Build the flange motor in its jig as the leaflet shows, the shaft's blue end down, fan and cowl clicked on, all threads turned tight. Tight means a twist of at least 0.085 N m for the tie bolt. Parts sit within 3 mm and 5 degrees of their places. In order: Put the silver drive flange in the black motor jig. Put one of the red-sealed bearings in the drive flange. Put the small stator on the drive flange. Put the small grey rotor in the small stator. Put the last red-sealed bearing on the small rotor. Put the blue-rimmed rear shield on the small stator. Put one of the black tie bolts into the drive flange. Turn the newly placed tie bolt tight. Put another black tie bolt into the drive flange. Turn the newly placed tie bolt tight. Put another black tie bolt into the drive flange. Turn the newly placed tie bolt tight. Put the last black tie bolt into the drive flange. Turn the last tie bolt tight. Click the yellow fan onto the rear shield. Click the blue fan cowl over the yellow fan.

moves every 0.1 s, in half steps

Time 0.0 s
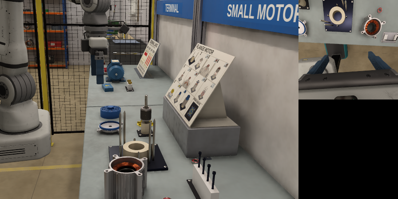C517 R461552488500600500530500404110e382473532

hold
B504500497
B513500491
B525500481
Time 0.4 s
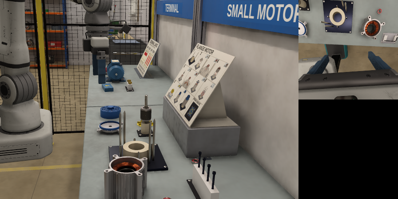C517 R464552488500600500529500404110e385473532

B535499470
R504502498 B541499462
B542499459
B538498459
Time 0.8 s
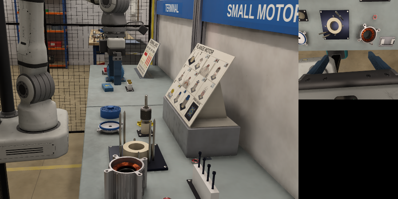C517 R475552486500600500523500403110e400473535

B528498465
B515498476
hold
R497498500
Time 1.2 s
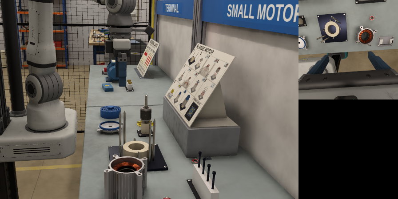C517 R480552484499600500518500402110e407473536

hold
hold
hold
hold
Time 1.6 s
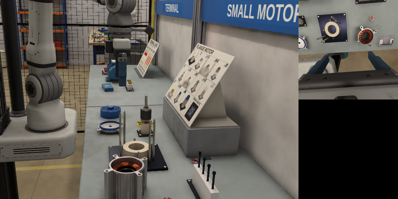C517 R480552484500600500518500402110e407473536

R500488506 B500500500
R504480514500502500460
R508484539500504500460
R512496567500506500460
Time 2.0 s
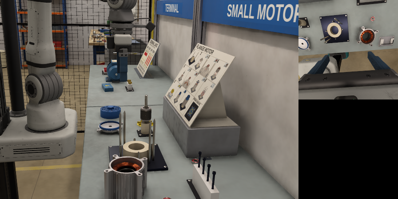C517 R481550489500600500516500401103e405473538

R518508597500510500460
R523516612500512500460
R524524620501512501462
R524528620503512500500
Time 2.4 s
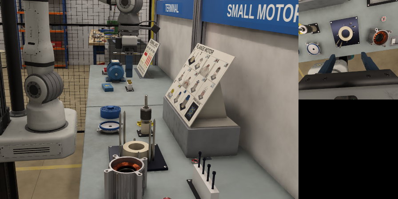C517 R485553512499600499508499400070e401473540

R522530622503514500500
R522530622501514499500
R524532623501512499500
R525532622503512500500
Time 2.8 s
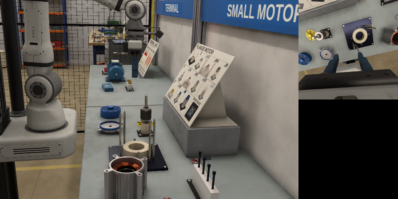C517 R490559536500600499499499400051e401473540

R524532620503512500500
R524532620503512500500
R522532622503514500500
R525532622501514501500
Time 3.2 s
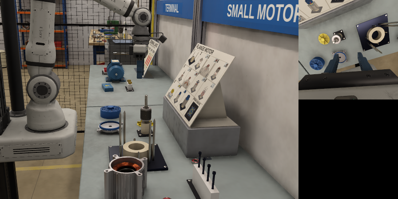C517 R494566561500600499490499401051e409473541

R525532622503512500500
R525532622503512500500
R525532622501514499500
R525532622500514500500
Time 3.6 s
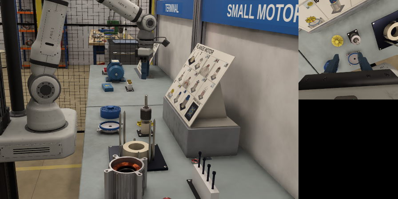C517 R498571582500600499482499402051e421475548

R525532622503512500500
R524532620503512500500
R524532620503512500500
R525532622501512499500
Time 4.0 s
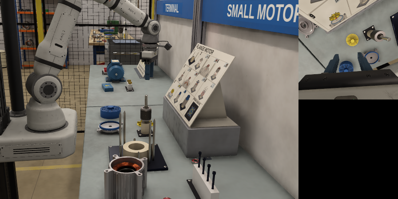C517 R504578610500600500472499404051e433480561

R527534623501512499500
R527534620500514500500
R532538617501512501500
R539542615503512500500
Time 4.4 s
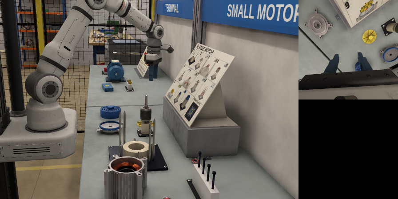C517 R508584631500600499465499406051e444490576

R550550606503510500500
R561556597501510499500
R574566577
R585572558501504499500
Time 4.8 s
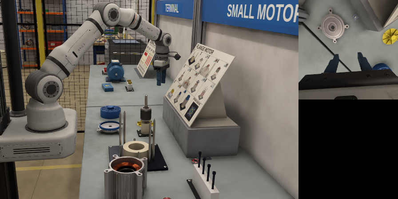C517 R522597653500600499459499409051e456506591

R595578534
R595580520
R581580511
R564574506
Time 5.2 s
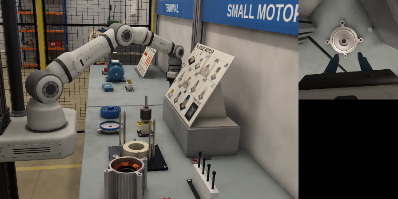C517 R539613657500600500458499409051e470528599

R538560502
R517544502
R504522498
R501508499
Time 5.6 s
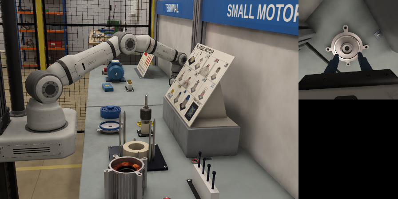C517 R542620658500600500458500409051e474537600

hold
hold
R503510500500502500500
R508522500500504500500
R511534499500504500500
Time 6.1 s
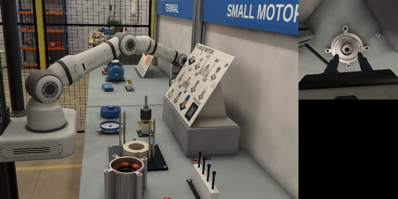C517 R543622658500600500457500410051e474539601

R511536499499504499500
R506532500
R501526501
R500514500
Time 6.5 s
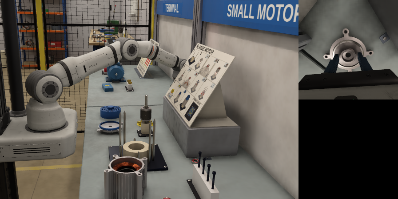C517 R544629658501600499455500411051e476544601

hold
hold
hold
R499500499500500500460
R499500499500500500460
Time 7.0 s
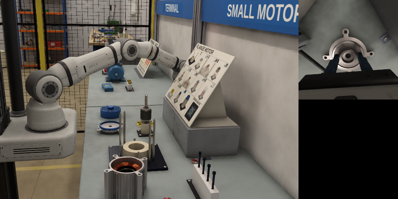C517 R544630658501600499455500411051e476544601

R500500500500500500460
R500498500500500500460
R500498500500500500490
R500500500500500500490
R500498500500500500490
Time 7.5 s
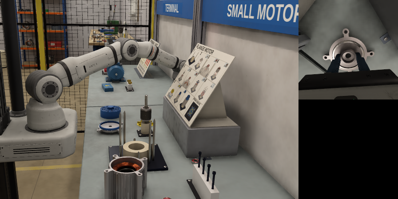C517 R544630658501600499455500410042e476544601

hold
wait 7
R497478500
R496456499
R486422498
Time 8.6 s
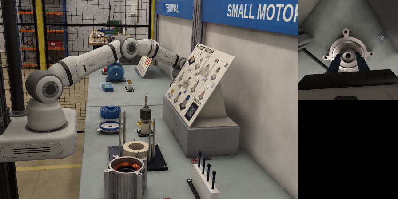C517 R544625658501600499455500411042e475542601

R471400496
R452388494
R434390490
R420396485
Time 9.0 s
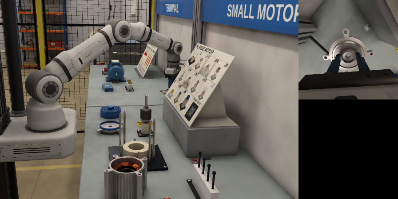C517 R533603656501600500455500410042e467523597

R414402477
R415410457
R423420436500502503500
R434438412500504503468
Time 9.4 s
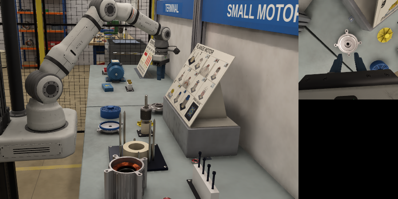C517 R517586646501600500455500411032e453501588

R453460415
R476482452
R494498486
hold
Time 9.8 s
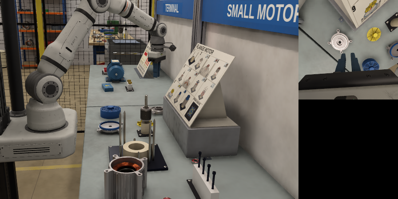C517 R513582637500600500454500411009e447493579

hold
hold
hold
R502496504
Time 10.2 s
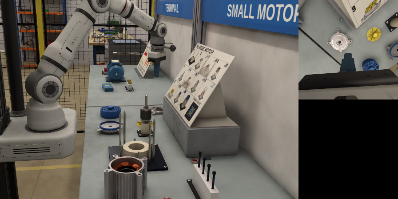C517 R513582637500600500454500411000e447493579

R503496508500500500540
R507514517500500500540
R510542525500500500540
R516572533500500500540
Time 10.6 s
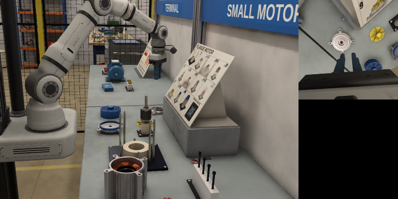C517 R514587641500600500454500411023e449495582

R518592537500500500533
R516602536
R512600529
R508592521
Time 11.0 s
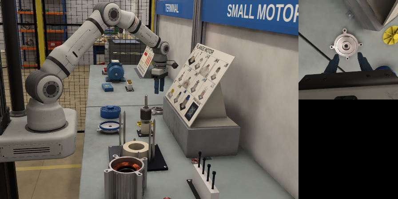C517 R517605647500600499454499411051e456506591

R505584512
R502566507
R499544501
R499520499
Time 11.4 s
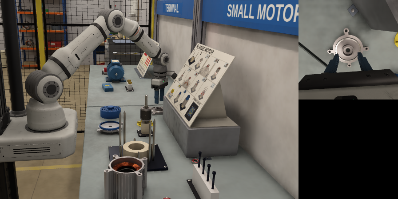C517 R518620649500600499454499411051e460513595

hold
hold
R500500500500502500500
hold
hold
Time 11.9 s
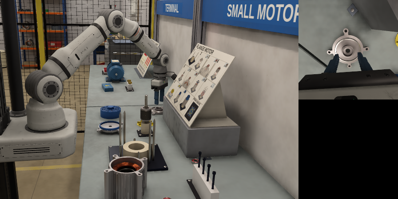C517 R518620649500600500453500412051e460513595

R500510500
R500524500
R500534503
R500536503
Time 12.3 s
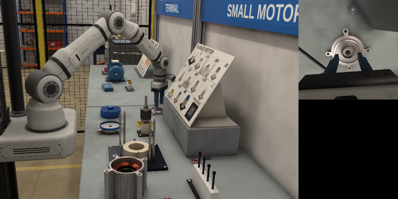C517 R518624649500600499453499412051e461515596

R499532501
R499528499
R500514500
hold
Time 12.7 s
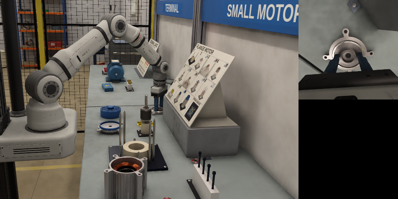C517 R518630649500600500453500412051e463518598

R500500500
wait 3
R500498500500500500460
R500498500500500500460
R500500500500500500460
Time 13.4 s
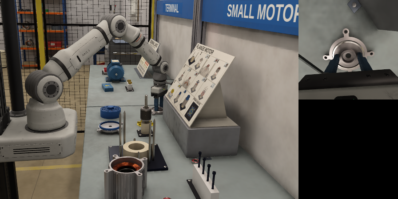C517 R518630649500600500453500412046e463518598

R499500499500500500460
R500500500500500500490
R500500500500500500490
R500500500500500500490
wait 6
R500502500
hold
hold
R500484500
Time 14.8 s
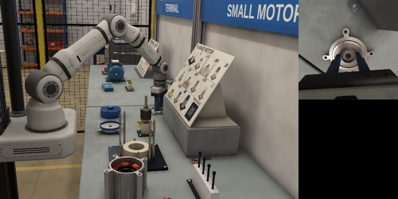C517 R518630649500600500453500412042e463518598

R500462500
R500426500
R498398496
R500380492
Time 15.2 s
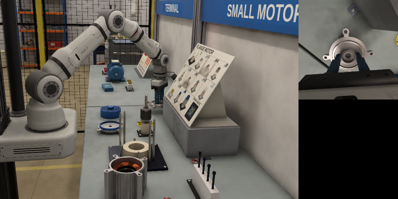C517 R518620649500600500453500412042e460512594

R498374487
R496374480
R493376472
R492378458
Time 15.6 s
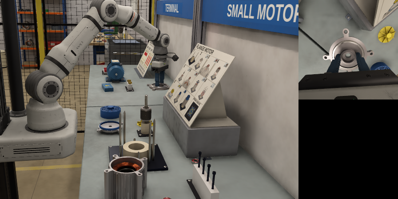C517 R517592645500600500453500412042e453501587

R490384445500502500500
R486398429
R482416412500502500500
R479440395500502500500
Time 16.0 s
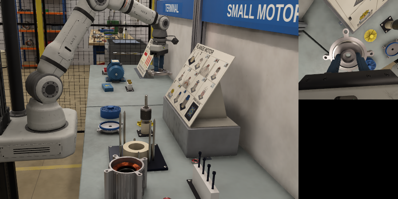C517 R515574634500600500452500412042e445489575

R476462382500504500500
R476482377
R475494375499504501500
R476498374497504500500
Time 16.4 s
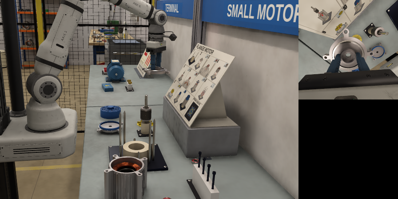C517 R510567607500600501450501413042e435480560

R474498373497504500500
R476498374500504500500
R475498375500504500500
R476498374500504500500
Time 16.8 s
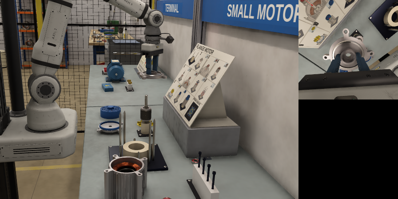C517 R506567584500600501448501415042e424476549

R476498374497504500500
R474498373497504500500
R476500374499504501500
R476500374500504500500
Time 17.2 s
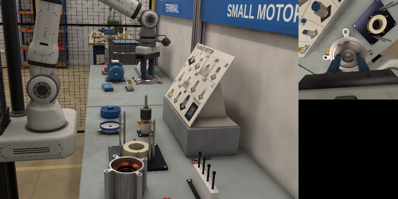C517 R501567559500600500446500416042e415474542

R476500374
R476504374497504500500
R477512375497504500500
R479524385497504500500
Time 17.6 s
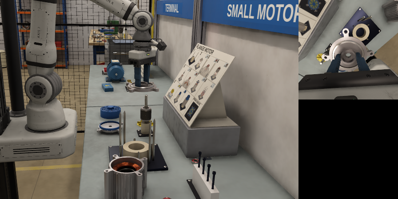C517 R496568530500600501443501418042e411473539

R480536399
R484552422499502501500
R488564444500502500500
R495560469
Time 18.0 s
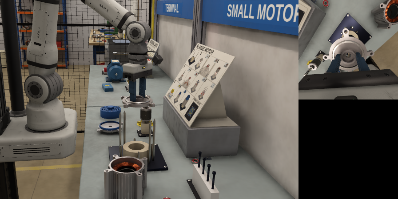C517 R492578514500600501442501419042e415474536

R498546487
R500524497
R500508500
hold
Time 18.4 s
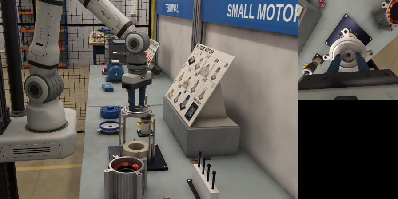C517 R492584512500600500442500419042e418474535

hold
R501508501499500501500
R501516501
R501524501
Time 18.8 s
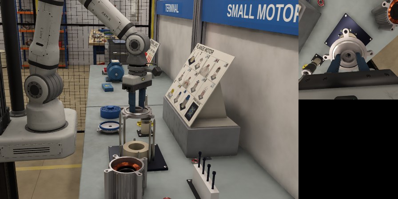C517 R492586512499600500442499419042e420475534

R501524501
R499526501
R500530500
R500540500
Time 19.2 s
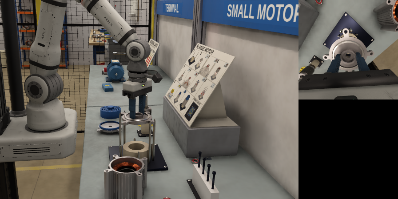C517 R493592513499600500442500419042e424475533

R500552500
R499566501
R499570499
R499568499
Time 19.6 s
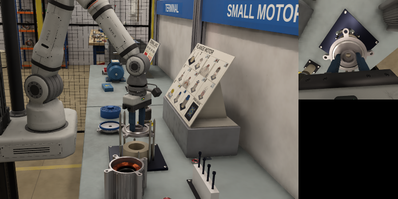C517 R493605513499600500442500419042e433478531

R499560499
R500544500
R500530500
R499522501
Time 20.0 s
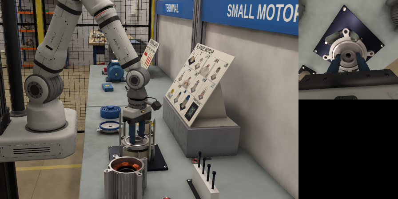C517 R493615512499600500442500419042e441482528

R499518501
R500510500
hold
hold
hold
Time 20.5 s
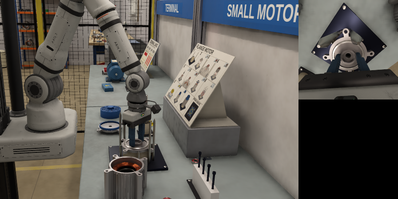C517 R493618513500600500442500419042e443482528

hold
R500502500
hold
hold
R500498500
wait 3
R500500500500500500510
R500500500500500500509
hold
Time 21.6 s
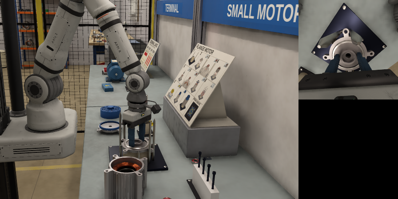C517 R493618513499600500442500419048e443483528

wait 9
R500498500
hold
R500498500
hold
hold
R500482500
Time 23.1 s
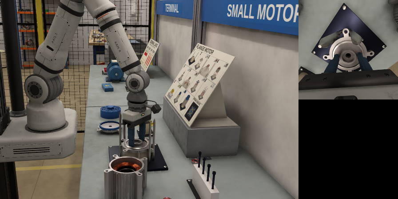C517 R493618513499600500442500419051e443482528

R500460500
R501428496
R502402491
R509384478
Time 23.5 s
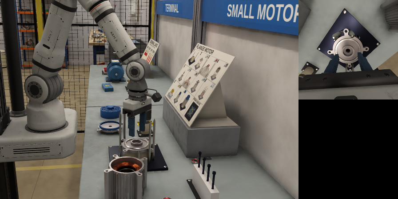C517 R493607512500600500442500419051e433478530

R512382465500500500495
R521398444
R528422423
R535462400
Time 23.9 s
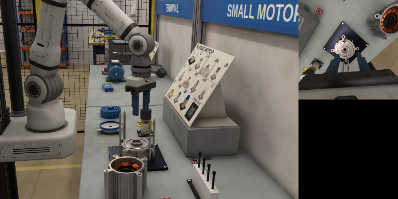C517 R497583501500600500442500419046e424476531

R540496386
R540526380
R542542382
R540554383
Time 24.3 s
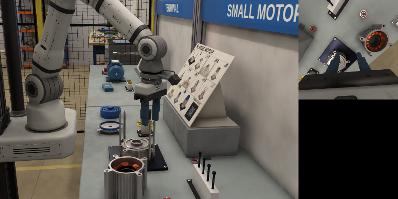C517 R504585481499600501442500419046e436481519

R540562386
R536570393
R533576403
R527580419
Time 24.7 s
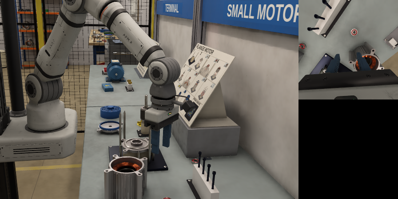C517 R513599457499600501442500419046e450493504

R522582436
R517586454
R511586470
R506574484
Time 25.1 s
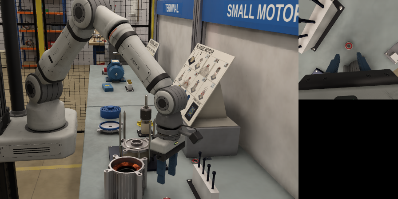C517 R517616446499600501442500419046e458504494

R501554493
R500528500
hold
hold
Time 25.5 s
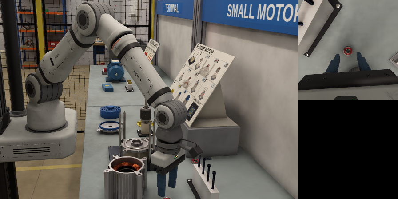C517 R517623446499600500442500419046e461508492

hold
R501516499
R501534499
R501544499
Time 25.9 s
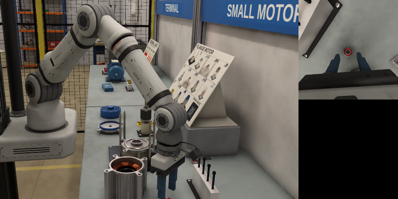C517 R517626445499600500442500419046e462509491

R501538499
R500522500
R500508500
hold
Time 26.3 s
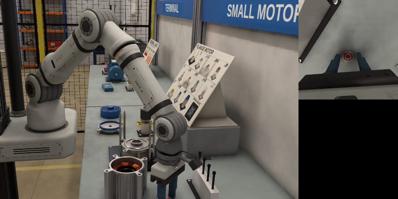C517 R517632445499600500442500419046e464512490

hold
R500500500499500499460
R500500500499500499460
R500498500500500500460
R500498500500500500461
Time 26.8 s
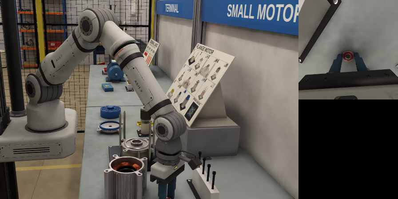C517 R517632445500600499442500419035e464512490

R500500500
hold
hold
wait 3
R500482500
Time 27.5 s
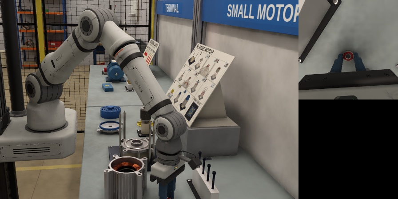C517 R517632445500600499442500419030e464512490

R500462500
R497430506
R494410513
R490394526
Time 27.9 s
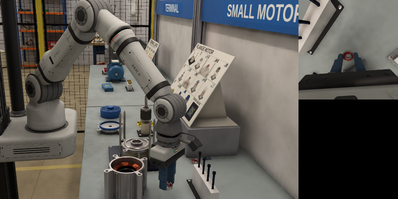C517 R517617447500600499442499419030e459505494

R485390540
R481396558
R476404572
R471416584
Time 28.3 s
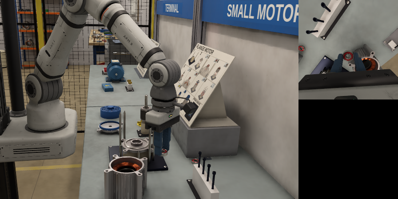C517 R512596459500600499442499419030e449492505

R467426594
R463438601
R462448606
R462456608
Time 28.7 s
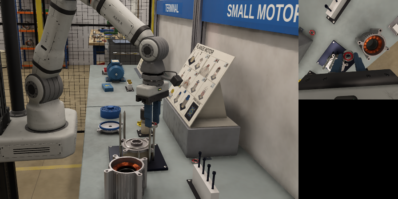C517 R504584480500600499442499419030e436481520

R462464611
R462482611
R462504606
R468528587
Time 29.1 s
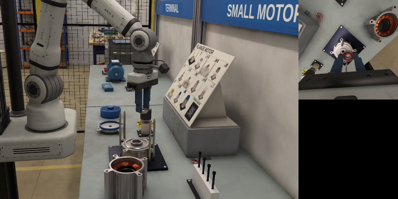C517 R497581499500600499442499419030e424476531

R477544565
R484558545
R489564533
R491568525
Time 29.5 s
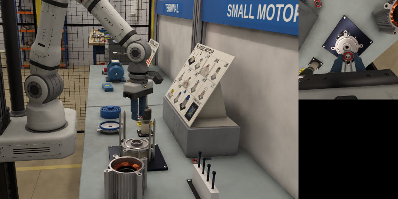C517 R493593511500600499442499419030e424476533

R494570516
R496572510
R497570506
R500558503
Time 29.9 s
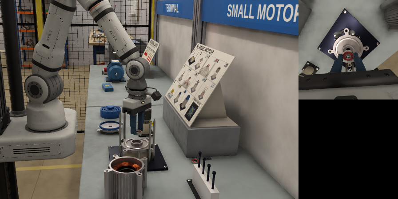C517 R493608513500600499442499419030e434478530

R500542500
R500522500
hold
hold
hold
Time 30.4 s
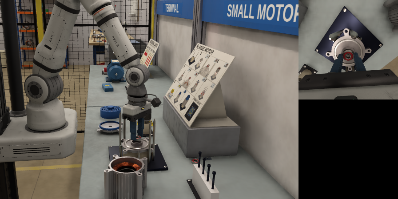C517 R493612513500600499442500419030e438480529

R499506499
R497514500
R499516501
R500514500
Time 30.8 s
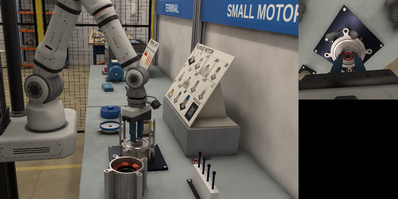C517 R493614513500600499442500419030e440481529

hold
hold
R500500500
hold
R500500500500500500510
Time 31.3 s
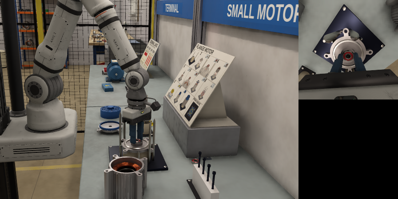C517 R493616513500600499442500419030e441481528

hold
hold
hold
hold
hold
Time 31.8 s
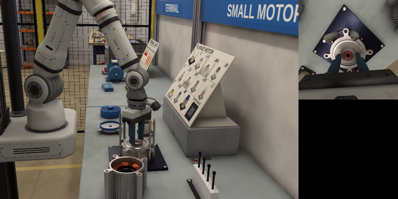C517 R493616513500600499442500419040e441481528

R500482500
R500462497
R500432494
R498414487500496500540
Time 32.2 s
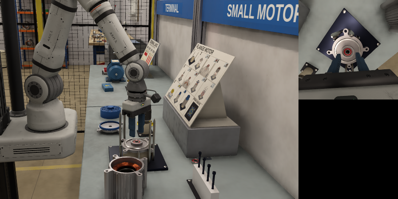C517 R493606512500600499442500419040e435479530

R497400470500492500540
R494398449500488500540
R492416425500484500540
R489440407499478501540
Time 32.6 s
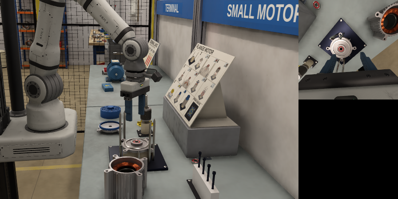C517 R491587500501600500450500413070e422475532

R490470392499474501540
R488494382500472500535
R486514378500472500500
R486526380499472501500
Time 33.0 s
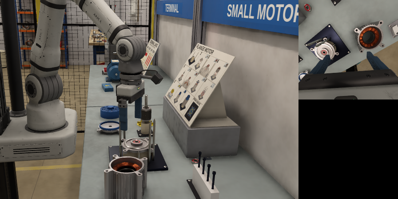C517 R489586477501600500468501405106e425477524

R487538389499474501500
R489546401499476501500
R490556421499482501500
R493562442497486500500
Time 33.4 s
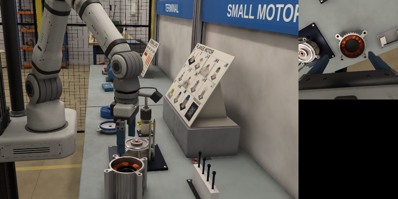C517 R487594460500600501481501402110e432482512

R497558468
R498546487
R499526499
R499510501500500500500
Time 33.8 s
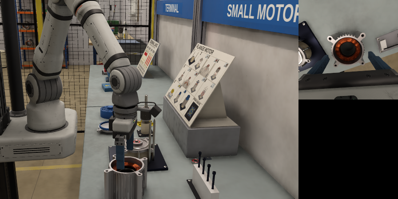C517 R486603456500600500485500401110e436485506

hold
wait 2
R501504499
R503508500
R503512500
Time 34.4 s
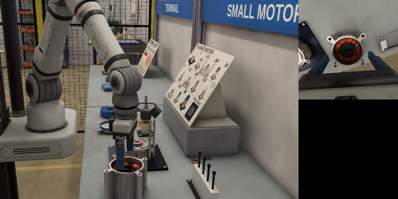C517 R487604456500600500485500401110e437485505

R501512501
R500512500
R500512500
R500512500
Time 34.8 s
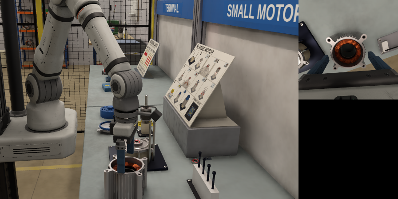C517 R487606456500600500485500401110e438486504

R500512500
R500512500
R500512500
R499512501
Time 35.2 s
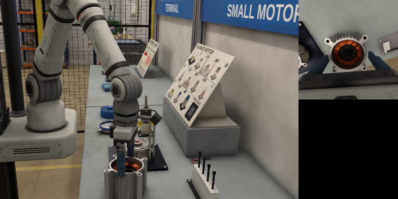C517 R487609456500600500485500401110e439487503

R499512501
R500512500
R500512500
R500512500
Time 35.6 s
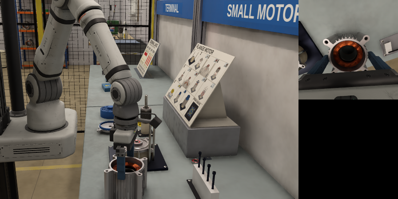C517 R487612456500600500485500401110e440488502

R500512500
R500512500
R500510500
R500506500
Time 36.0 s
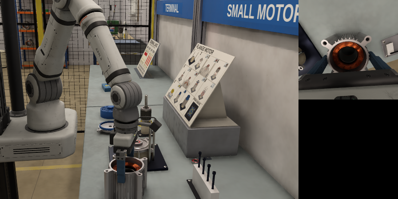C517 R487614456500600500485500401110e441489501

hold
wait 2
R500500500500500500460
R500500500500500500460
R500500500500500500460
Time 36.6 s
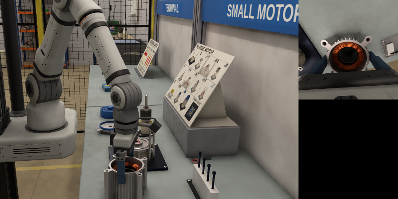C517 R487614456500600500485500401107e441489501

R500500500500500500460
R500500500500500500490
R500500500500500500490
R500500500500500500490
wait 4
R500482500
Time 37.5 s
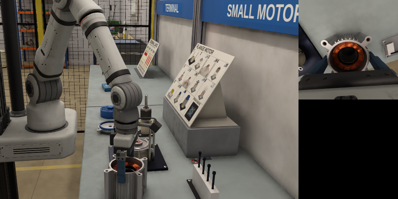C517 R487614456500600500485500401105e441489501

R500462500
R501426501
R502396504499498499500
R502368513
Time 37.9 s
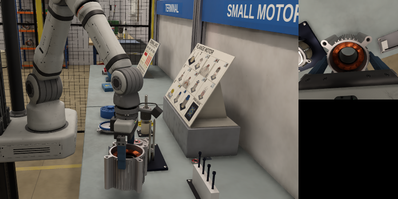C517 R487601457499600500485500401105e437485506

R504364522499496499500
R506368538499494499500
R506380553499492499500
R508390569499490499500
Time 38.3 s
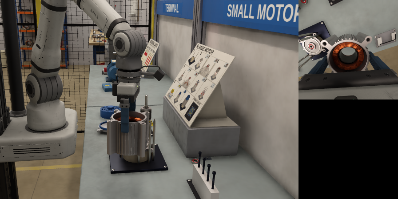C517 R488577465499600500490500401105e427478518

R509400583499486499500
R511418596499484499500
R512432607500484497500
R512448615501482499500
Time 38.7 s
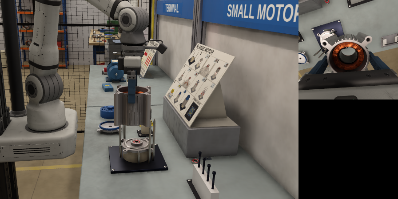C517 R490565482500600499499499400105e417474530

R512458618500482500500
R511472614500482500500
R512484604501484499500
R506504583501488499500
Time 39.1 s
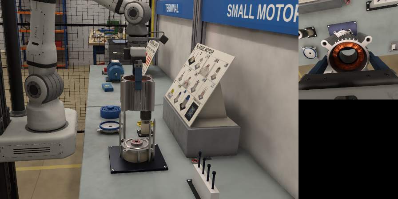C517 R492561507500600500512500401105e410473537

R506522559500490500500
R503532530
R501528511
R499512501
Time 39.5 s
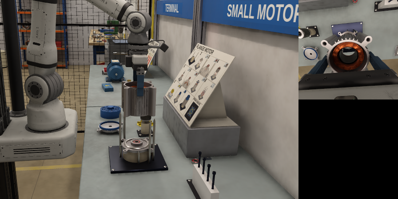C517 R493568513499600500516500401105e411473537

hold
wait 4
R497488500
hold
hold
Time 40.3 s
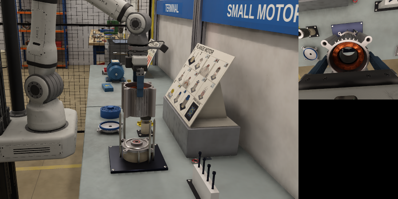C517 R493569513499600500516500401105e411473537

R494498500
R493506502
R494512500
R497514500
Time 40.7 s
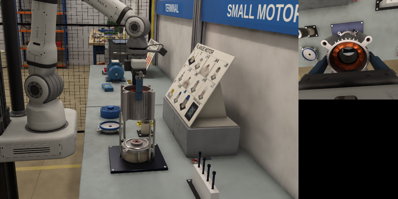C517 R492572513500600499516500401105e412473537

R497516500
R497518500
R497526500
R497536500
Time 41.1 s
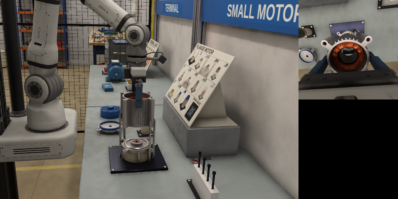C517 R492578513500600499516500401105e415474536

R499546501
R500552500
R497554500
R497548500500500500500
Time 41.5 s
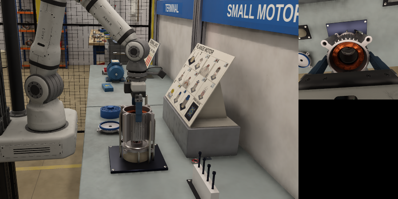C517 R492592513500600500516500401105e422475534

R497534500
R497520500
R497510500
R497506500
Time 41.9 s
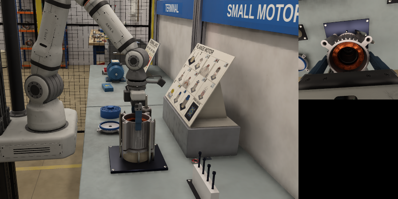C517 R492599513500600500516500401105e427476532

R497500500
hold
hold
hold
R499502501500500500510
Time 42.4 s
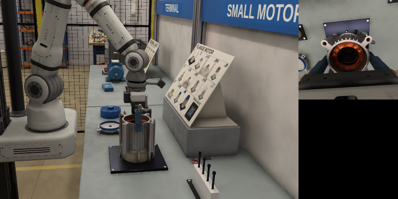C517 R492600513500600500516500401105e428477532

hold
hold
hold
hold
R499500499
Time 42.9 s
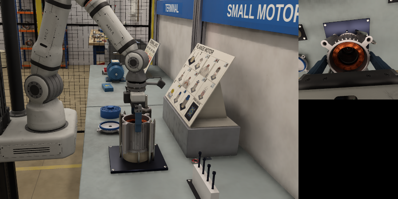C517 R492600513500600500516500401110e428477532

hold
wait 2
R500488500
R500478500
R500472500
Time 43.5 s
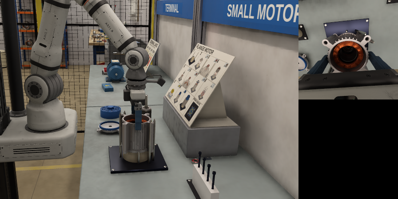C517 R492597513500600500516500401110e427476532

R499472501
R501468501
R502462504
R504448522
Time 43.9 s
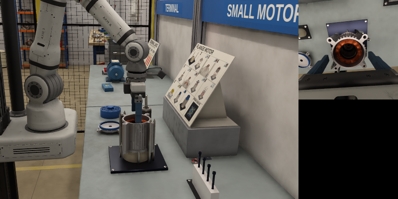C517 R492590513500600500515500401110e422475534

R507438546500500500460
R511436577500500500460
R516446600500500500460
R518458615500498500460
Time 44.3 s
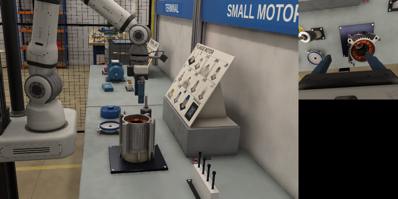C517 R494578530500600499515499401091e415474538

R518466621501498501460
R518474624503500500460
R520482625503500500460
R518494621503500500461
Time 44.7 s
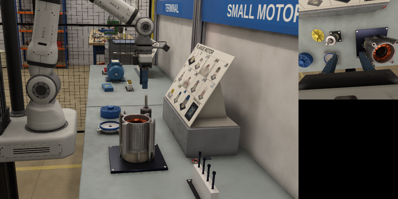C517 R497573552500600499516499401060e415474542

R518506612
R514524590
R511538566
R505546534
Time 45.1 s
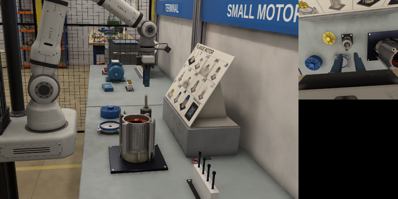C517 R500578572500600499516499401030e422475546

R502542513
R501524501
R500508500
hold
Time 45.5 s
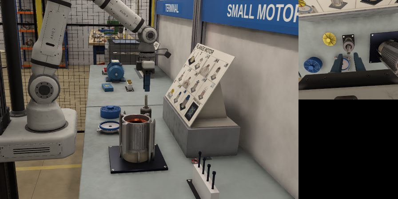C517 R500583572500600500516500401030e425476547

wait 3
R500500500
R501502499
hold
hold
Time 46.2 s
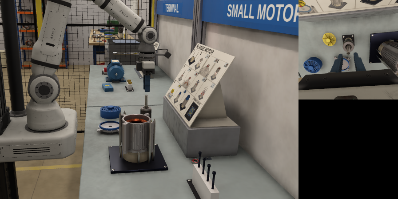C517 R500583572500600500516500401030e425476547

R500498500
hold
R500508500
R499522499499500501500
R499536499
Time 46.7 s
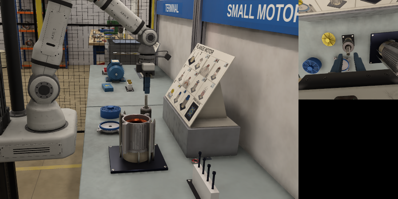C517 R500586572500600500516500401030e426476548

R500542500
R500542500
R500538500
R499528499
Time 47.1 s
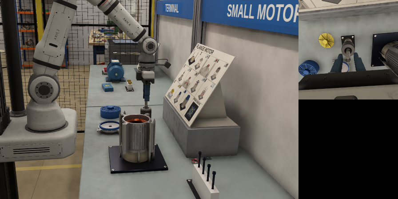C517 R500594572499600499516500401030e431478550

R500514500
hold
hold
R500498500500500500470
hold
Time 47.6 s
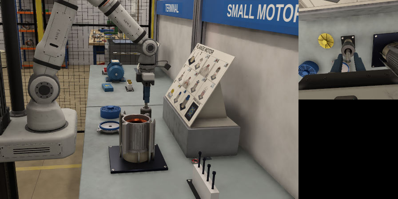C517 R500595572500600500516500401030e432478550

hold
hold
hold
hold
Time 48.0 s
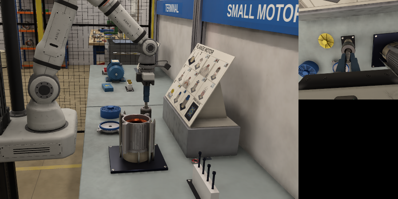C517 R500595572500600500516500401011e432478550

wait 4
R499484499
R500466500
R501432499
R500402497
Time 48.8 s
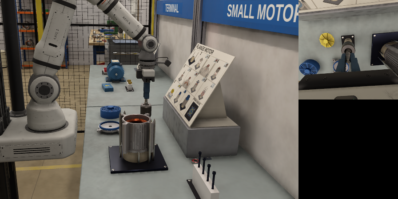C517 R500589572499600499516500401011e429477549

R498382485
R495378466
R494388441
R490402418
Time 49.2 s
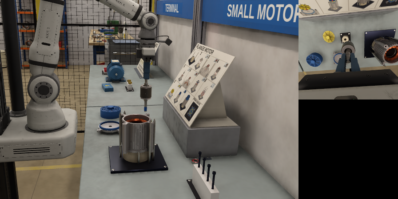C517 R499566566499600499516500401011e417474544

R486418402
R483430390
R484442383
R485452379
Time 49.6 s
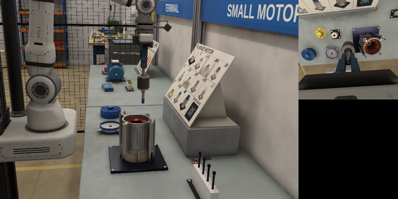C517 R496552544499600500516500401011e407473540

R485464379
R484476383
R484492400499500499500
R487510421
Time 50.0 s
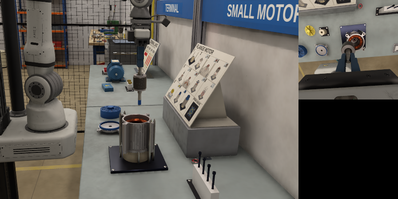C517 R493548521500600500516500401011e404473539

R493532445
R495550463
R498562482
R497566495
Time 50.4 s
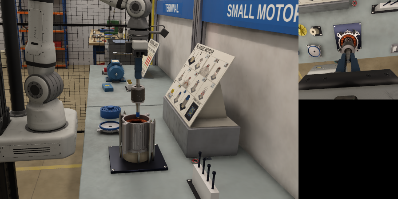C517 R493558513500600499516499401011e407473538

R497566500
R500564500
R500554500
R497540500
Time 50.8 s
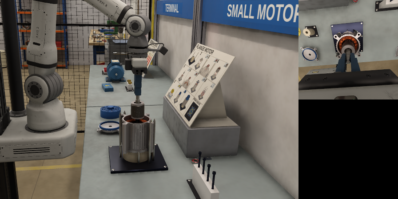C517 R493572513500600499516499401011e412473537

R497518500
hold
R500494500
hold
hold
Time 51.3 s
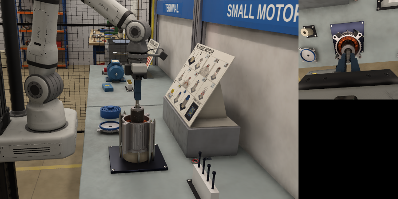C517 R492575513500600499516500401011e414474536

hold
R497502500
R497512500
R497518500
R497520500
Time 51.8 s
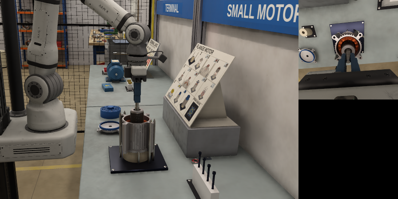C517 R492577513500600499516499401011e415474536

R499520499
R499520499
R499524499
R497526500
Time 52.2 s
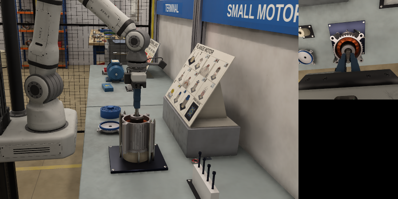C517 R492583512500600500516500401011e418474535

R499528501
R500526500
R500524500
R499516499
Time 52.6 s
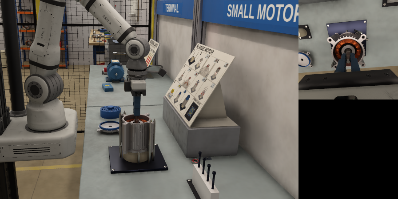C517 R492590512500600499516500401011e422475534

R497506500
hold
hold
R500502500500500500518
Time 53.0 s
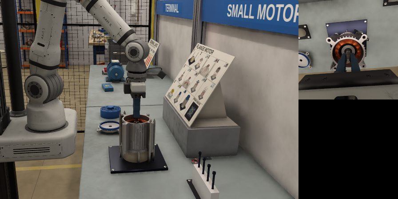C517 R492591512500600499516499401011e422475534

hold
hold
hold
hold
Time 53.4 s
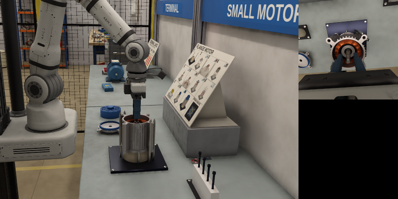C517 R492592512500600499516499401029e423475534

hold
R500482500
R504460501500498500500
R515438498500490497500
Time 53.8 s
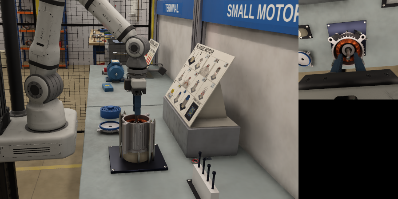C517 R493586512500600499517499401029e421475534

R531432495501478496516
R552446493503466494500
R569472492502456491500
R584502490504446490500
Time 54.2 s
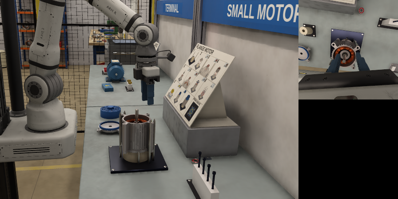C517 R504577511505600502542499409045e421475534

R593522489508438488500
R597540487508436488500
R597552487508436488500
R594562490509436490500
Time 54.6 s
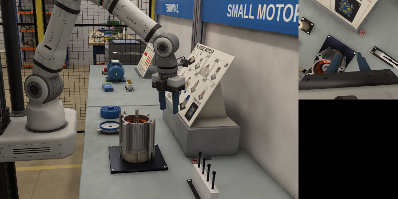C517 R523586509509599511578500437045e439481528

R593568489511436491500
R587578489512440492500
R577582491511446494500
R562584494510456495500
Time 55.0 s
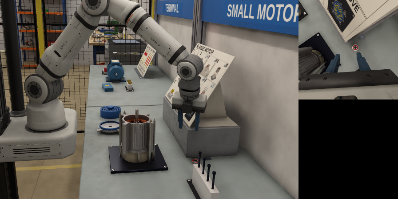C517 R539599508506597521595500469045e460494520

R548582494505466497500
R534584495504476498500
R523582499504486498500
R511568499501492499500
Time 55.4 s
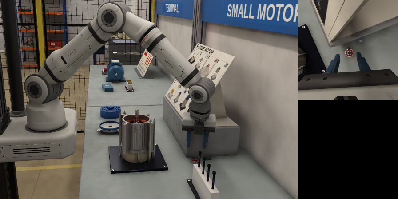C517 R547616507503596526599500488045e473507516

R501548499
R500524500
hold
R500500500
hold
R500502500
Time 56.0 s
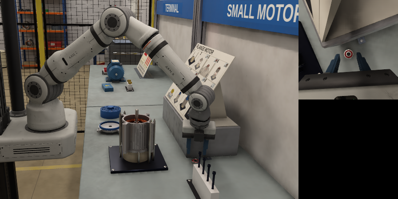C517 R547623507503596526599500490045e476510515

R500518497
R500534497
R500540497
R500536500
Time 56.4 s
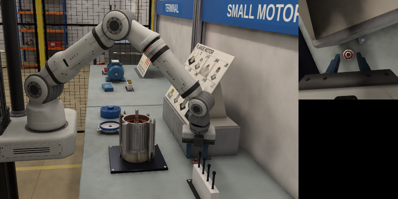C517 R547627507503596526599500490045e478513514

R500522500
hold
hold
hold
hold
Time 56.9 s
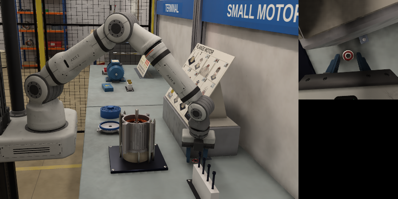C517 R547631507503596526599500490045e479514514

R500500500500500500460
R500500500500500500460
R500500500500500500460
R500500500500500500460
hold
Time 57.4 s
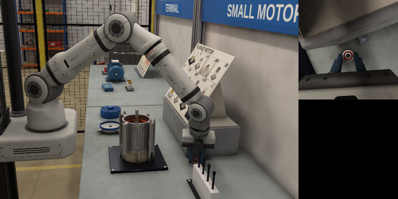C517 R548631507503596526599500490030e479514514

hold
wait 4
R500480500
R497456500
R494424500501504499500
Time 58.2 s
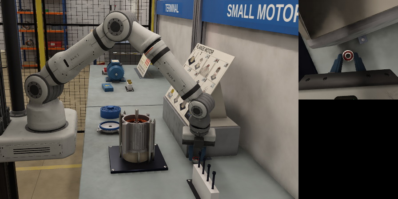C517 R548627507503597526599500490030e478512514

R492402500500506500500
R485384502501512501500
R475378504501518501500
R458380505500528500500
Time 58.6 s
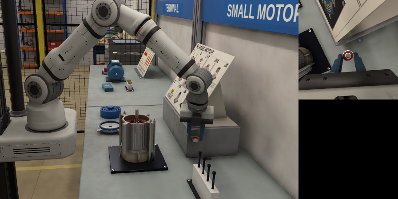C517 R544605507505596526598500481030e467500517

R442386507500538500500
R424398510501550501500
R413414511501560501500
R404434511500564503500
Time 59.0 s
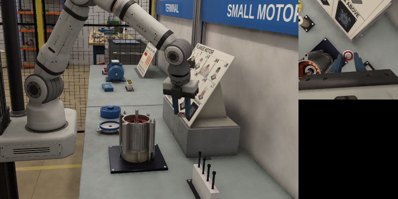C517 R530585509514596523586499450030e445484524

R400452513499566501500
R399464511499568501500
R400470510501568501500
R404478511501564501500
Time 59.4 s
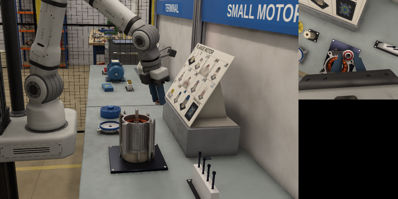C517 R509576511523596514553499415030e421475532

R411488509500558503500
R425500508499548501500
R444514506500538500500
R468526503501522501500
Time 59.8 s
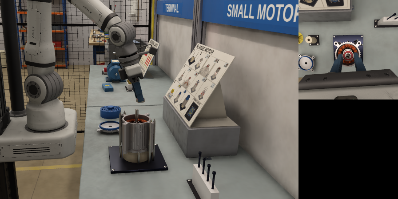C517 R495575512526596505523499403030e404473539

R489532501
R499522499499502501500
R500508500
hold
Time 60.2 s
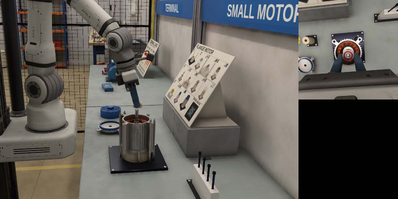C517 R492580512526597504516499401030e405473539

hold
R500506500
R499514501
R499520501503500500500
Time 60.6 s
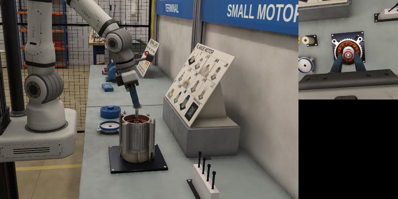C517 R492582513526597504516499401030e405473538

R500520500
R499520499
R500522500
R500528500
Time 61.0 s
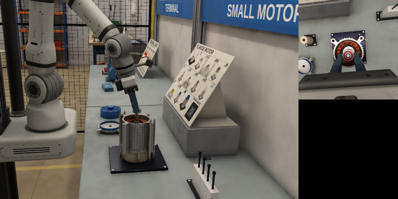C517 R492585513526597505516501401030e408473537

R500532500
R500532500
R500526500
R500522500
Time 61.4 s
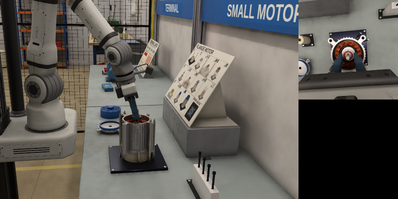C517 R492592513526596505516501401030e413474535

R500518500
hold
hold
R499502501499500501512
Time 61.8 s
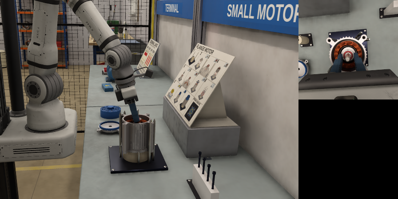C517 R492594513526596505516501401030e415474535

hold
hold
R500502500500500500500
hold
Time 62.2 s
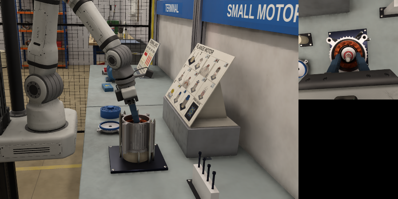C517 R492595513526597504516500401042e415474535

hold
hold
hold
R500480500
R499458504
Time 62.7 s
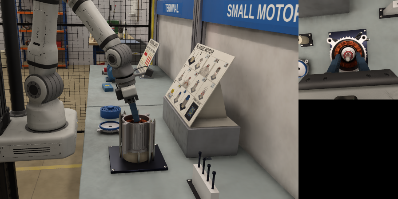C517 R492594513526597504516500401042e414474535

R492432517500502500500
R482420535500502503540
R471422563499504507540
R460436590501506511540
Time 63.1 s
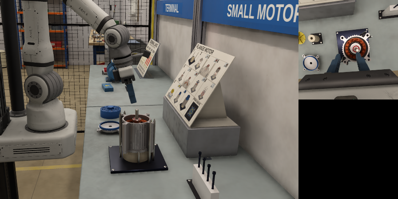C517 R487577522523597503514500401046e399473541

R451458609499506513540
R446478615501506514540
R443492618501508514540
R443500621501508514540
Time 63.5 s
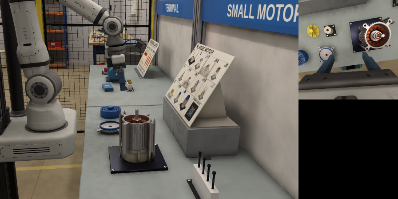C517 R476573545514599501508499400082e385474539

R445504622501506514532
R443510621502506515500
R446518615502508515500
R449526608501508514500
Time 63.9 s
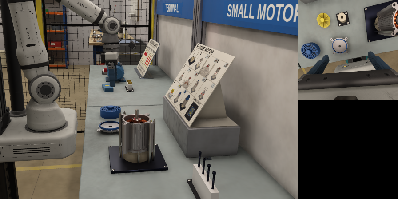C517 R465575568505600499503499400110e386474533

R460540587502506513500
R470552567503504508500
R482554538503502505500
R491546516
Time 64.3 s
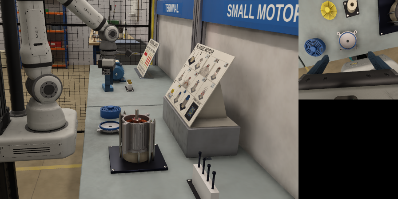C517 R460584580500600499501499400110e396473536

R497528503
hold
hold
hold
R500504500
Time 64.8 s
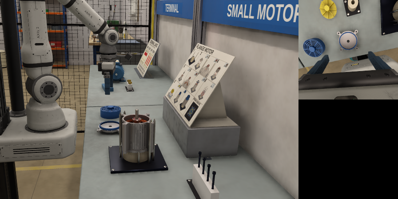C517 R459587580500600500501500400110e398473537

R500514500e500514500
R500528500e500528500
R500542500e500540500
R500552500e504544504
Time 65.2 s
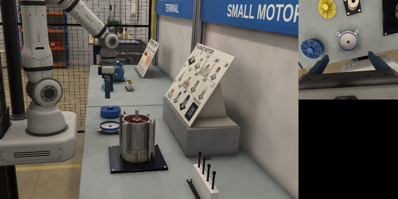C517 R459592580500600500501500400110e399478537

R500556500e507546504
R500548500e501546501
R500544500e500544500
R500540500e499544499
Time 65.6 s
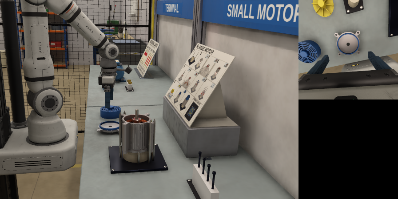C517 R459603580500600500501500400110e399487538

R500544500e500544500
R500542500e499544499
R500542500e500544500
R500542500e500544500
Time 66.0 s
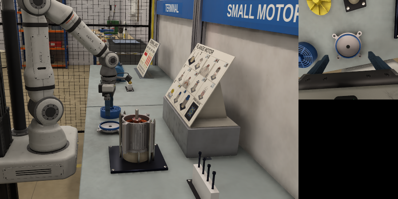C517 R459610580500600500501500400110e399496538

R500542500e500544500
R500538500e497544497
R500528500e491542495
hold
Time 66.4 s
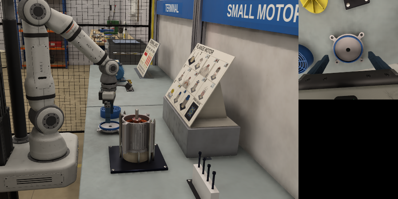C517 R459619580500600500501500400110e399505537

hold
hold
hold
hold
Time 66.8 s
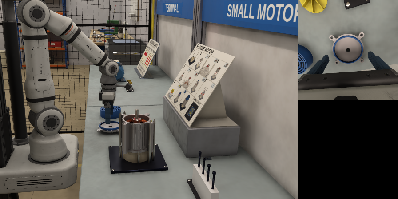C517 R459619580500600500501500400110e398506537

R501512499
R503522500
R503532500
R504534501499498499500
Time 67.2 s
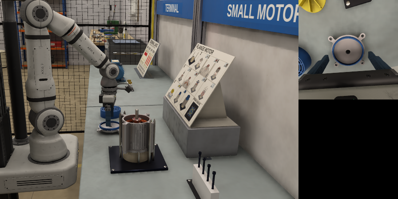C517 R460623580500600500501500400110e401506539

R503532500
R500524500
R499514499
hold
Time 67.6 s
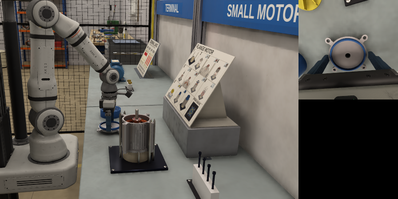C517 R460628580500600499502499400110e405506542

hold
hold
R500500500500500500460
R500500500500500500460
R500500500500500500460
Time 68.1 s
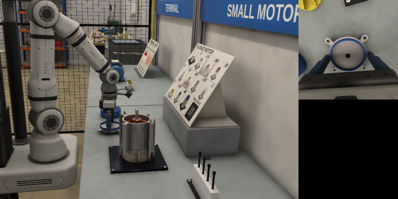C517 R460629580501600500502500400102e405506542

R500500500500500500460
R500500500500500500460
R500500500500500500490
R500500500500500500490
R500500500500500500490
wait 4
R500496500
R500486500e500488500
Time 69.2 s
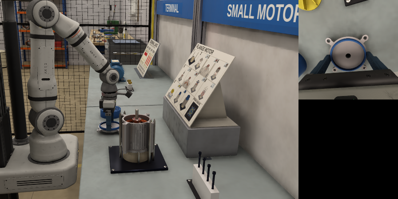C517 R460628580500600499502499400099e405506542

R500470500e501472501
R500456500e501458501
R500446500e496454496
R500438500e490454493
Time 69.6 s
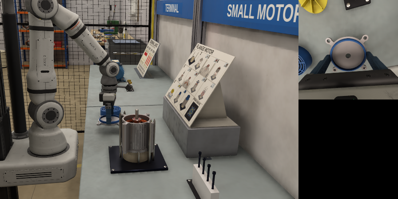C517 R460619580501600500502499400099e404498542

R500444500e494454495
R500450500e499454499
R500456500e501454501
R500452500e500454500
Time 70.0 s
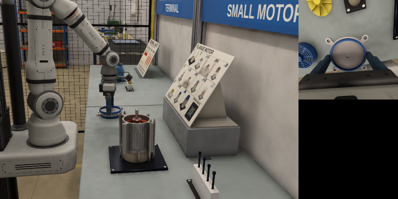C517 R460609580501600500502500400099e404489541

R499452499e500454500
R500452500e500454500
R500456500e501454501
R500458500e503456503
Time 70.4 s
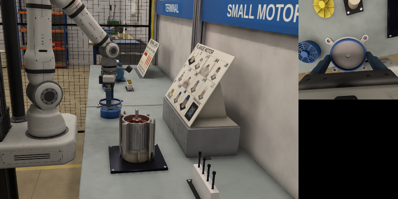C517 R460599580501600500502500400099e404479541

R500464500e509456505
R500476500e510468507
Re504486504
hold
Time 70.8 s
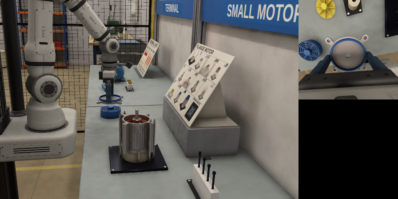C517 R460596580500600499502499400099e405473542

hold
hold
hold
R501482496
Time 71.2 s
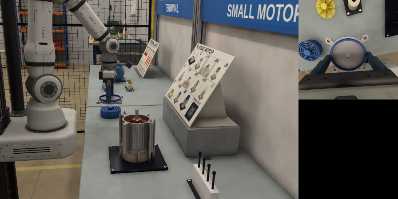C517 R460596580500600499502499400099e405473542

R506462487
R515444465500498500500
R526436440500496500500
R538438419500496500500
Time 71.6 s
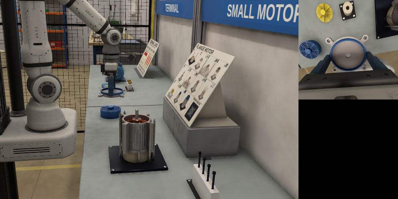C517 R463586573500600500503500400099e397473537

R544444403500494500500
R549452394497494500500
R551458392497494500500
R552462391497492500500
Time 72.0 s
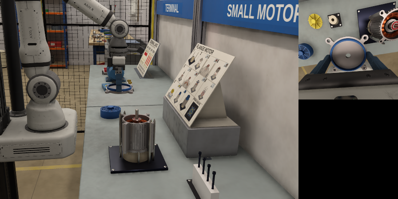C517 R474575550500600500508500400099e393473538

R552464388499492499500
R550468387499492499500
R550474387497494500500
R551484392497494500500
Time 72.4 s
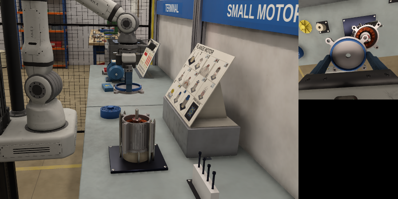C517 R484569528500600500513500401099e399473540

R547496400497494500500
R537514420499494499500
R525530442
R512540468
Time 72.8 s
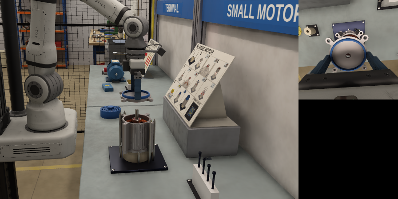C517 R491573513500600500516500401099e410473537

R506538487
R501522499
hold
R500498500
hold
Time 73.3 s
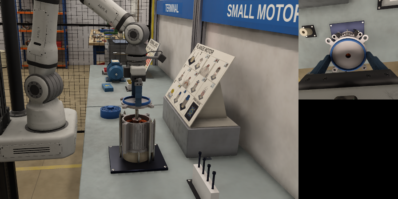C517 R492577513500600500516500401099e414474536

R500500500
R500508500
R500518500500498500500
R500524500
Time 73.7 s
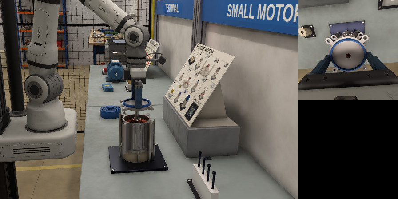C517 R492580513500600500517500401099e415474536

R500526500
R499526499
R499526499
R500522500
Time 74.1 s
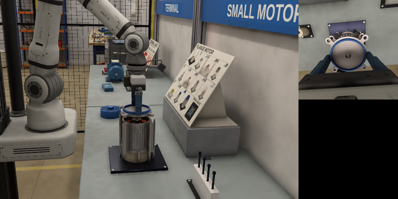C517 R492586512500600500517500401099e418474535

R500522500
R499520501
R500518500
R500514500
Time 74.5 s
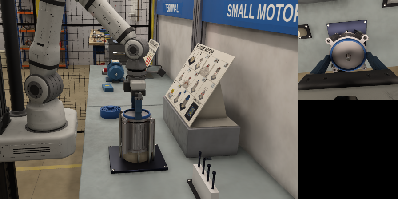C517 R492590512500600500517500401099e421475534

R499514499
R499508499
hold
R499502499
hold
R500498500500500500500
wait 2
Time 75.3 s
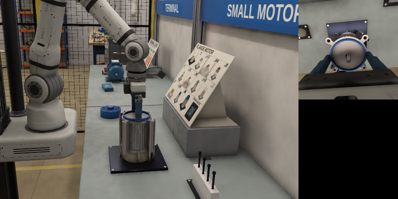C517 R492591513500600500517500401099e422475534

hold
R500500500500500500510
hold
hold
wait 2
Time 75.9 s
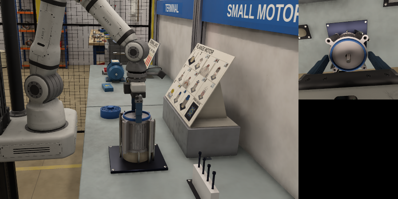C517 R492591512500600500516500401109e422475534

hold
R499490499
R501480496
R513474482
R530476463500500500460
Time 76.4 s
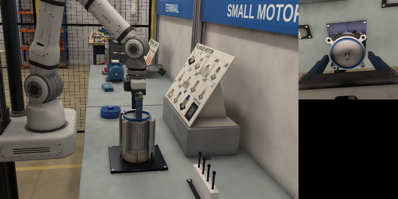C517 R493588511501600500517500401109e421475534

R553484438501498501460
R569494417500498503460
R580502405499498501460
R584506400499498499460
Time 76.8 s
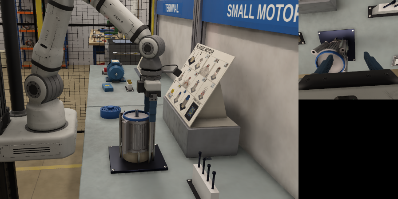C517 R506586496499600500518500402081e434479527

R584508400499498499460
R584510400500498500460
R587512406500498500460
R586510413499500499468
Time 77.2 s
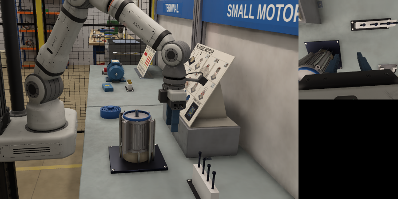C517 R523588476499600501519501402045e450489515

R577508435
R566508459499500499500
R554516484
R543526500
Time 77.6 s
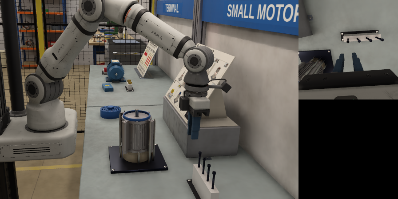C517 R536589467499600500519501402022e462499508

R526536504
R510538501
R500526500
R500508500
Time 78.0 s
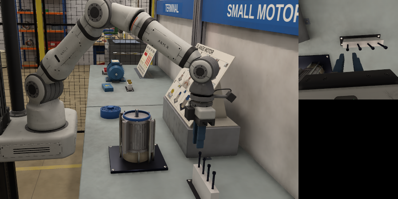C517 R541597467499600500519500402022e465503507

hold
hold
R501510501
R501520501
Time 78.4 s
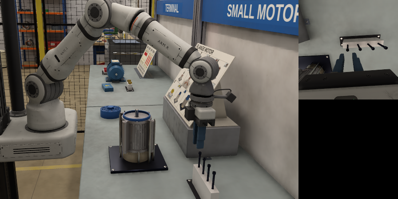C517 R541597467500600500519500402022e466503507

R503526503
R501524501
R501522501
R500518500
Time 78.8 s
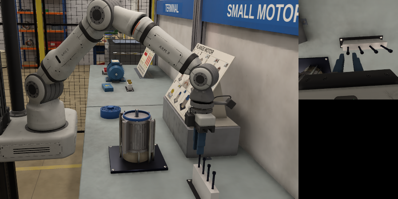C517 R541602467499600500519500402022e467505506

hold
hold
hold
R500500500499500501478
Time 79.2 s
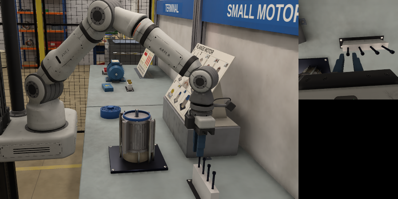C517 R541604467499600500519500402022e468505506

hold
hold
hold
hold
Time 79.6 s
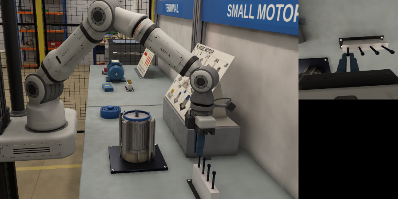C517 R541604467499600499519500402008e468505506

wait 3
R500480500
R500458500
R500426500
R497406500500498500500
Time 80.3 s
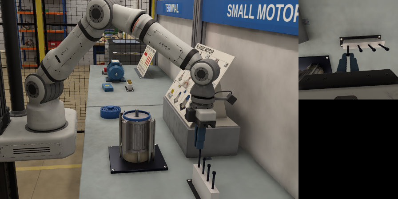C517 R541598467499600499519500402008e466503507

R490392505500492500500
R479394511500482500500
R459402522500462500500
R438416533500444500500
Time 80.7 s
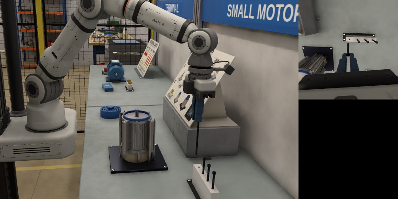C517 R538577469499600499528499404008e457494511

R426430541500436500500
R424444542501434501500
R426454541501434501500
R424462540501434501500
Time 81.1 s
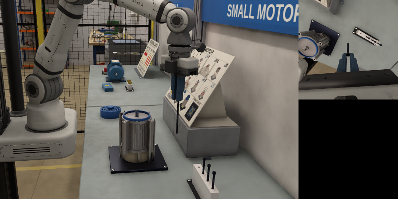C517 R522563478500600499571500430008e442483520

R424464540500434500500
R426466541500432500500
R426470541500432500500
R424474542501434501500
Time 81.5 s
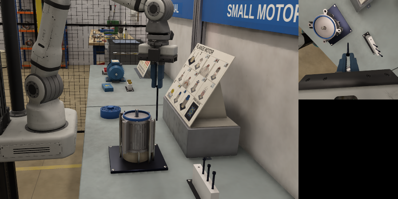C517 R508557485500600499594499465008e426476528

R423476541500434503500
R426480541499434501500
R433488536500438500500
R438498533500446500500
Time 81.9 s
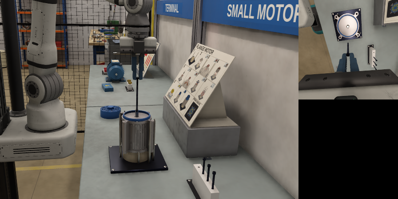C517 R491552494500600499599500516008e410473536

R450514525501456501500
R462526522501466501500
R478534513501480501500
R490536505500492500500
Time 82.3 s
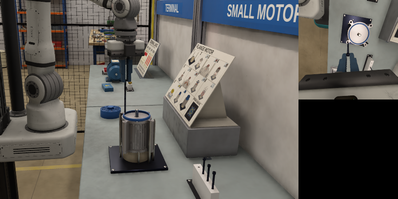C517 R483556498500600499592500539008e403473539

R497524500
R500510500
hold
hold
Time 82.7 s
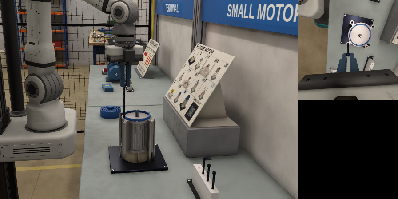C517 R482560499500600499591500541008e404473539

R501506496
R503514494499500499500
R503522494
R500524497
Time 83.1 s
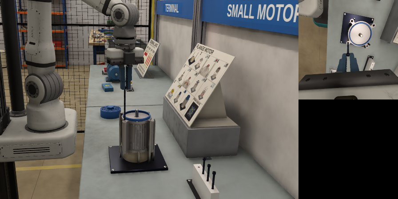C517 R483562498501600499591500541008e405473538

R499524499
R500526500
R500532500
R500542500
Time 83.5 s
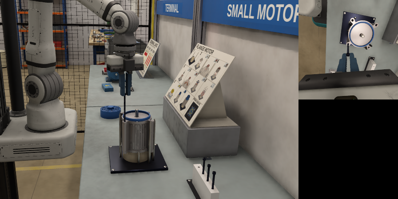C517 R483568498500600499591500541008e407473537

R500554500
R500564500
R500570500
R500566500
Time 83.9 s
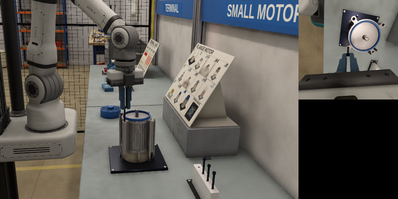C517 R483581498500600499591500541008e413473534

R497550500
R500532500
R500522500
R500516500
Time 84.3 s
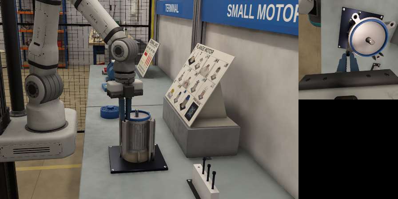C517 R483589498501600499591500541008e417474532

hold
R499502499
R496502499
hold
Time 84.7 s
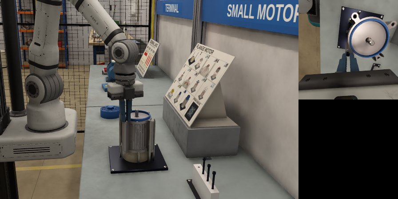C517 R483590498501600499591499541008e418474532

R496502499499508501500
R493502499500546503500
R493500499501588501500
R492500500501614501500
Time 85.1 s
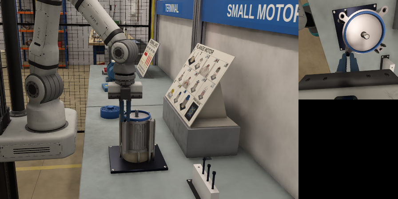C517 R483590498501600499600499502008e418474532

R490500502501620501500
R492500503501620501500
R492500503503618500500
R493500505500618500500
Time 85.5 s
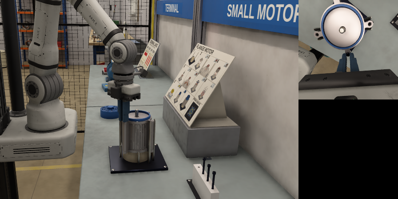C517 R482590498500600499575499434008e417474532

R495500506500618500500
R495500506501618501500
R496500504503604500510
R499502501501526501505
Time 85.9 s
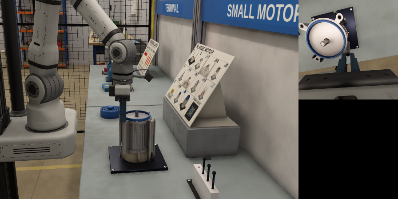C517 R481590499500600499504499400010e416474532

R500502497500440500500
R503502494500392500500
R503500494500382500500
R504500496500380500500
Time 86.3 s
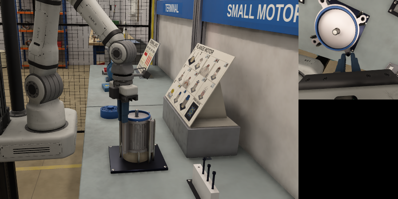C517 R481591498500600500558500419013e417474532

R504500496500380500500
R505500497500382500500
R504500498499382501500
R506500500500382500500
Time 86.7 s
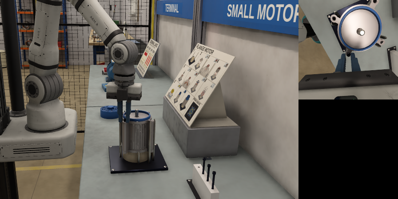C517 R482591497499600499600501500013e418474531

R504500501500396500487
R501500501499476499500
R497498500499562499500
R492498500500612500500
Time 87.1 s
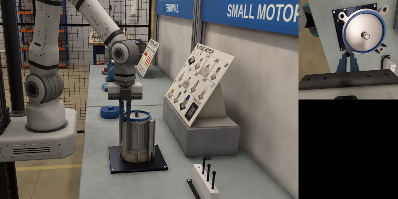C517 R483591498500600499600500501008e418474531

R490498502501624501500
R492498503500626500500
R492498503500624500500
R493498505500622500500
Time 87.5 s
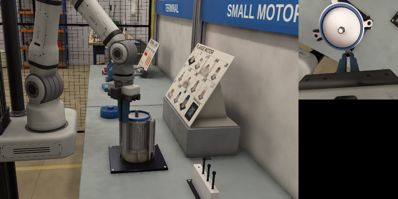C517 R482591498500600499565499424008e417474532

R495498506501622499500
R496498507501624499500
R497498506500608500510
R499498501501526501504
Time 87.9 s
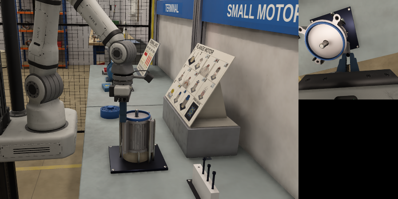C517 R481591499500600499494499400009e417474532

R498498496501434501500
R500498494500384500500
R503500494500374500500
R504500496500374500500
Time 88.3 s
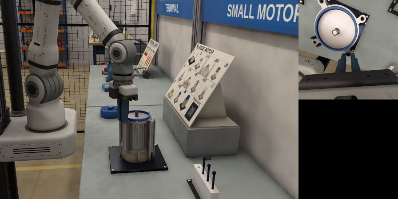C517 R481591498500600500566500425012e417474532

R504500496500374500500
R505500497500374500500
R507500498500374500500
R507500501500374500500
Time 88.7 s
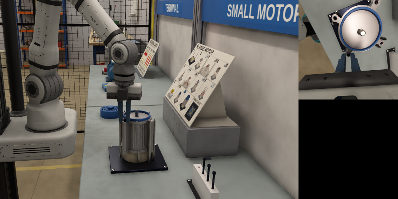C517 R482591498500600500600500492012e418474531

R506500503499390499487
R500500500499472499500
R496500499500564500500
R490500499500616500500
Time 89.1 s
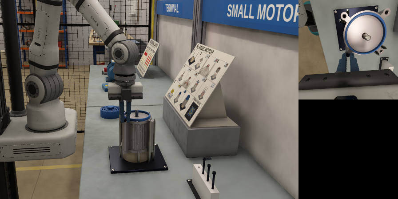C517 R483591498500600500600500506009e418474531

R492500500500626500500
R490500502501628501500
R492500503501628501500
R493500505501628501500
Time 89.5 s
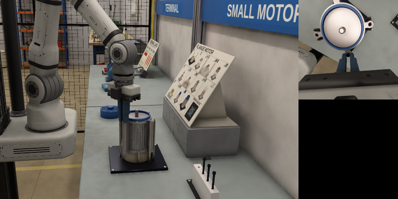C517 R482591498500600499567499426008e417474532

R493498505500626500500
R495498506500626500500
R496498504501610501510
R496498502501530501504
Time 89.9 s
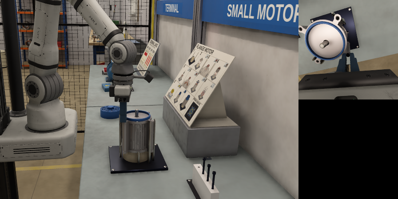C517 R481591499500600499495499400014e417474532

R497498497500438500500
R501500496500386500500
R504500493500374500500
R505500494500374500500
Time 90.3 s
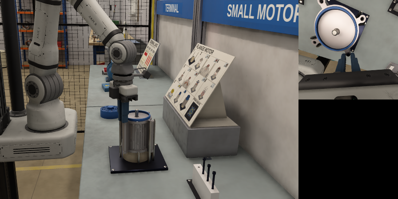C517 R481591498500600500566500425012e417474532

R504500496500374500500
R504500498499374501500
R507500498499374501500
R507500501500374500500
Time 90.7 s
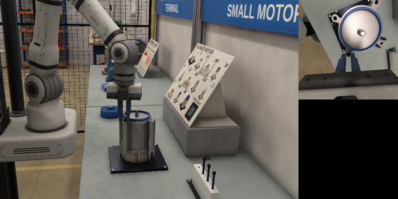C517 R482591498499600499600501492012e418474531

R504500501500390500487
R500500500500472500500
R499500499500564500500
R493500499500616500500
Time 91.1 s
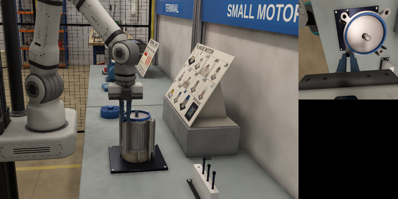C517 R483591498500600500600500506009e419474531

R490500499499626499500
R492498500500628500500
R490498502500628500500
R492498503500628500500
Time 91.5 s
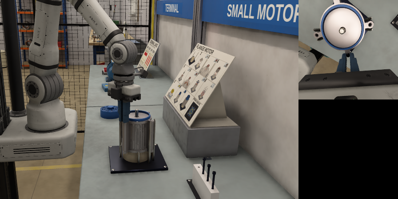C517 R482591498500600499567499426009e417474532

R493498505500628500500
R493498505501628501500
R495498506501612501510
R496498502500530500504
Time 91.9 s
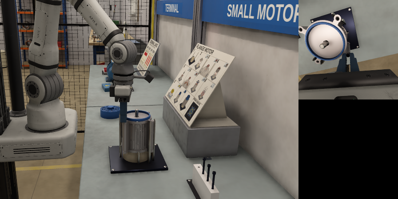C517 R481591499500600499494499400013e417474532

R497498497500440500500
R500500494500390500500
R503500494501380501500
R504500496499378501500
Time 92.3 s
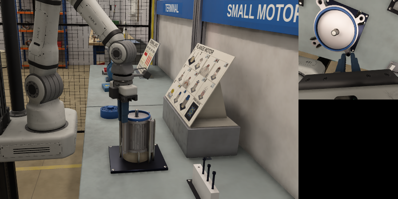C517 R481591498500600500563500423013e417474532

R504500496499376501500
R505500497500376500500
R505500497500378500500
R506500500500378500500
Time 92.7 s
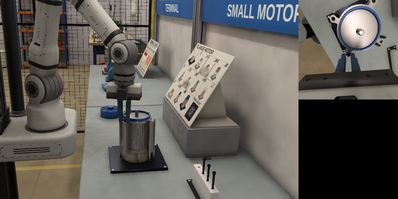C517 R482591497500600499600500498013e418474531

R506500503500386500500
R504500501500426500500
R503500500500470500500
R500498500
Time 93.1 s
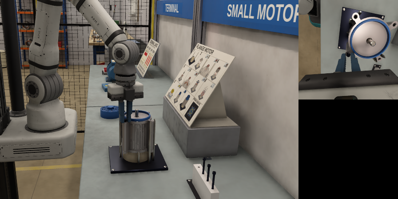C517 R483591498500600500591501541013e419475531

hold
R500500500500508500487
R499500499500548500500
R497500497499592499500
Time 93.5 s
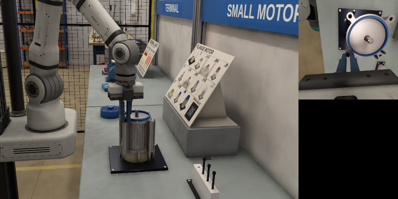C517 R483591498499600500598501521009e419475531

R494498497499618499500
R493498499500622500500
R494498500500624500500
R493498502500624500500
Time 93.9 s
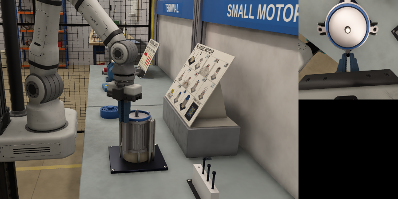C517 R482591498500600499580500439008e418474532

R495498503500622500500
R496498504500622500500
R496498504500622500500
R497498506501606499510
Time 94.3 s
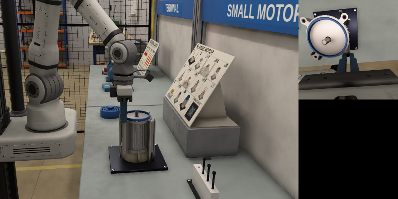C517 R481591499500600499506499400008e417474532

R499498501501526499504
R498498496500436500500
R501500493499384501500
R503500494499374501500
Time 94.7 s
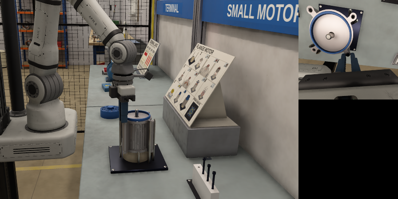C517 R481591498500600499547499412012e417474532

R504500496500374500500
R505500497500374500500
R505500497500374500500
R506500500500374500500
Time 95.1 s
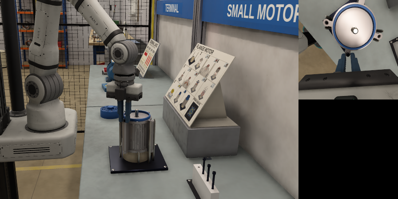C517 R482591498500600500598500481012e418474531

R506500500500374500500
R506500500500390500487
R503498500500472500500
R497498500500564500500
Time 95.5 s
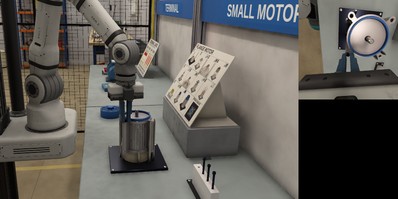C517 R483591498500600500594500533009e419475531

R494498500499616499500
R493498502500626500500
R495498503500626500500
R495498503500626500500
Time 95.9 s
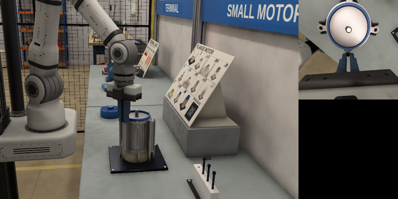C517 R482591498500600499587500452008e418474532

R496498504500626500500
R497498506501626499500
R497498506501626499500
R500498506501610499510
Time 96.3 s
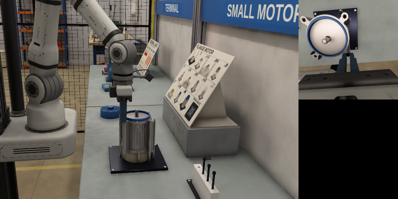C517 R481591499500600499517499402008e417474532

R501498501500528500505
R501498496500436500500
R501498496500384500500
R501500496500374500500
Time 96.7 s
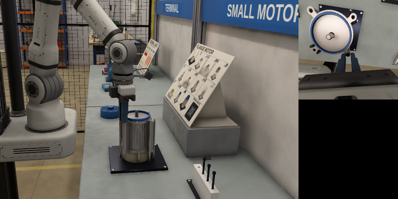C517 R481591498500600499547499412013e417474532

R504500496500374500500
R504500496499374501500
R505500497499374501500
R506500500500374500500
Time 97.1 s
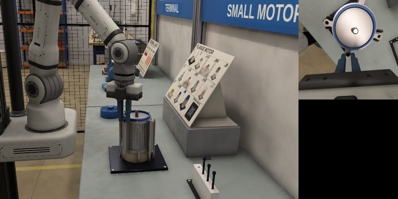C517 R482591498500600499596500471013e418474532

R506500500500374500500
R506500500500390500487
R503500500500472500500
R497500500500564500500
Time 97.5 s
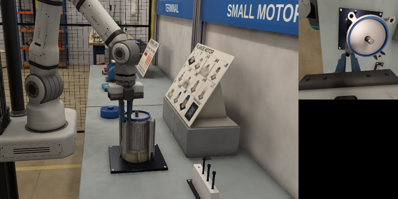C517 R483591498500600500597500526009e419475531

R493500499500616500500
R493498502500626500500
R493498502500626500500
R495498503500626500500
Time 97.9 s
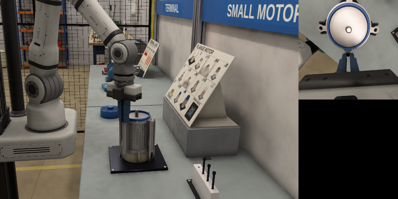C517 R482591498500600499581500442008e418474532

R496498504500626500500
R497498506500626500500
R497498506501626499500
R500498506501610499510
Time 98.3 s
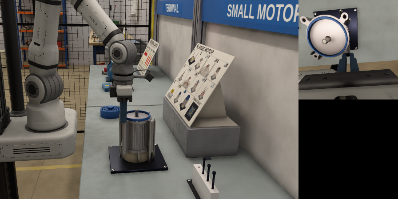C517 R481591499500600499507499400008e417474532

R499498501500528500505
R500498497500436500500
R503500494500384500500
R503500494500374500500
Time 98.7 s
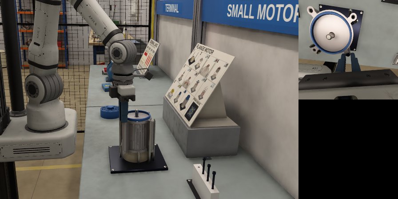C517 R481591498500600499547499412013e417474532

R504500496500374500500
R504500496500374500500
R505500497499374501500
R507500498499374501500
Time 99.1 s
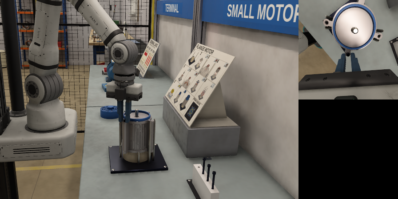C517 R482591498500600499598500481013e418474531

R507500501500374500500
R504500501500390500487
R500500500500472500500
R497498500500564500500
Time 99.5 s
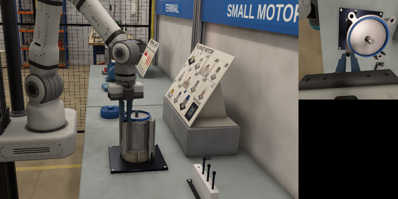C517 R483591498499600500597501526009e419475531

R496498499501616499500
R494498500500626497500
R493498502499626499500
R495498503500626500500
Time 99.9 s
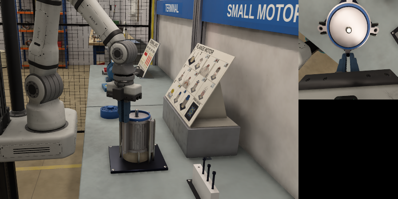C517 R482591498500600499581499442008e418474532

R495498503501626501500
R496498504501626501500
R497498506500626500500
R497498506500610500510
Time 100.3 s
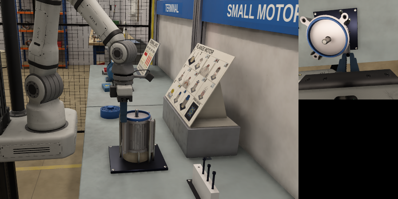C517 R481591499500600499517499401008e417474532

R499498501500528500504
R500498497500438500500
R503500494500388500500
R503500494500378500500
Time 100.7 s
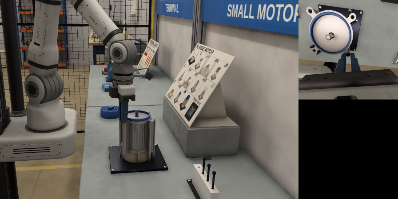C517 R482591498500600499546499411012e417474532

R503500494500378500500
R504500496500378500500
R505500497500378500500
R506500500499378501500
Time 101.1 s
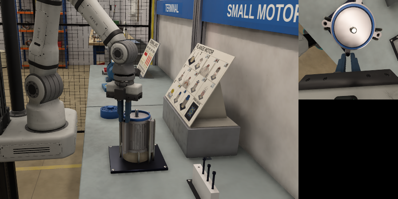C517 R482591498500600500594500467012e418474531

R506500500499378501500
R506500503500384500500
R504500501500426500500
R503498500500470500500
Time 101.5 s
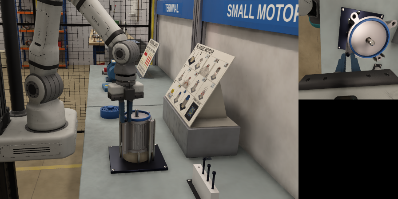C517 R483591498500600500592500539012e419475531

R500498500
hold
hold
hold
R499500499500548500487
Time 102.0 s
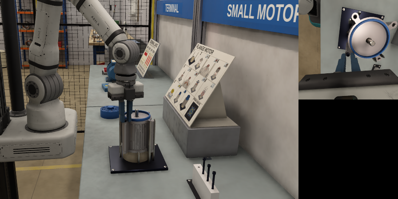C517 R483591498500600500591501541012e419475531

R496500499500596500500
R493500499500620500500
R494500500499622499500
R495500503500622500500
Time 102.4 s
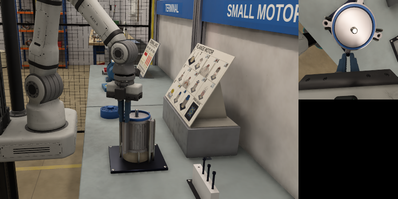C517 R482591498500600499591500458009e418474532

R495500503501622499500
R496500504501624499500
R497500506500624500500
R497500506500622500500
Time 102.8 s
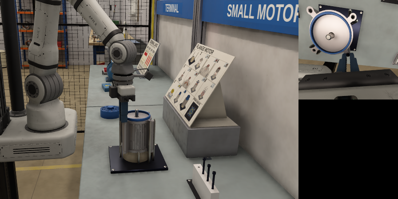C517 R481591499500600499526499404008e417474532

R500500506500606500510
R501500501500524500504
R500498497500436500500
R500500494501386501500
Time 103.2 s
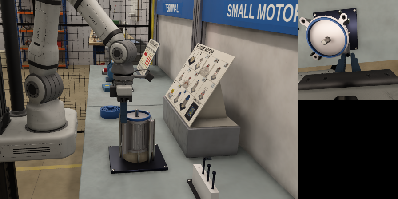C517 R481591499500600499516499401013e417474532

R501500496500374500500
R505500494500372500500
R505500497500372500500
R505500497499374501500
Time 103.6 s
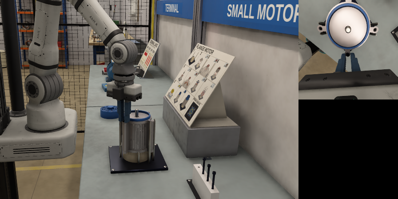C517 R482591498500600500592500460012e418474532

R507500498499374501500
R506498500500374500500
R504498501500390500487
R500500500500474500500
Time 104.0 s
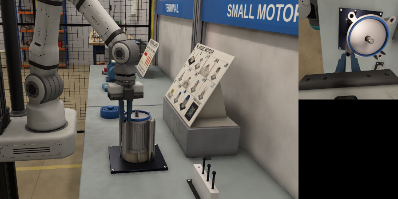C517 R483591498500600499593501537011e419474531

R499500499500564500500
R496500499501616499500
R494500500500626497500
R496500502500626500500
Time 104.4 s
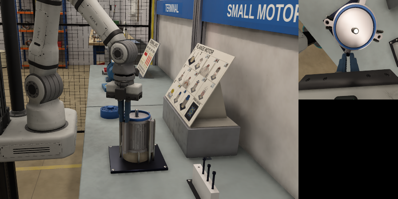C517 R482591498500600499592499461008e418474532

R495500503500626500500
R496500504500626500500
R497500506500626500500
R497500506501626499500
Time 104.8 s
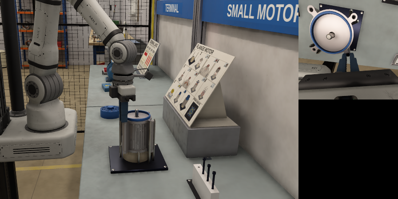C517 R481591499500600499539499408008e417474532

R500500506501610499510
R501500501500528500504
R500500497500436500500
R501500496501384501500
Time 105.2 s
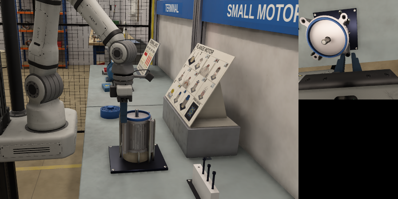C517 R482591499500600499516499401017e417474532

R503498494500374500500
R505500494500374500500
R504500496500374500500
R504500498499374501500
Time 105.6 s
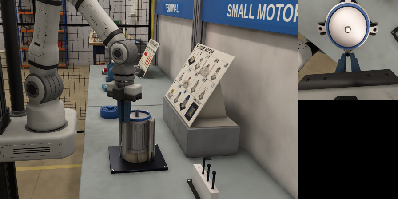C517 R482591498500600500592500460012e418474532

R504500498497374500500
R506500500500374500500
R506500500500390500487
R503500500500472500500
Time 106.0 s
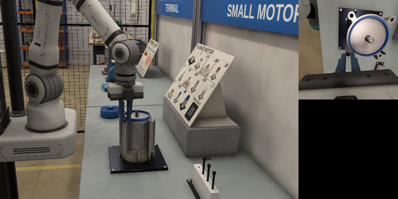C517 R483591498500600499593500537012e419475531

R497498500500564500500
R494498500500616500500
R495498503500626500500
R495498503501626499500
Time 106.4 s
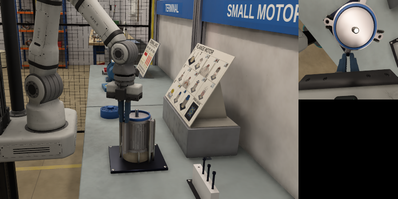C517 R482591498500600499596500472008e418474531

R496498504501626499500
R497498506500628500500
R497498506500626500500
R499498507500626500500
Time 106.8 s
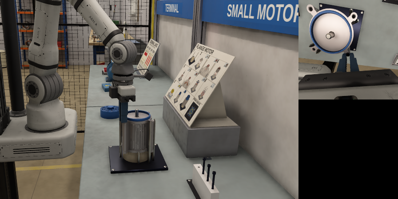C517 R481591499500600499528499404008e417474532

R500498506501610499510
R501498501501528499505
R503498497500436500500
R503500494500384500500
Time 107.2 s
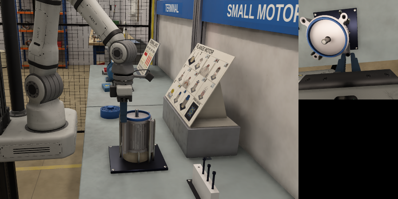C517 R481591499500600499527500404013e417474532

R503500494500374500500
R503500494500374500500
R504500496500374500500
R505500497500374500500
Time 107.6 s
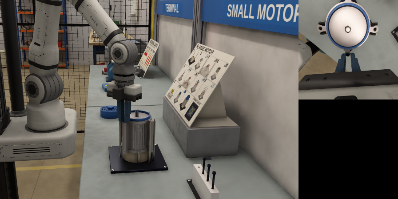C517 R482591498500600500587500450013e418474531

R506500500499374499500
R507498501499374499500
R504498501499390499487
R501500499500472500500
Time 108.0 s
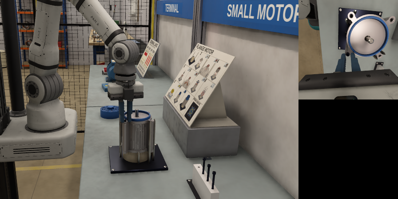C517 R483591498500600500593500537013e419474531

R496500499500564500500
R494500500500616500500
R495500503500626500500
R495500503500626500500
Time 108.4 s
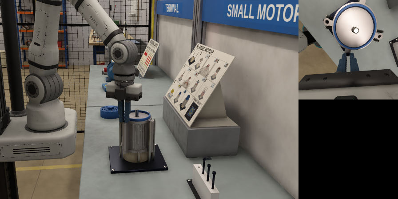C517 R482591498500600499596500472008e418474532

R496498504500626500500
R497498506501626499500
R497498506501626499500
R499498507501626499500
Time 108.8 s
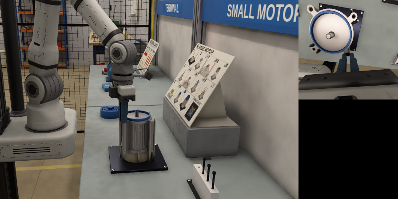C517 R481591499500600499528499404008e417474532

R500498506501610499510
R501498501501528499504
R503498497500438500500
R503500494500388500500
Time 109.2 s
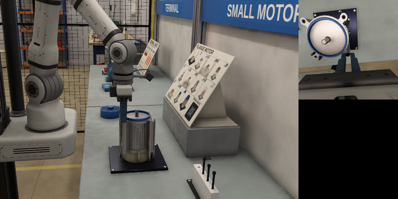C517 R481591499500600499515499401012e417474532

R503500494500378500500
R501500496500378500500
R503500497499378501500
R505500497499378501500
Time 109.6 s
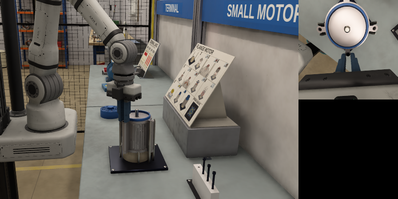C517 R482591498500600499590500456012e418474532

R507500498499378501500
R506500500500378500500
R506500503500384500500
R504500501500426500500
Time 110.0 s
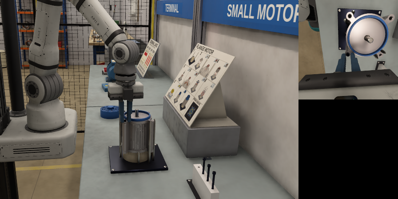C517 R483591498500600499593500536012e419474531

R503500500500470500500
hold
hold
R497500500500548500487
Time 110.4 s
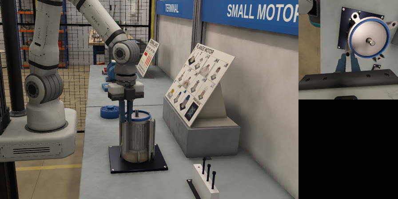C517 R483591498500600500592500539012e419475531

R494500497500596500500
R493498499501622499500
R494498500500624500500
R496498502500622500500
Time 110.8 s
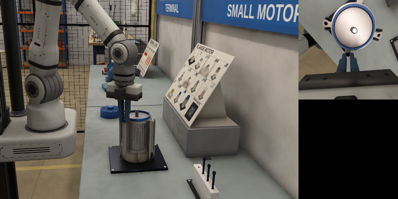C517 R482591498500600500595500468008e418474531

R495498503500622500500
R496498504500622500500
R497498506500618500500
R499498504500590500500
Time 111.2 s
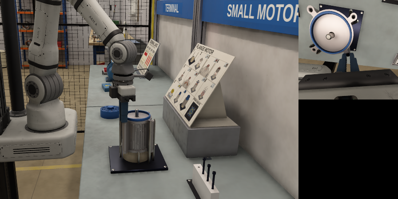C517 R481591499500600499538499407008e417474532

R500498503500560500500
R500498503500544500500
R500498503500542500500
R500498503501540499500
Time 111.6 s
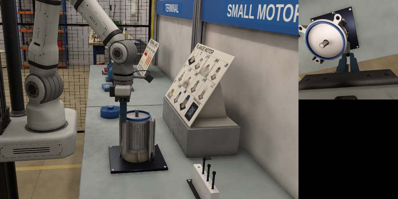C517 R481591499500600499501499400008e417474532

R500498503501530499510
R500498500500476500504
R501498496500416500500
R503498494500384500500
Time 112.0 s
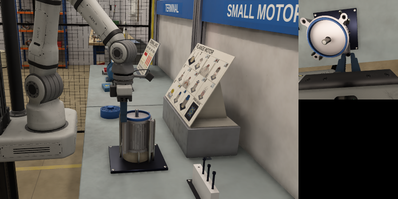C517 R481591499500600499515499401012e417474532

R503500494500378500500
R503500494500378500500
R504500496500378500500
R505500497500378500500
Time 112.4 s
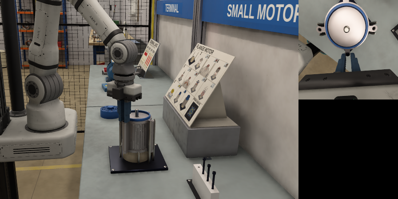C517 R482591498500600500590500456012e418474532

R506500500497378500500
R506500500499378499500
R504500501500392500487
R500500500500472500500
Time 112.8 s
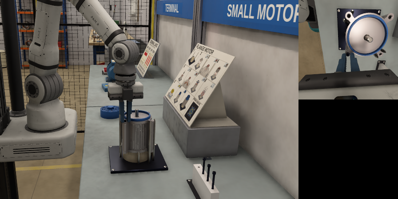C517 R483591498500600500596500527010e419474531

R497500500500562500500
R496500499500612500500
R496500502500622500500
R495500503500624500500
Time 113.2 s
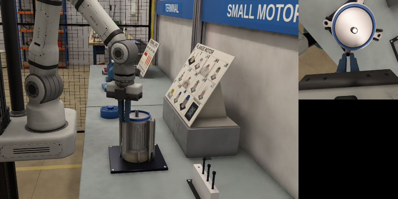C517 R482591498500600499591500458008e418474531

R496500504501618499500
R497500503501590499500
R499500501500560500500
R499500501500546500500
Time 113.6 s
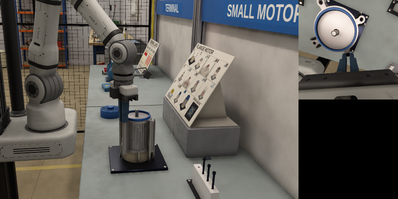C517 R482591498500600500553500415007e417474532

R500500500500484500500
R501500499
R501500499500480500500
hold
hold
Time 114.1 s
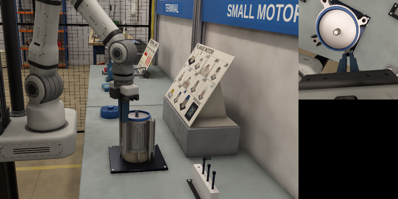C517 R482591498500600500561500421007e417474532

R500500500500500500510
R500500500500500500505
hold
hold
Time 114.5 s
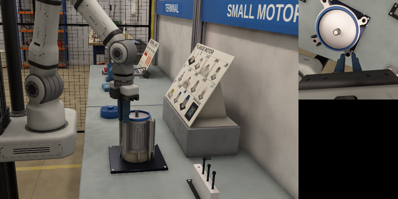C517 R482591498500600500561500421013e417474532

hold
hold
R501500501500482500500
R504500501500444500500
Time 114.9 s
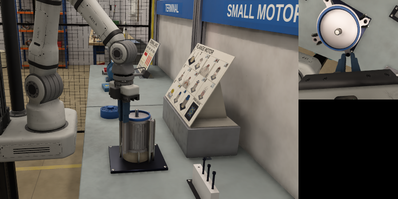C517 R482591498500600500565500424012e417474532

R506500503499412501500
R504498501499398501500
R503498500500414500500
R501500499500452500500
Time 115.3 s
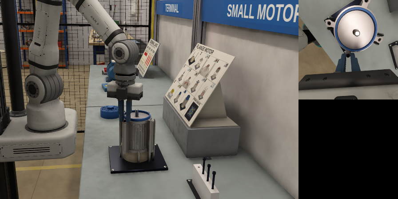C517 R483591499500600500598500481012e418474532

R500500500
hold
hold
hold
R500500500500500500487
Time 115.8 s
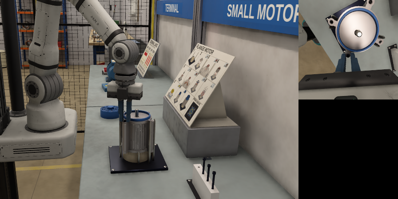C517 R483591499500600499599500483012e418474532

R500500500
hold
hold
hold
hold
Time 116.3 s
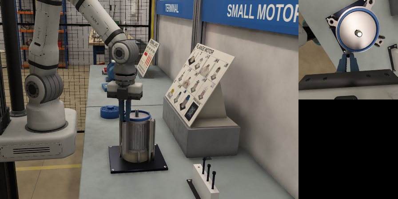C517 R483591499499600499599500483008e418474532

R501500499501502499500
R501500499500512497500
R500500500499524499500
R500500500500496500500
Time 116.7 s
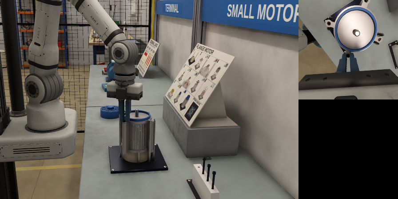C517 R483591499500600499597500474008e418474532

hold
hold
hold
hold
R500500500500510500500
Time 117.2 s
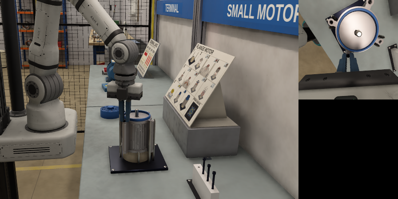C517 R483591499500600500598500482008e418474532

R500500500499520499500
R500500500499526499500
R500500500500524500500
R500500500500516500500
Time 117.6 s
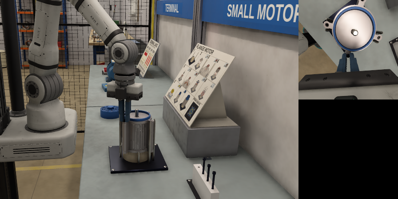C517 R483591499500600500595500468008e418474532

hold
hold
R500500500500502500510
R500500500500500500505
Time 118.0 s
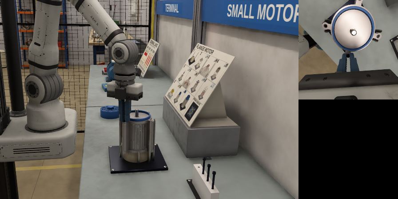C517 R483591499500600500594500465008e418474532

hold
hold
hold
hold
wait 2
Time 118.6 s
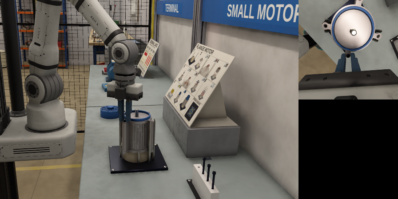C517 R483591499500600499594500465013e418474532

R504488496
R511476491500500500509
R532474473
R555480453500498500500
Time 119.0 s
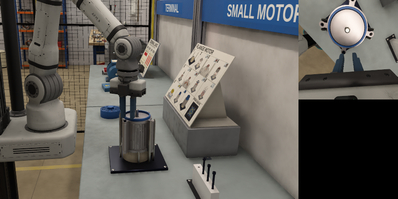C517 R487586495500600499594500465022e419474531

R578490433500496500500
R592498421500496500500
R597504418500496500500
R599506417500496500500
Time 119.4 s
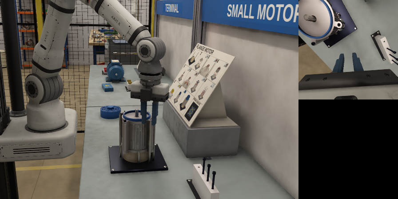C517 R503586482500600500595500468022e434480521

R600508418500496500500
R602508419500496497500
R603510423500496497500
R602508431499496499500
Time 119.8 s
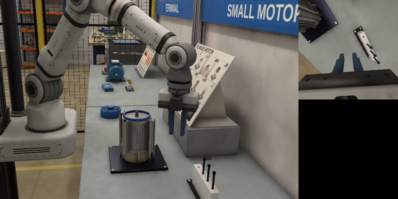C517 R526588464500600501596500471022e452491510

R593506449
R580508470499498499500
R565516491
R551526503
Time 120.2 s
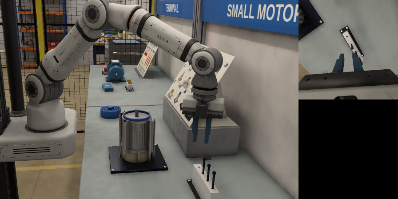C517 R541589458500600500596500472022e465504503

R531536504
R511536502
R500524500
hold
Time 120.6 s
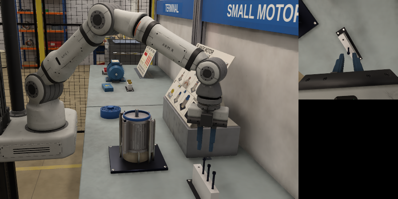C517 R545596459500600500596500472022e468508502

hold
hold
R500510500
R501522501
R500528503501500501500
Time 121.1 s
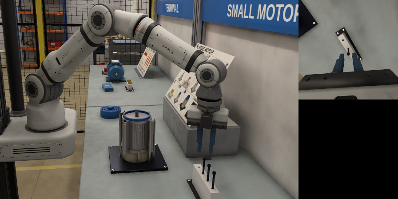C517 R545597459500600500596500472022e469508502

R500526503
R500522500
R500520500
hold
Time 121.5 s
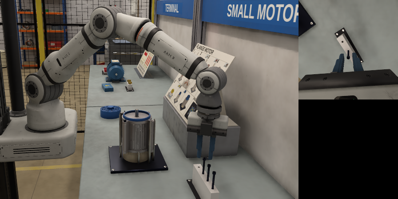C517 R545603459500600500596500472022e470510501

hold
hold
R499500499500498500478
hold
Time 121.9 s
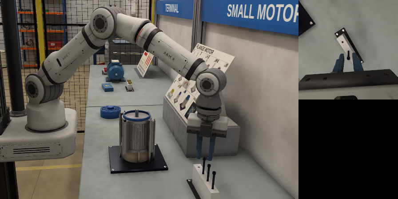C517 R545604459500600500596501473021e470510501

hold
hold
hold
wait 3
R500482500
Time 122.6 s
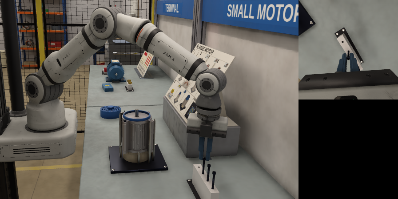C517 R545604459500600500596501473008e470510501

R500458500
R500426500
R500408500
R493402499
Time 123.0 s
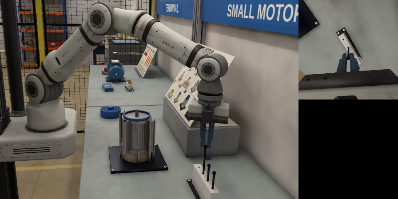C517 R545593459500600500596500473008e468507503

R483410498
R466426496
R453440501500498500500
R443450524500492500500
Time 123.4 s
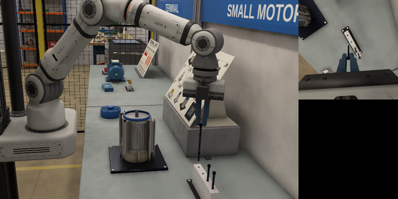C517 R540577459500600500596500473008e461499505

R438454554499484501500
R438456584499476501500
R440460600501472501500
R444464608501468501500
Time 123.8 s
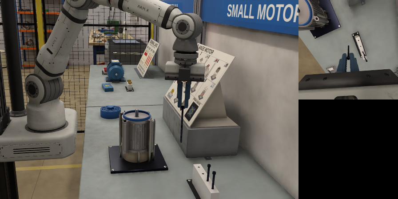C517 R526566474500600500599500488008e447486516

R447468613501468501500
R449468618500468500500
R450470616501468501500
R450470616501466501500
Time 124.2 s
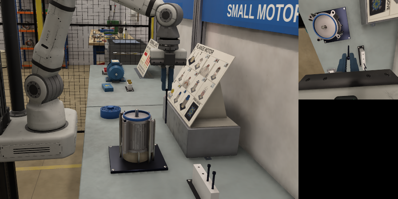C517 R515560497500600499599500511008e432478529

R451472615503466500500
R453476613503468500500
R454484606503470500500
R464496588501476501500
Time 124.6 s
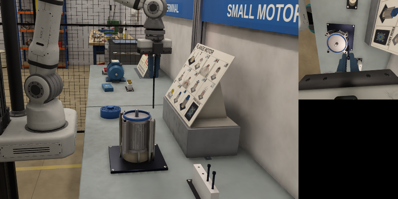C517 R506556517500600500595500530008e417474537

R473506567501482501500
R485518538501490501500
R495524514
R500518503
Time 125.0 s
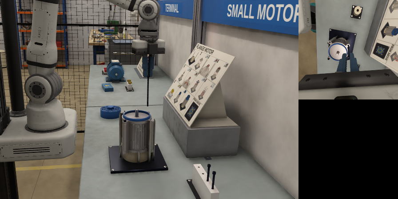C517 R501559528499600500591500541008e413473538

R501508499
hold
hold
R501504496
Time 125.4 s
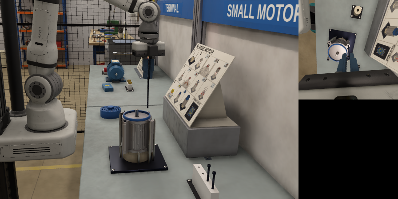C517 R501560528499600500591500541008e414473538

R502508491
R502516491499500501500
R501522496
R500526500
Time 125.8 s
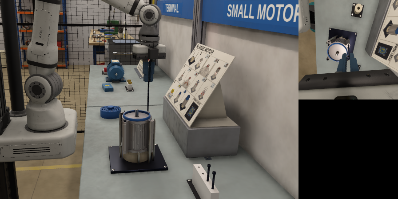C517 R501563527499600500591501541008e415474538

R499526501
R497530500
R500538500
R500552500
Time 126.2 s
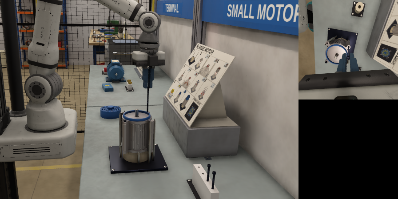C517 R501569527499600500591501541008e418474538

R500564500
R500570500
R500568500
R499556499
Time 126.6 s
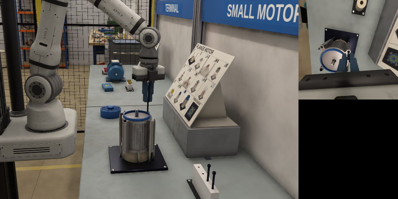C517 R501583527499600500591501541008e424475537

R500538500
R500524500
R500516500
R500510500
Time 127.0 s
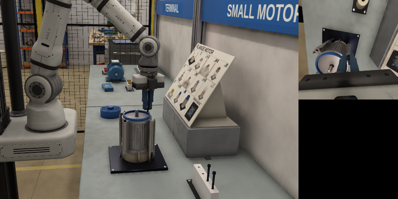C517 R502589527499600500591501541008e428476536

hold
R499500499
hold
R499498499500508500500
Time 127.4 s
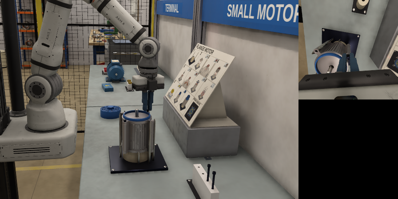C517 R501590527499600500591501541008e428476536

R501498501499548499500
R503500503499590499500
R506500503499612499500
R507500501500618500500
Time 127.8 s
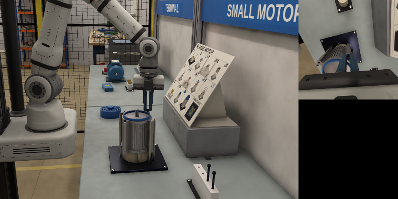C517 R502590527500600499600500501008e428476537

R506498500500620500500
R507498498501618499500
R505498497501618499500
R505498497500618500500
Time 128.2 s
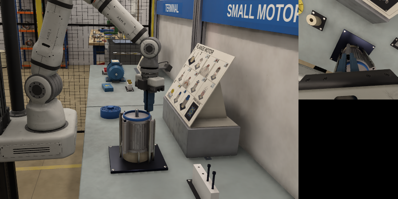C517 R503590527500600500559500420008e429477536

R504498496500618500500
R504500496500604500510
R503500500499526499505
R500502503500440500500
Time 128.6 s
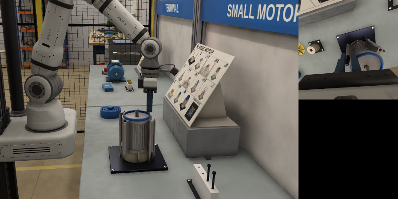C517 R504590526499600499503500400018e430477536

R497502506500392500500
R496500504500382500500
R496500504500380500500
R496500504500380500500
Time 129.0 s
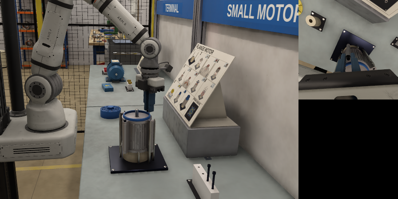C517 R503590527499600499574500433013e429477536

R495500503500382500500
R494500500500382500500
R494500500500382500500
R496500499500396500487
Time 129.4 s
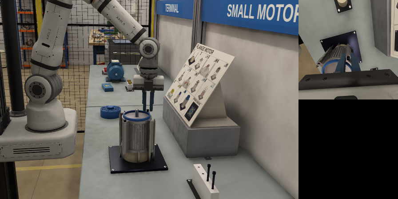C517 R502590527500600499600500510013e429476537

R499500499500476500500
R503500500500564500500
R506500500500612500500
R507500498500622500500
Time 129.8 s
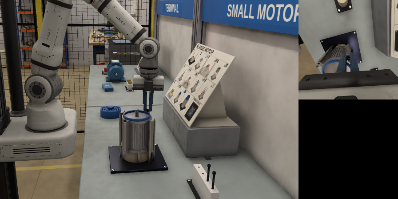C517 R502591527500600499599500489008e429476537

R505500497500622500500
R505498497500622500500
R504498496500622500500
R503498494500624500500
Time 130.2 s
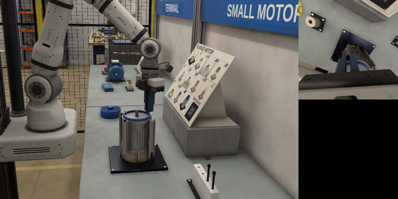C517 R503591527499600500565500424008e430477536

R503498494500622500500
R500498494500606500510
R501498499500524500504
R500498503500436500500
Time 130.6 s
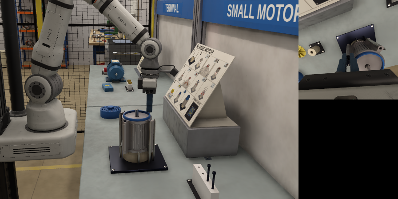C517 R504591526499600500498500400009e430477536

R497498506500384500500
R496500507500374500500
R496500504500374500500
R495500503500374500500
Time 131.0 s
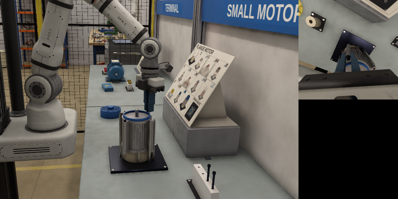C517 R503590527499600500573500432012e430477536

R495500503500374500500
R493500502501374499500
R494500500500374500500
R494500497500390500487
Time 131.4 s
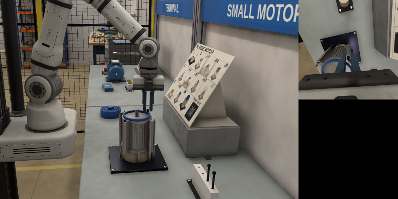C517 R502590527500600500599500514012e428476537

R497500500500472500500
R503500500500564500500
R506500500500616500500
R506500500500626500500
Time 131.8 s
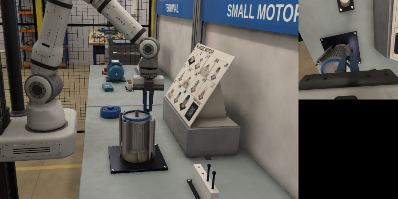C517 R502590527500600500600500494009e429476537

R507500498500626500500
R505500497500626500500
R504500496500626500500
R504500496500626500500
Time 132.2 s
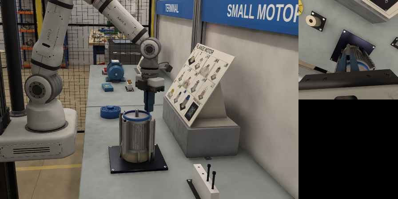C517 R503591527500600500558500418008e430477536

R503500494500626500500
R503500494500610500510
R501498499500528500504
R500498503500436500500
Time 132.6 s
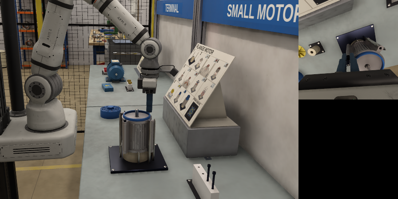C517 R503591526500600500494500400008e430477536

R497500506500384500500
R496500507500374500500
R496500504500374500500
R496500504500374500500
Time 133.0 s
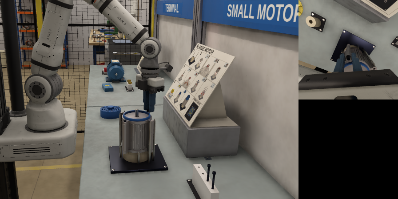C517 R503590527500600500573500432018e429477536

R495500503500374500500
R493498502500374500500
R493500499500374500500
R494500497500390500487
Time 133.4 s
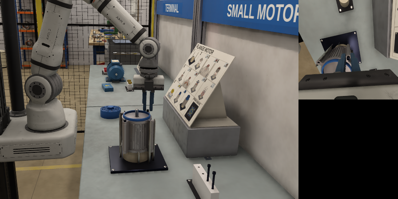C517 R502590527499600500600501503012e428476537

R499500499500472500500
R503500500500564500500
R506500500500616500500
R507500498500626500500
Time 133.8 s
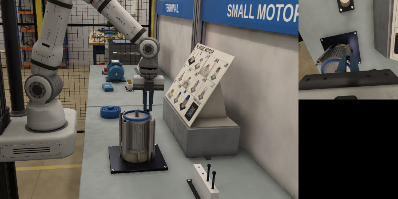C517 R502590527499600500600501505008e429476537

R505500497500626500500
R505500497500626500500
R504500496500626500500
R503500494500626500500
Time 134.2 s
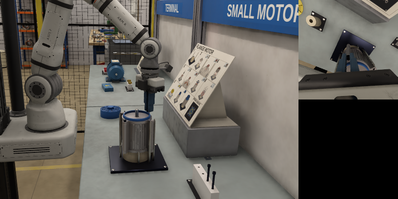C517 R503590527500600500558500418008e430477536

R503500494500626500500
R501500493500610500510
R500500497500528500504
R500500503500440500500
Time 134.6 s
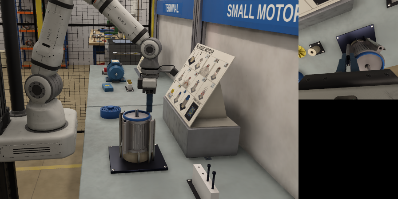C517 R504591526500600500498500400013e430477536

R497500506500388500500
R497498506499378499500
R496498504499378499500
R496498504500378500500
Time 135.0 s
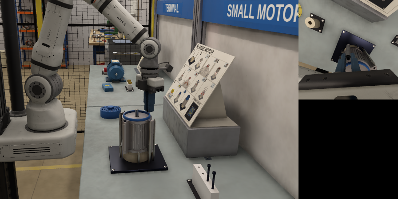C517 R503590527500600500571500430012e429477536

R495500503500376500500
R493500502500376500500
R492500500500378500500
R494500500500386500500
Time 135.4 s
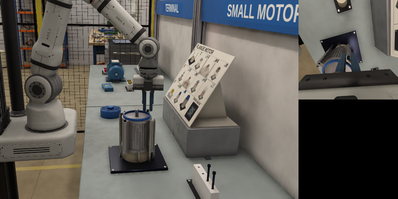C517 R502590527500600500600500498012e428476537

R497500500500426500500
R499500499500470500500
hold
hold
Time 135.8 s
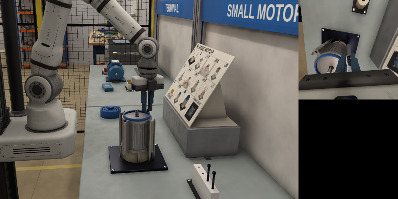C517 R501590527500600500591500541012e428476537

R503500500500548500487
R506500500500596500500
R506500500500622500500
R506500500500622500500
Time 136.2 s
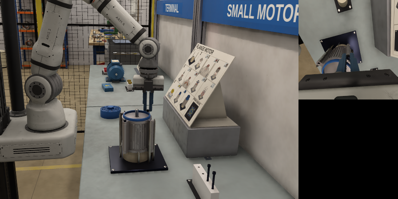C517 R502590527500600500599500489008e429476536

R507500498500622500500
R505500497500622500500
R504500496500622500500
R505500494500622500500
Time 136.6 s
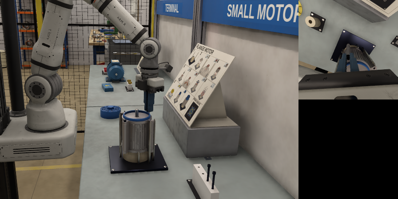C517 R503590527500600500565500424008e429477536

R504500493500622500500
R503500494500608500510
R503500497500526500505
R501500501500436500500
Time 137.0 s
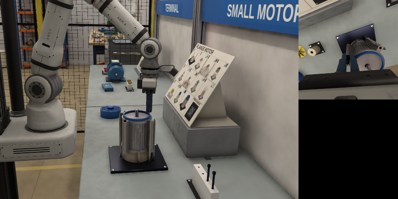C517 R503590526500600500497500400013e430477536

R499500504500384500500
R496498507500374500500
R495498506500372500500
R496500504500372500500
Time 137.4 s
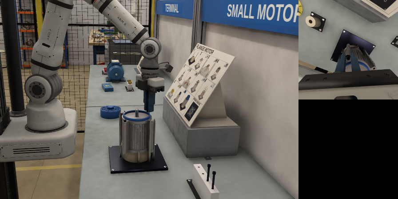C517 R503590527499600500573500432013e429477536

R495500503500374500500
R494500500500374500500
R493500499500374500500
R493500499500390500487
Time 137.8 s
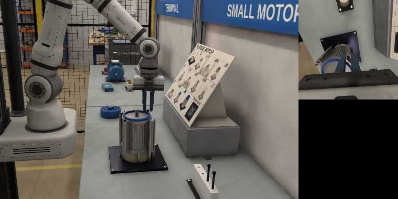C517 R502590527499600499600501504013e429476537

R497500500500474500500
R503500500500564500500
R506500500500616500500
R507500498500626500500
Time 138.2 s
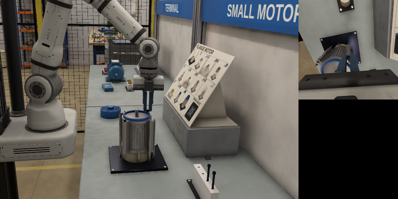C517 R502590527500600499600500494008e429476537

R505500497500626500500
R505500494500626500500
R505500494500626500500
R504500493500626500500
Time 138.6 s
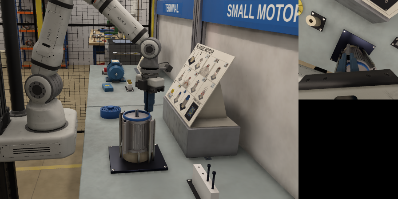C517 R503591527500600500558500418008e430477536

R502500491500626500500
R501500493500610500510
R500500497500528500505
R499500501500436500500
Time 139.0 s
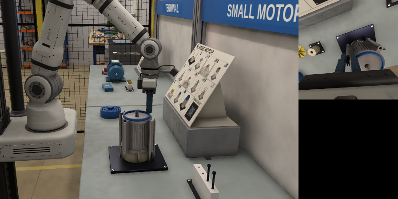C517 R503591526500600500498500400013e430477536

R499498504500384500500
R497498506499374499500
R497500506499374499500
R495500506500374500500
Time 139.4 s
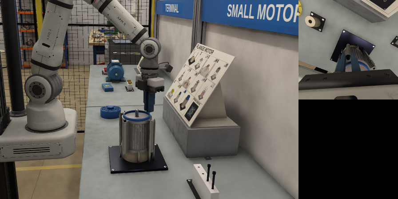C517 R503591527500600499573500432013e429477536

R495500503500374500500
R494500500500374500500
R493500499500374500500
R493500499500390500487
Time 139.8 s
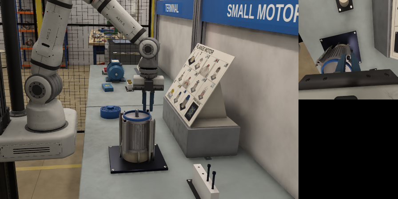C517 R502591527500600500599500514013e428476537

R497500500500472500500
R504498501500564500500
R506498500500616500500
R506498500500626500500
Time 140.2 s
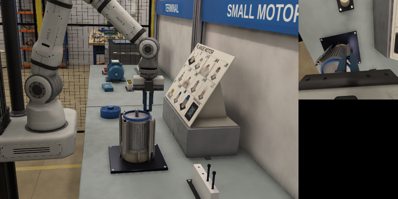C517 R502591527500600500600500493008e429476537

R507498498500626500500
R505498497500626500500
R505498494500626500500
R505498494500626500500
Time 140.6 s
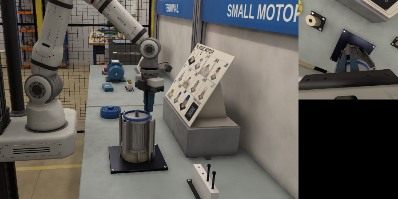C517 R503591527500600499558500418008e429477536

R504498493500626500500
R504498493500610500510
R503498497500526500504
R501498501500436500500
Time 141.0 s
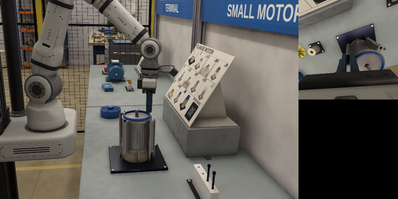C517 R503591526499600500498500400009e430477536

R500498503499384499500
R497500506501374499500
R495500506500374500500
R496500504500374500500
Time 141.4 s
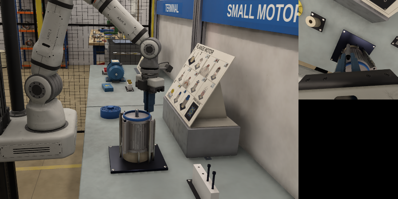C517 R503591527500600500573500432012e430477536

R495500503500374500500
R493500502500374500500
R493500499500374500500
R493500499500390500487
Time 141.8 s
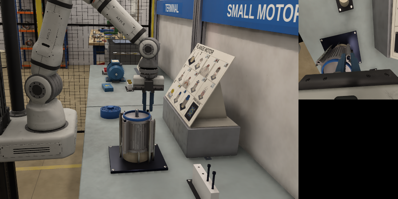C517 R502591527500600499600500503012e428476537

R499500499500472500500
R503500500500564500500
R506498500500616500500
R506498500500626500500
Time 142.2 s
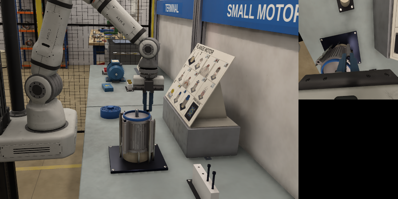C517 R502591527500600500600500505008e429476537

R505498497500626500500
R505498497500626500500
R505498494500626500500
R505498494500626500500
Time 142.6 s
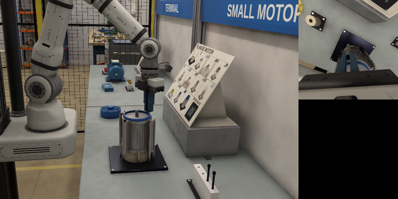C517 R503591527500600500558500418008e430477536

R504498493500626500500
R501498493500610500510
R501498496499528499504
R501498501500438500500
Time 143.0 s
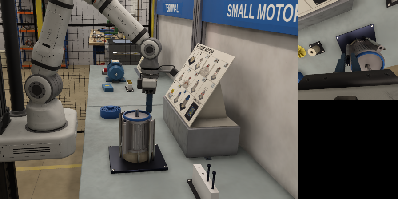C517 R503591526500600500497500400017e430477536

R499500501500388500500
R497500503500378500500
R495500506499376499500
R495500506500376500500
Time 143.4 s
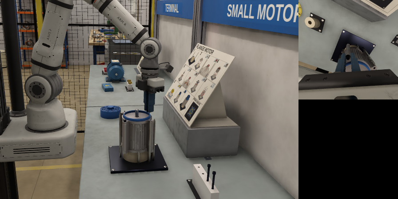C517 R503590527500600500571500430012e429477536

R495500503500378500500
R496500502500378500500
R493498499500378500500
R493500499500386500500
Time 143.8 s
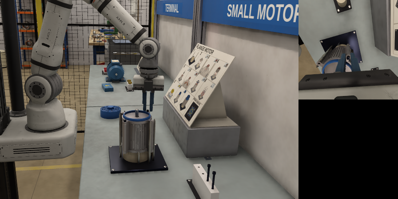C517 R502590527500600500600500498012e428476537

R496500499500426500500
R500500500500470500500
hold
R500500500500500500500
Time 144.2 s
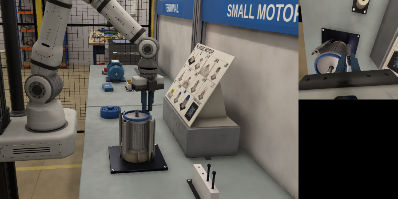C517 R501590527500600500591501541012e428476537

R500500500500508500487
R501500499500548500500
R506500500500592500500
R506500500500618500500
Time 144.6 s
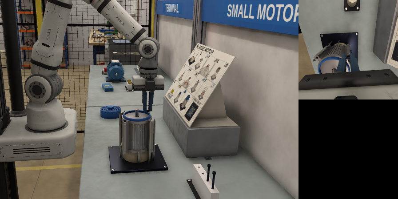C517 R502591527500600500599500510009e429476536

R506500500500622500500
R505500497500622500500
R505500497500622500500
R505500494500622500500
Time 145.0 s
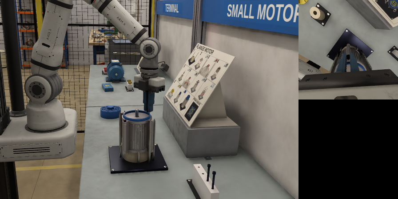C517 R503591527500600500572500431008e429477536

R505500494500622500500
R504500493500622500500
R504500493500606500510
R503500497499526499504
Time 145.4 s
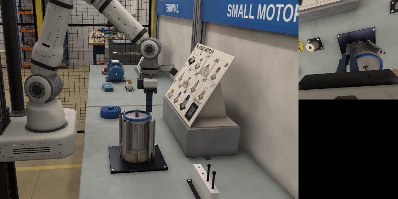C517 R503591526500600500498500400008e430477536

R501500501499436499500
R500500503500384500500
R497498506500374500500
R496498504500374500500
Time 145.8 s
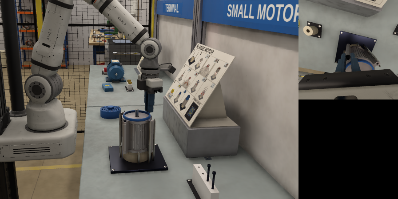C517 R503591526500600500547500412012e430477536

R496498504500372500500
R495500503500372500500
R493500502500374500500
R492500500500374500500
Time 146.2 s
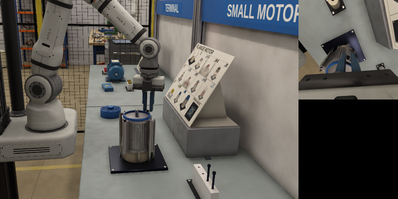C517 R502590527499600500598500481012e429476536

R493500499500390500487
R499500499500474500500
R503500500500564500500
R506500500500616500500
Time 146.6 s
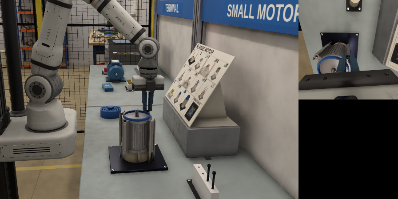C517 R502590527499600500599501516009e428476537

R505500497500626500500
R505500497500626500500
R507500495500626500500
R505500494500628500500
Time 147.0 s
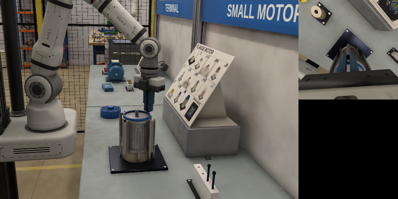C517 R503590527500600500575500433007e429477536

R504500493500626500500
R502500491500626500500
R502500491499610501510
R501500496499528501505
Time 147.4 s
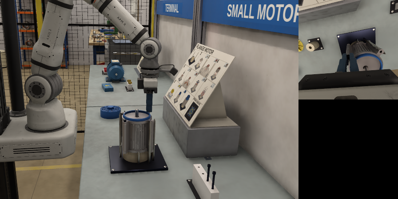C517 R503590526500600500506500400007e430477536

R500500500499436499500
R500500503499384499500
R497500506500372500500
R497500506500372500500
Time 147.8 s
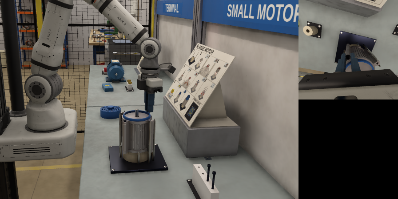C517 R503591526500600500556500417012e430477536

R496500504500374500500
R495498503500374500500
R493498502500374500500
R493500499500374500500
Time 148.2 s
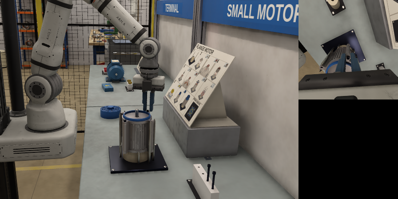C517 R502590527500600500600500492012e429476537

R493500499500390500487
R497500500500472500500
R503500500500564500500
R504500498500616500500
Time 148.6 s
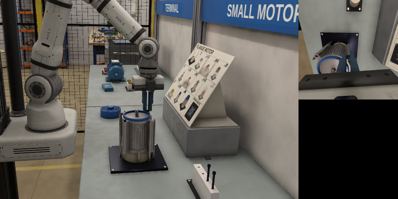C517 R502590527500600500599500516008e428476537

R505500497500626500500
R505500497500628500500
R505500494500628500500
R505500494500626500500
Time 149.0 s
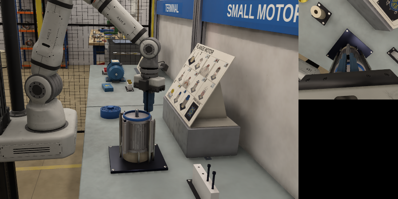C517 R503590527500600500581500442007e429477536

R504500493500626500500
R502500491500626500500
R502500491500610500510
R501500496500526500505
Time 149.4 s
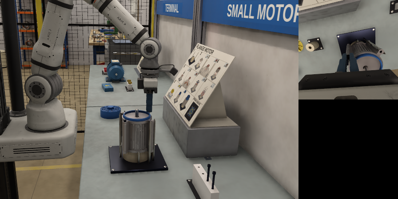C517 R503590526500600500498500400007e430477536

R500500500500436500500
R499500504500384500500
R497500506500374500500
R496498504500374500500
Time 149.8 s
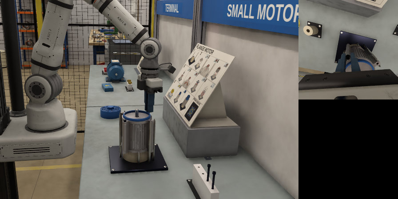C517 R503591526500600500556500417012e430477536

R496498504500374500500
R495500503500374500500
R493500502500374500500
R493500499500374500500
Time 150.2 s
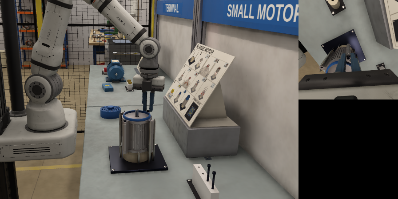C517 R502591527499600500600501492012e429476536

R494500500501390499487
R499500501500472500500
R503500500500564500500
R506500500500616500500
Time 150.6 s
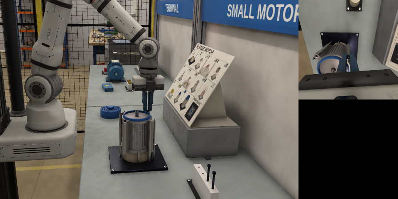C517 R502590527499600500597501526008e428476537

R506500500500626500500
R505500497500626500500
R505500497500626500500
R505500494500626500500
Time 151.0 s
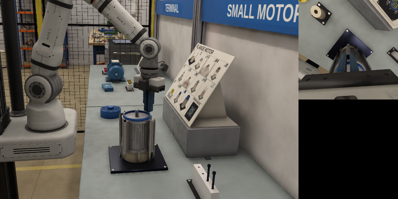C517 R503590527500600500574500433007e429477536

R504500493500626500500
R504500493500626500500
R502500491500610500510
R501500496500528500505
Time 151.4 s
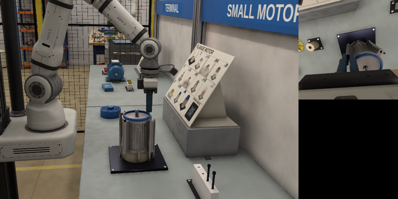C517 R503591526500600500498500400009e430477536

R501500501500438500500
R499500501499388499500
R497498503499378499500
R496498504499376499500
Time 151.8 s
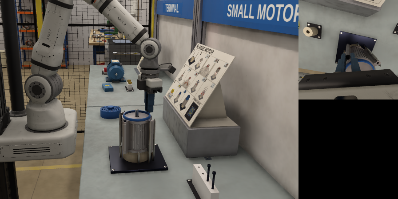C517 R503591526500600500554500416012e429477536

R496500504500376500500
R495500503500378500500
R493500502500378500500
R492500500500378500500
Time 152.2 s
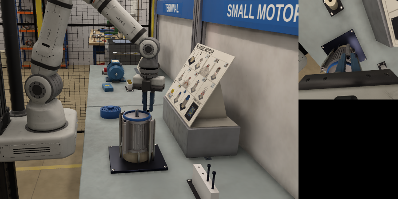C517 R502590527500600500597500477012e429476536

R493500499500386500500
R497500500500426500500
R500498500500470500500
hold
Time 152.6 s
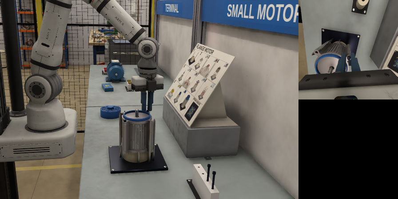C517 R501591527500600500591500541012e428476537

hold
R503500497499548499487
R506500500499596499500
R506500500500620500500
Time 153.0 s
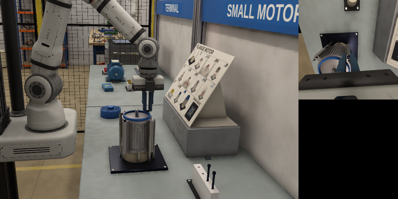C517 R502590527500600500598500521010e428476537

R506500500501622501500
R504500498500624500500
R505500497500624500500
R507500495500622500500
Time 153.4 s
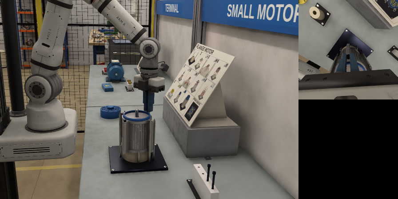C517 R503591527500600500572500431008e429477536

R505500494500622500500
R504500493500622500500
R504500493500606500510
R504500496499526499505
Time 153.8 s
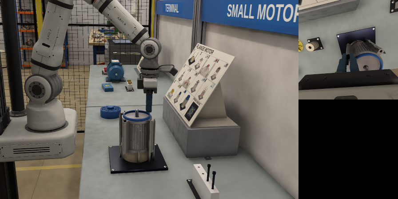C517 R503591526499600500506500400008e430477536

R503500500499438499500
R499500501500388500500
R496498504500378500500
R496498504500376500500
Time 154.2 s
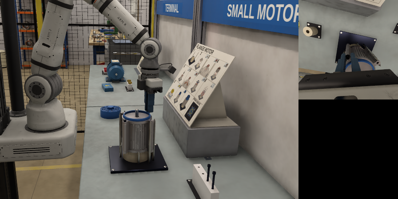C517 R503591526499600500554500416013e430477536

R496498504500376500500
R495500503500378500500
R493500502500378500500
R492500500500378500500
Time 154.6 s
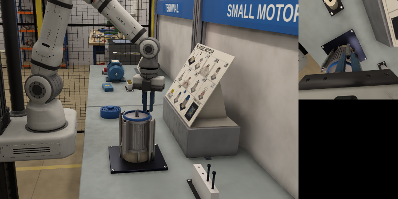C517 R502590527500600499599500487013e429476537

R493500499500394500487
R500500500500474500500
R506500500500562500500
R505500497500612500500
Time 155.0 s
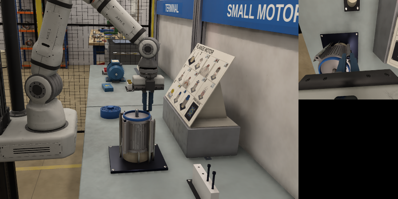C517 R502590527500600500599500511008e428476537

R505500497500622500500
R505500494500624500500
R505500494500626500500
R505500494500624500500
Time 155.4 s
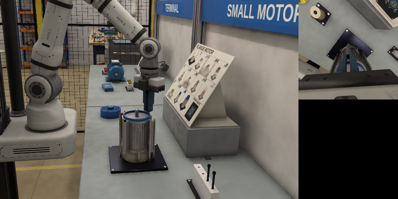C517 R503590527500600500580500440008e429477536

R505500494500624500500
R500500500500500500500
hold
hold
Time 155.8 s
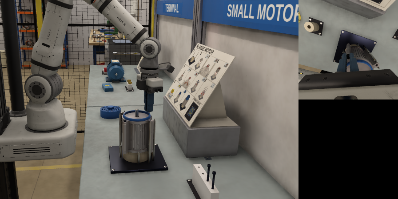C517 R503590526499600500557500418007e429477536

hold
hold
R500500500500500500510
R500500500500500500505
hold
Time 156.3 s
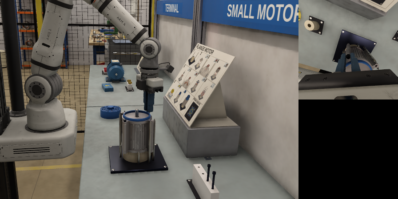C517 R503590526499600500557500418012e429477536

hold
hold
R499500499500472500500
R497500497500430500500
R497500497500400500500
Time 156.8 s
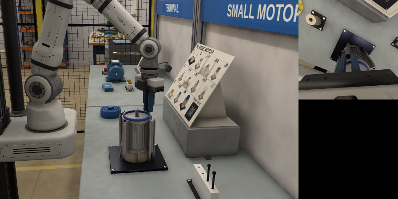C517 R503591526499600500573500432012e429477536

R499500499500390500500
R499500499500416500500
R500500500500458500500
hold
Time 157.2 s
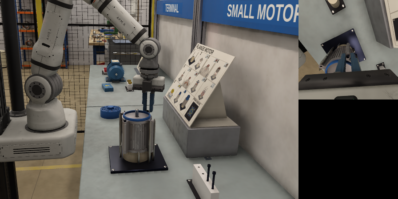C517 R502591526499600500598501481012e429477536

hold
R500500500500502500487
hold
hold
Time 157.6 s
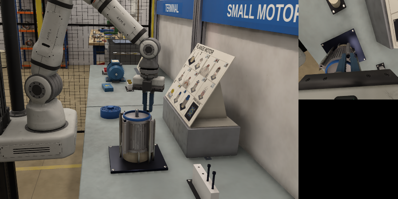C517 R502591526499600500598501482009e429477536

hold
hold
R500500500499502499500
R500500500499506499500
R500500500501510499500
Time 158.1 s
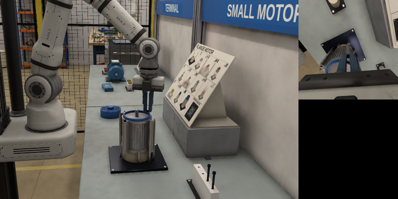C517 R502591526499600499598500482008e429476536

R500500500500498500500
hold
hold
hold
hold
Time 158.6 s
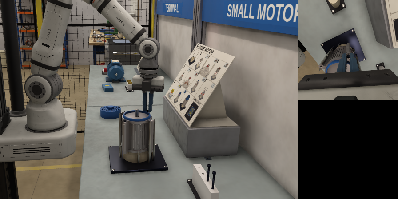C517 R502591526500600499598500482008e429476536

R500500500501510501500
R501500501501520501500
R501500501501526501500
R501500501500526500500
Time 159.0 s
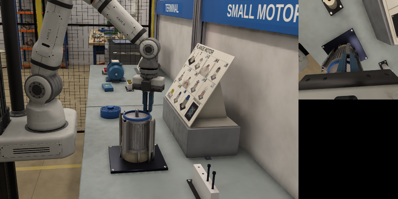C517 R502591526499600500597501474008e429477536

hold
hold
R500500500500502500500
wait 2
R500500500500502500510
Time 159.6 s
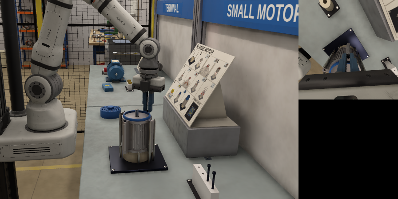C517 R502591526499600500594501465008e429476536

R500500500500502500505
hold
hold
hold
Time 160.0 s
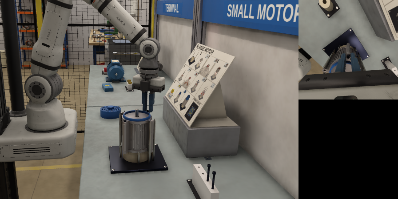C517 R502591526499600500593501464013e429476536

hold
R504486496
R508476488500500500509
R519474466
R533480439
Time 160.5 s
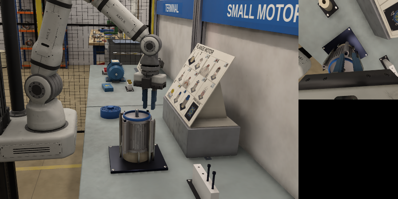C517 R503588525499600500593500464020e429476536

R549488412
R558494396501498499500
R560502390
R562504389
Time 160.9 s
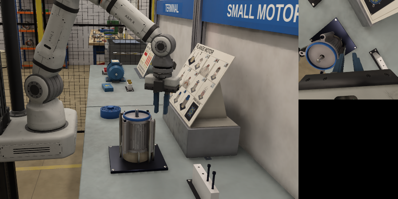C517 R515585504500600501594501465022e439480528

R562506389
R562506389
R560508388
R562508389
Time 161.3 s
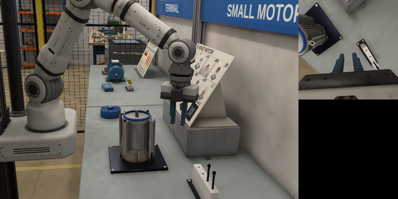C517 R526586484499600501594501465022e452489516

R562508389
R562506389499498499500
R558506393
R553506402
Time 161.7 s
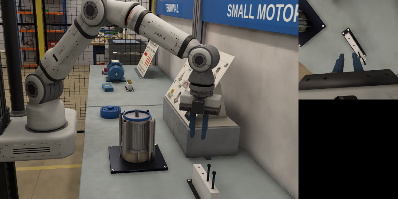C517 R540588459499600501594501466022e464503504

R540506423
R527508446
R510516471
R499526489
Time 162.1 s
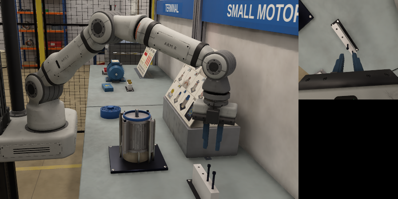C517 R546589447500600501594501466022e470514496

R496536499
R497536500
R499524501
hold
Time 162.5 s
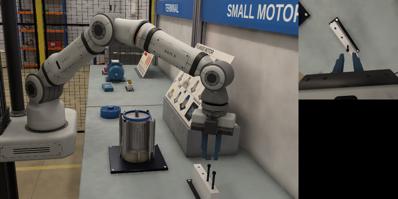C517 R546597446500600500594500466022e471515495

hold
R500500500
R500502500
R500510500
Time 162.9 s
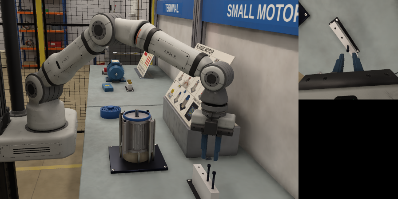C517 R546597447500600500594500466022e471515495

R499520501
R499526501499500501500
R500526500
R500522500
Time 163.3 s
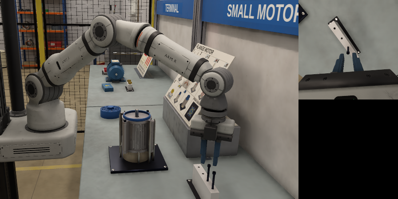C517 R546601447499600500594501466022e472516495

R500518500
R499510501
hold
hold
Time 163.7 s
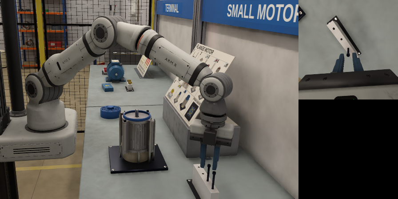C517 R546604447499600500594501466022e472517495

R500498500500500500478
hold
hold
hold
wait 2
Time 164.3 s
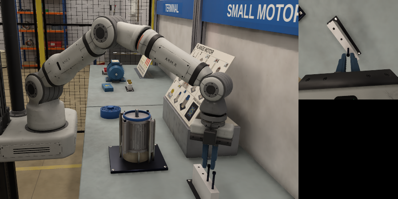C517 R546604447499600500594501466009e472517495

hold
hold
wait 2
R500480500
R500458500
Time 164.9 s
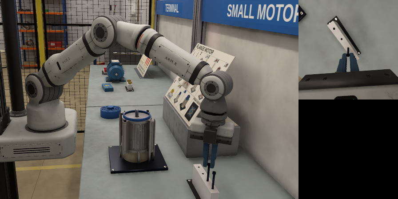C517 R546601447499600500594501466008e472516495

R500426500
R499406499
R491398498
R479406497
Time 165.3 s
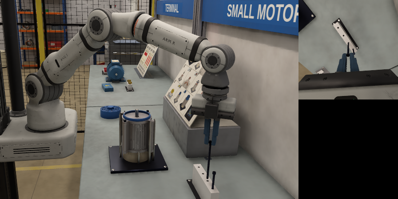C517 R544583447499600500594500466008e469512497

R464426498
R452442506500504500500
R436454529500510500500
R425456557500518500500
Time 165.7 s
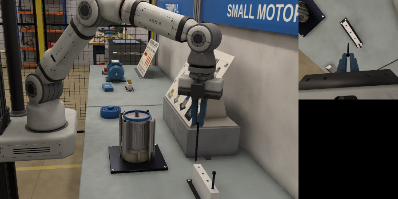C517 R536573448500600500593500463008e460501501

R421460582500524500500
R420464595501528501500
R422470602501530501500
R422472605501532501500
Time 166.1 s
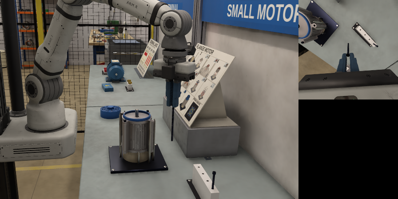C517 R519565466500600499584500446008e443485514

R424474606501532501500
R425474605501532501500
R425474605501532501500
R427474606501530501500
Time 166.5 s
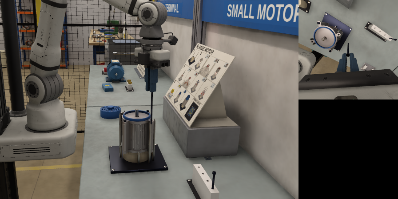C517 R502560490500600499568499427008e424476528

R425474608501530501500
R427476606501532501500
R428480602503530500500
R432486597503528500500
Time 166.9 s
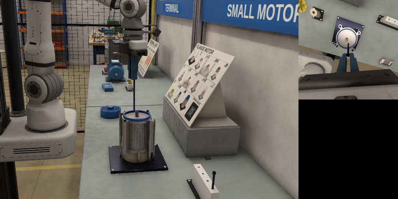C517 R486556511501600500551499414008e404473539

R444498581501524501500
R458508562501518501500
R478520534501510501500
R492524515
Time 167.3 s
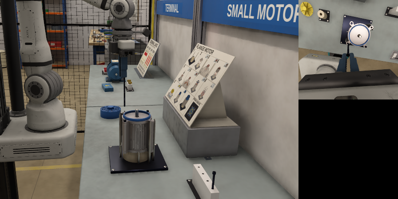C517 R479557522500600500541500409008e392473542

R500518503
hold
hold
hold
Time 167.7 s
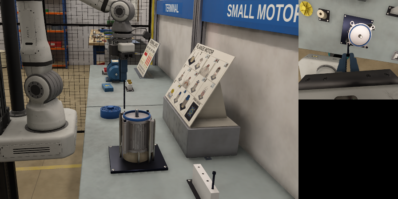C517 R479560522500600500541500409008e393473542

R494504500
R490510499
R491518498
R497522497
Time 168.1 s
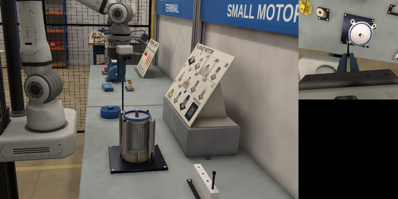C517 R477562522500600500541500409008e392473542

R500526500
R500526500
R500530500
R500536500
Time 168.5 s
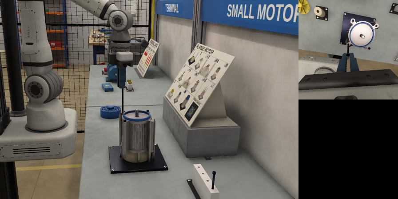C517 R477568522500600500541500409008e394473542

R500552500
R500564500
R500572500
R499570501
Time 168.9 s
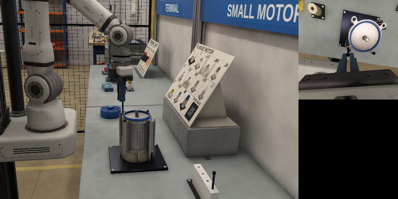C517 R478582522500600500541500409008e401473540

R499556501
R499538499
R499524499
R500518500
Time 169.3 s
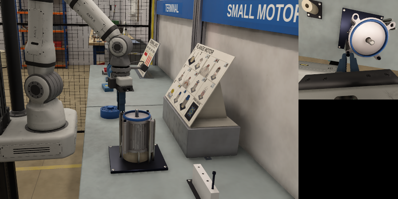C517 R477589522500600500541500409008e407473539

hold
hold
hold
R499500504500548500500
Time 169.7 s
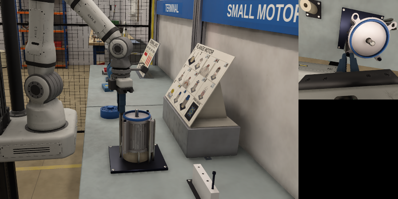C517 R478590522500600500541500409008e408473538

R499498507499594501500
R500498508500618500500
R500498508500618500500
R502498507501618499500
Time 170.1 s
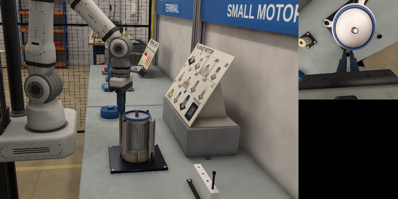C517 R478590523500600499461499408008e408473539

R503498508501620499500
R505498507500620500500
R505498507500620500500
R506498505501618499500
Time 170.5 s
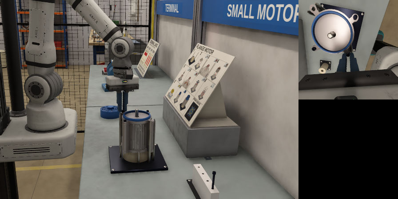C517 R478590523499600499405499469008e408473539

R504498504501604499510
R502498504501534499505
R497498503500456500500
R496498502501410501500
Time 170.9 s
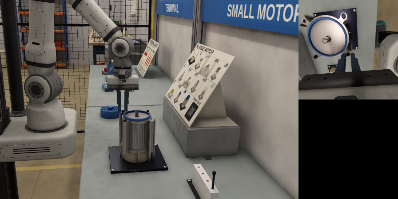C517 R479590524500600499401499485013e408473539

R496500499501400501500
R496500496501400499500
R496500496501408499500
R497502497500440500500
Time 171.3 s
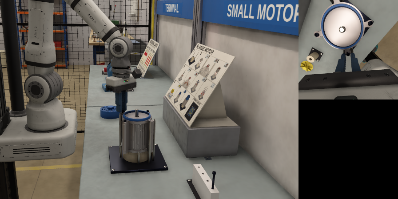C517 R478590523500600500438500422013e407473539

R501504499
hold
R500504500500500500500
hold
hold
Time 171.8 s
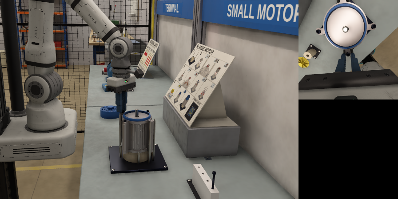C517 R478590523500600499442500419013e408473539

R499502499500462500500
R498500496500424500500
R497498495500404500500
R500498494500402500500
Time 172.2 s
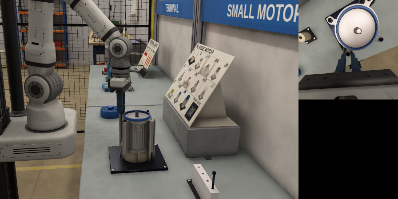C517 R477590522500600500489500401013e407473539

R500498494499400501500
R501500496499414501487
R501500499500488500500
R500500503500568500500
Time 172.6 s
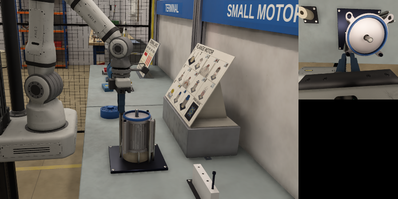C517 R477590522500600500520500402009e408473538

R499500507500614500500
R500500506500622500500
R502500507500622500500
R503500505500622500500
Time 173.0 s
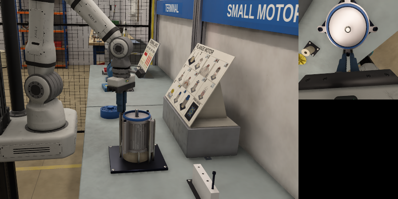C517 R478590523500600499439499420008e408473539

R504500504500624500500
R504500504500624500500
R506500503500622500500
R504500501500606500510
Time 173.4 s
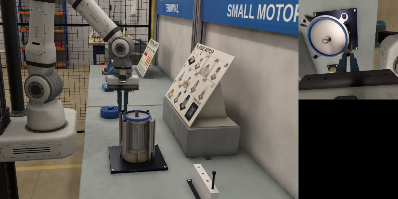C517 R479590524499600500400499494008e409473538

R500500500500524500504
R496500499500436500500
R496498499500384500500
R494498497500374500500
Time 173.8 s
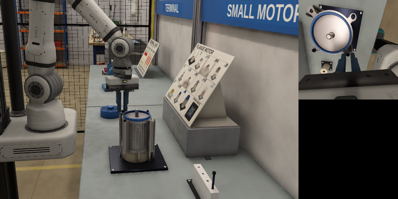C517 R478590523499600499412499453012e408473538

R496500496500374500500
R496500496500374500500
R497500495500374500500
R498500493501374501500
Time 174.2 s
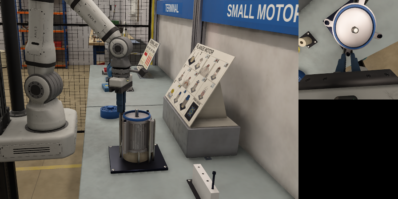C517 R477590523500600499470499405012e407473539

R500500492501374501500
R503500494500390500487
R500500500500472500500
R499500504500564500500
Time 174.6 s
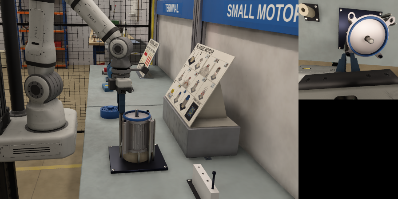C517 R477590522500600500533500406011e408473538

R500500506500614500500
R500500506499626499500
R502500507500626500500
R503500505500626500500
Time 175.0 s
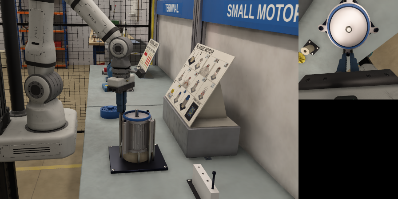C517 R478590523500600499451499413009e408473539

R504500504500626500500
R504500504500626500500
R506500503500626500500
R504500501500610500510
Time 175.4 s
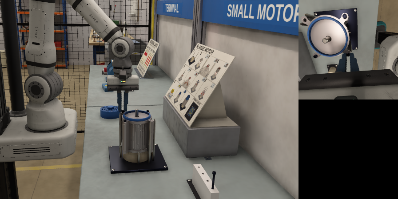C517 R479590524500600499401499483009e409473538

R500498500500528500504
R496498499500436500500
R494498497500386500500
R494500497500374500500
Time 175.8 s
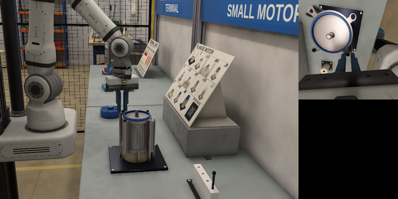C517 R478590523500600499407500463013e408473539

R496500496500374500500
R496500496500374500500
R497500495500374500500
R498500493500374500500
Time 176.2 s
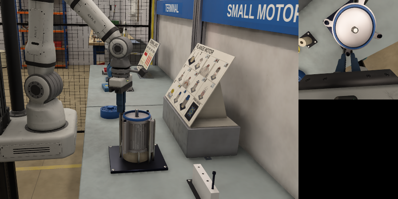C517 R477590523500600500470500405013e407473539

R501500493500374500500
R501500496499390501487
R500500500499472501500
R499500504500564500500
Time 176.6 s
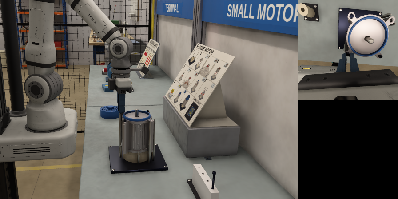C517 R477590522499600499526499403009e408473538

R500500506500614500500
R500500506500626500500
R502500507500626500500
R503500505500626500500
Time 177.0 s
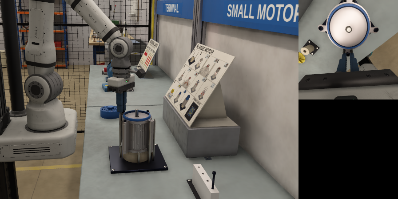C517 R478590523499600499442499419008e408473539

R504500504500626500500
R506500503500626500500
R506500503499626499500
R506500500499610499510
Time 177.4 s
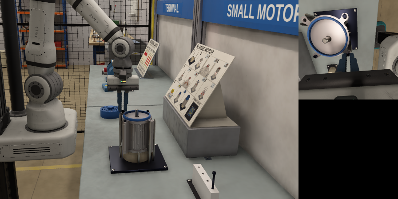C517 R479590524499600499400499493008e409473538

R501500499500530500504
R497498500500440500500
R496498499501388499500
R494500497500376500500
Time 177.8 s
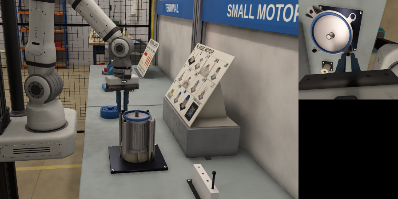C517 R478590524500600499406499465012e408473539

R494500495500376500500
R496500496500378500500
R497500495500378500500
R498500493500378500500
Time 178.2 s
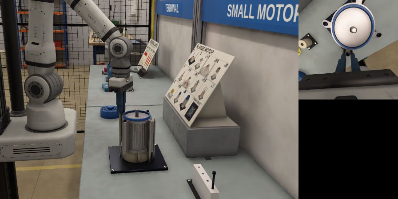C517 R477590522500600499477499403012e407473539

R500500494500378500500
R501500496499386501500
R500500497499426501500
R501500499500470500500
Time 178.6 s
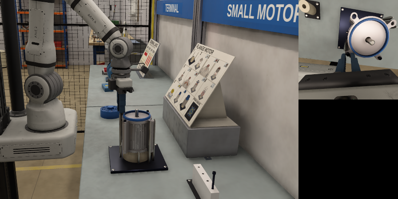C517 R478590522500600499540500408012e408473538

R500498500500494500500
hold
R500500500
R500500500500508500487
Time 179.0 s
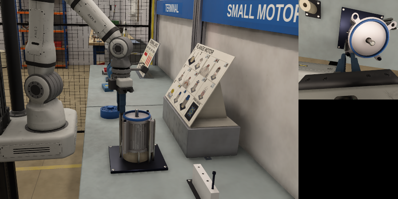C517 R478590522500600499541499409012e408473538

R499500501500548500500
R499500504500592500500
R500500506500618500500
R500500506500622500500
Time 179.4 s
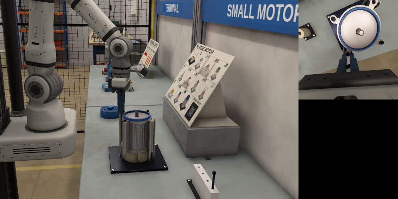C517 R477590522499600499478499402008e408473539

R503500505500622500500
R504500504500622500500
R504500504500624500500
R506500503499624499500
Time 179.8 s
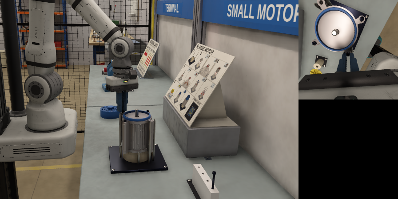C517 R478590523499600500417499444008e408473538

R507500501499622499500
R506500500500606500510
R501500499501524499505
R496500499500436500500
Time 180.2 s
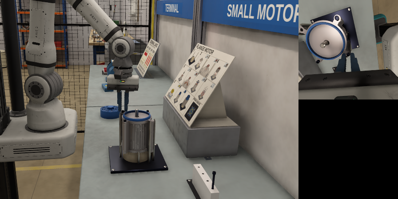C517 R479590524499600500400499502011e409473538

R494502497500384500500
R494500497500374500500
R496500496500374500500
R496500496500374500500
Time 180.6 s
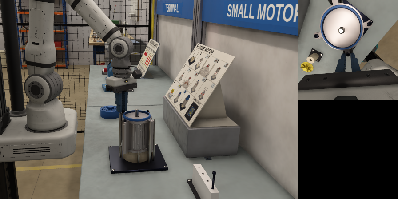C517 R478590523500600499440499420013e408473539

R497500495500374500500
R498500493500374500500
R500498494500374500500
R501498496500390500487
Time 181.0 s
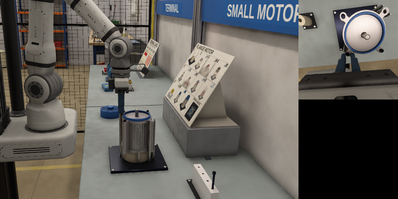C517 R478590522500600500524500403013e408473538

R501500499500472500500
R499500501500562500500
R499500507500614500500
R500500506500626500500
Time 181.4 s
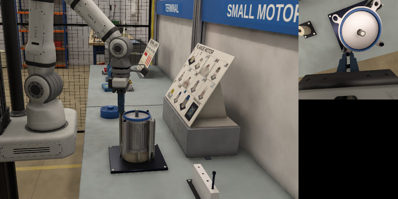C517 R477590522500600500494500400008e408473539

R503500505500628500500
R503500505500626500500
R504500504500626500500
R506500503500626500500
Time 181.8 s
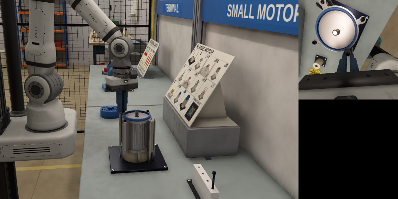C517 R478590523500600499412499452007e408473539

R507500501500626500500
R506500500500610500510
R501500499500528500505
R497500500500436500500
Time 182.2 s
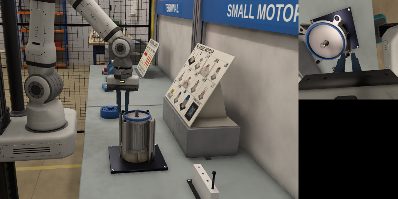C517 R479590523499600500400499495015e409473538

R496500499500384500500
R494500497500374500500
R494500495500374500500
R494500495500374500500
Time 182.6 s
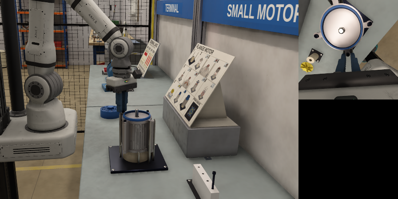C517 R478590523500600499441499420012e408473539

R497500495500374500500
R500500494501374501500
R500498494501374501500
R500498494500390500487
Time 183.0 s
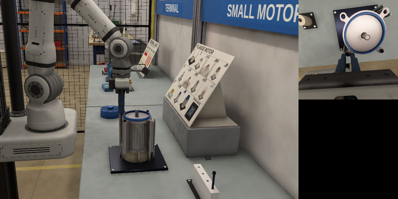C517 R478590522499600500524500403012e408473538

R499500499499472499500
R500500503500564500500
R500500506500616500500
R502500507500626500500
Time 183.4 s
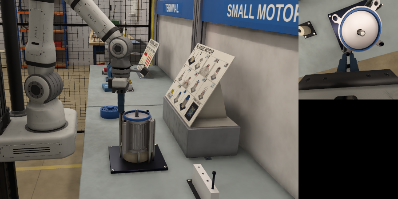C517 R477590522500600499483499402007e408473538

R503500505500626500500
R504500504500626500500
R504500504500626500500
R506500503500626500500
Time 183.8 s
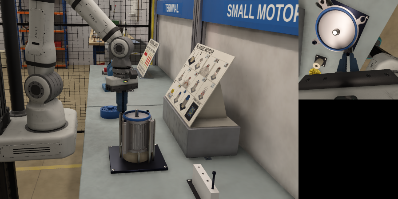C517 R478590523499600499418499442007e408473539

R507500501500626500500
R506500500500610500510
R503500500500528500505
R497500500500436500500
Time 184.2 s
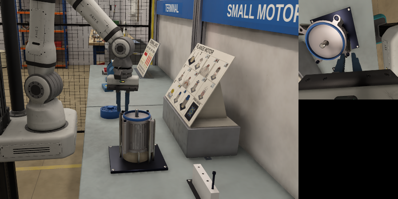C517 R479590523499600500400499502017e409473538

R496500499500384500500
R494500497500374500500
R494500495500374500500
R494500495500374500500
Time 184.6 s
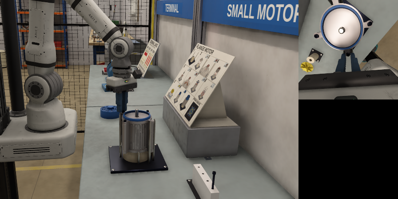C517 R478590523499600499440499420012e408473538

R497500495500374500500
R500500494500374500500
R501500493500374500500
R500500494500390500487
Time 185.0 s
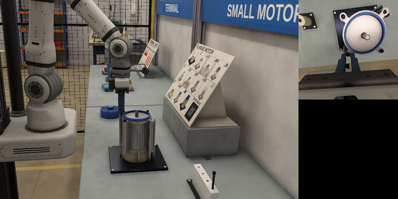C517 R478590522500600499524499403012e408473538

R499498499500472500500
R499498504500564500500
R500500506500614500500
R502500507500624500500
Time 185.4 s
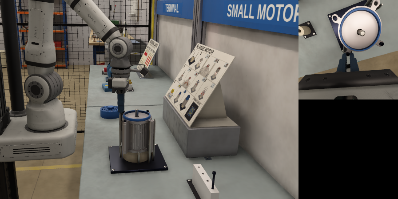C517 R477590522500600499483499401008e408473539

R503500505500626500500
R504500504500628500500
R507500504500626500500
R506500503500626500500
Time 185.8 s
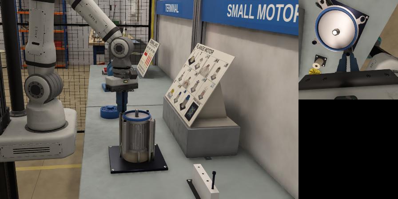C517 R478590523499600499413499451008e408473538

R507500501500626500500
R506500500500610500510
R503500500500528500505
R499500499500440500500
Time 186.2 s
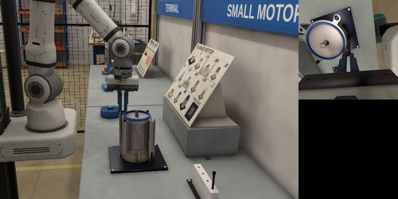C517 R479590524499600500400499495008e409473538

R494500497500388500500
R496500496500378500500
R497500495500376500500
R497500495500378500500
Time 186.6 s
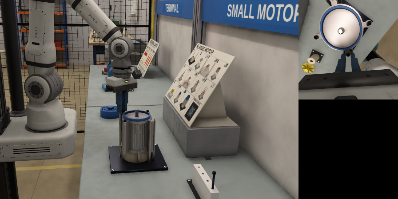C517 R478590523499600500430499429013e408473538

R496500496500378500500
R497500495500378500500
R500500494500376500500
R501498493500384500500
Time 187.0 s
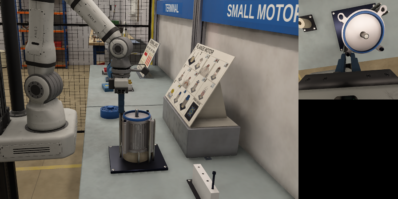C517 R478590522500600500509500400013e408473538

R501500496500426500500
R499500499500470500500
R500500500
hold
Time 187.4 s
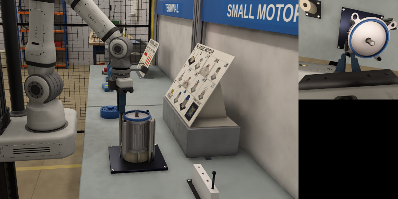C517 R478590521500600500541500409013e408473538

R500500500500510500487
R500500503500548500500
R499500504500592500500
R499500507500618500500
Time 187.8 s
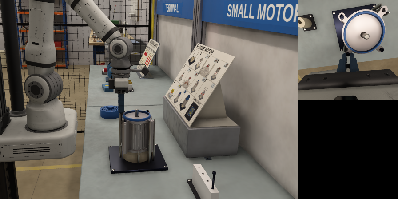C517 R478590522500600500511500401008e408473538

R500500506500622500500
R503500505500622500500
R503500505500622500500
R504500504500624500500
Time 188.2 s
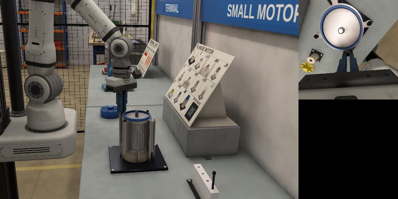C517 R478590523500600499424499435007e408473538

R506500503500622500500
R506500503500622500500
R507500501500606500510
R503500500500526500505
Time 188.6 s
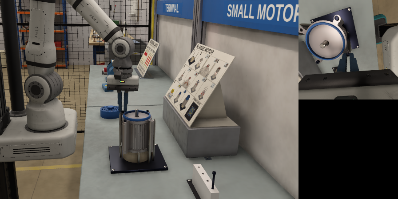C517 R479590523499600500400499506010e409473538

R499500499500436500500
R494500497500386500500
R494500497500374500500
R494500497500374500500
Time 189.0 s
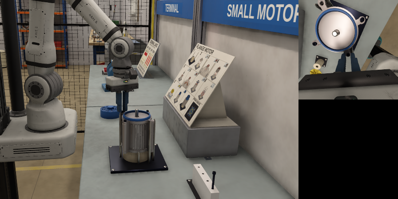C517 R478590523500600499424499435012e408473538

R496500496500374500500
R495500493500374500500
R498500493500374500500
R500500494500374500500
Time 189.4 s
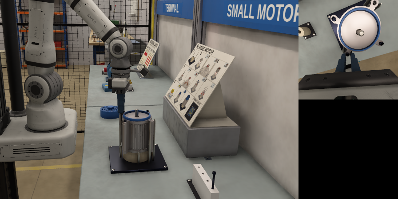C517 R477590522500600500492500400012e408473538

R503500494499390501487
R501500499499472501500
R499500504500564500500
R499500504500616500500
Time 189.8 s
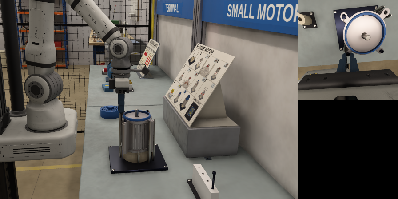C517 R478590522500600499505500400007e408473538

R500500506500626500500
R502500504500626500500
R504500504499626499500
R504500504499626499500
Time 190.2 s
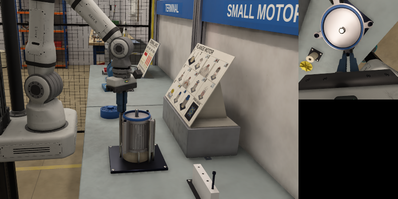C517 R478590523499600500433499425007e408473538

R506500503500628500500
R507500501500626500500
R507500501500610500510
R503500500499528499505
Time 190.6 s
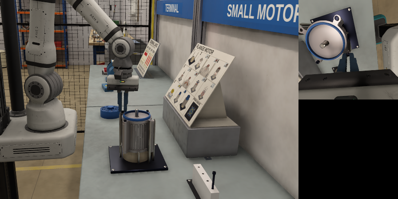C517 R479590523499600500400499501007e409473538

R499500499500438500500
R496500499500386500500
R491500498500374500500
R494500497500372500500
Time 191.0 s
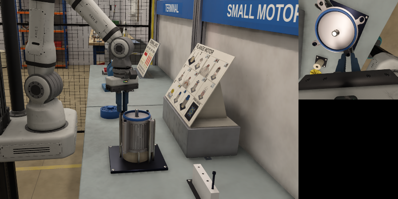C517 R478590523500600499424499435012e408473538

R496500496501372501500
R498500493501374501500
R498500493500374500500
R498500493500374500500
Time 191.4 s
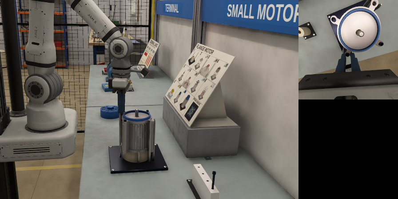C517 R478590522500600500503500400012e408473538

R500500494500390500487
R501500499500472500500
R500500503500564500500
R500500506500616500500
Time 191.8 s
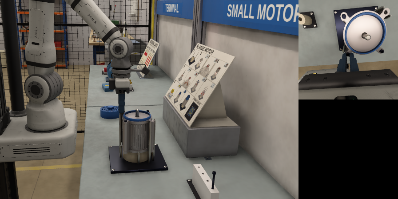C517 R478590522500600500506500400007e408473538

R499500507500628500500
R500500508500628500500
R503500505500630500500
R504500504500630500500
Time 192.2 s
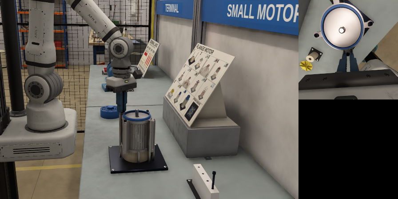C517 R478590523500600500426500433007e408473538

R506500503497628500500
R507500501499626499500
R508500500499612499510
R504500498500530500505
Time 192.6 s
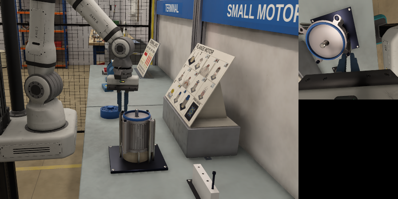C517 R479590524499600500400499506014e409473538

R499500499500438500500
R497500497500384500500
R493500496500374500500
R494500495500374500500
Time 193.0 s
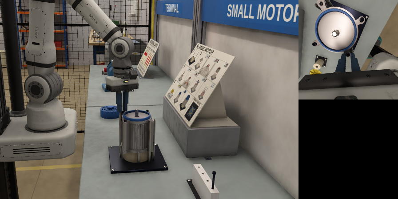C517 R478590523499600499424499435012e409473538

R496500496500374500500
R497500495500374500500
R498500493500374500500
R500500494500374500500
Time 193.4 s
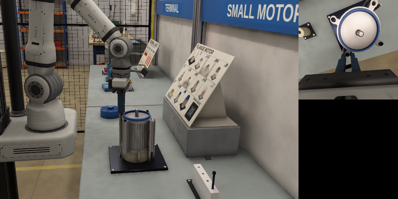C517 R478590522500600499503499400013e408473538

R500500494500390500487
R500500497500472500500
R500500503500562500500
R500500506499614501500
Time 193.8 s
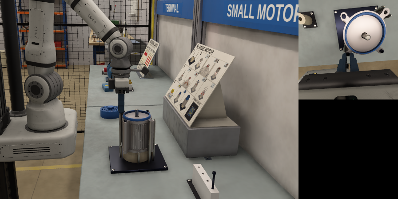C517 R477590522500600500506500400008e408473538

R502500504500628500500
R503500505500630500500
R504500504499628499500
R506500503500628500500
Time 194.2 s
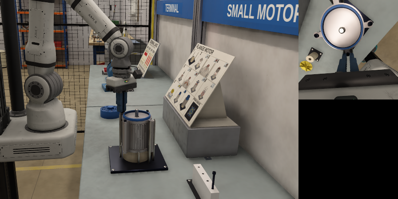C517 R478590523499600499426499433007e408473539

R507500501500628500500
R508500500499628499500
R508500500499610499510
R504500498499528499505
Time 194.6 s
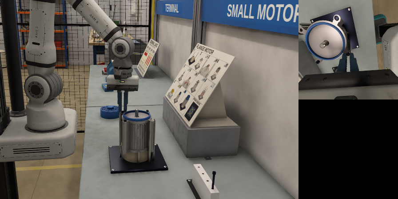C517 R479590524499600500400499506007e409473538

R500500497500440500500
R497500497500388500500
R494500497500378500500
R493500496500378500500
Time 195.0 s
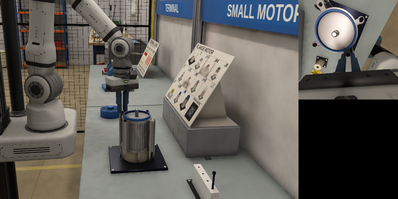C517 R478590523500600499423499437012e409473538

R494500495500378500500
R497500495500378500500
R498500496500378500500
R500500494500376500500
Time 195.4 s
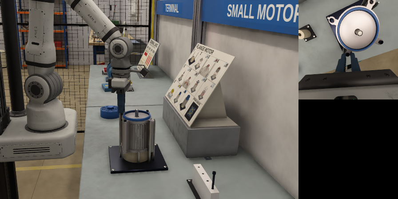C517 R478590522500600500487500401012e408473538

R500500494500384500500
R501500496500426500500
R501500499499470501500
hold
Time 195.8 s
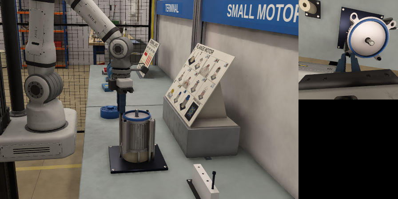C517 R478590521499600499541500409012e408473538

R500500500500500500500
hold
hold
R500500503500548500487
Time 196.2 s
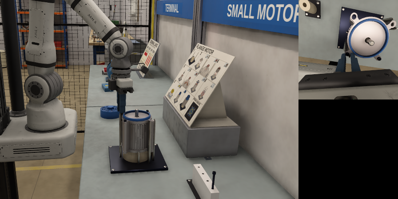C517 R478590521499600499539500408012e408473538

R499500504500596500500
R499500507500620500500
R499500507500622500500
R502500504500624500500
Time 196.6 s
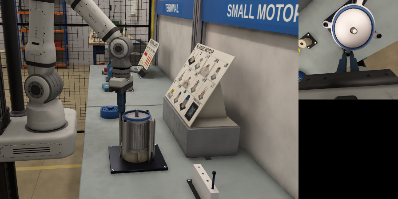C517 R478590523500600499458499409008e408473538

R502500504500624500500
R504500504500622500500
R504500504500622500500
R506500503500622500500
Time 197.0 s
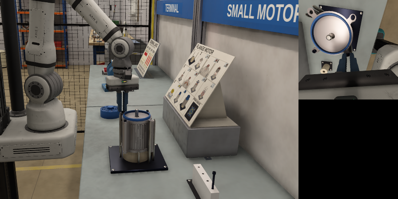C517 R478590523499600499407499463008e409473538

R506500503500606500510
R503500500500526500505
R499500499500436500500
R499500499501384499500
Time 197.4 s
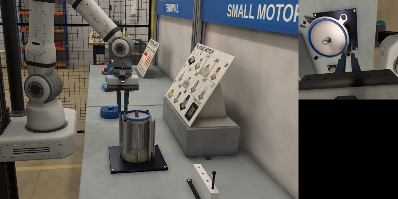C517 R479590523499600499403499474013e409473538

R496500499500374500500
R493500496500374500500
R494500495500374500500
R497500495500374500500
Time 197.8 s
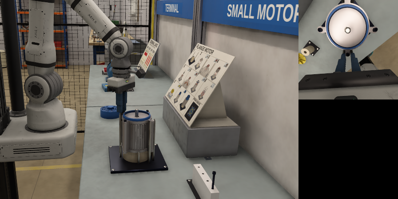C517 R478590523500600499459499409013e408473539

R498500493500374500500
R501500493500372500500
R501500493500390500487
R501500499500472500500
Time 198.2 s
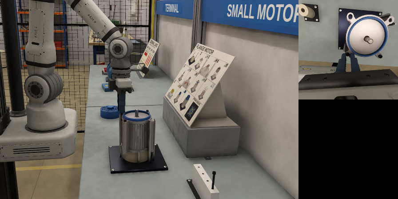C517 R478590521500600500537500407010e408473538

R499500501499564501500
R499500507500616500500
R499500507500628500500
R502500507500628500500
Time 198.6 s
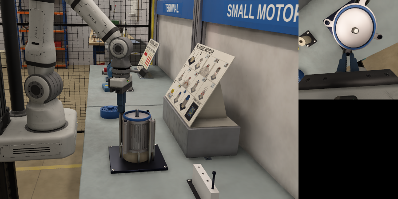C517 R478590522500600499462499407008e408473538

R503500505500628500500
R503500505500628500500
R502500507500628500500
R503500505500628500500
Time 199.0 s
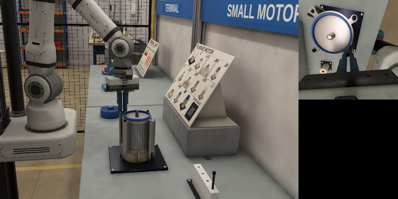C517 R479590523499600499404499471008e409473538

R504500504500612500510
R501500499501536499505
R500500497503450500500
R503500494501402499500
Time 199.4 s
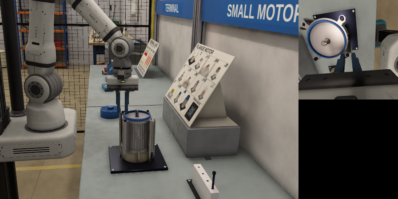C517 R479590523500600499401500488017e409473538

R501500496500390500500
R499500499500390500500
R499500499500390500500
R500500497500388500500
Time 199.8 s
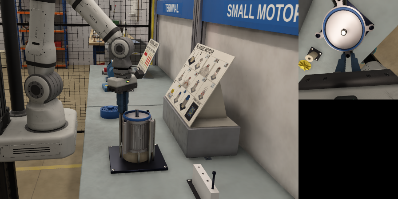C517 R479590522500600500445500416013e409473538

R499500499500396500500
R499500499500432500500
R500500500
hold
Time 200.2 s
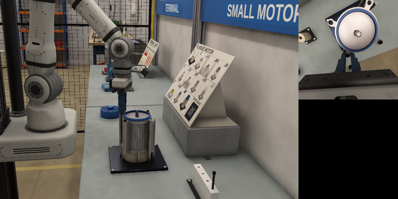C517 R479590522500600500482500402013e409473538

hold
R500500500500500500487
hold
hold
hold
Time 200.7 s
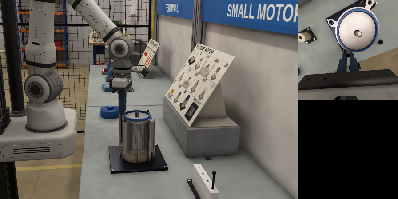C517 R479590522500600500482500402008e409473538

R500500500499508501500
R500500500499520501500
R500500500500498500500
hold
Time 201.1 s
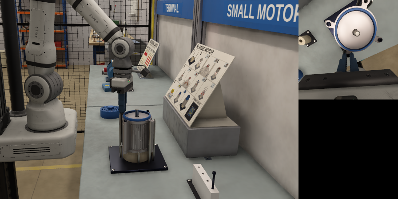C517 R479590522499600499476499403008e409473538

hold
hold
hold
R500500500500512500500
R499500501500522500500
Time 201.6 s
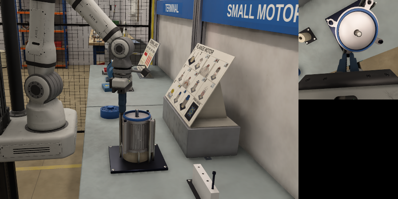C517 R479590522500600500482499402007e409473538

R499500501500526500500
R499500501500524500500
R499500501500516500500
hold
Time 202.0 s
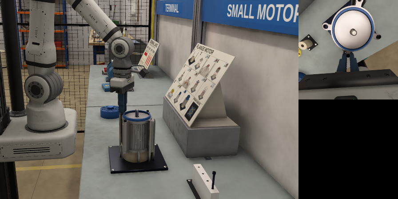C517 R479590522500600499466499406008e409473538

hold
R499500501500502500510
R499500501500502500505
hold
hold
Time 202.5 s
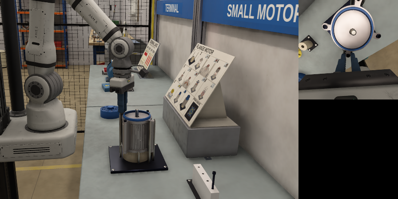C517 R479590522500600499464499407013e409473538

hold
hold
R500482497
R505462491500500500509
R520450469
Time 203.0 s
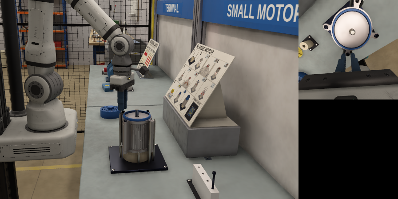C517 R479587522500600499464499407013e406473539

R535452446
R555466418
R567482401
R572498393
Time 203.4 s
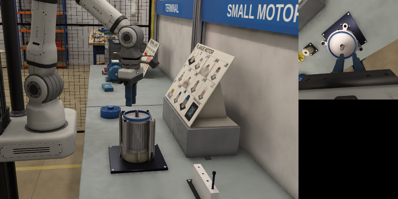C517 R489579507500600500464500407022e414474535

R572508390
R572514390500500500500
R572516390
R572516390
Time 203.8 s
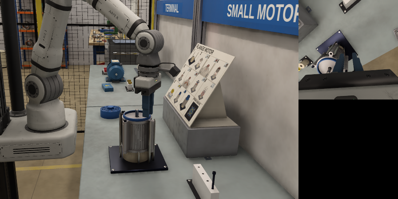C517 R504581485499600501464500407022e432479523

R572516390
R572516390
R573516391
R575516392
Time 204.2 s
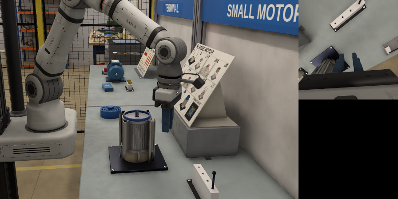C517 R518584462499600501464500407022e448489509

R576516394
R581518398
R583518408
R578516433
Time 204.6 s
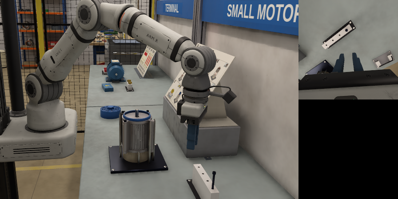C517 R534587442499600501464500407022e463507495

R570514461
R562520488
R552530501
R534538504
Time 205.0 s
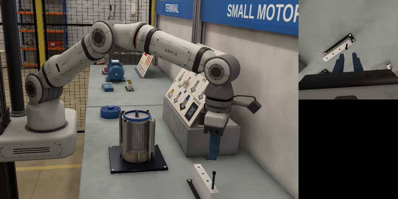C517 R547591437499600500464500407022e472521490

R514538502
R501524501
hold
hold
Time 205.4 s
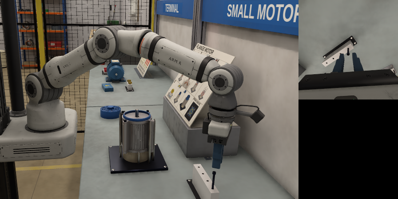C517 R549597438500600500464500407022e474524490

R500500500
R500502500
R500510500
R500520500
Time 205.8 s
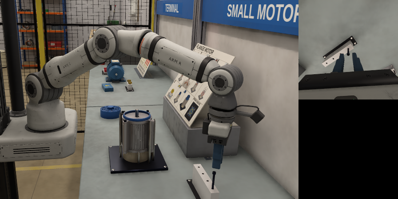C517 R549597438500600500464500407022e474524490

R500526500
R500524500499502501500
R499520501
R499516501500500500500
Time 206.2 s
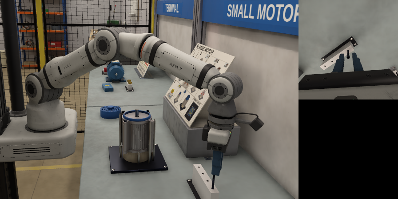C517 R549602438499600499463499407022e475525490

R500510500
hold
hold
R500500500500500500478
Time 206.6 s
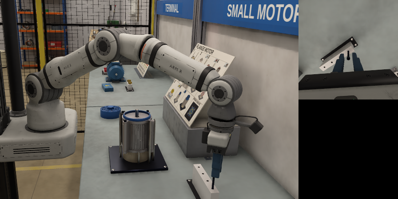C517 R549604438499600500463499407022e475526490

hold
hold
hold
hold
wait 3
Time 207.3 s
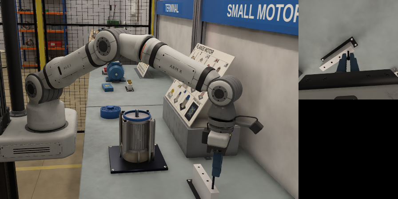C517 R549604438499600500463499407009e475526490

R500482500
R500460500
R500428500
R497410500
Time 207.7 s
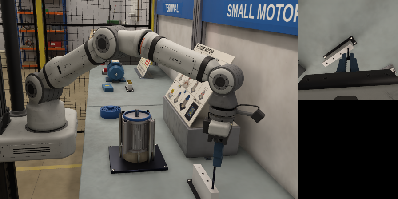C517 R549594438499600500463499407009e474524490

R493404499
R483414498
R467428495
R453440498500498500500
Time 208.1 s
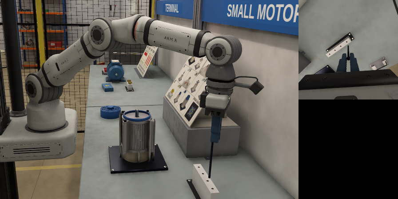C517 R545577437499600499463499407009e471518491

R443448519500492500500
R440454546500484500500
R442458577500474500500
R443460597501466501500
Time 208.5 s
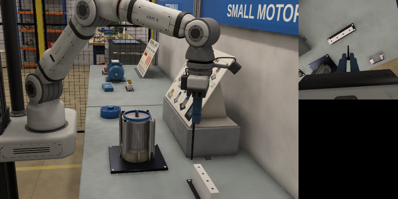C517 R533568448500600499476499403009e459501499

R447462608501464501500
R450464610501462501500
R453466613501462501500
R454468614501462501500
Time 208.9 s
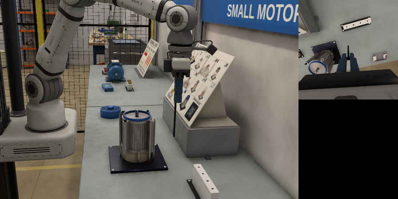C517 R522561471500600500503500400009e445486514

R456470616500462500500
R457472614500462500500
R457476611501464501500
R459484603501466501500
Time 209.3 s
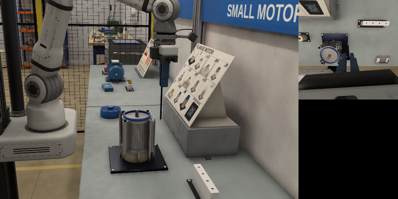C517 R513556493500600499529499404009e431478527

R468496584501472501500
R477506562501478501500
R489518533501488501500
R496524513
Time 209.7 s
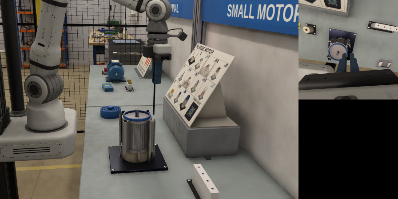C517 R508558504499600499541500409009e424475533

R500518503
hold
hold
hold
R496504496
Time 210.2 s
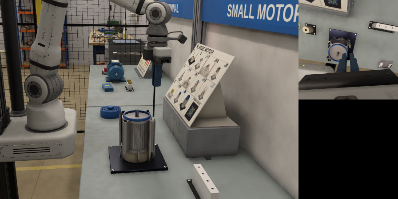C517 R508560504499600500541500409009e424476532

R491510495
R491516495
R496520499
R500524500
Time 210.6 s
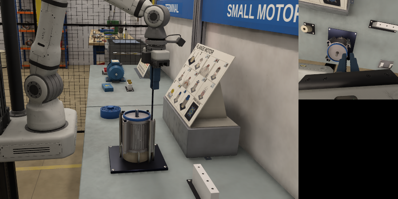C517 R507563504499600500541500409009e424476532

R500528500
R500532500
R500538500
R500552500499500499500
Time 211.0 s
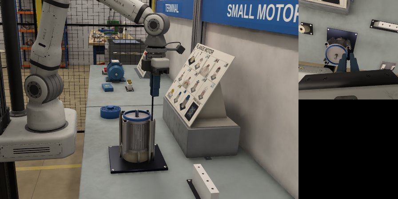C517 R507570504499600500541500409009e426476531

R500564500
R499570501
R500568500
R497554500
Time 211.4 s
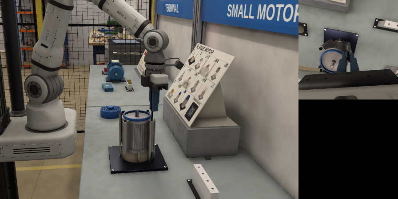C517 R507584504500600499541499409009e432478530

R499536499
R500524500
R500518500
R500510500
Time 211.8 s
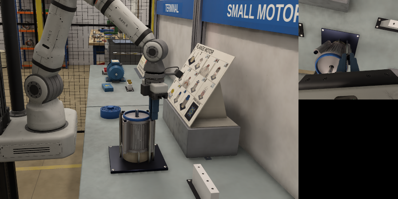C517 R507590504500600499541499409009e435479529

hold
hold
R499500499500548500500
R500498494500594500500
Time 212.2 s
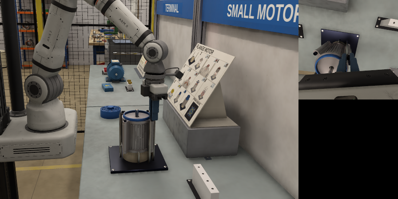C517 R507590503500600499531499405009e435479529

R498498493501616501500
R498498493500618500500
R497498495500618500500
R494498495500618500500
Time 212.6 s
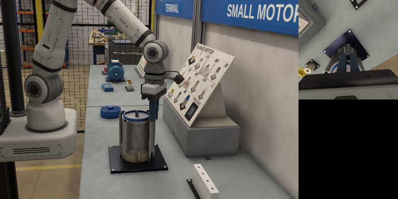C517 R507590502499600499451499413009e435479528

R494498495500618500500
R493498496500620500500
R494498497500620500500
R493498499500604500510
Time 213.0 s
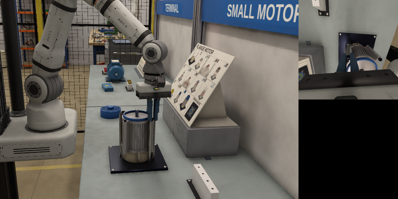C517 R506590502499600500402499479009e435479528

R497498500500532500504
R503498500500454500500
R504500501500410500500
R504500501500402500500
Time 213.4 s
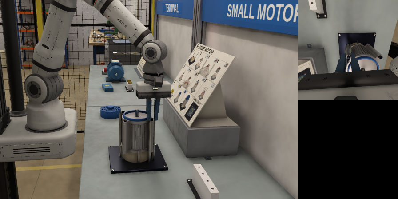C517 R506590501499600500403499477013e435479528

R503500503500402500500
R504500504500408500500
R503502503500440500500
R501504501500474500500
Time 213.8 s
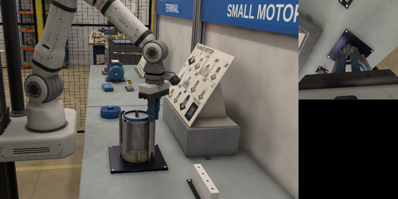C517 R507590502500600500440499420013e435479528

hold
hold
R500502503500464500500
R502500504500424500500
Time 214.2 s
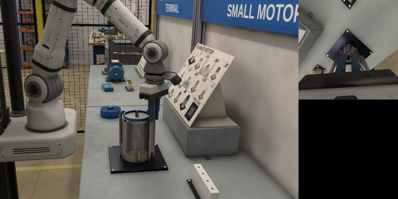C517 R507590502500600500449500414013e435479528

R500498506500404500500
R502498504500402500500
R499500504500402500500
R499500504500416500487
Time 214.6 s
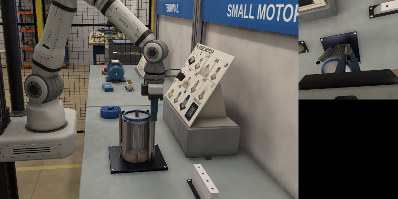C517 R507590503500600500515500401013e435479528

R499500501500488500500
R500498497500568500500
R500500494500612500500
R498498493500622500500
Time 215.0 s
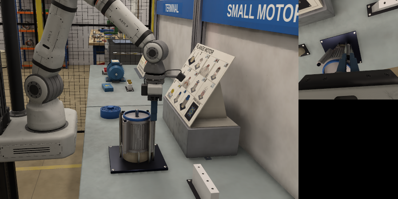C517 R507590503500600500489500401008e435479528

R497498495500624500500
R496498496500624500500
R496498496500622500500
R494498497500622500500
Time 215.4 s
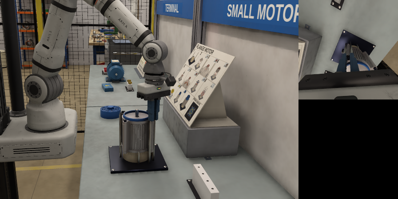C517 R507590502500600500423500436008e435479528

R493498499500622500500
R493498499500606500510
R497498500500524500504
R501498501501436501500
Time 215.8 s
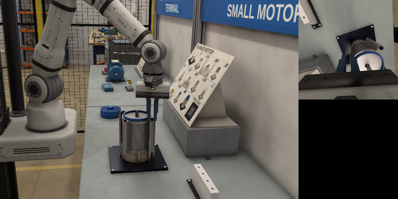C517 R506590502500600499400500502014e434479528

R506498503501384501500
R506500503500374500500
R504500504500374500500
R503500505500374500500
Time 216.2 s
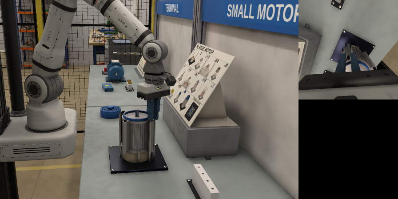C517 R507590502500600500424499435012e435479528

R503500505500374500500
R502500507500374500500
R500500506500374500500
R499500504500390500487
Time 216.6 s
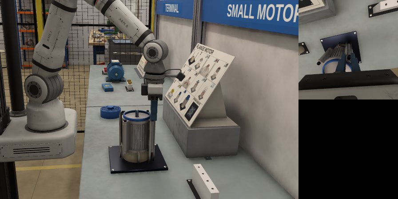C517 R507590503500600500514500401012e435479529

R500500500500472500500
R500500497500564500500
R500500494500616500500
R498500496500626500500
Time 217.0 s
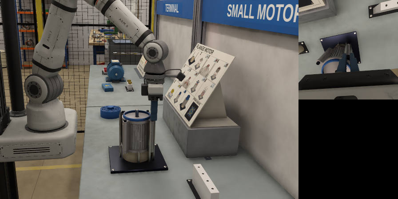C517 R507590503500600500505500400008e435479528

R497500495500626500500
R496500496500626500500
R496500496500626500500
R494500497500626500500
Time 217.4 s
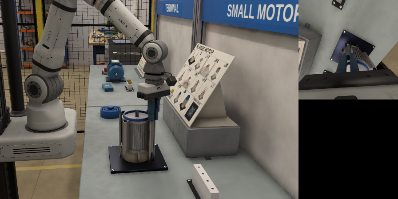C517 R507590502500600500418499442008e435479528

R493500499500626500500
R493500499500610500510
R497500500500528500505
R501500501500436500500
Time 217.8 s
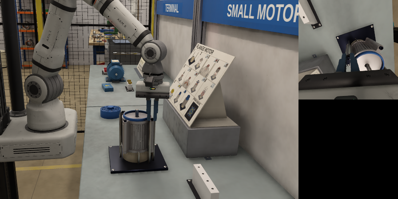C517 R506590502500600500400500502014e434479528

R507498501500384500500
R507498501500374500500
R504500504500374500500
R503500505500374500500
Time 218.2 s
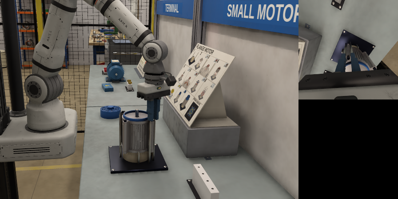C517 R507590502500600500432500427013e435479528

R503500505500374500500
R503500505500374500500
R499500507500374500500
R497500506500390500487
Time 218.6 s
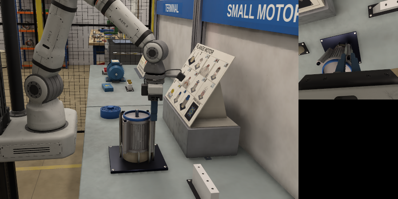C517 R507590503500600500514500401013e435479528

R499500501500472500500
R501500496500564500500
R500500494500616500500
R500500494500626500500
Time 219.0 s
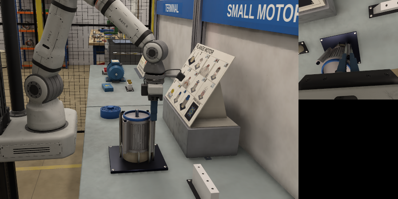C517 R507590503500600500505500400008e435479528

R497500495500626500500
R497500495500626500500
R496498496500626500500
R493498496500626500500
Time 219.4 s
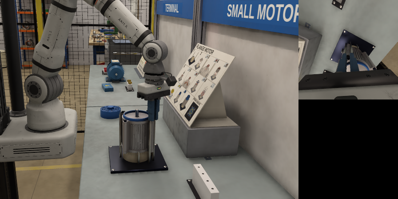C517 R507590502500600499419499442008e435479528

R493498496500626500500
R493498499500610500510
R496498499500530500505
R501498499500440500500
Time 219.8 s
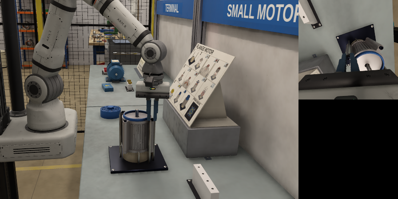C517 R506590502500600500400500507009e434479528

R506500500500388500500
R507500504500376500500
R506500505500376500500
R503500505500378500500
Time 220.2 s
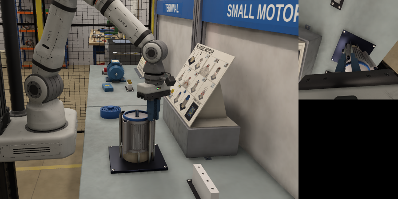C517 R507590502500600500430500428013e435479528

R502500504500378500500
R500500506500378500500
R500500506500378500500
R499500507500386500500
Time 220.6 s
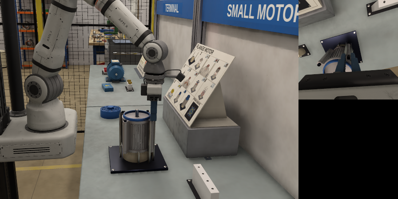C517 R507590503500600500498500400013e435479528

R499500504500426500500
R499498501500470500500
hold
hold
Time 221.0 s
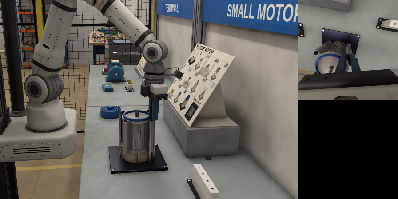C517 R507590504500600500541500409013e435479529

R500500497499548501487
R501500493499596501500
R501500493500620500500
R500500494500622500500
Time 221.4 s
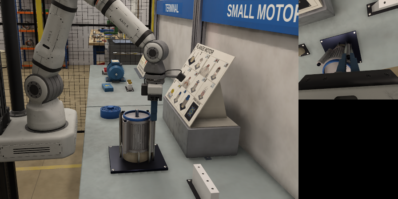C517 R507590503499600500489500401009e435479528

R497500495500622500500
R497498495500622500500
R496498496500622500500
R493498496500622500500
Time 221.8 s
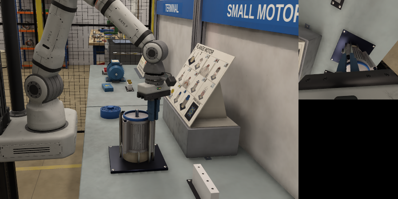C517 R507590502499600500417499444008e435479528

R494498497500622500500
R493498499499606501510
R499498499499526501504
R501498499500436500500
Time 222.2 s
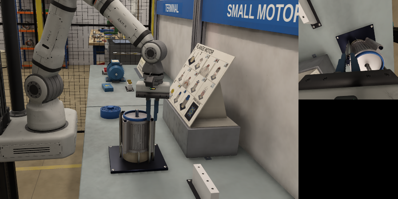C517 R506590502499600500400499502016e435479528

R504500501500384500500
R504500504500374500500
R506500505500374500500
R504500504500374500500
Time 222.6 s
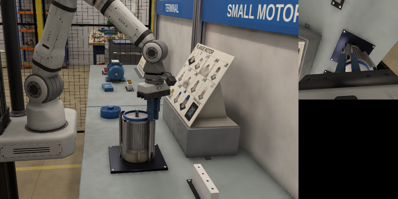C517 R507590502499600499432499427012e435479528

R503500505500374500500
R500500506500374500500
R499500507500374500500
R499500504500390500487
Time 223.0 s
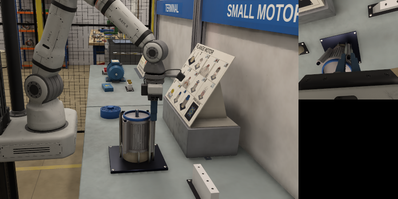C517 R507590503500600499503499400012e435479529

R501500501500472500500
R501500496500564500500
R500500494500616500500
R500500494500626500500
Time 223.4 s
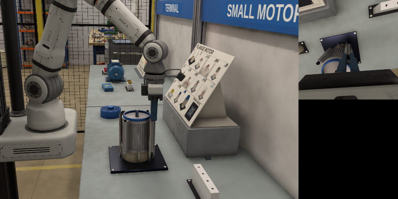C517 R507590503500600499494499400008e435479528

R497500495500626500500
R497498495500626500500
R494498495500626500500
R493498496500626500500
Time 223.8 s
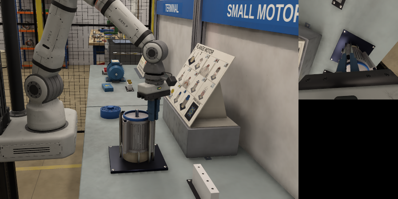C517 R507590502500600500418499442008e435479528

R493498496500626500500
R493498499500610500510
R496498499500528500504
R501500499500436500500
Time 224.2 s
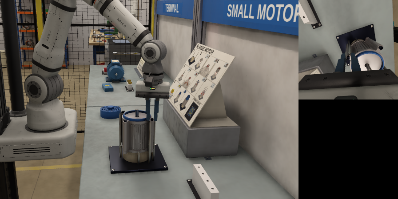C517 R506590502500600500400500507014e434479528

R504500501499384501500
R507500504499372501500
R506500505500372500500
R503500505500374500500
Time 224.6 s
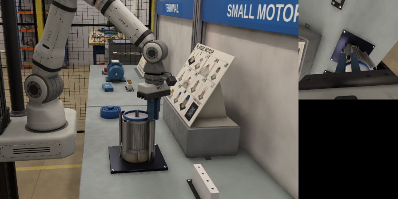C517 R507590502500600499432499426012e435479528

R502500504500374500500
R500500506500374500500
R500500506501374501500
R499498507500390500487
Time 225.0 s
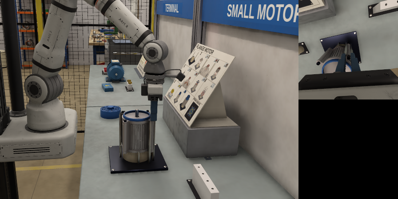C517 R507590503500600500515500401012e435479528

R500500503500472500500
R500500497500564500500
R500500494500616500500
R498500493500628500500
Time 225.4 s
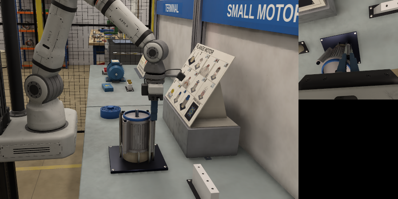C517 R507590503500600500506500400008e435479528

R497500495500628500500
R494500495500626500500
R494500495500626500500
R493500496500626500500
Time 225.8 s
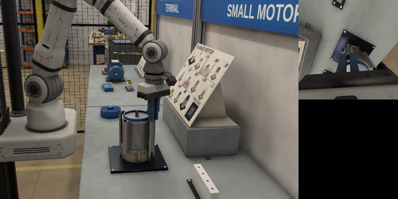C517 R507590502500600500425500433008e435479528

R493500496500626500500
R494500497500610500510
R497500497499528501505
R501500499499436501500
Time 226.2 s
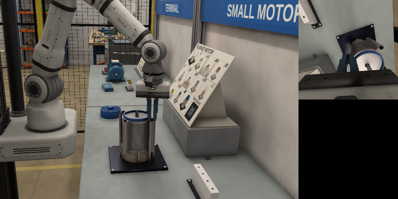C517 R506590502500600500400500503009e434479528

R504500501500384500500
R506498503500374500500
R504498504500372500500
R504500504500372500500
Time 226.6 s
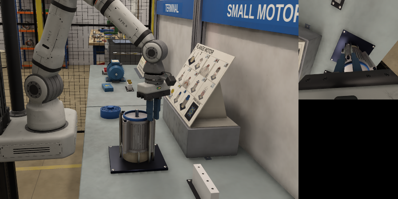C517 R507590502500600499424499435017e435479528

R503500505500374500500
R502500507500374500500
R499500507500374500500
R497500506500390500487
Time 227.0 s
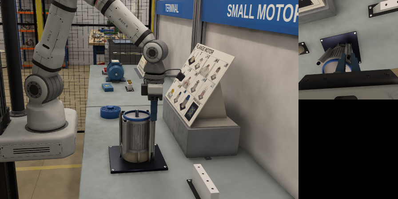C517 R507590503500600500515500401012e435479529

R500500500500474500500
R501500499500564500500
R501500496500616500500
R500500494500626500500
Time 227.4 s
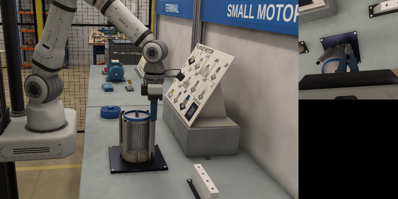C517 R507590503500600500494500400007e435479528

R498500493500626500500
R498498493500626500500
R495498493500626500500
R494498495500626500500
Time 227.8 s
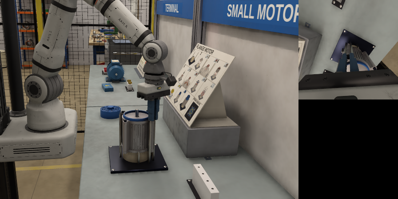C517 R507590502500600500425500434007e435479528

R494498495500626500500
R493498496500610500510
R497498497499528501505
R501498499499438501500
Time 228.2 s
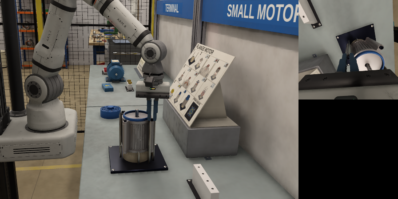C517 R506590502500600500400500503007e434479528

R503498500500388500500
R504500501500378500500
R504500504500378500500
R504500504500378500500
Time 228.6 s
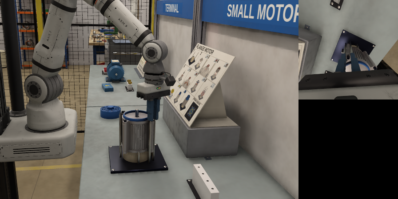C517 R507590502500600499430499429012e435479528

R503500505500378500500
R500500506500376500500
R500500506500376500500
R500500506500386500500
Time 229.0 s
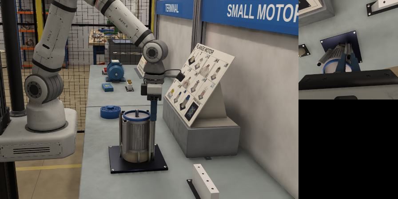C517 R507590503500600500509500400012e435479528

R499500504500426500500
hold
hold
R500498500500500500500
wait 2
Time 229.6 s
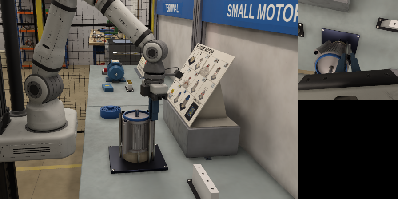C517 R507590504500600500541500409012e435479529

R500500497500548500487
R500500494500596500500
R501500493500620500500
R498500496500622500500
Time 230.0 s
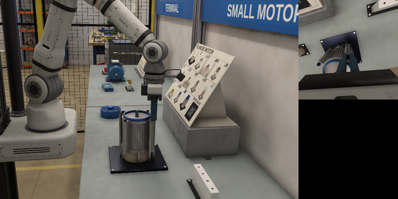C517 R507590503500600499489499401008e435479528

R497500495500624500500
R496500496500624500500
R496500496500622500500
R494500497500622500500
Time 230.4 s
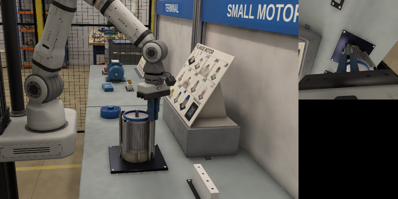C517 R507590502500600499417499444008e435479528

R494500497500622500500
R493500499500606500510
R497500500500524500505
R501500499500436500500
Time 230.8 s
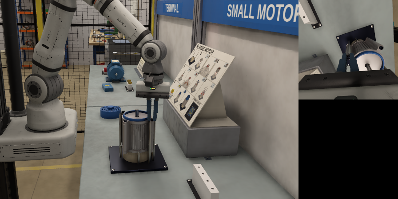C517 R506590502500600500400500502009e434479528

R504500501500384500500
R506500503500374500500
R506500505500374500500
R504500504500374500500
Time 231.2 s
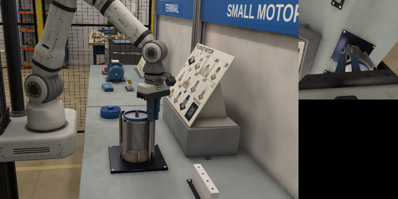C517 R507590502500600500432500427013e435479528

R503500505500374500500
R500500506499374501500
R499500507499374501500
R500500506500390500487
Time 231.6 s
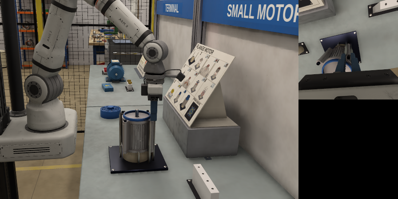C517 R507590503499600499514499401013e435479529

R500500500500472500500
R500498497500564500500
R500498494500614500500
R502498489500628500500
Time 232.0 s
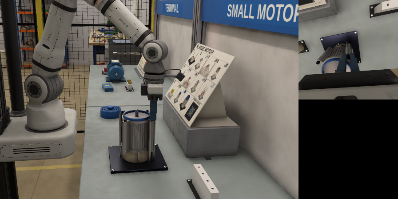C517 R507590503499600500495500400007e435479528

R500500492500630500500
R500500492499630499500
R497498492499628499500
R497498492499628499500
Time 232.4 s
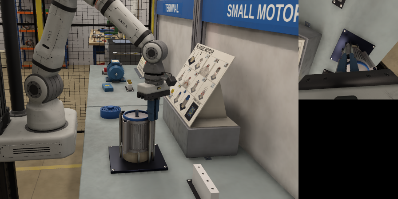C517 R506590502499600500419499441007e435479528

R494498495500628500500
R493498496500612500510
R496498496499530501505
R501500499499438501500
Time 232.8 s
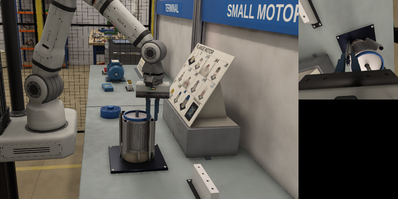C517 R506590502500600500400500506014e434479528

R503500503500386500500
R506500503500374500500
R504500504500374500500
R503500505501374501500
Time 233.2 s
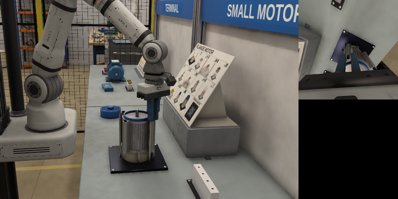C517 R507590502500600499424499434012e435479528

R503500505501374501500
R502500504500374500500
R500500506500374500500
R497500506500390500487
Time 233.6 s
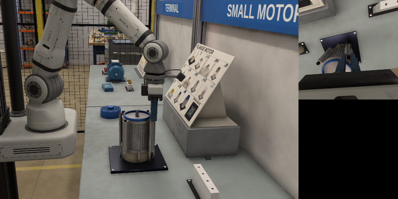C517 R507590503499600500503500400012e435479528

R499500501500472500500
R500500497500564500500
R500498494500616500500
R498500496500626500500
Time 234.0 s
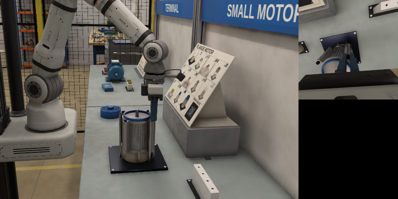C517 R507590503499600500494500400008e435479528

R497500495500626500500
R497500495500626500500
R494500495500626500500
R493500496500626500500
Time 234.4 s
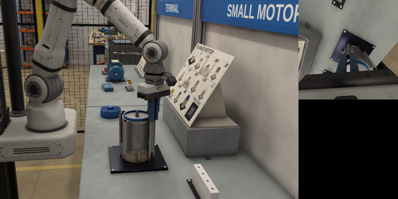C517 R507590502500600500425500433007e435479528

R493500496499626501500
R491498498499610501510
R496498499499528501505
R501500499500436500500
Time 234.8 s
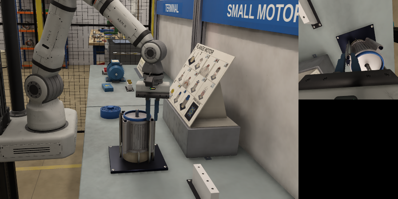C517 R506590502500600500400500507014e434479528

R503500503500384500500
R506500503500374500500
R504500504500372500500
R504500504501372501500
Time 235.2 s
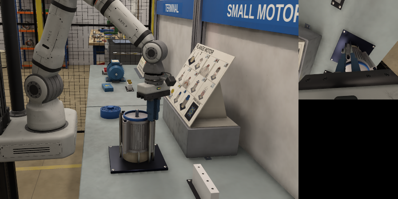C517 R507590502500600500432499427012e435479528

R503500505500374500500
R502500507500374500500
R499500507500374500500
R499500504500390500487
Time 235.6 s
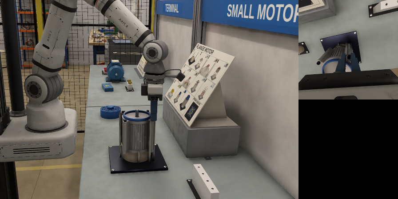C517 R507590503500600500504500400012e435479528

R500500500500474500500
R500500497500564500500
R498500496500616500500
R498500496500626500500
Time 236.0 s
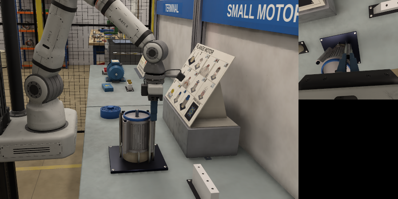C517 R507590503500600500494500400008e435479528

R498500496500626500500
R497500495500626500500
R496500496500628500500
R493500496500628500500
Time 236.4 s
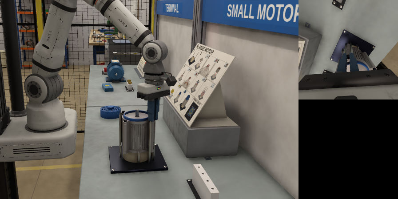C517 R507590502500600499419500442007e435479528

R491500498500626500500
R491500498500610500510
R496500499501530501505
R500500500500440503500
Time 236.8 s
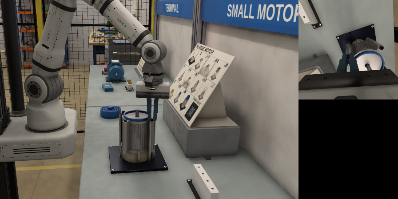C517 R506590502500600499400500507007e434479528

R503500500499388501500
R506498503500376500500
R504498504501376501500
R505502510503374500500
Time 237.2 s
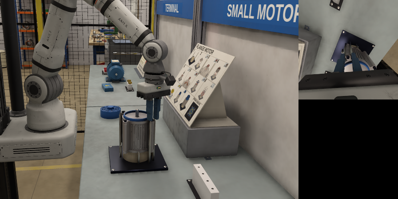C517 R507590502499600499430499429017e435479528

R503502505503376500500
R500500506500378500500
R500500506500378500500
R500500506500386500500
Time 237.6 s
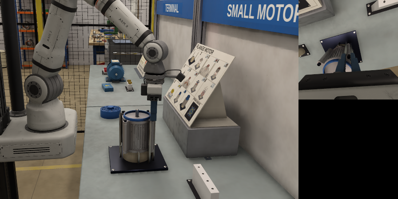C517 R507590503499600499498499400012e435479528

R499500504500426500500
R499500501500470500500
hold
hold
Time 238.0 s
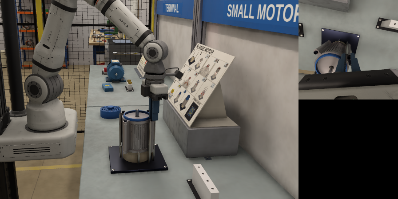C517 R507590504500600499541500409012e435479529

R500500497500548500487
R500500494500596500500
R500498494500622500500
R502500489499624499500
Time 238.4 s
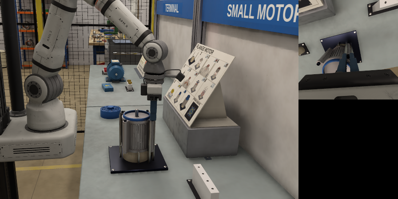C517 R507590503499600500489500401007e435479528

R500500492499624499500
R500500492499624499500
R497500492500624500500
R497500492500622500500
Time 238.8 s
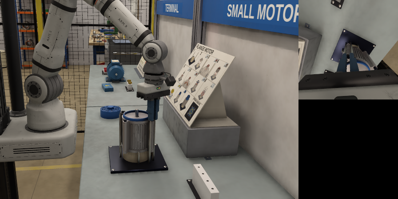C517 R506590503500600500417500444007e435479528

R494500492499622501500
R494500495497608500510
R498500496497528500505
R501500499500438500500
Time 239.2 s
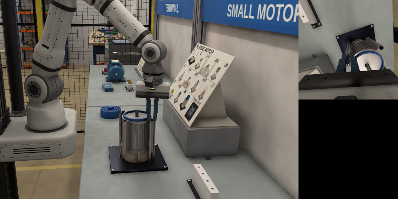C517 R506590502500600500400500506010e434479528

R506500500500386500500
R506498503500374500500
R509500505500372500500
R504500504500374500500
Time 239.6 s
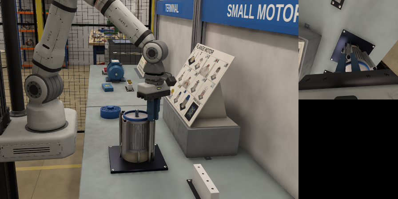C517 R507590502499600499432499427012e435479528

R502500504501374499500
R502500507501374499500
R499500507500374500500
R499500507500390500487
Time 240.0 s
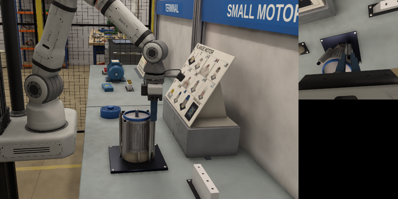C517 R507590503500600500503500400012e435479528

R500500500500472500500
R501500496500564500500
R500500494500616500500
R500500494500626500500
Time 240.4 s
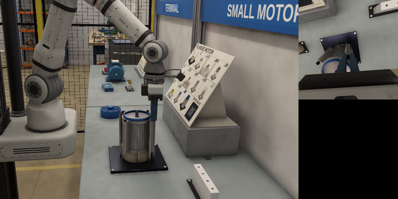C517 R507590503500600500494500400008e435479528

R494500495500628500500
R494500495500628500500
R493500496500626500500
R493500496499626501500
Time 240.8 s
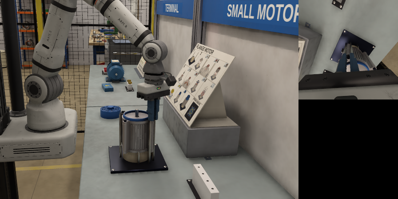C517 R506590502500600500419500442008e435479528

R494500495499628501500
R494500497500612500510
R496500502500534500505
R499500507500448500500
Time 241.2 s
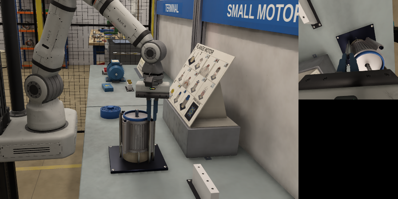C517 R506590502500600500400500507008e434479528

R500500506500398500500
R502498504500388500500
R502500504500388500500
R501500501501390501500
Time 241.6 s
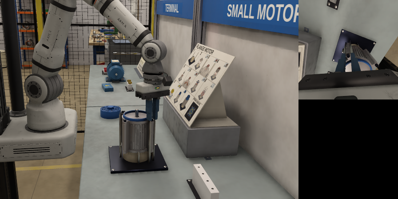C517 R506590503500600499424499435013e434479529

R500500500501390501500
R501500501500396500500
R501500501500432500500
R500500500500472500500
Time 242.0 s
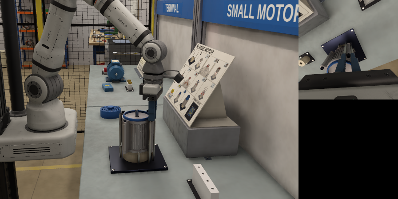C517 R506590503499600500480500402013e435479528

hold
hold
R500500500500502500487
hold
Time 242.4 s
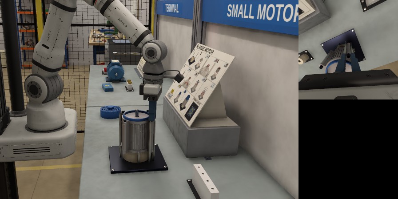C517 R506590503499600500482500402013e435479528

hold
hold
R499500501500502500500
R499500501500512500500
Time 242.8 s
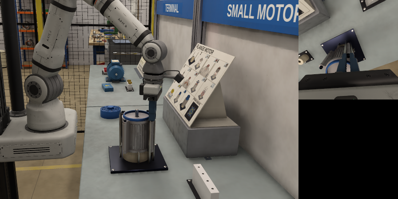C517 R506590503499600500482500402008e435479528

R500500500500524500500
R499500501500532500500
R499500501500534500500
R497500500500532500500
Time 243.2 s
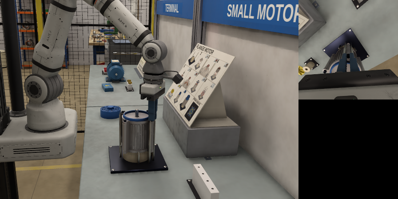C517 R506590503500600499460499408008e434479528

R497500500500532500500
R497500500500532500500
R497500500500534500500
R497500500500534500500
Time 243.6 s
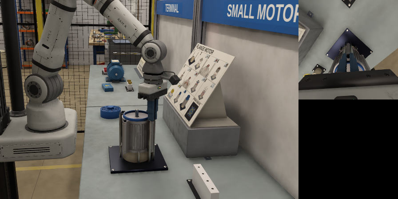C517 R506590503500600499443500418007e434479528

R500500500500494500500
hold
hold
hold
hold
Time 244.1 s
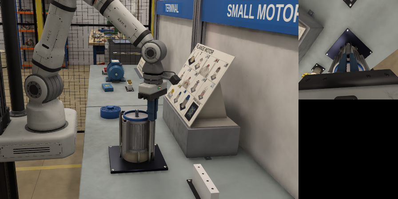C517 R506590503500600500445500416007e434479528

R500500500500510500500
R499500499500520500500
R499500499500526500500
R499500499500526500500
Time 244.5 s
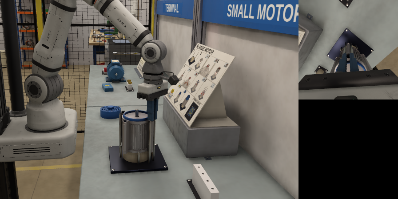C517 R506590503500600500438500421007e434479528

hold
R500500497500508500500
hold
hold
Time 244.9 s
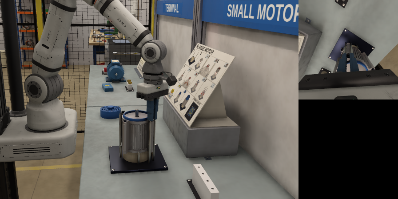C517 R506590503500600500431500428008e434479528

R500500497500500500510
R500500497500500500505
hold
hold
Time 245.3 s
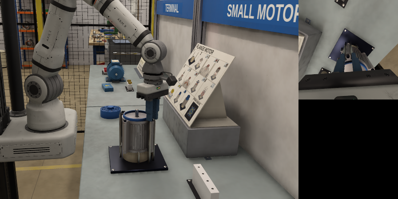C517 R506590502500600500431500428017e434479528

hold
hold
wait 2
R501482501
R500462506500498500500
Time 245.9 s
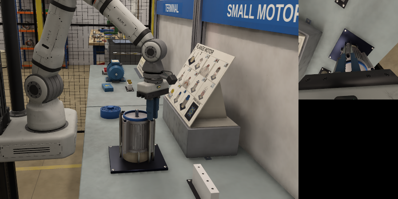C517 R506588503500600500431500428013e434479529

R500442518500494500500
R496436537500490500523
R497448567500482500500
R495468592500476500500
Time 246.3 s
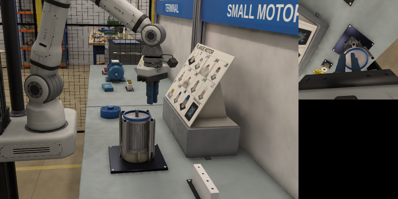C517 R505577512500600499438500421018e426476533

R495496611501470501500
R494514618501468501500
R494530621501468501500
R494536621500468500500
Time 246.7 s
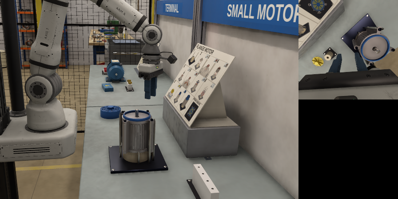C517 R504580536500600499457499410036e424475539

R493540619500468500500
R493542619503468500500
R494542618503468500500
R494542618503468500500
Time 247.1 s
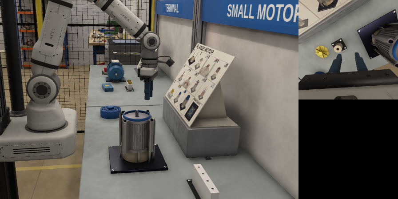C517 R503588560500600499478499402036e428476544

R494544618501468501500
R494546618501470501500
R494552615501470499500
R493556609501470499500
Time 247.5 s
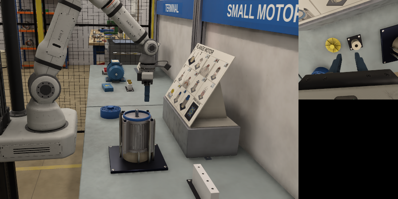C517 R501598584500600499500499400036e435479554

R495562595503474500500
R497566578501480501500
R499572558501484501500
R497574543501488499500
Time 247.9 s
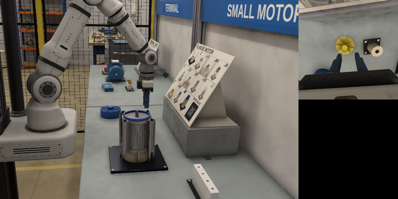C517 R500609598499600499513499401036e444485565

R498564523501494499500
R499546507
R500524500
hold
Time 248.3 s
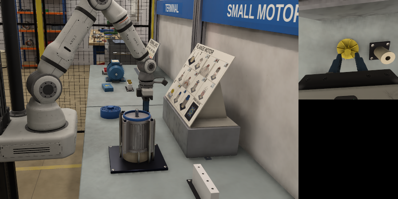C517 R500620601500600499516499401036e450490570

hold
hold
R499512501
R499524501
R499534501
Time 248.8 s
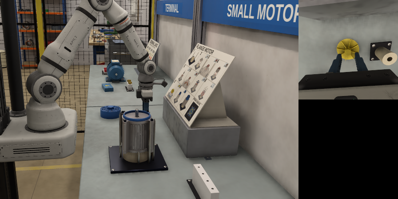C517 R500622601500600500516500401036e451491571

R500536500
R500534500
R500528500
R500516500
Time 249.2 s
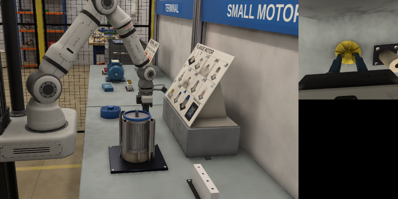C517 R500628601500600500516500401036e455494573

hold
hold
hold
R500500500500500500464
hold
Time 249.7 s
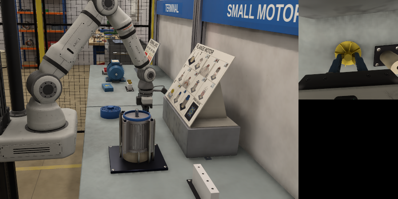C517 R500630601500600500516500401036e455495573

hold
hold
hold
hold
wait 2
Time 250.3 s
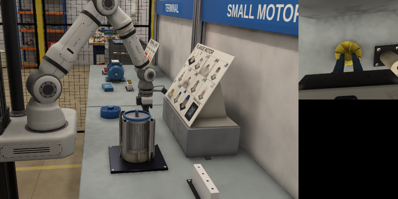C517 R500630601500600500516500401020e455495573

R499482499
R500462497
R499434489
R499414477
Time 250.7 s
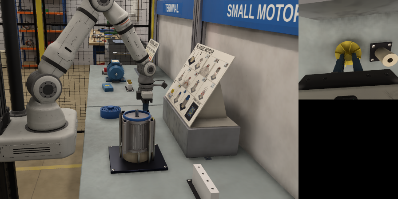C517 R500620600500600500516500401020e451491570

R495404458
R494404438
R493412421
R492418410
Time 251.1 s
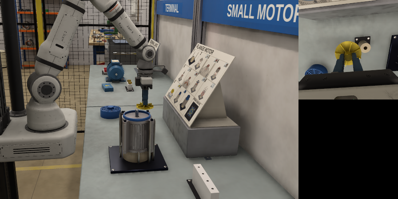C517 R499604589500600500516500401020e438481558

R490428403
R490434397
R491440393
R491444393
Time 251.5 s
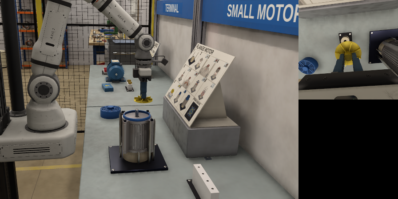C517 R497590568500600500516500401020e426476547

R491446393
R490446392
R490446389
R491446387
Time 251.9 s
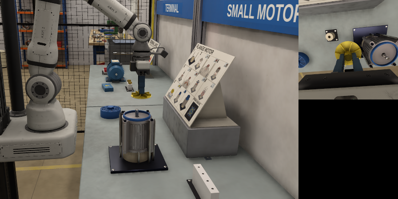C517 R495577543500600500516500401020e415474541

R491452387
R491458387
R491474393
R493492403
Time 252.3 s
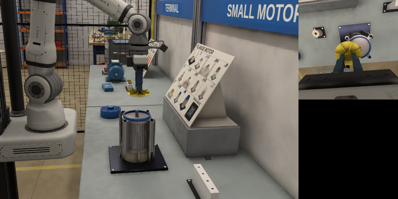C517 R493570521500600500515500401020e410473538

R496518427
R496538451
R497546476
R498540490
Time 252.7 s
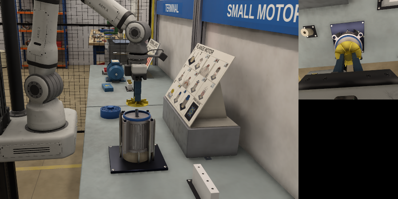C517 R492576513500600500516500401020e414474536

R501524499
hold
hold
hold
R500506500
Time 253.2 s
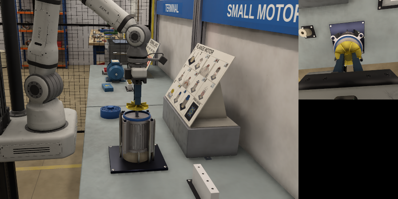C517 R492579513500600500516500401020e416474536

R500514500
R499520499
R500522500
R499522501
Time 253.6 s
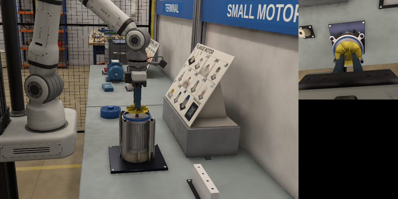C517 R492582512500600500516500401020e418474535

R499522501
R500520500
R500518500
R500518500
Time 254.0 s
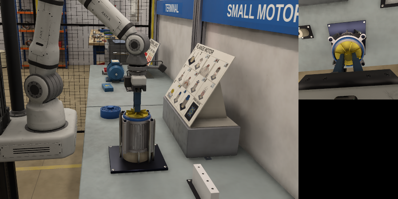C517 R492586513500600499516499401020e419474535

R500524500
R500524500
hold
hold
R500516500
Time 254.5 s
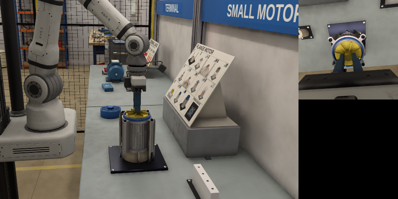C517 R492586512501600499516499401020e420474535

R500508500
R500502500
R499496501
hold
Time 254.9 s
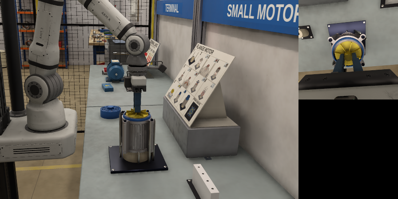C517 R492586512500600499516499401020e419475535

R500494500
hold
R500494500
R500500500
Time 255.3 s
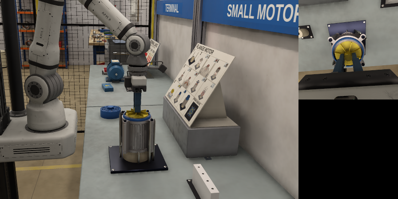C517 R492586512500600500516500401020e419474535

hold
hold
hold
R500500500500500500514
hold
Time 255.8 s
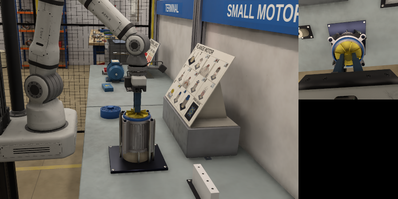C517 R492586513500600500516500401020e420474535

hold
hold
hold
hold
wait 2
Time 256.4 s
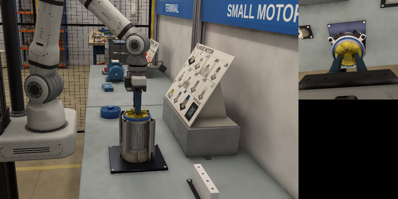C517 R492586513500600500516500401034e420474535

R499480501
R497460506
R492450527
R483456552500500500512
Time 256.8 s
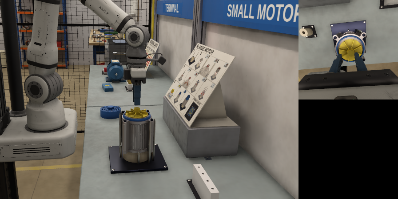C517 R491578516500600499516499401034e415474536

R475472582
R466488604
R463504617
R461514621
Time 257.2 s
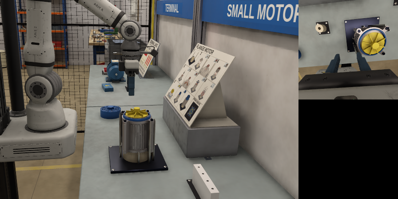C517 R484577537500600499515499401046e404473540

R461522621
R461526621
R461526621
R461524621
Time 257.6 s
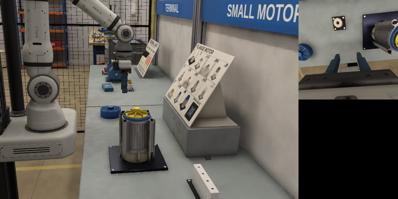C517 R477581559500600498516498401046e401473540

R461524621
R461526621
R461526621
R461526621
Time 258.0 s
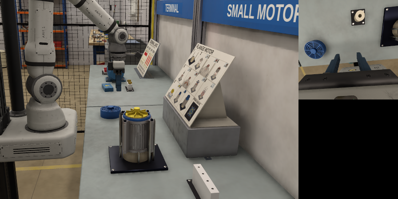C517 R468586586500600498516498401046e406473543

R461526621
R463528620
R463534620
R465540617
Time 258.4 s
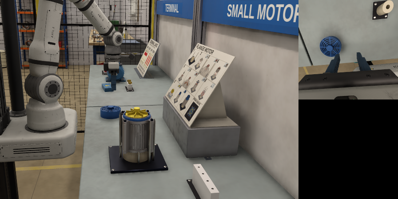C517 R461591607501600499516499401046e414474553

R468548605
R472556588
R480566568
R487572547
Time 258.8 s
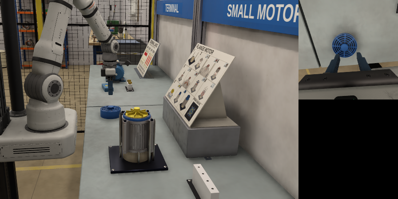C517 R455604627500600499516499401046e420479570

R493566526
R496550510
R499526501
hold
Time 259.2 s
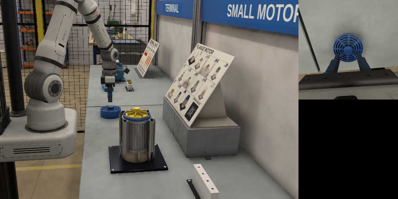C517 R454613629500600499516499401046e424483578

R501500499501500501500
hold
hold
R500512500
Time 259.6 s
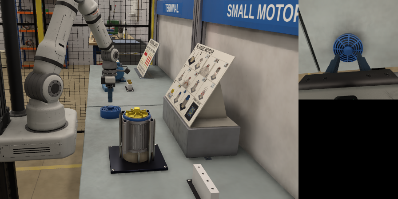C517 R454613629500600500516500401046e424483578

R501526501
R503538500
R503540500
R500536500
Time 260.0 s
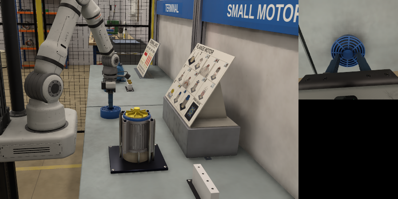C517 R455620629499600500516500401046e427486582

R500528500
R499516499
hold
hold
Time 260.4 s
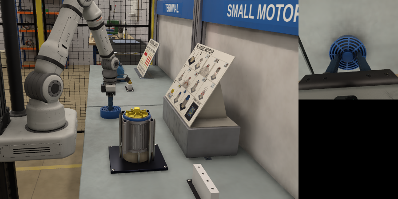C517 R455623629500600500516500401046e429487585

hold
R500500500500500500460
R500500500500500500460
R500500500500500500460
R500498500500500500461
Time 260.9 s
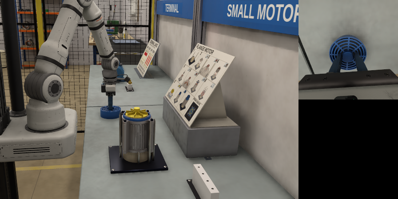C517 R455623629500600500516500401031e429487585

hold
R500500500
hold
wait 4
R500482500
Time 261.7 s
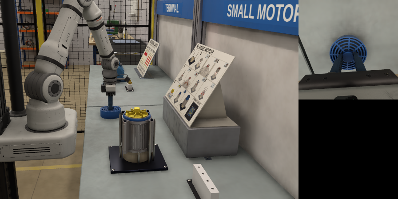C517 R455623629500600500516500401030e429487585

R501460499
R506434484
R511418464
R519412439
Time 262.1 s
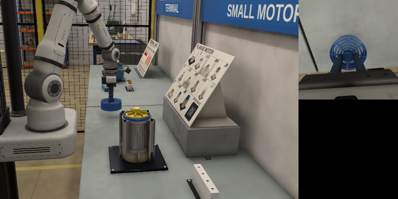C517 R456612625500600500516500401030e424482575

R525416421
R530428406
R531436399
R532442395
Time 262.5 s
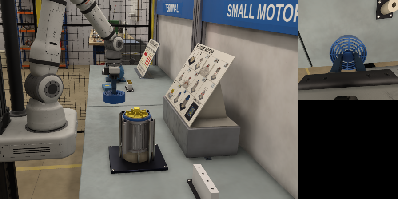C517 R462595605499600501516501401030e416475556

R534446393
R535450392
R536452390
R535452389
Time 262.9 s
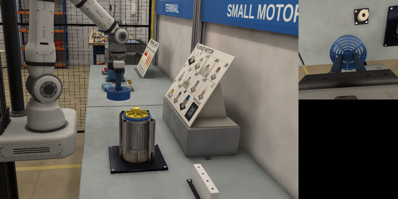C517 R469586586499600501516501401030e407473543

R535452389
R536452390
R536452390
R536452390
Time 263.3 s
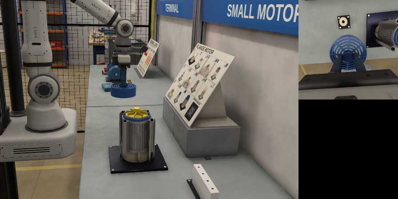C517 R477575561499600501516501401030e399473539

R538450389
R538452389
R536454387
R536458387497498500500
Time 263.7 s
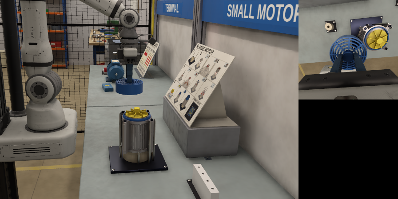C517 R483566541499600501515501401030e398473540

R538464386
R536480390
R533498400
R524522425
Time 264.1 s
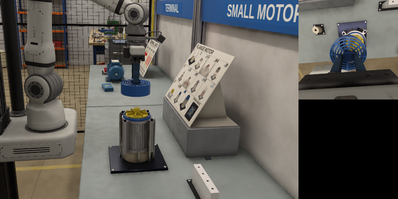C517 R491562518499600500516501401030e405473539

R517540448
R510548474
R504542490
R501524499
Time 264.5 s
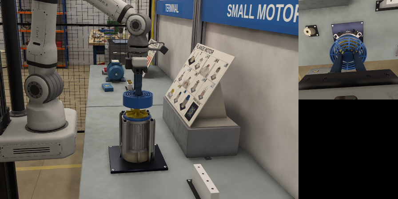C517 R492570513499600500516500401030e412473537

hold
R500500500
hold
R500502500
R500512500
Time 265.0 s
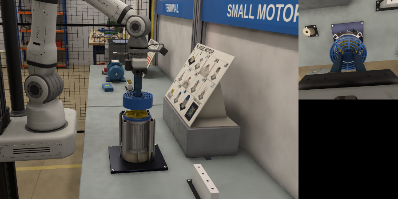C517 R492571513499600500516500401030e412473537

R499526499
R497534500
R497532500
R500526500
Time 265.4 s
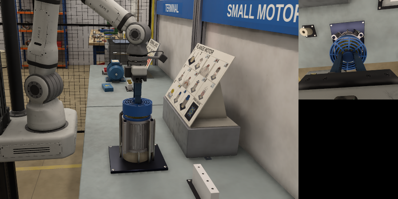C517 R492578513499600500516500401030e415474536

R500522500
R500520500
R500518500
R500518500
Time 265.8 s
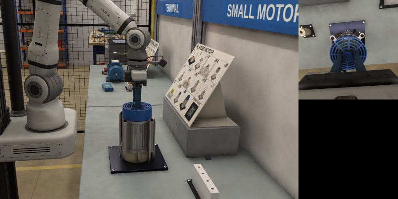C517 R492581513499600500517500401030e417474535

R500520500
hold
R500520500500500500500
hold
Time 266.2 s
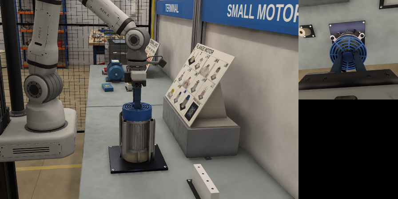C517 R492581513500600500517500401030e417474535

hold
R501512501
R501504501
R501498501
R501492501
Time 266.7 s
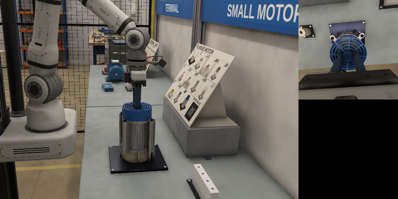C517 R492581513500600500517500401030e417474535

hold
hold
R500498500
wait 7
R500500500500500500516
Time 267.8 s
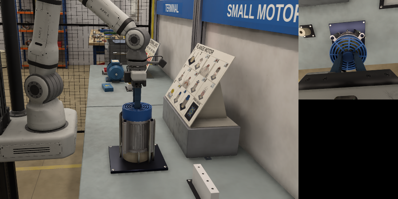C517 R492581513500600500517500401030e417474535

hold
hold
hold
hold
hold
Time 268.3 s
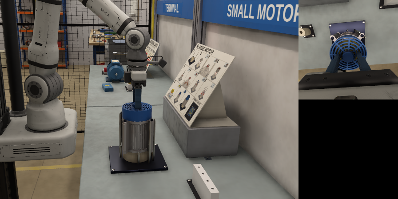C517 R492581513500600500517500401046e417474535

R500480500500500500540
R500458500500500500540
R497436500500500500540
R487426499500500500540
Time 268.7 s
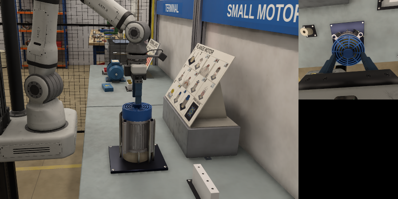C517 R492574513500600500517500401073e413473537

R469422496500500500537
R449426492
R430440488
R426458487
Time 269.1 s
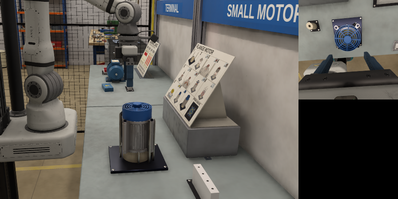C517 R484561511500600500516500401086e399473541

R437474489
R457484494
R479492497
hold
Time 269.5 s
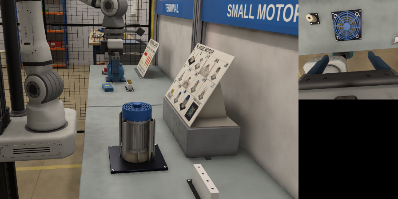C517 R473555510500600500517500401110e390474545

hold
hold
hold
hold
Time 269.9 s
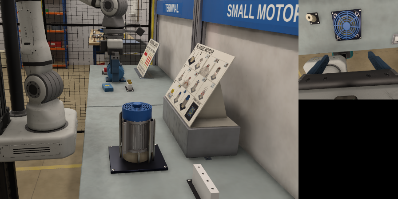C517 R472555510500600500517500401110e390474545

hold
hold
hold
hold
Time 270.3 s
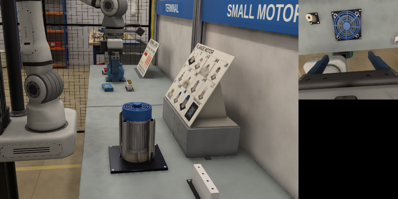C517 R473555510500600500516500401110e390474545

hold
hold
hold
hold
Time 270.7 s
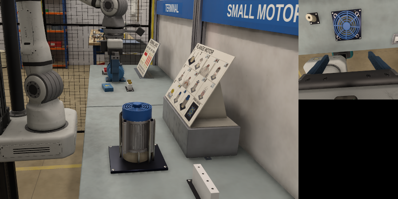C517 R473555510500600500516500401110e390474545

done
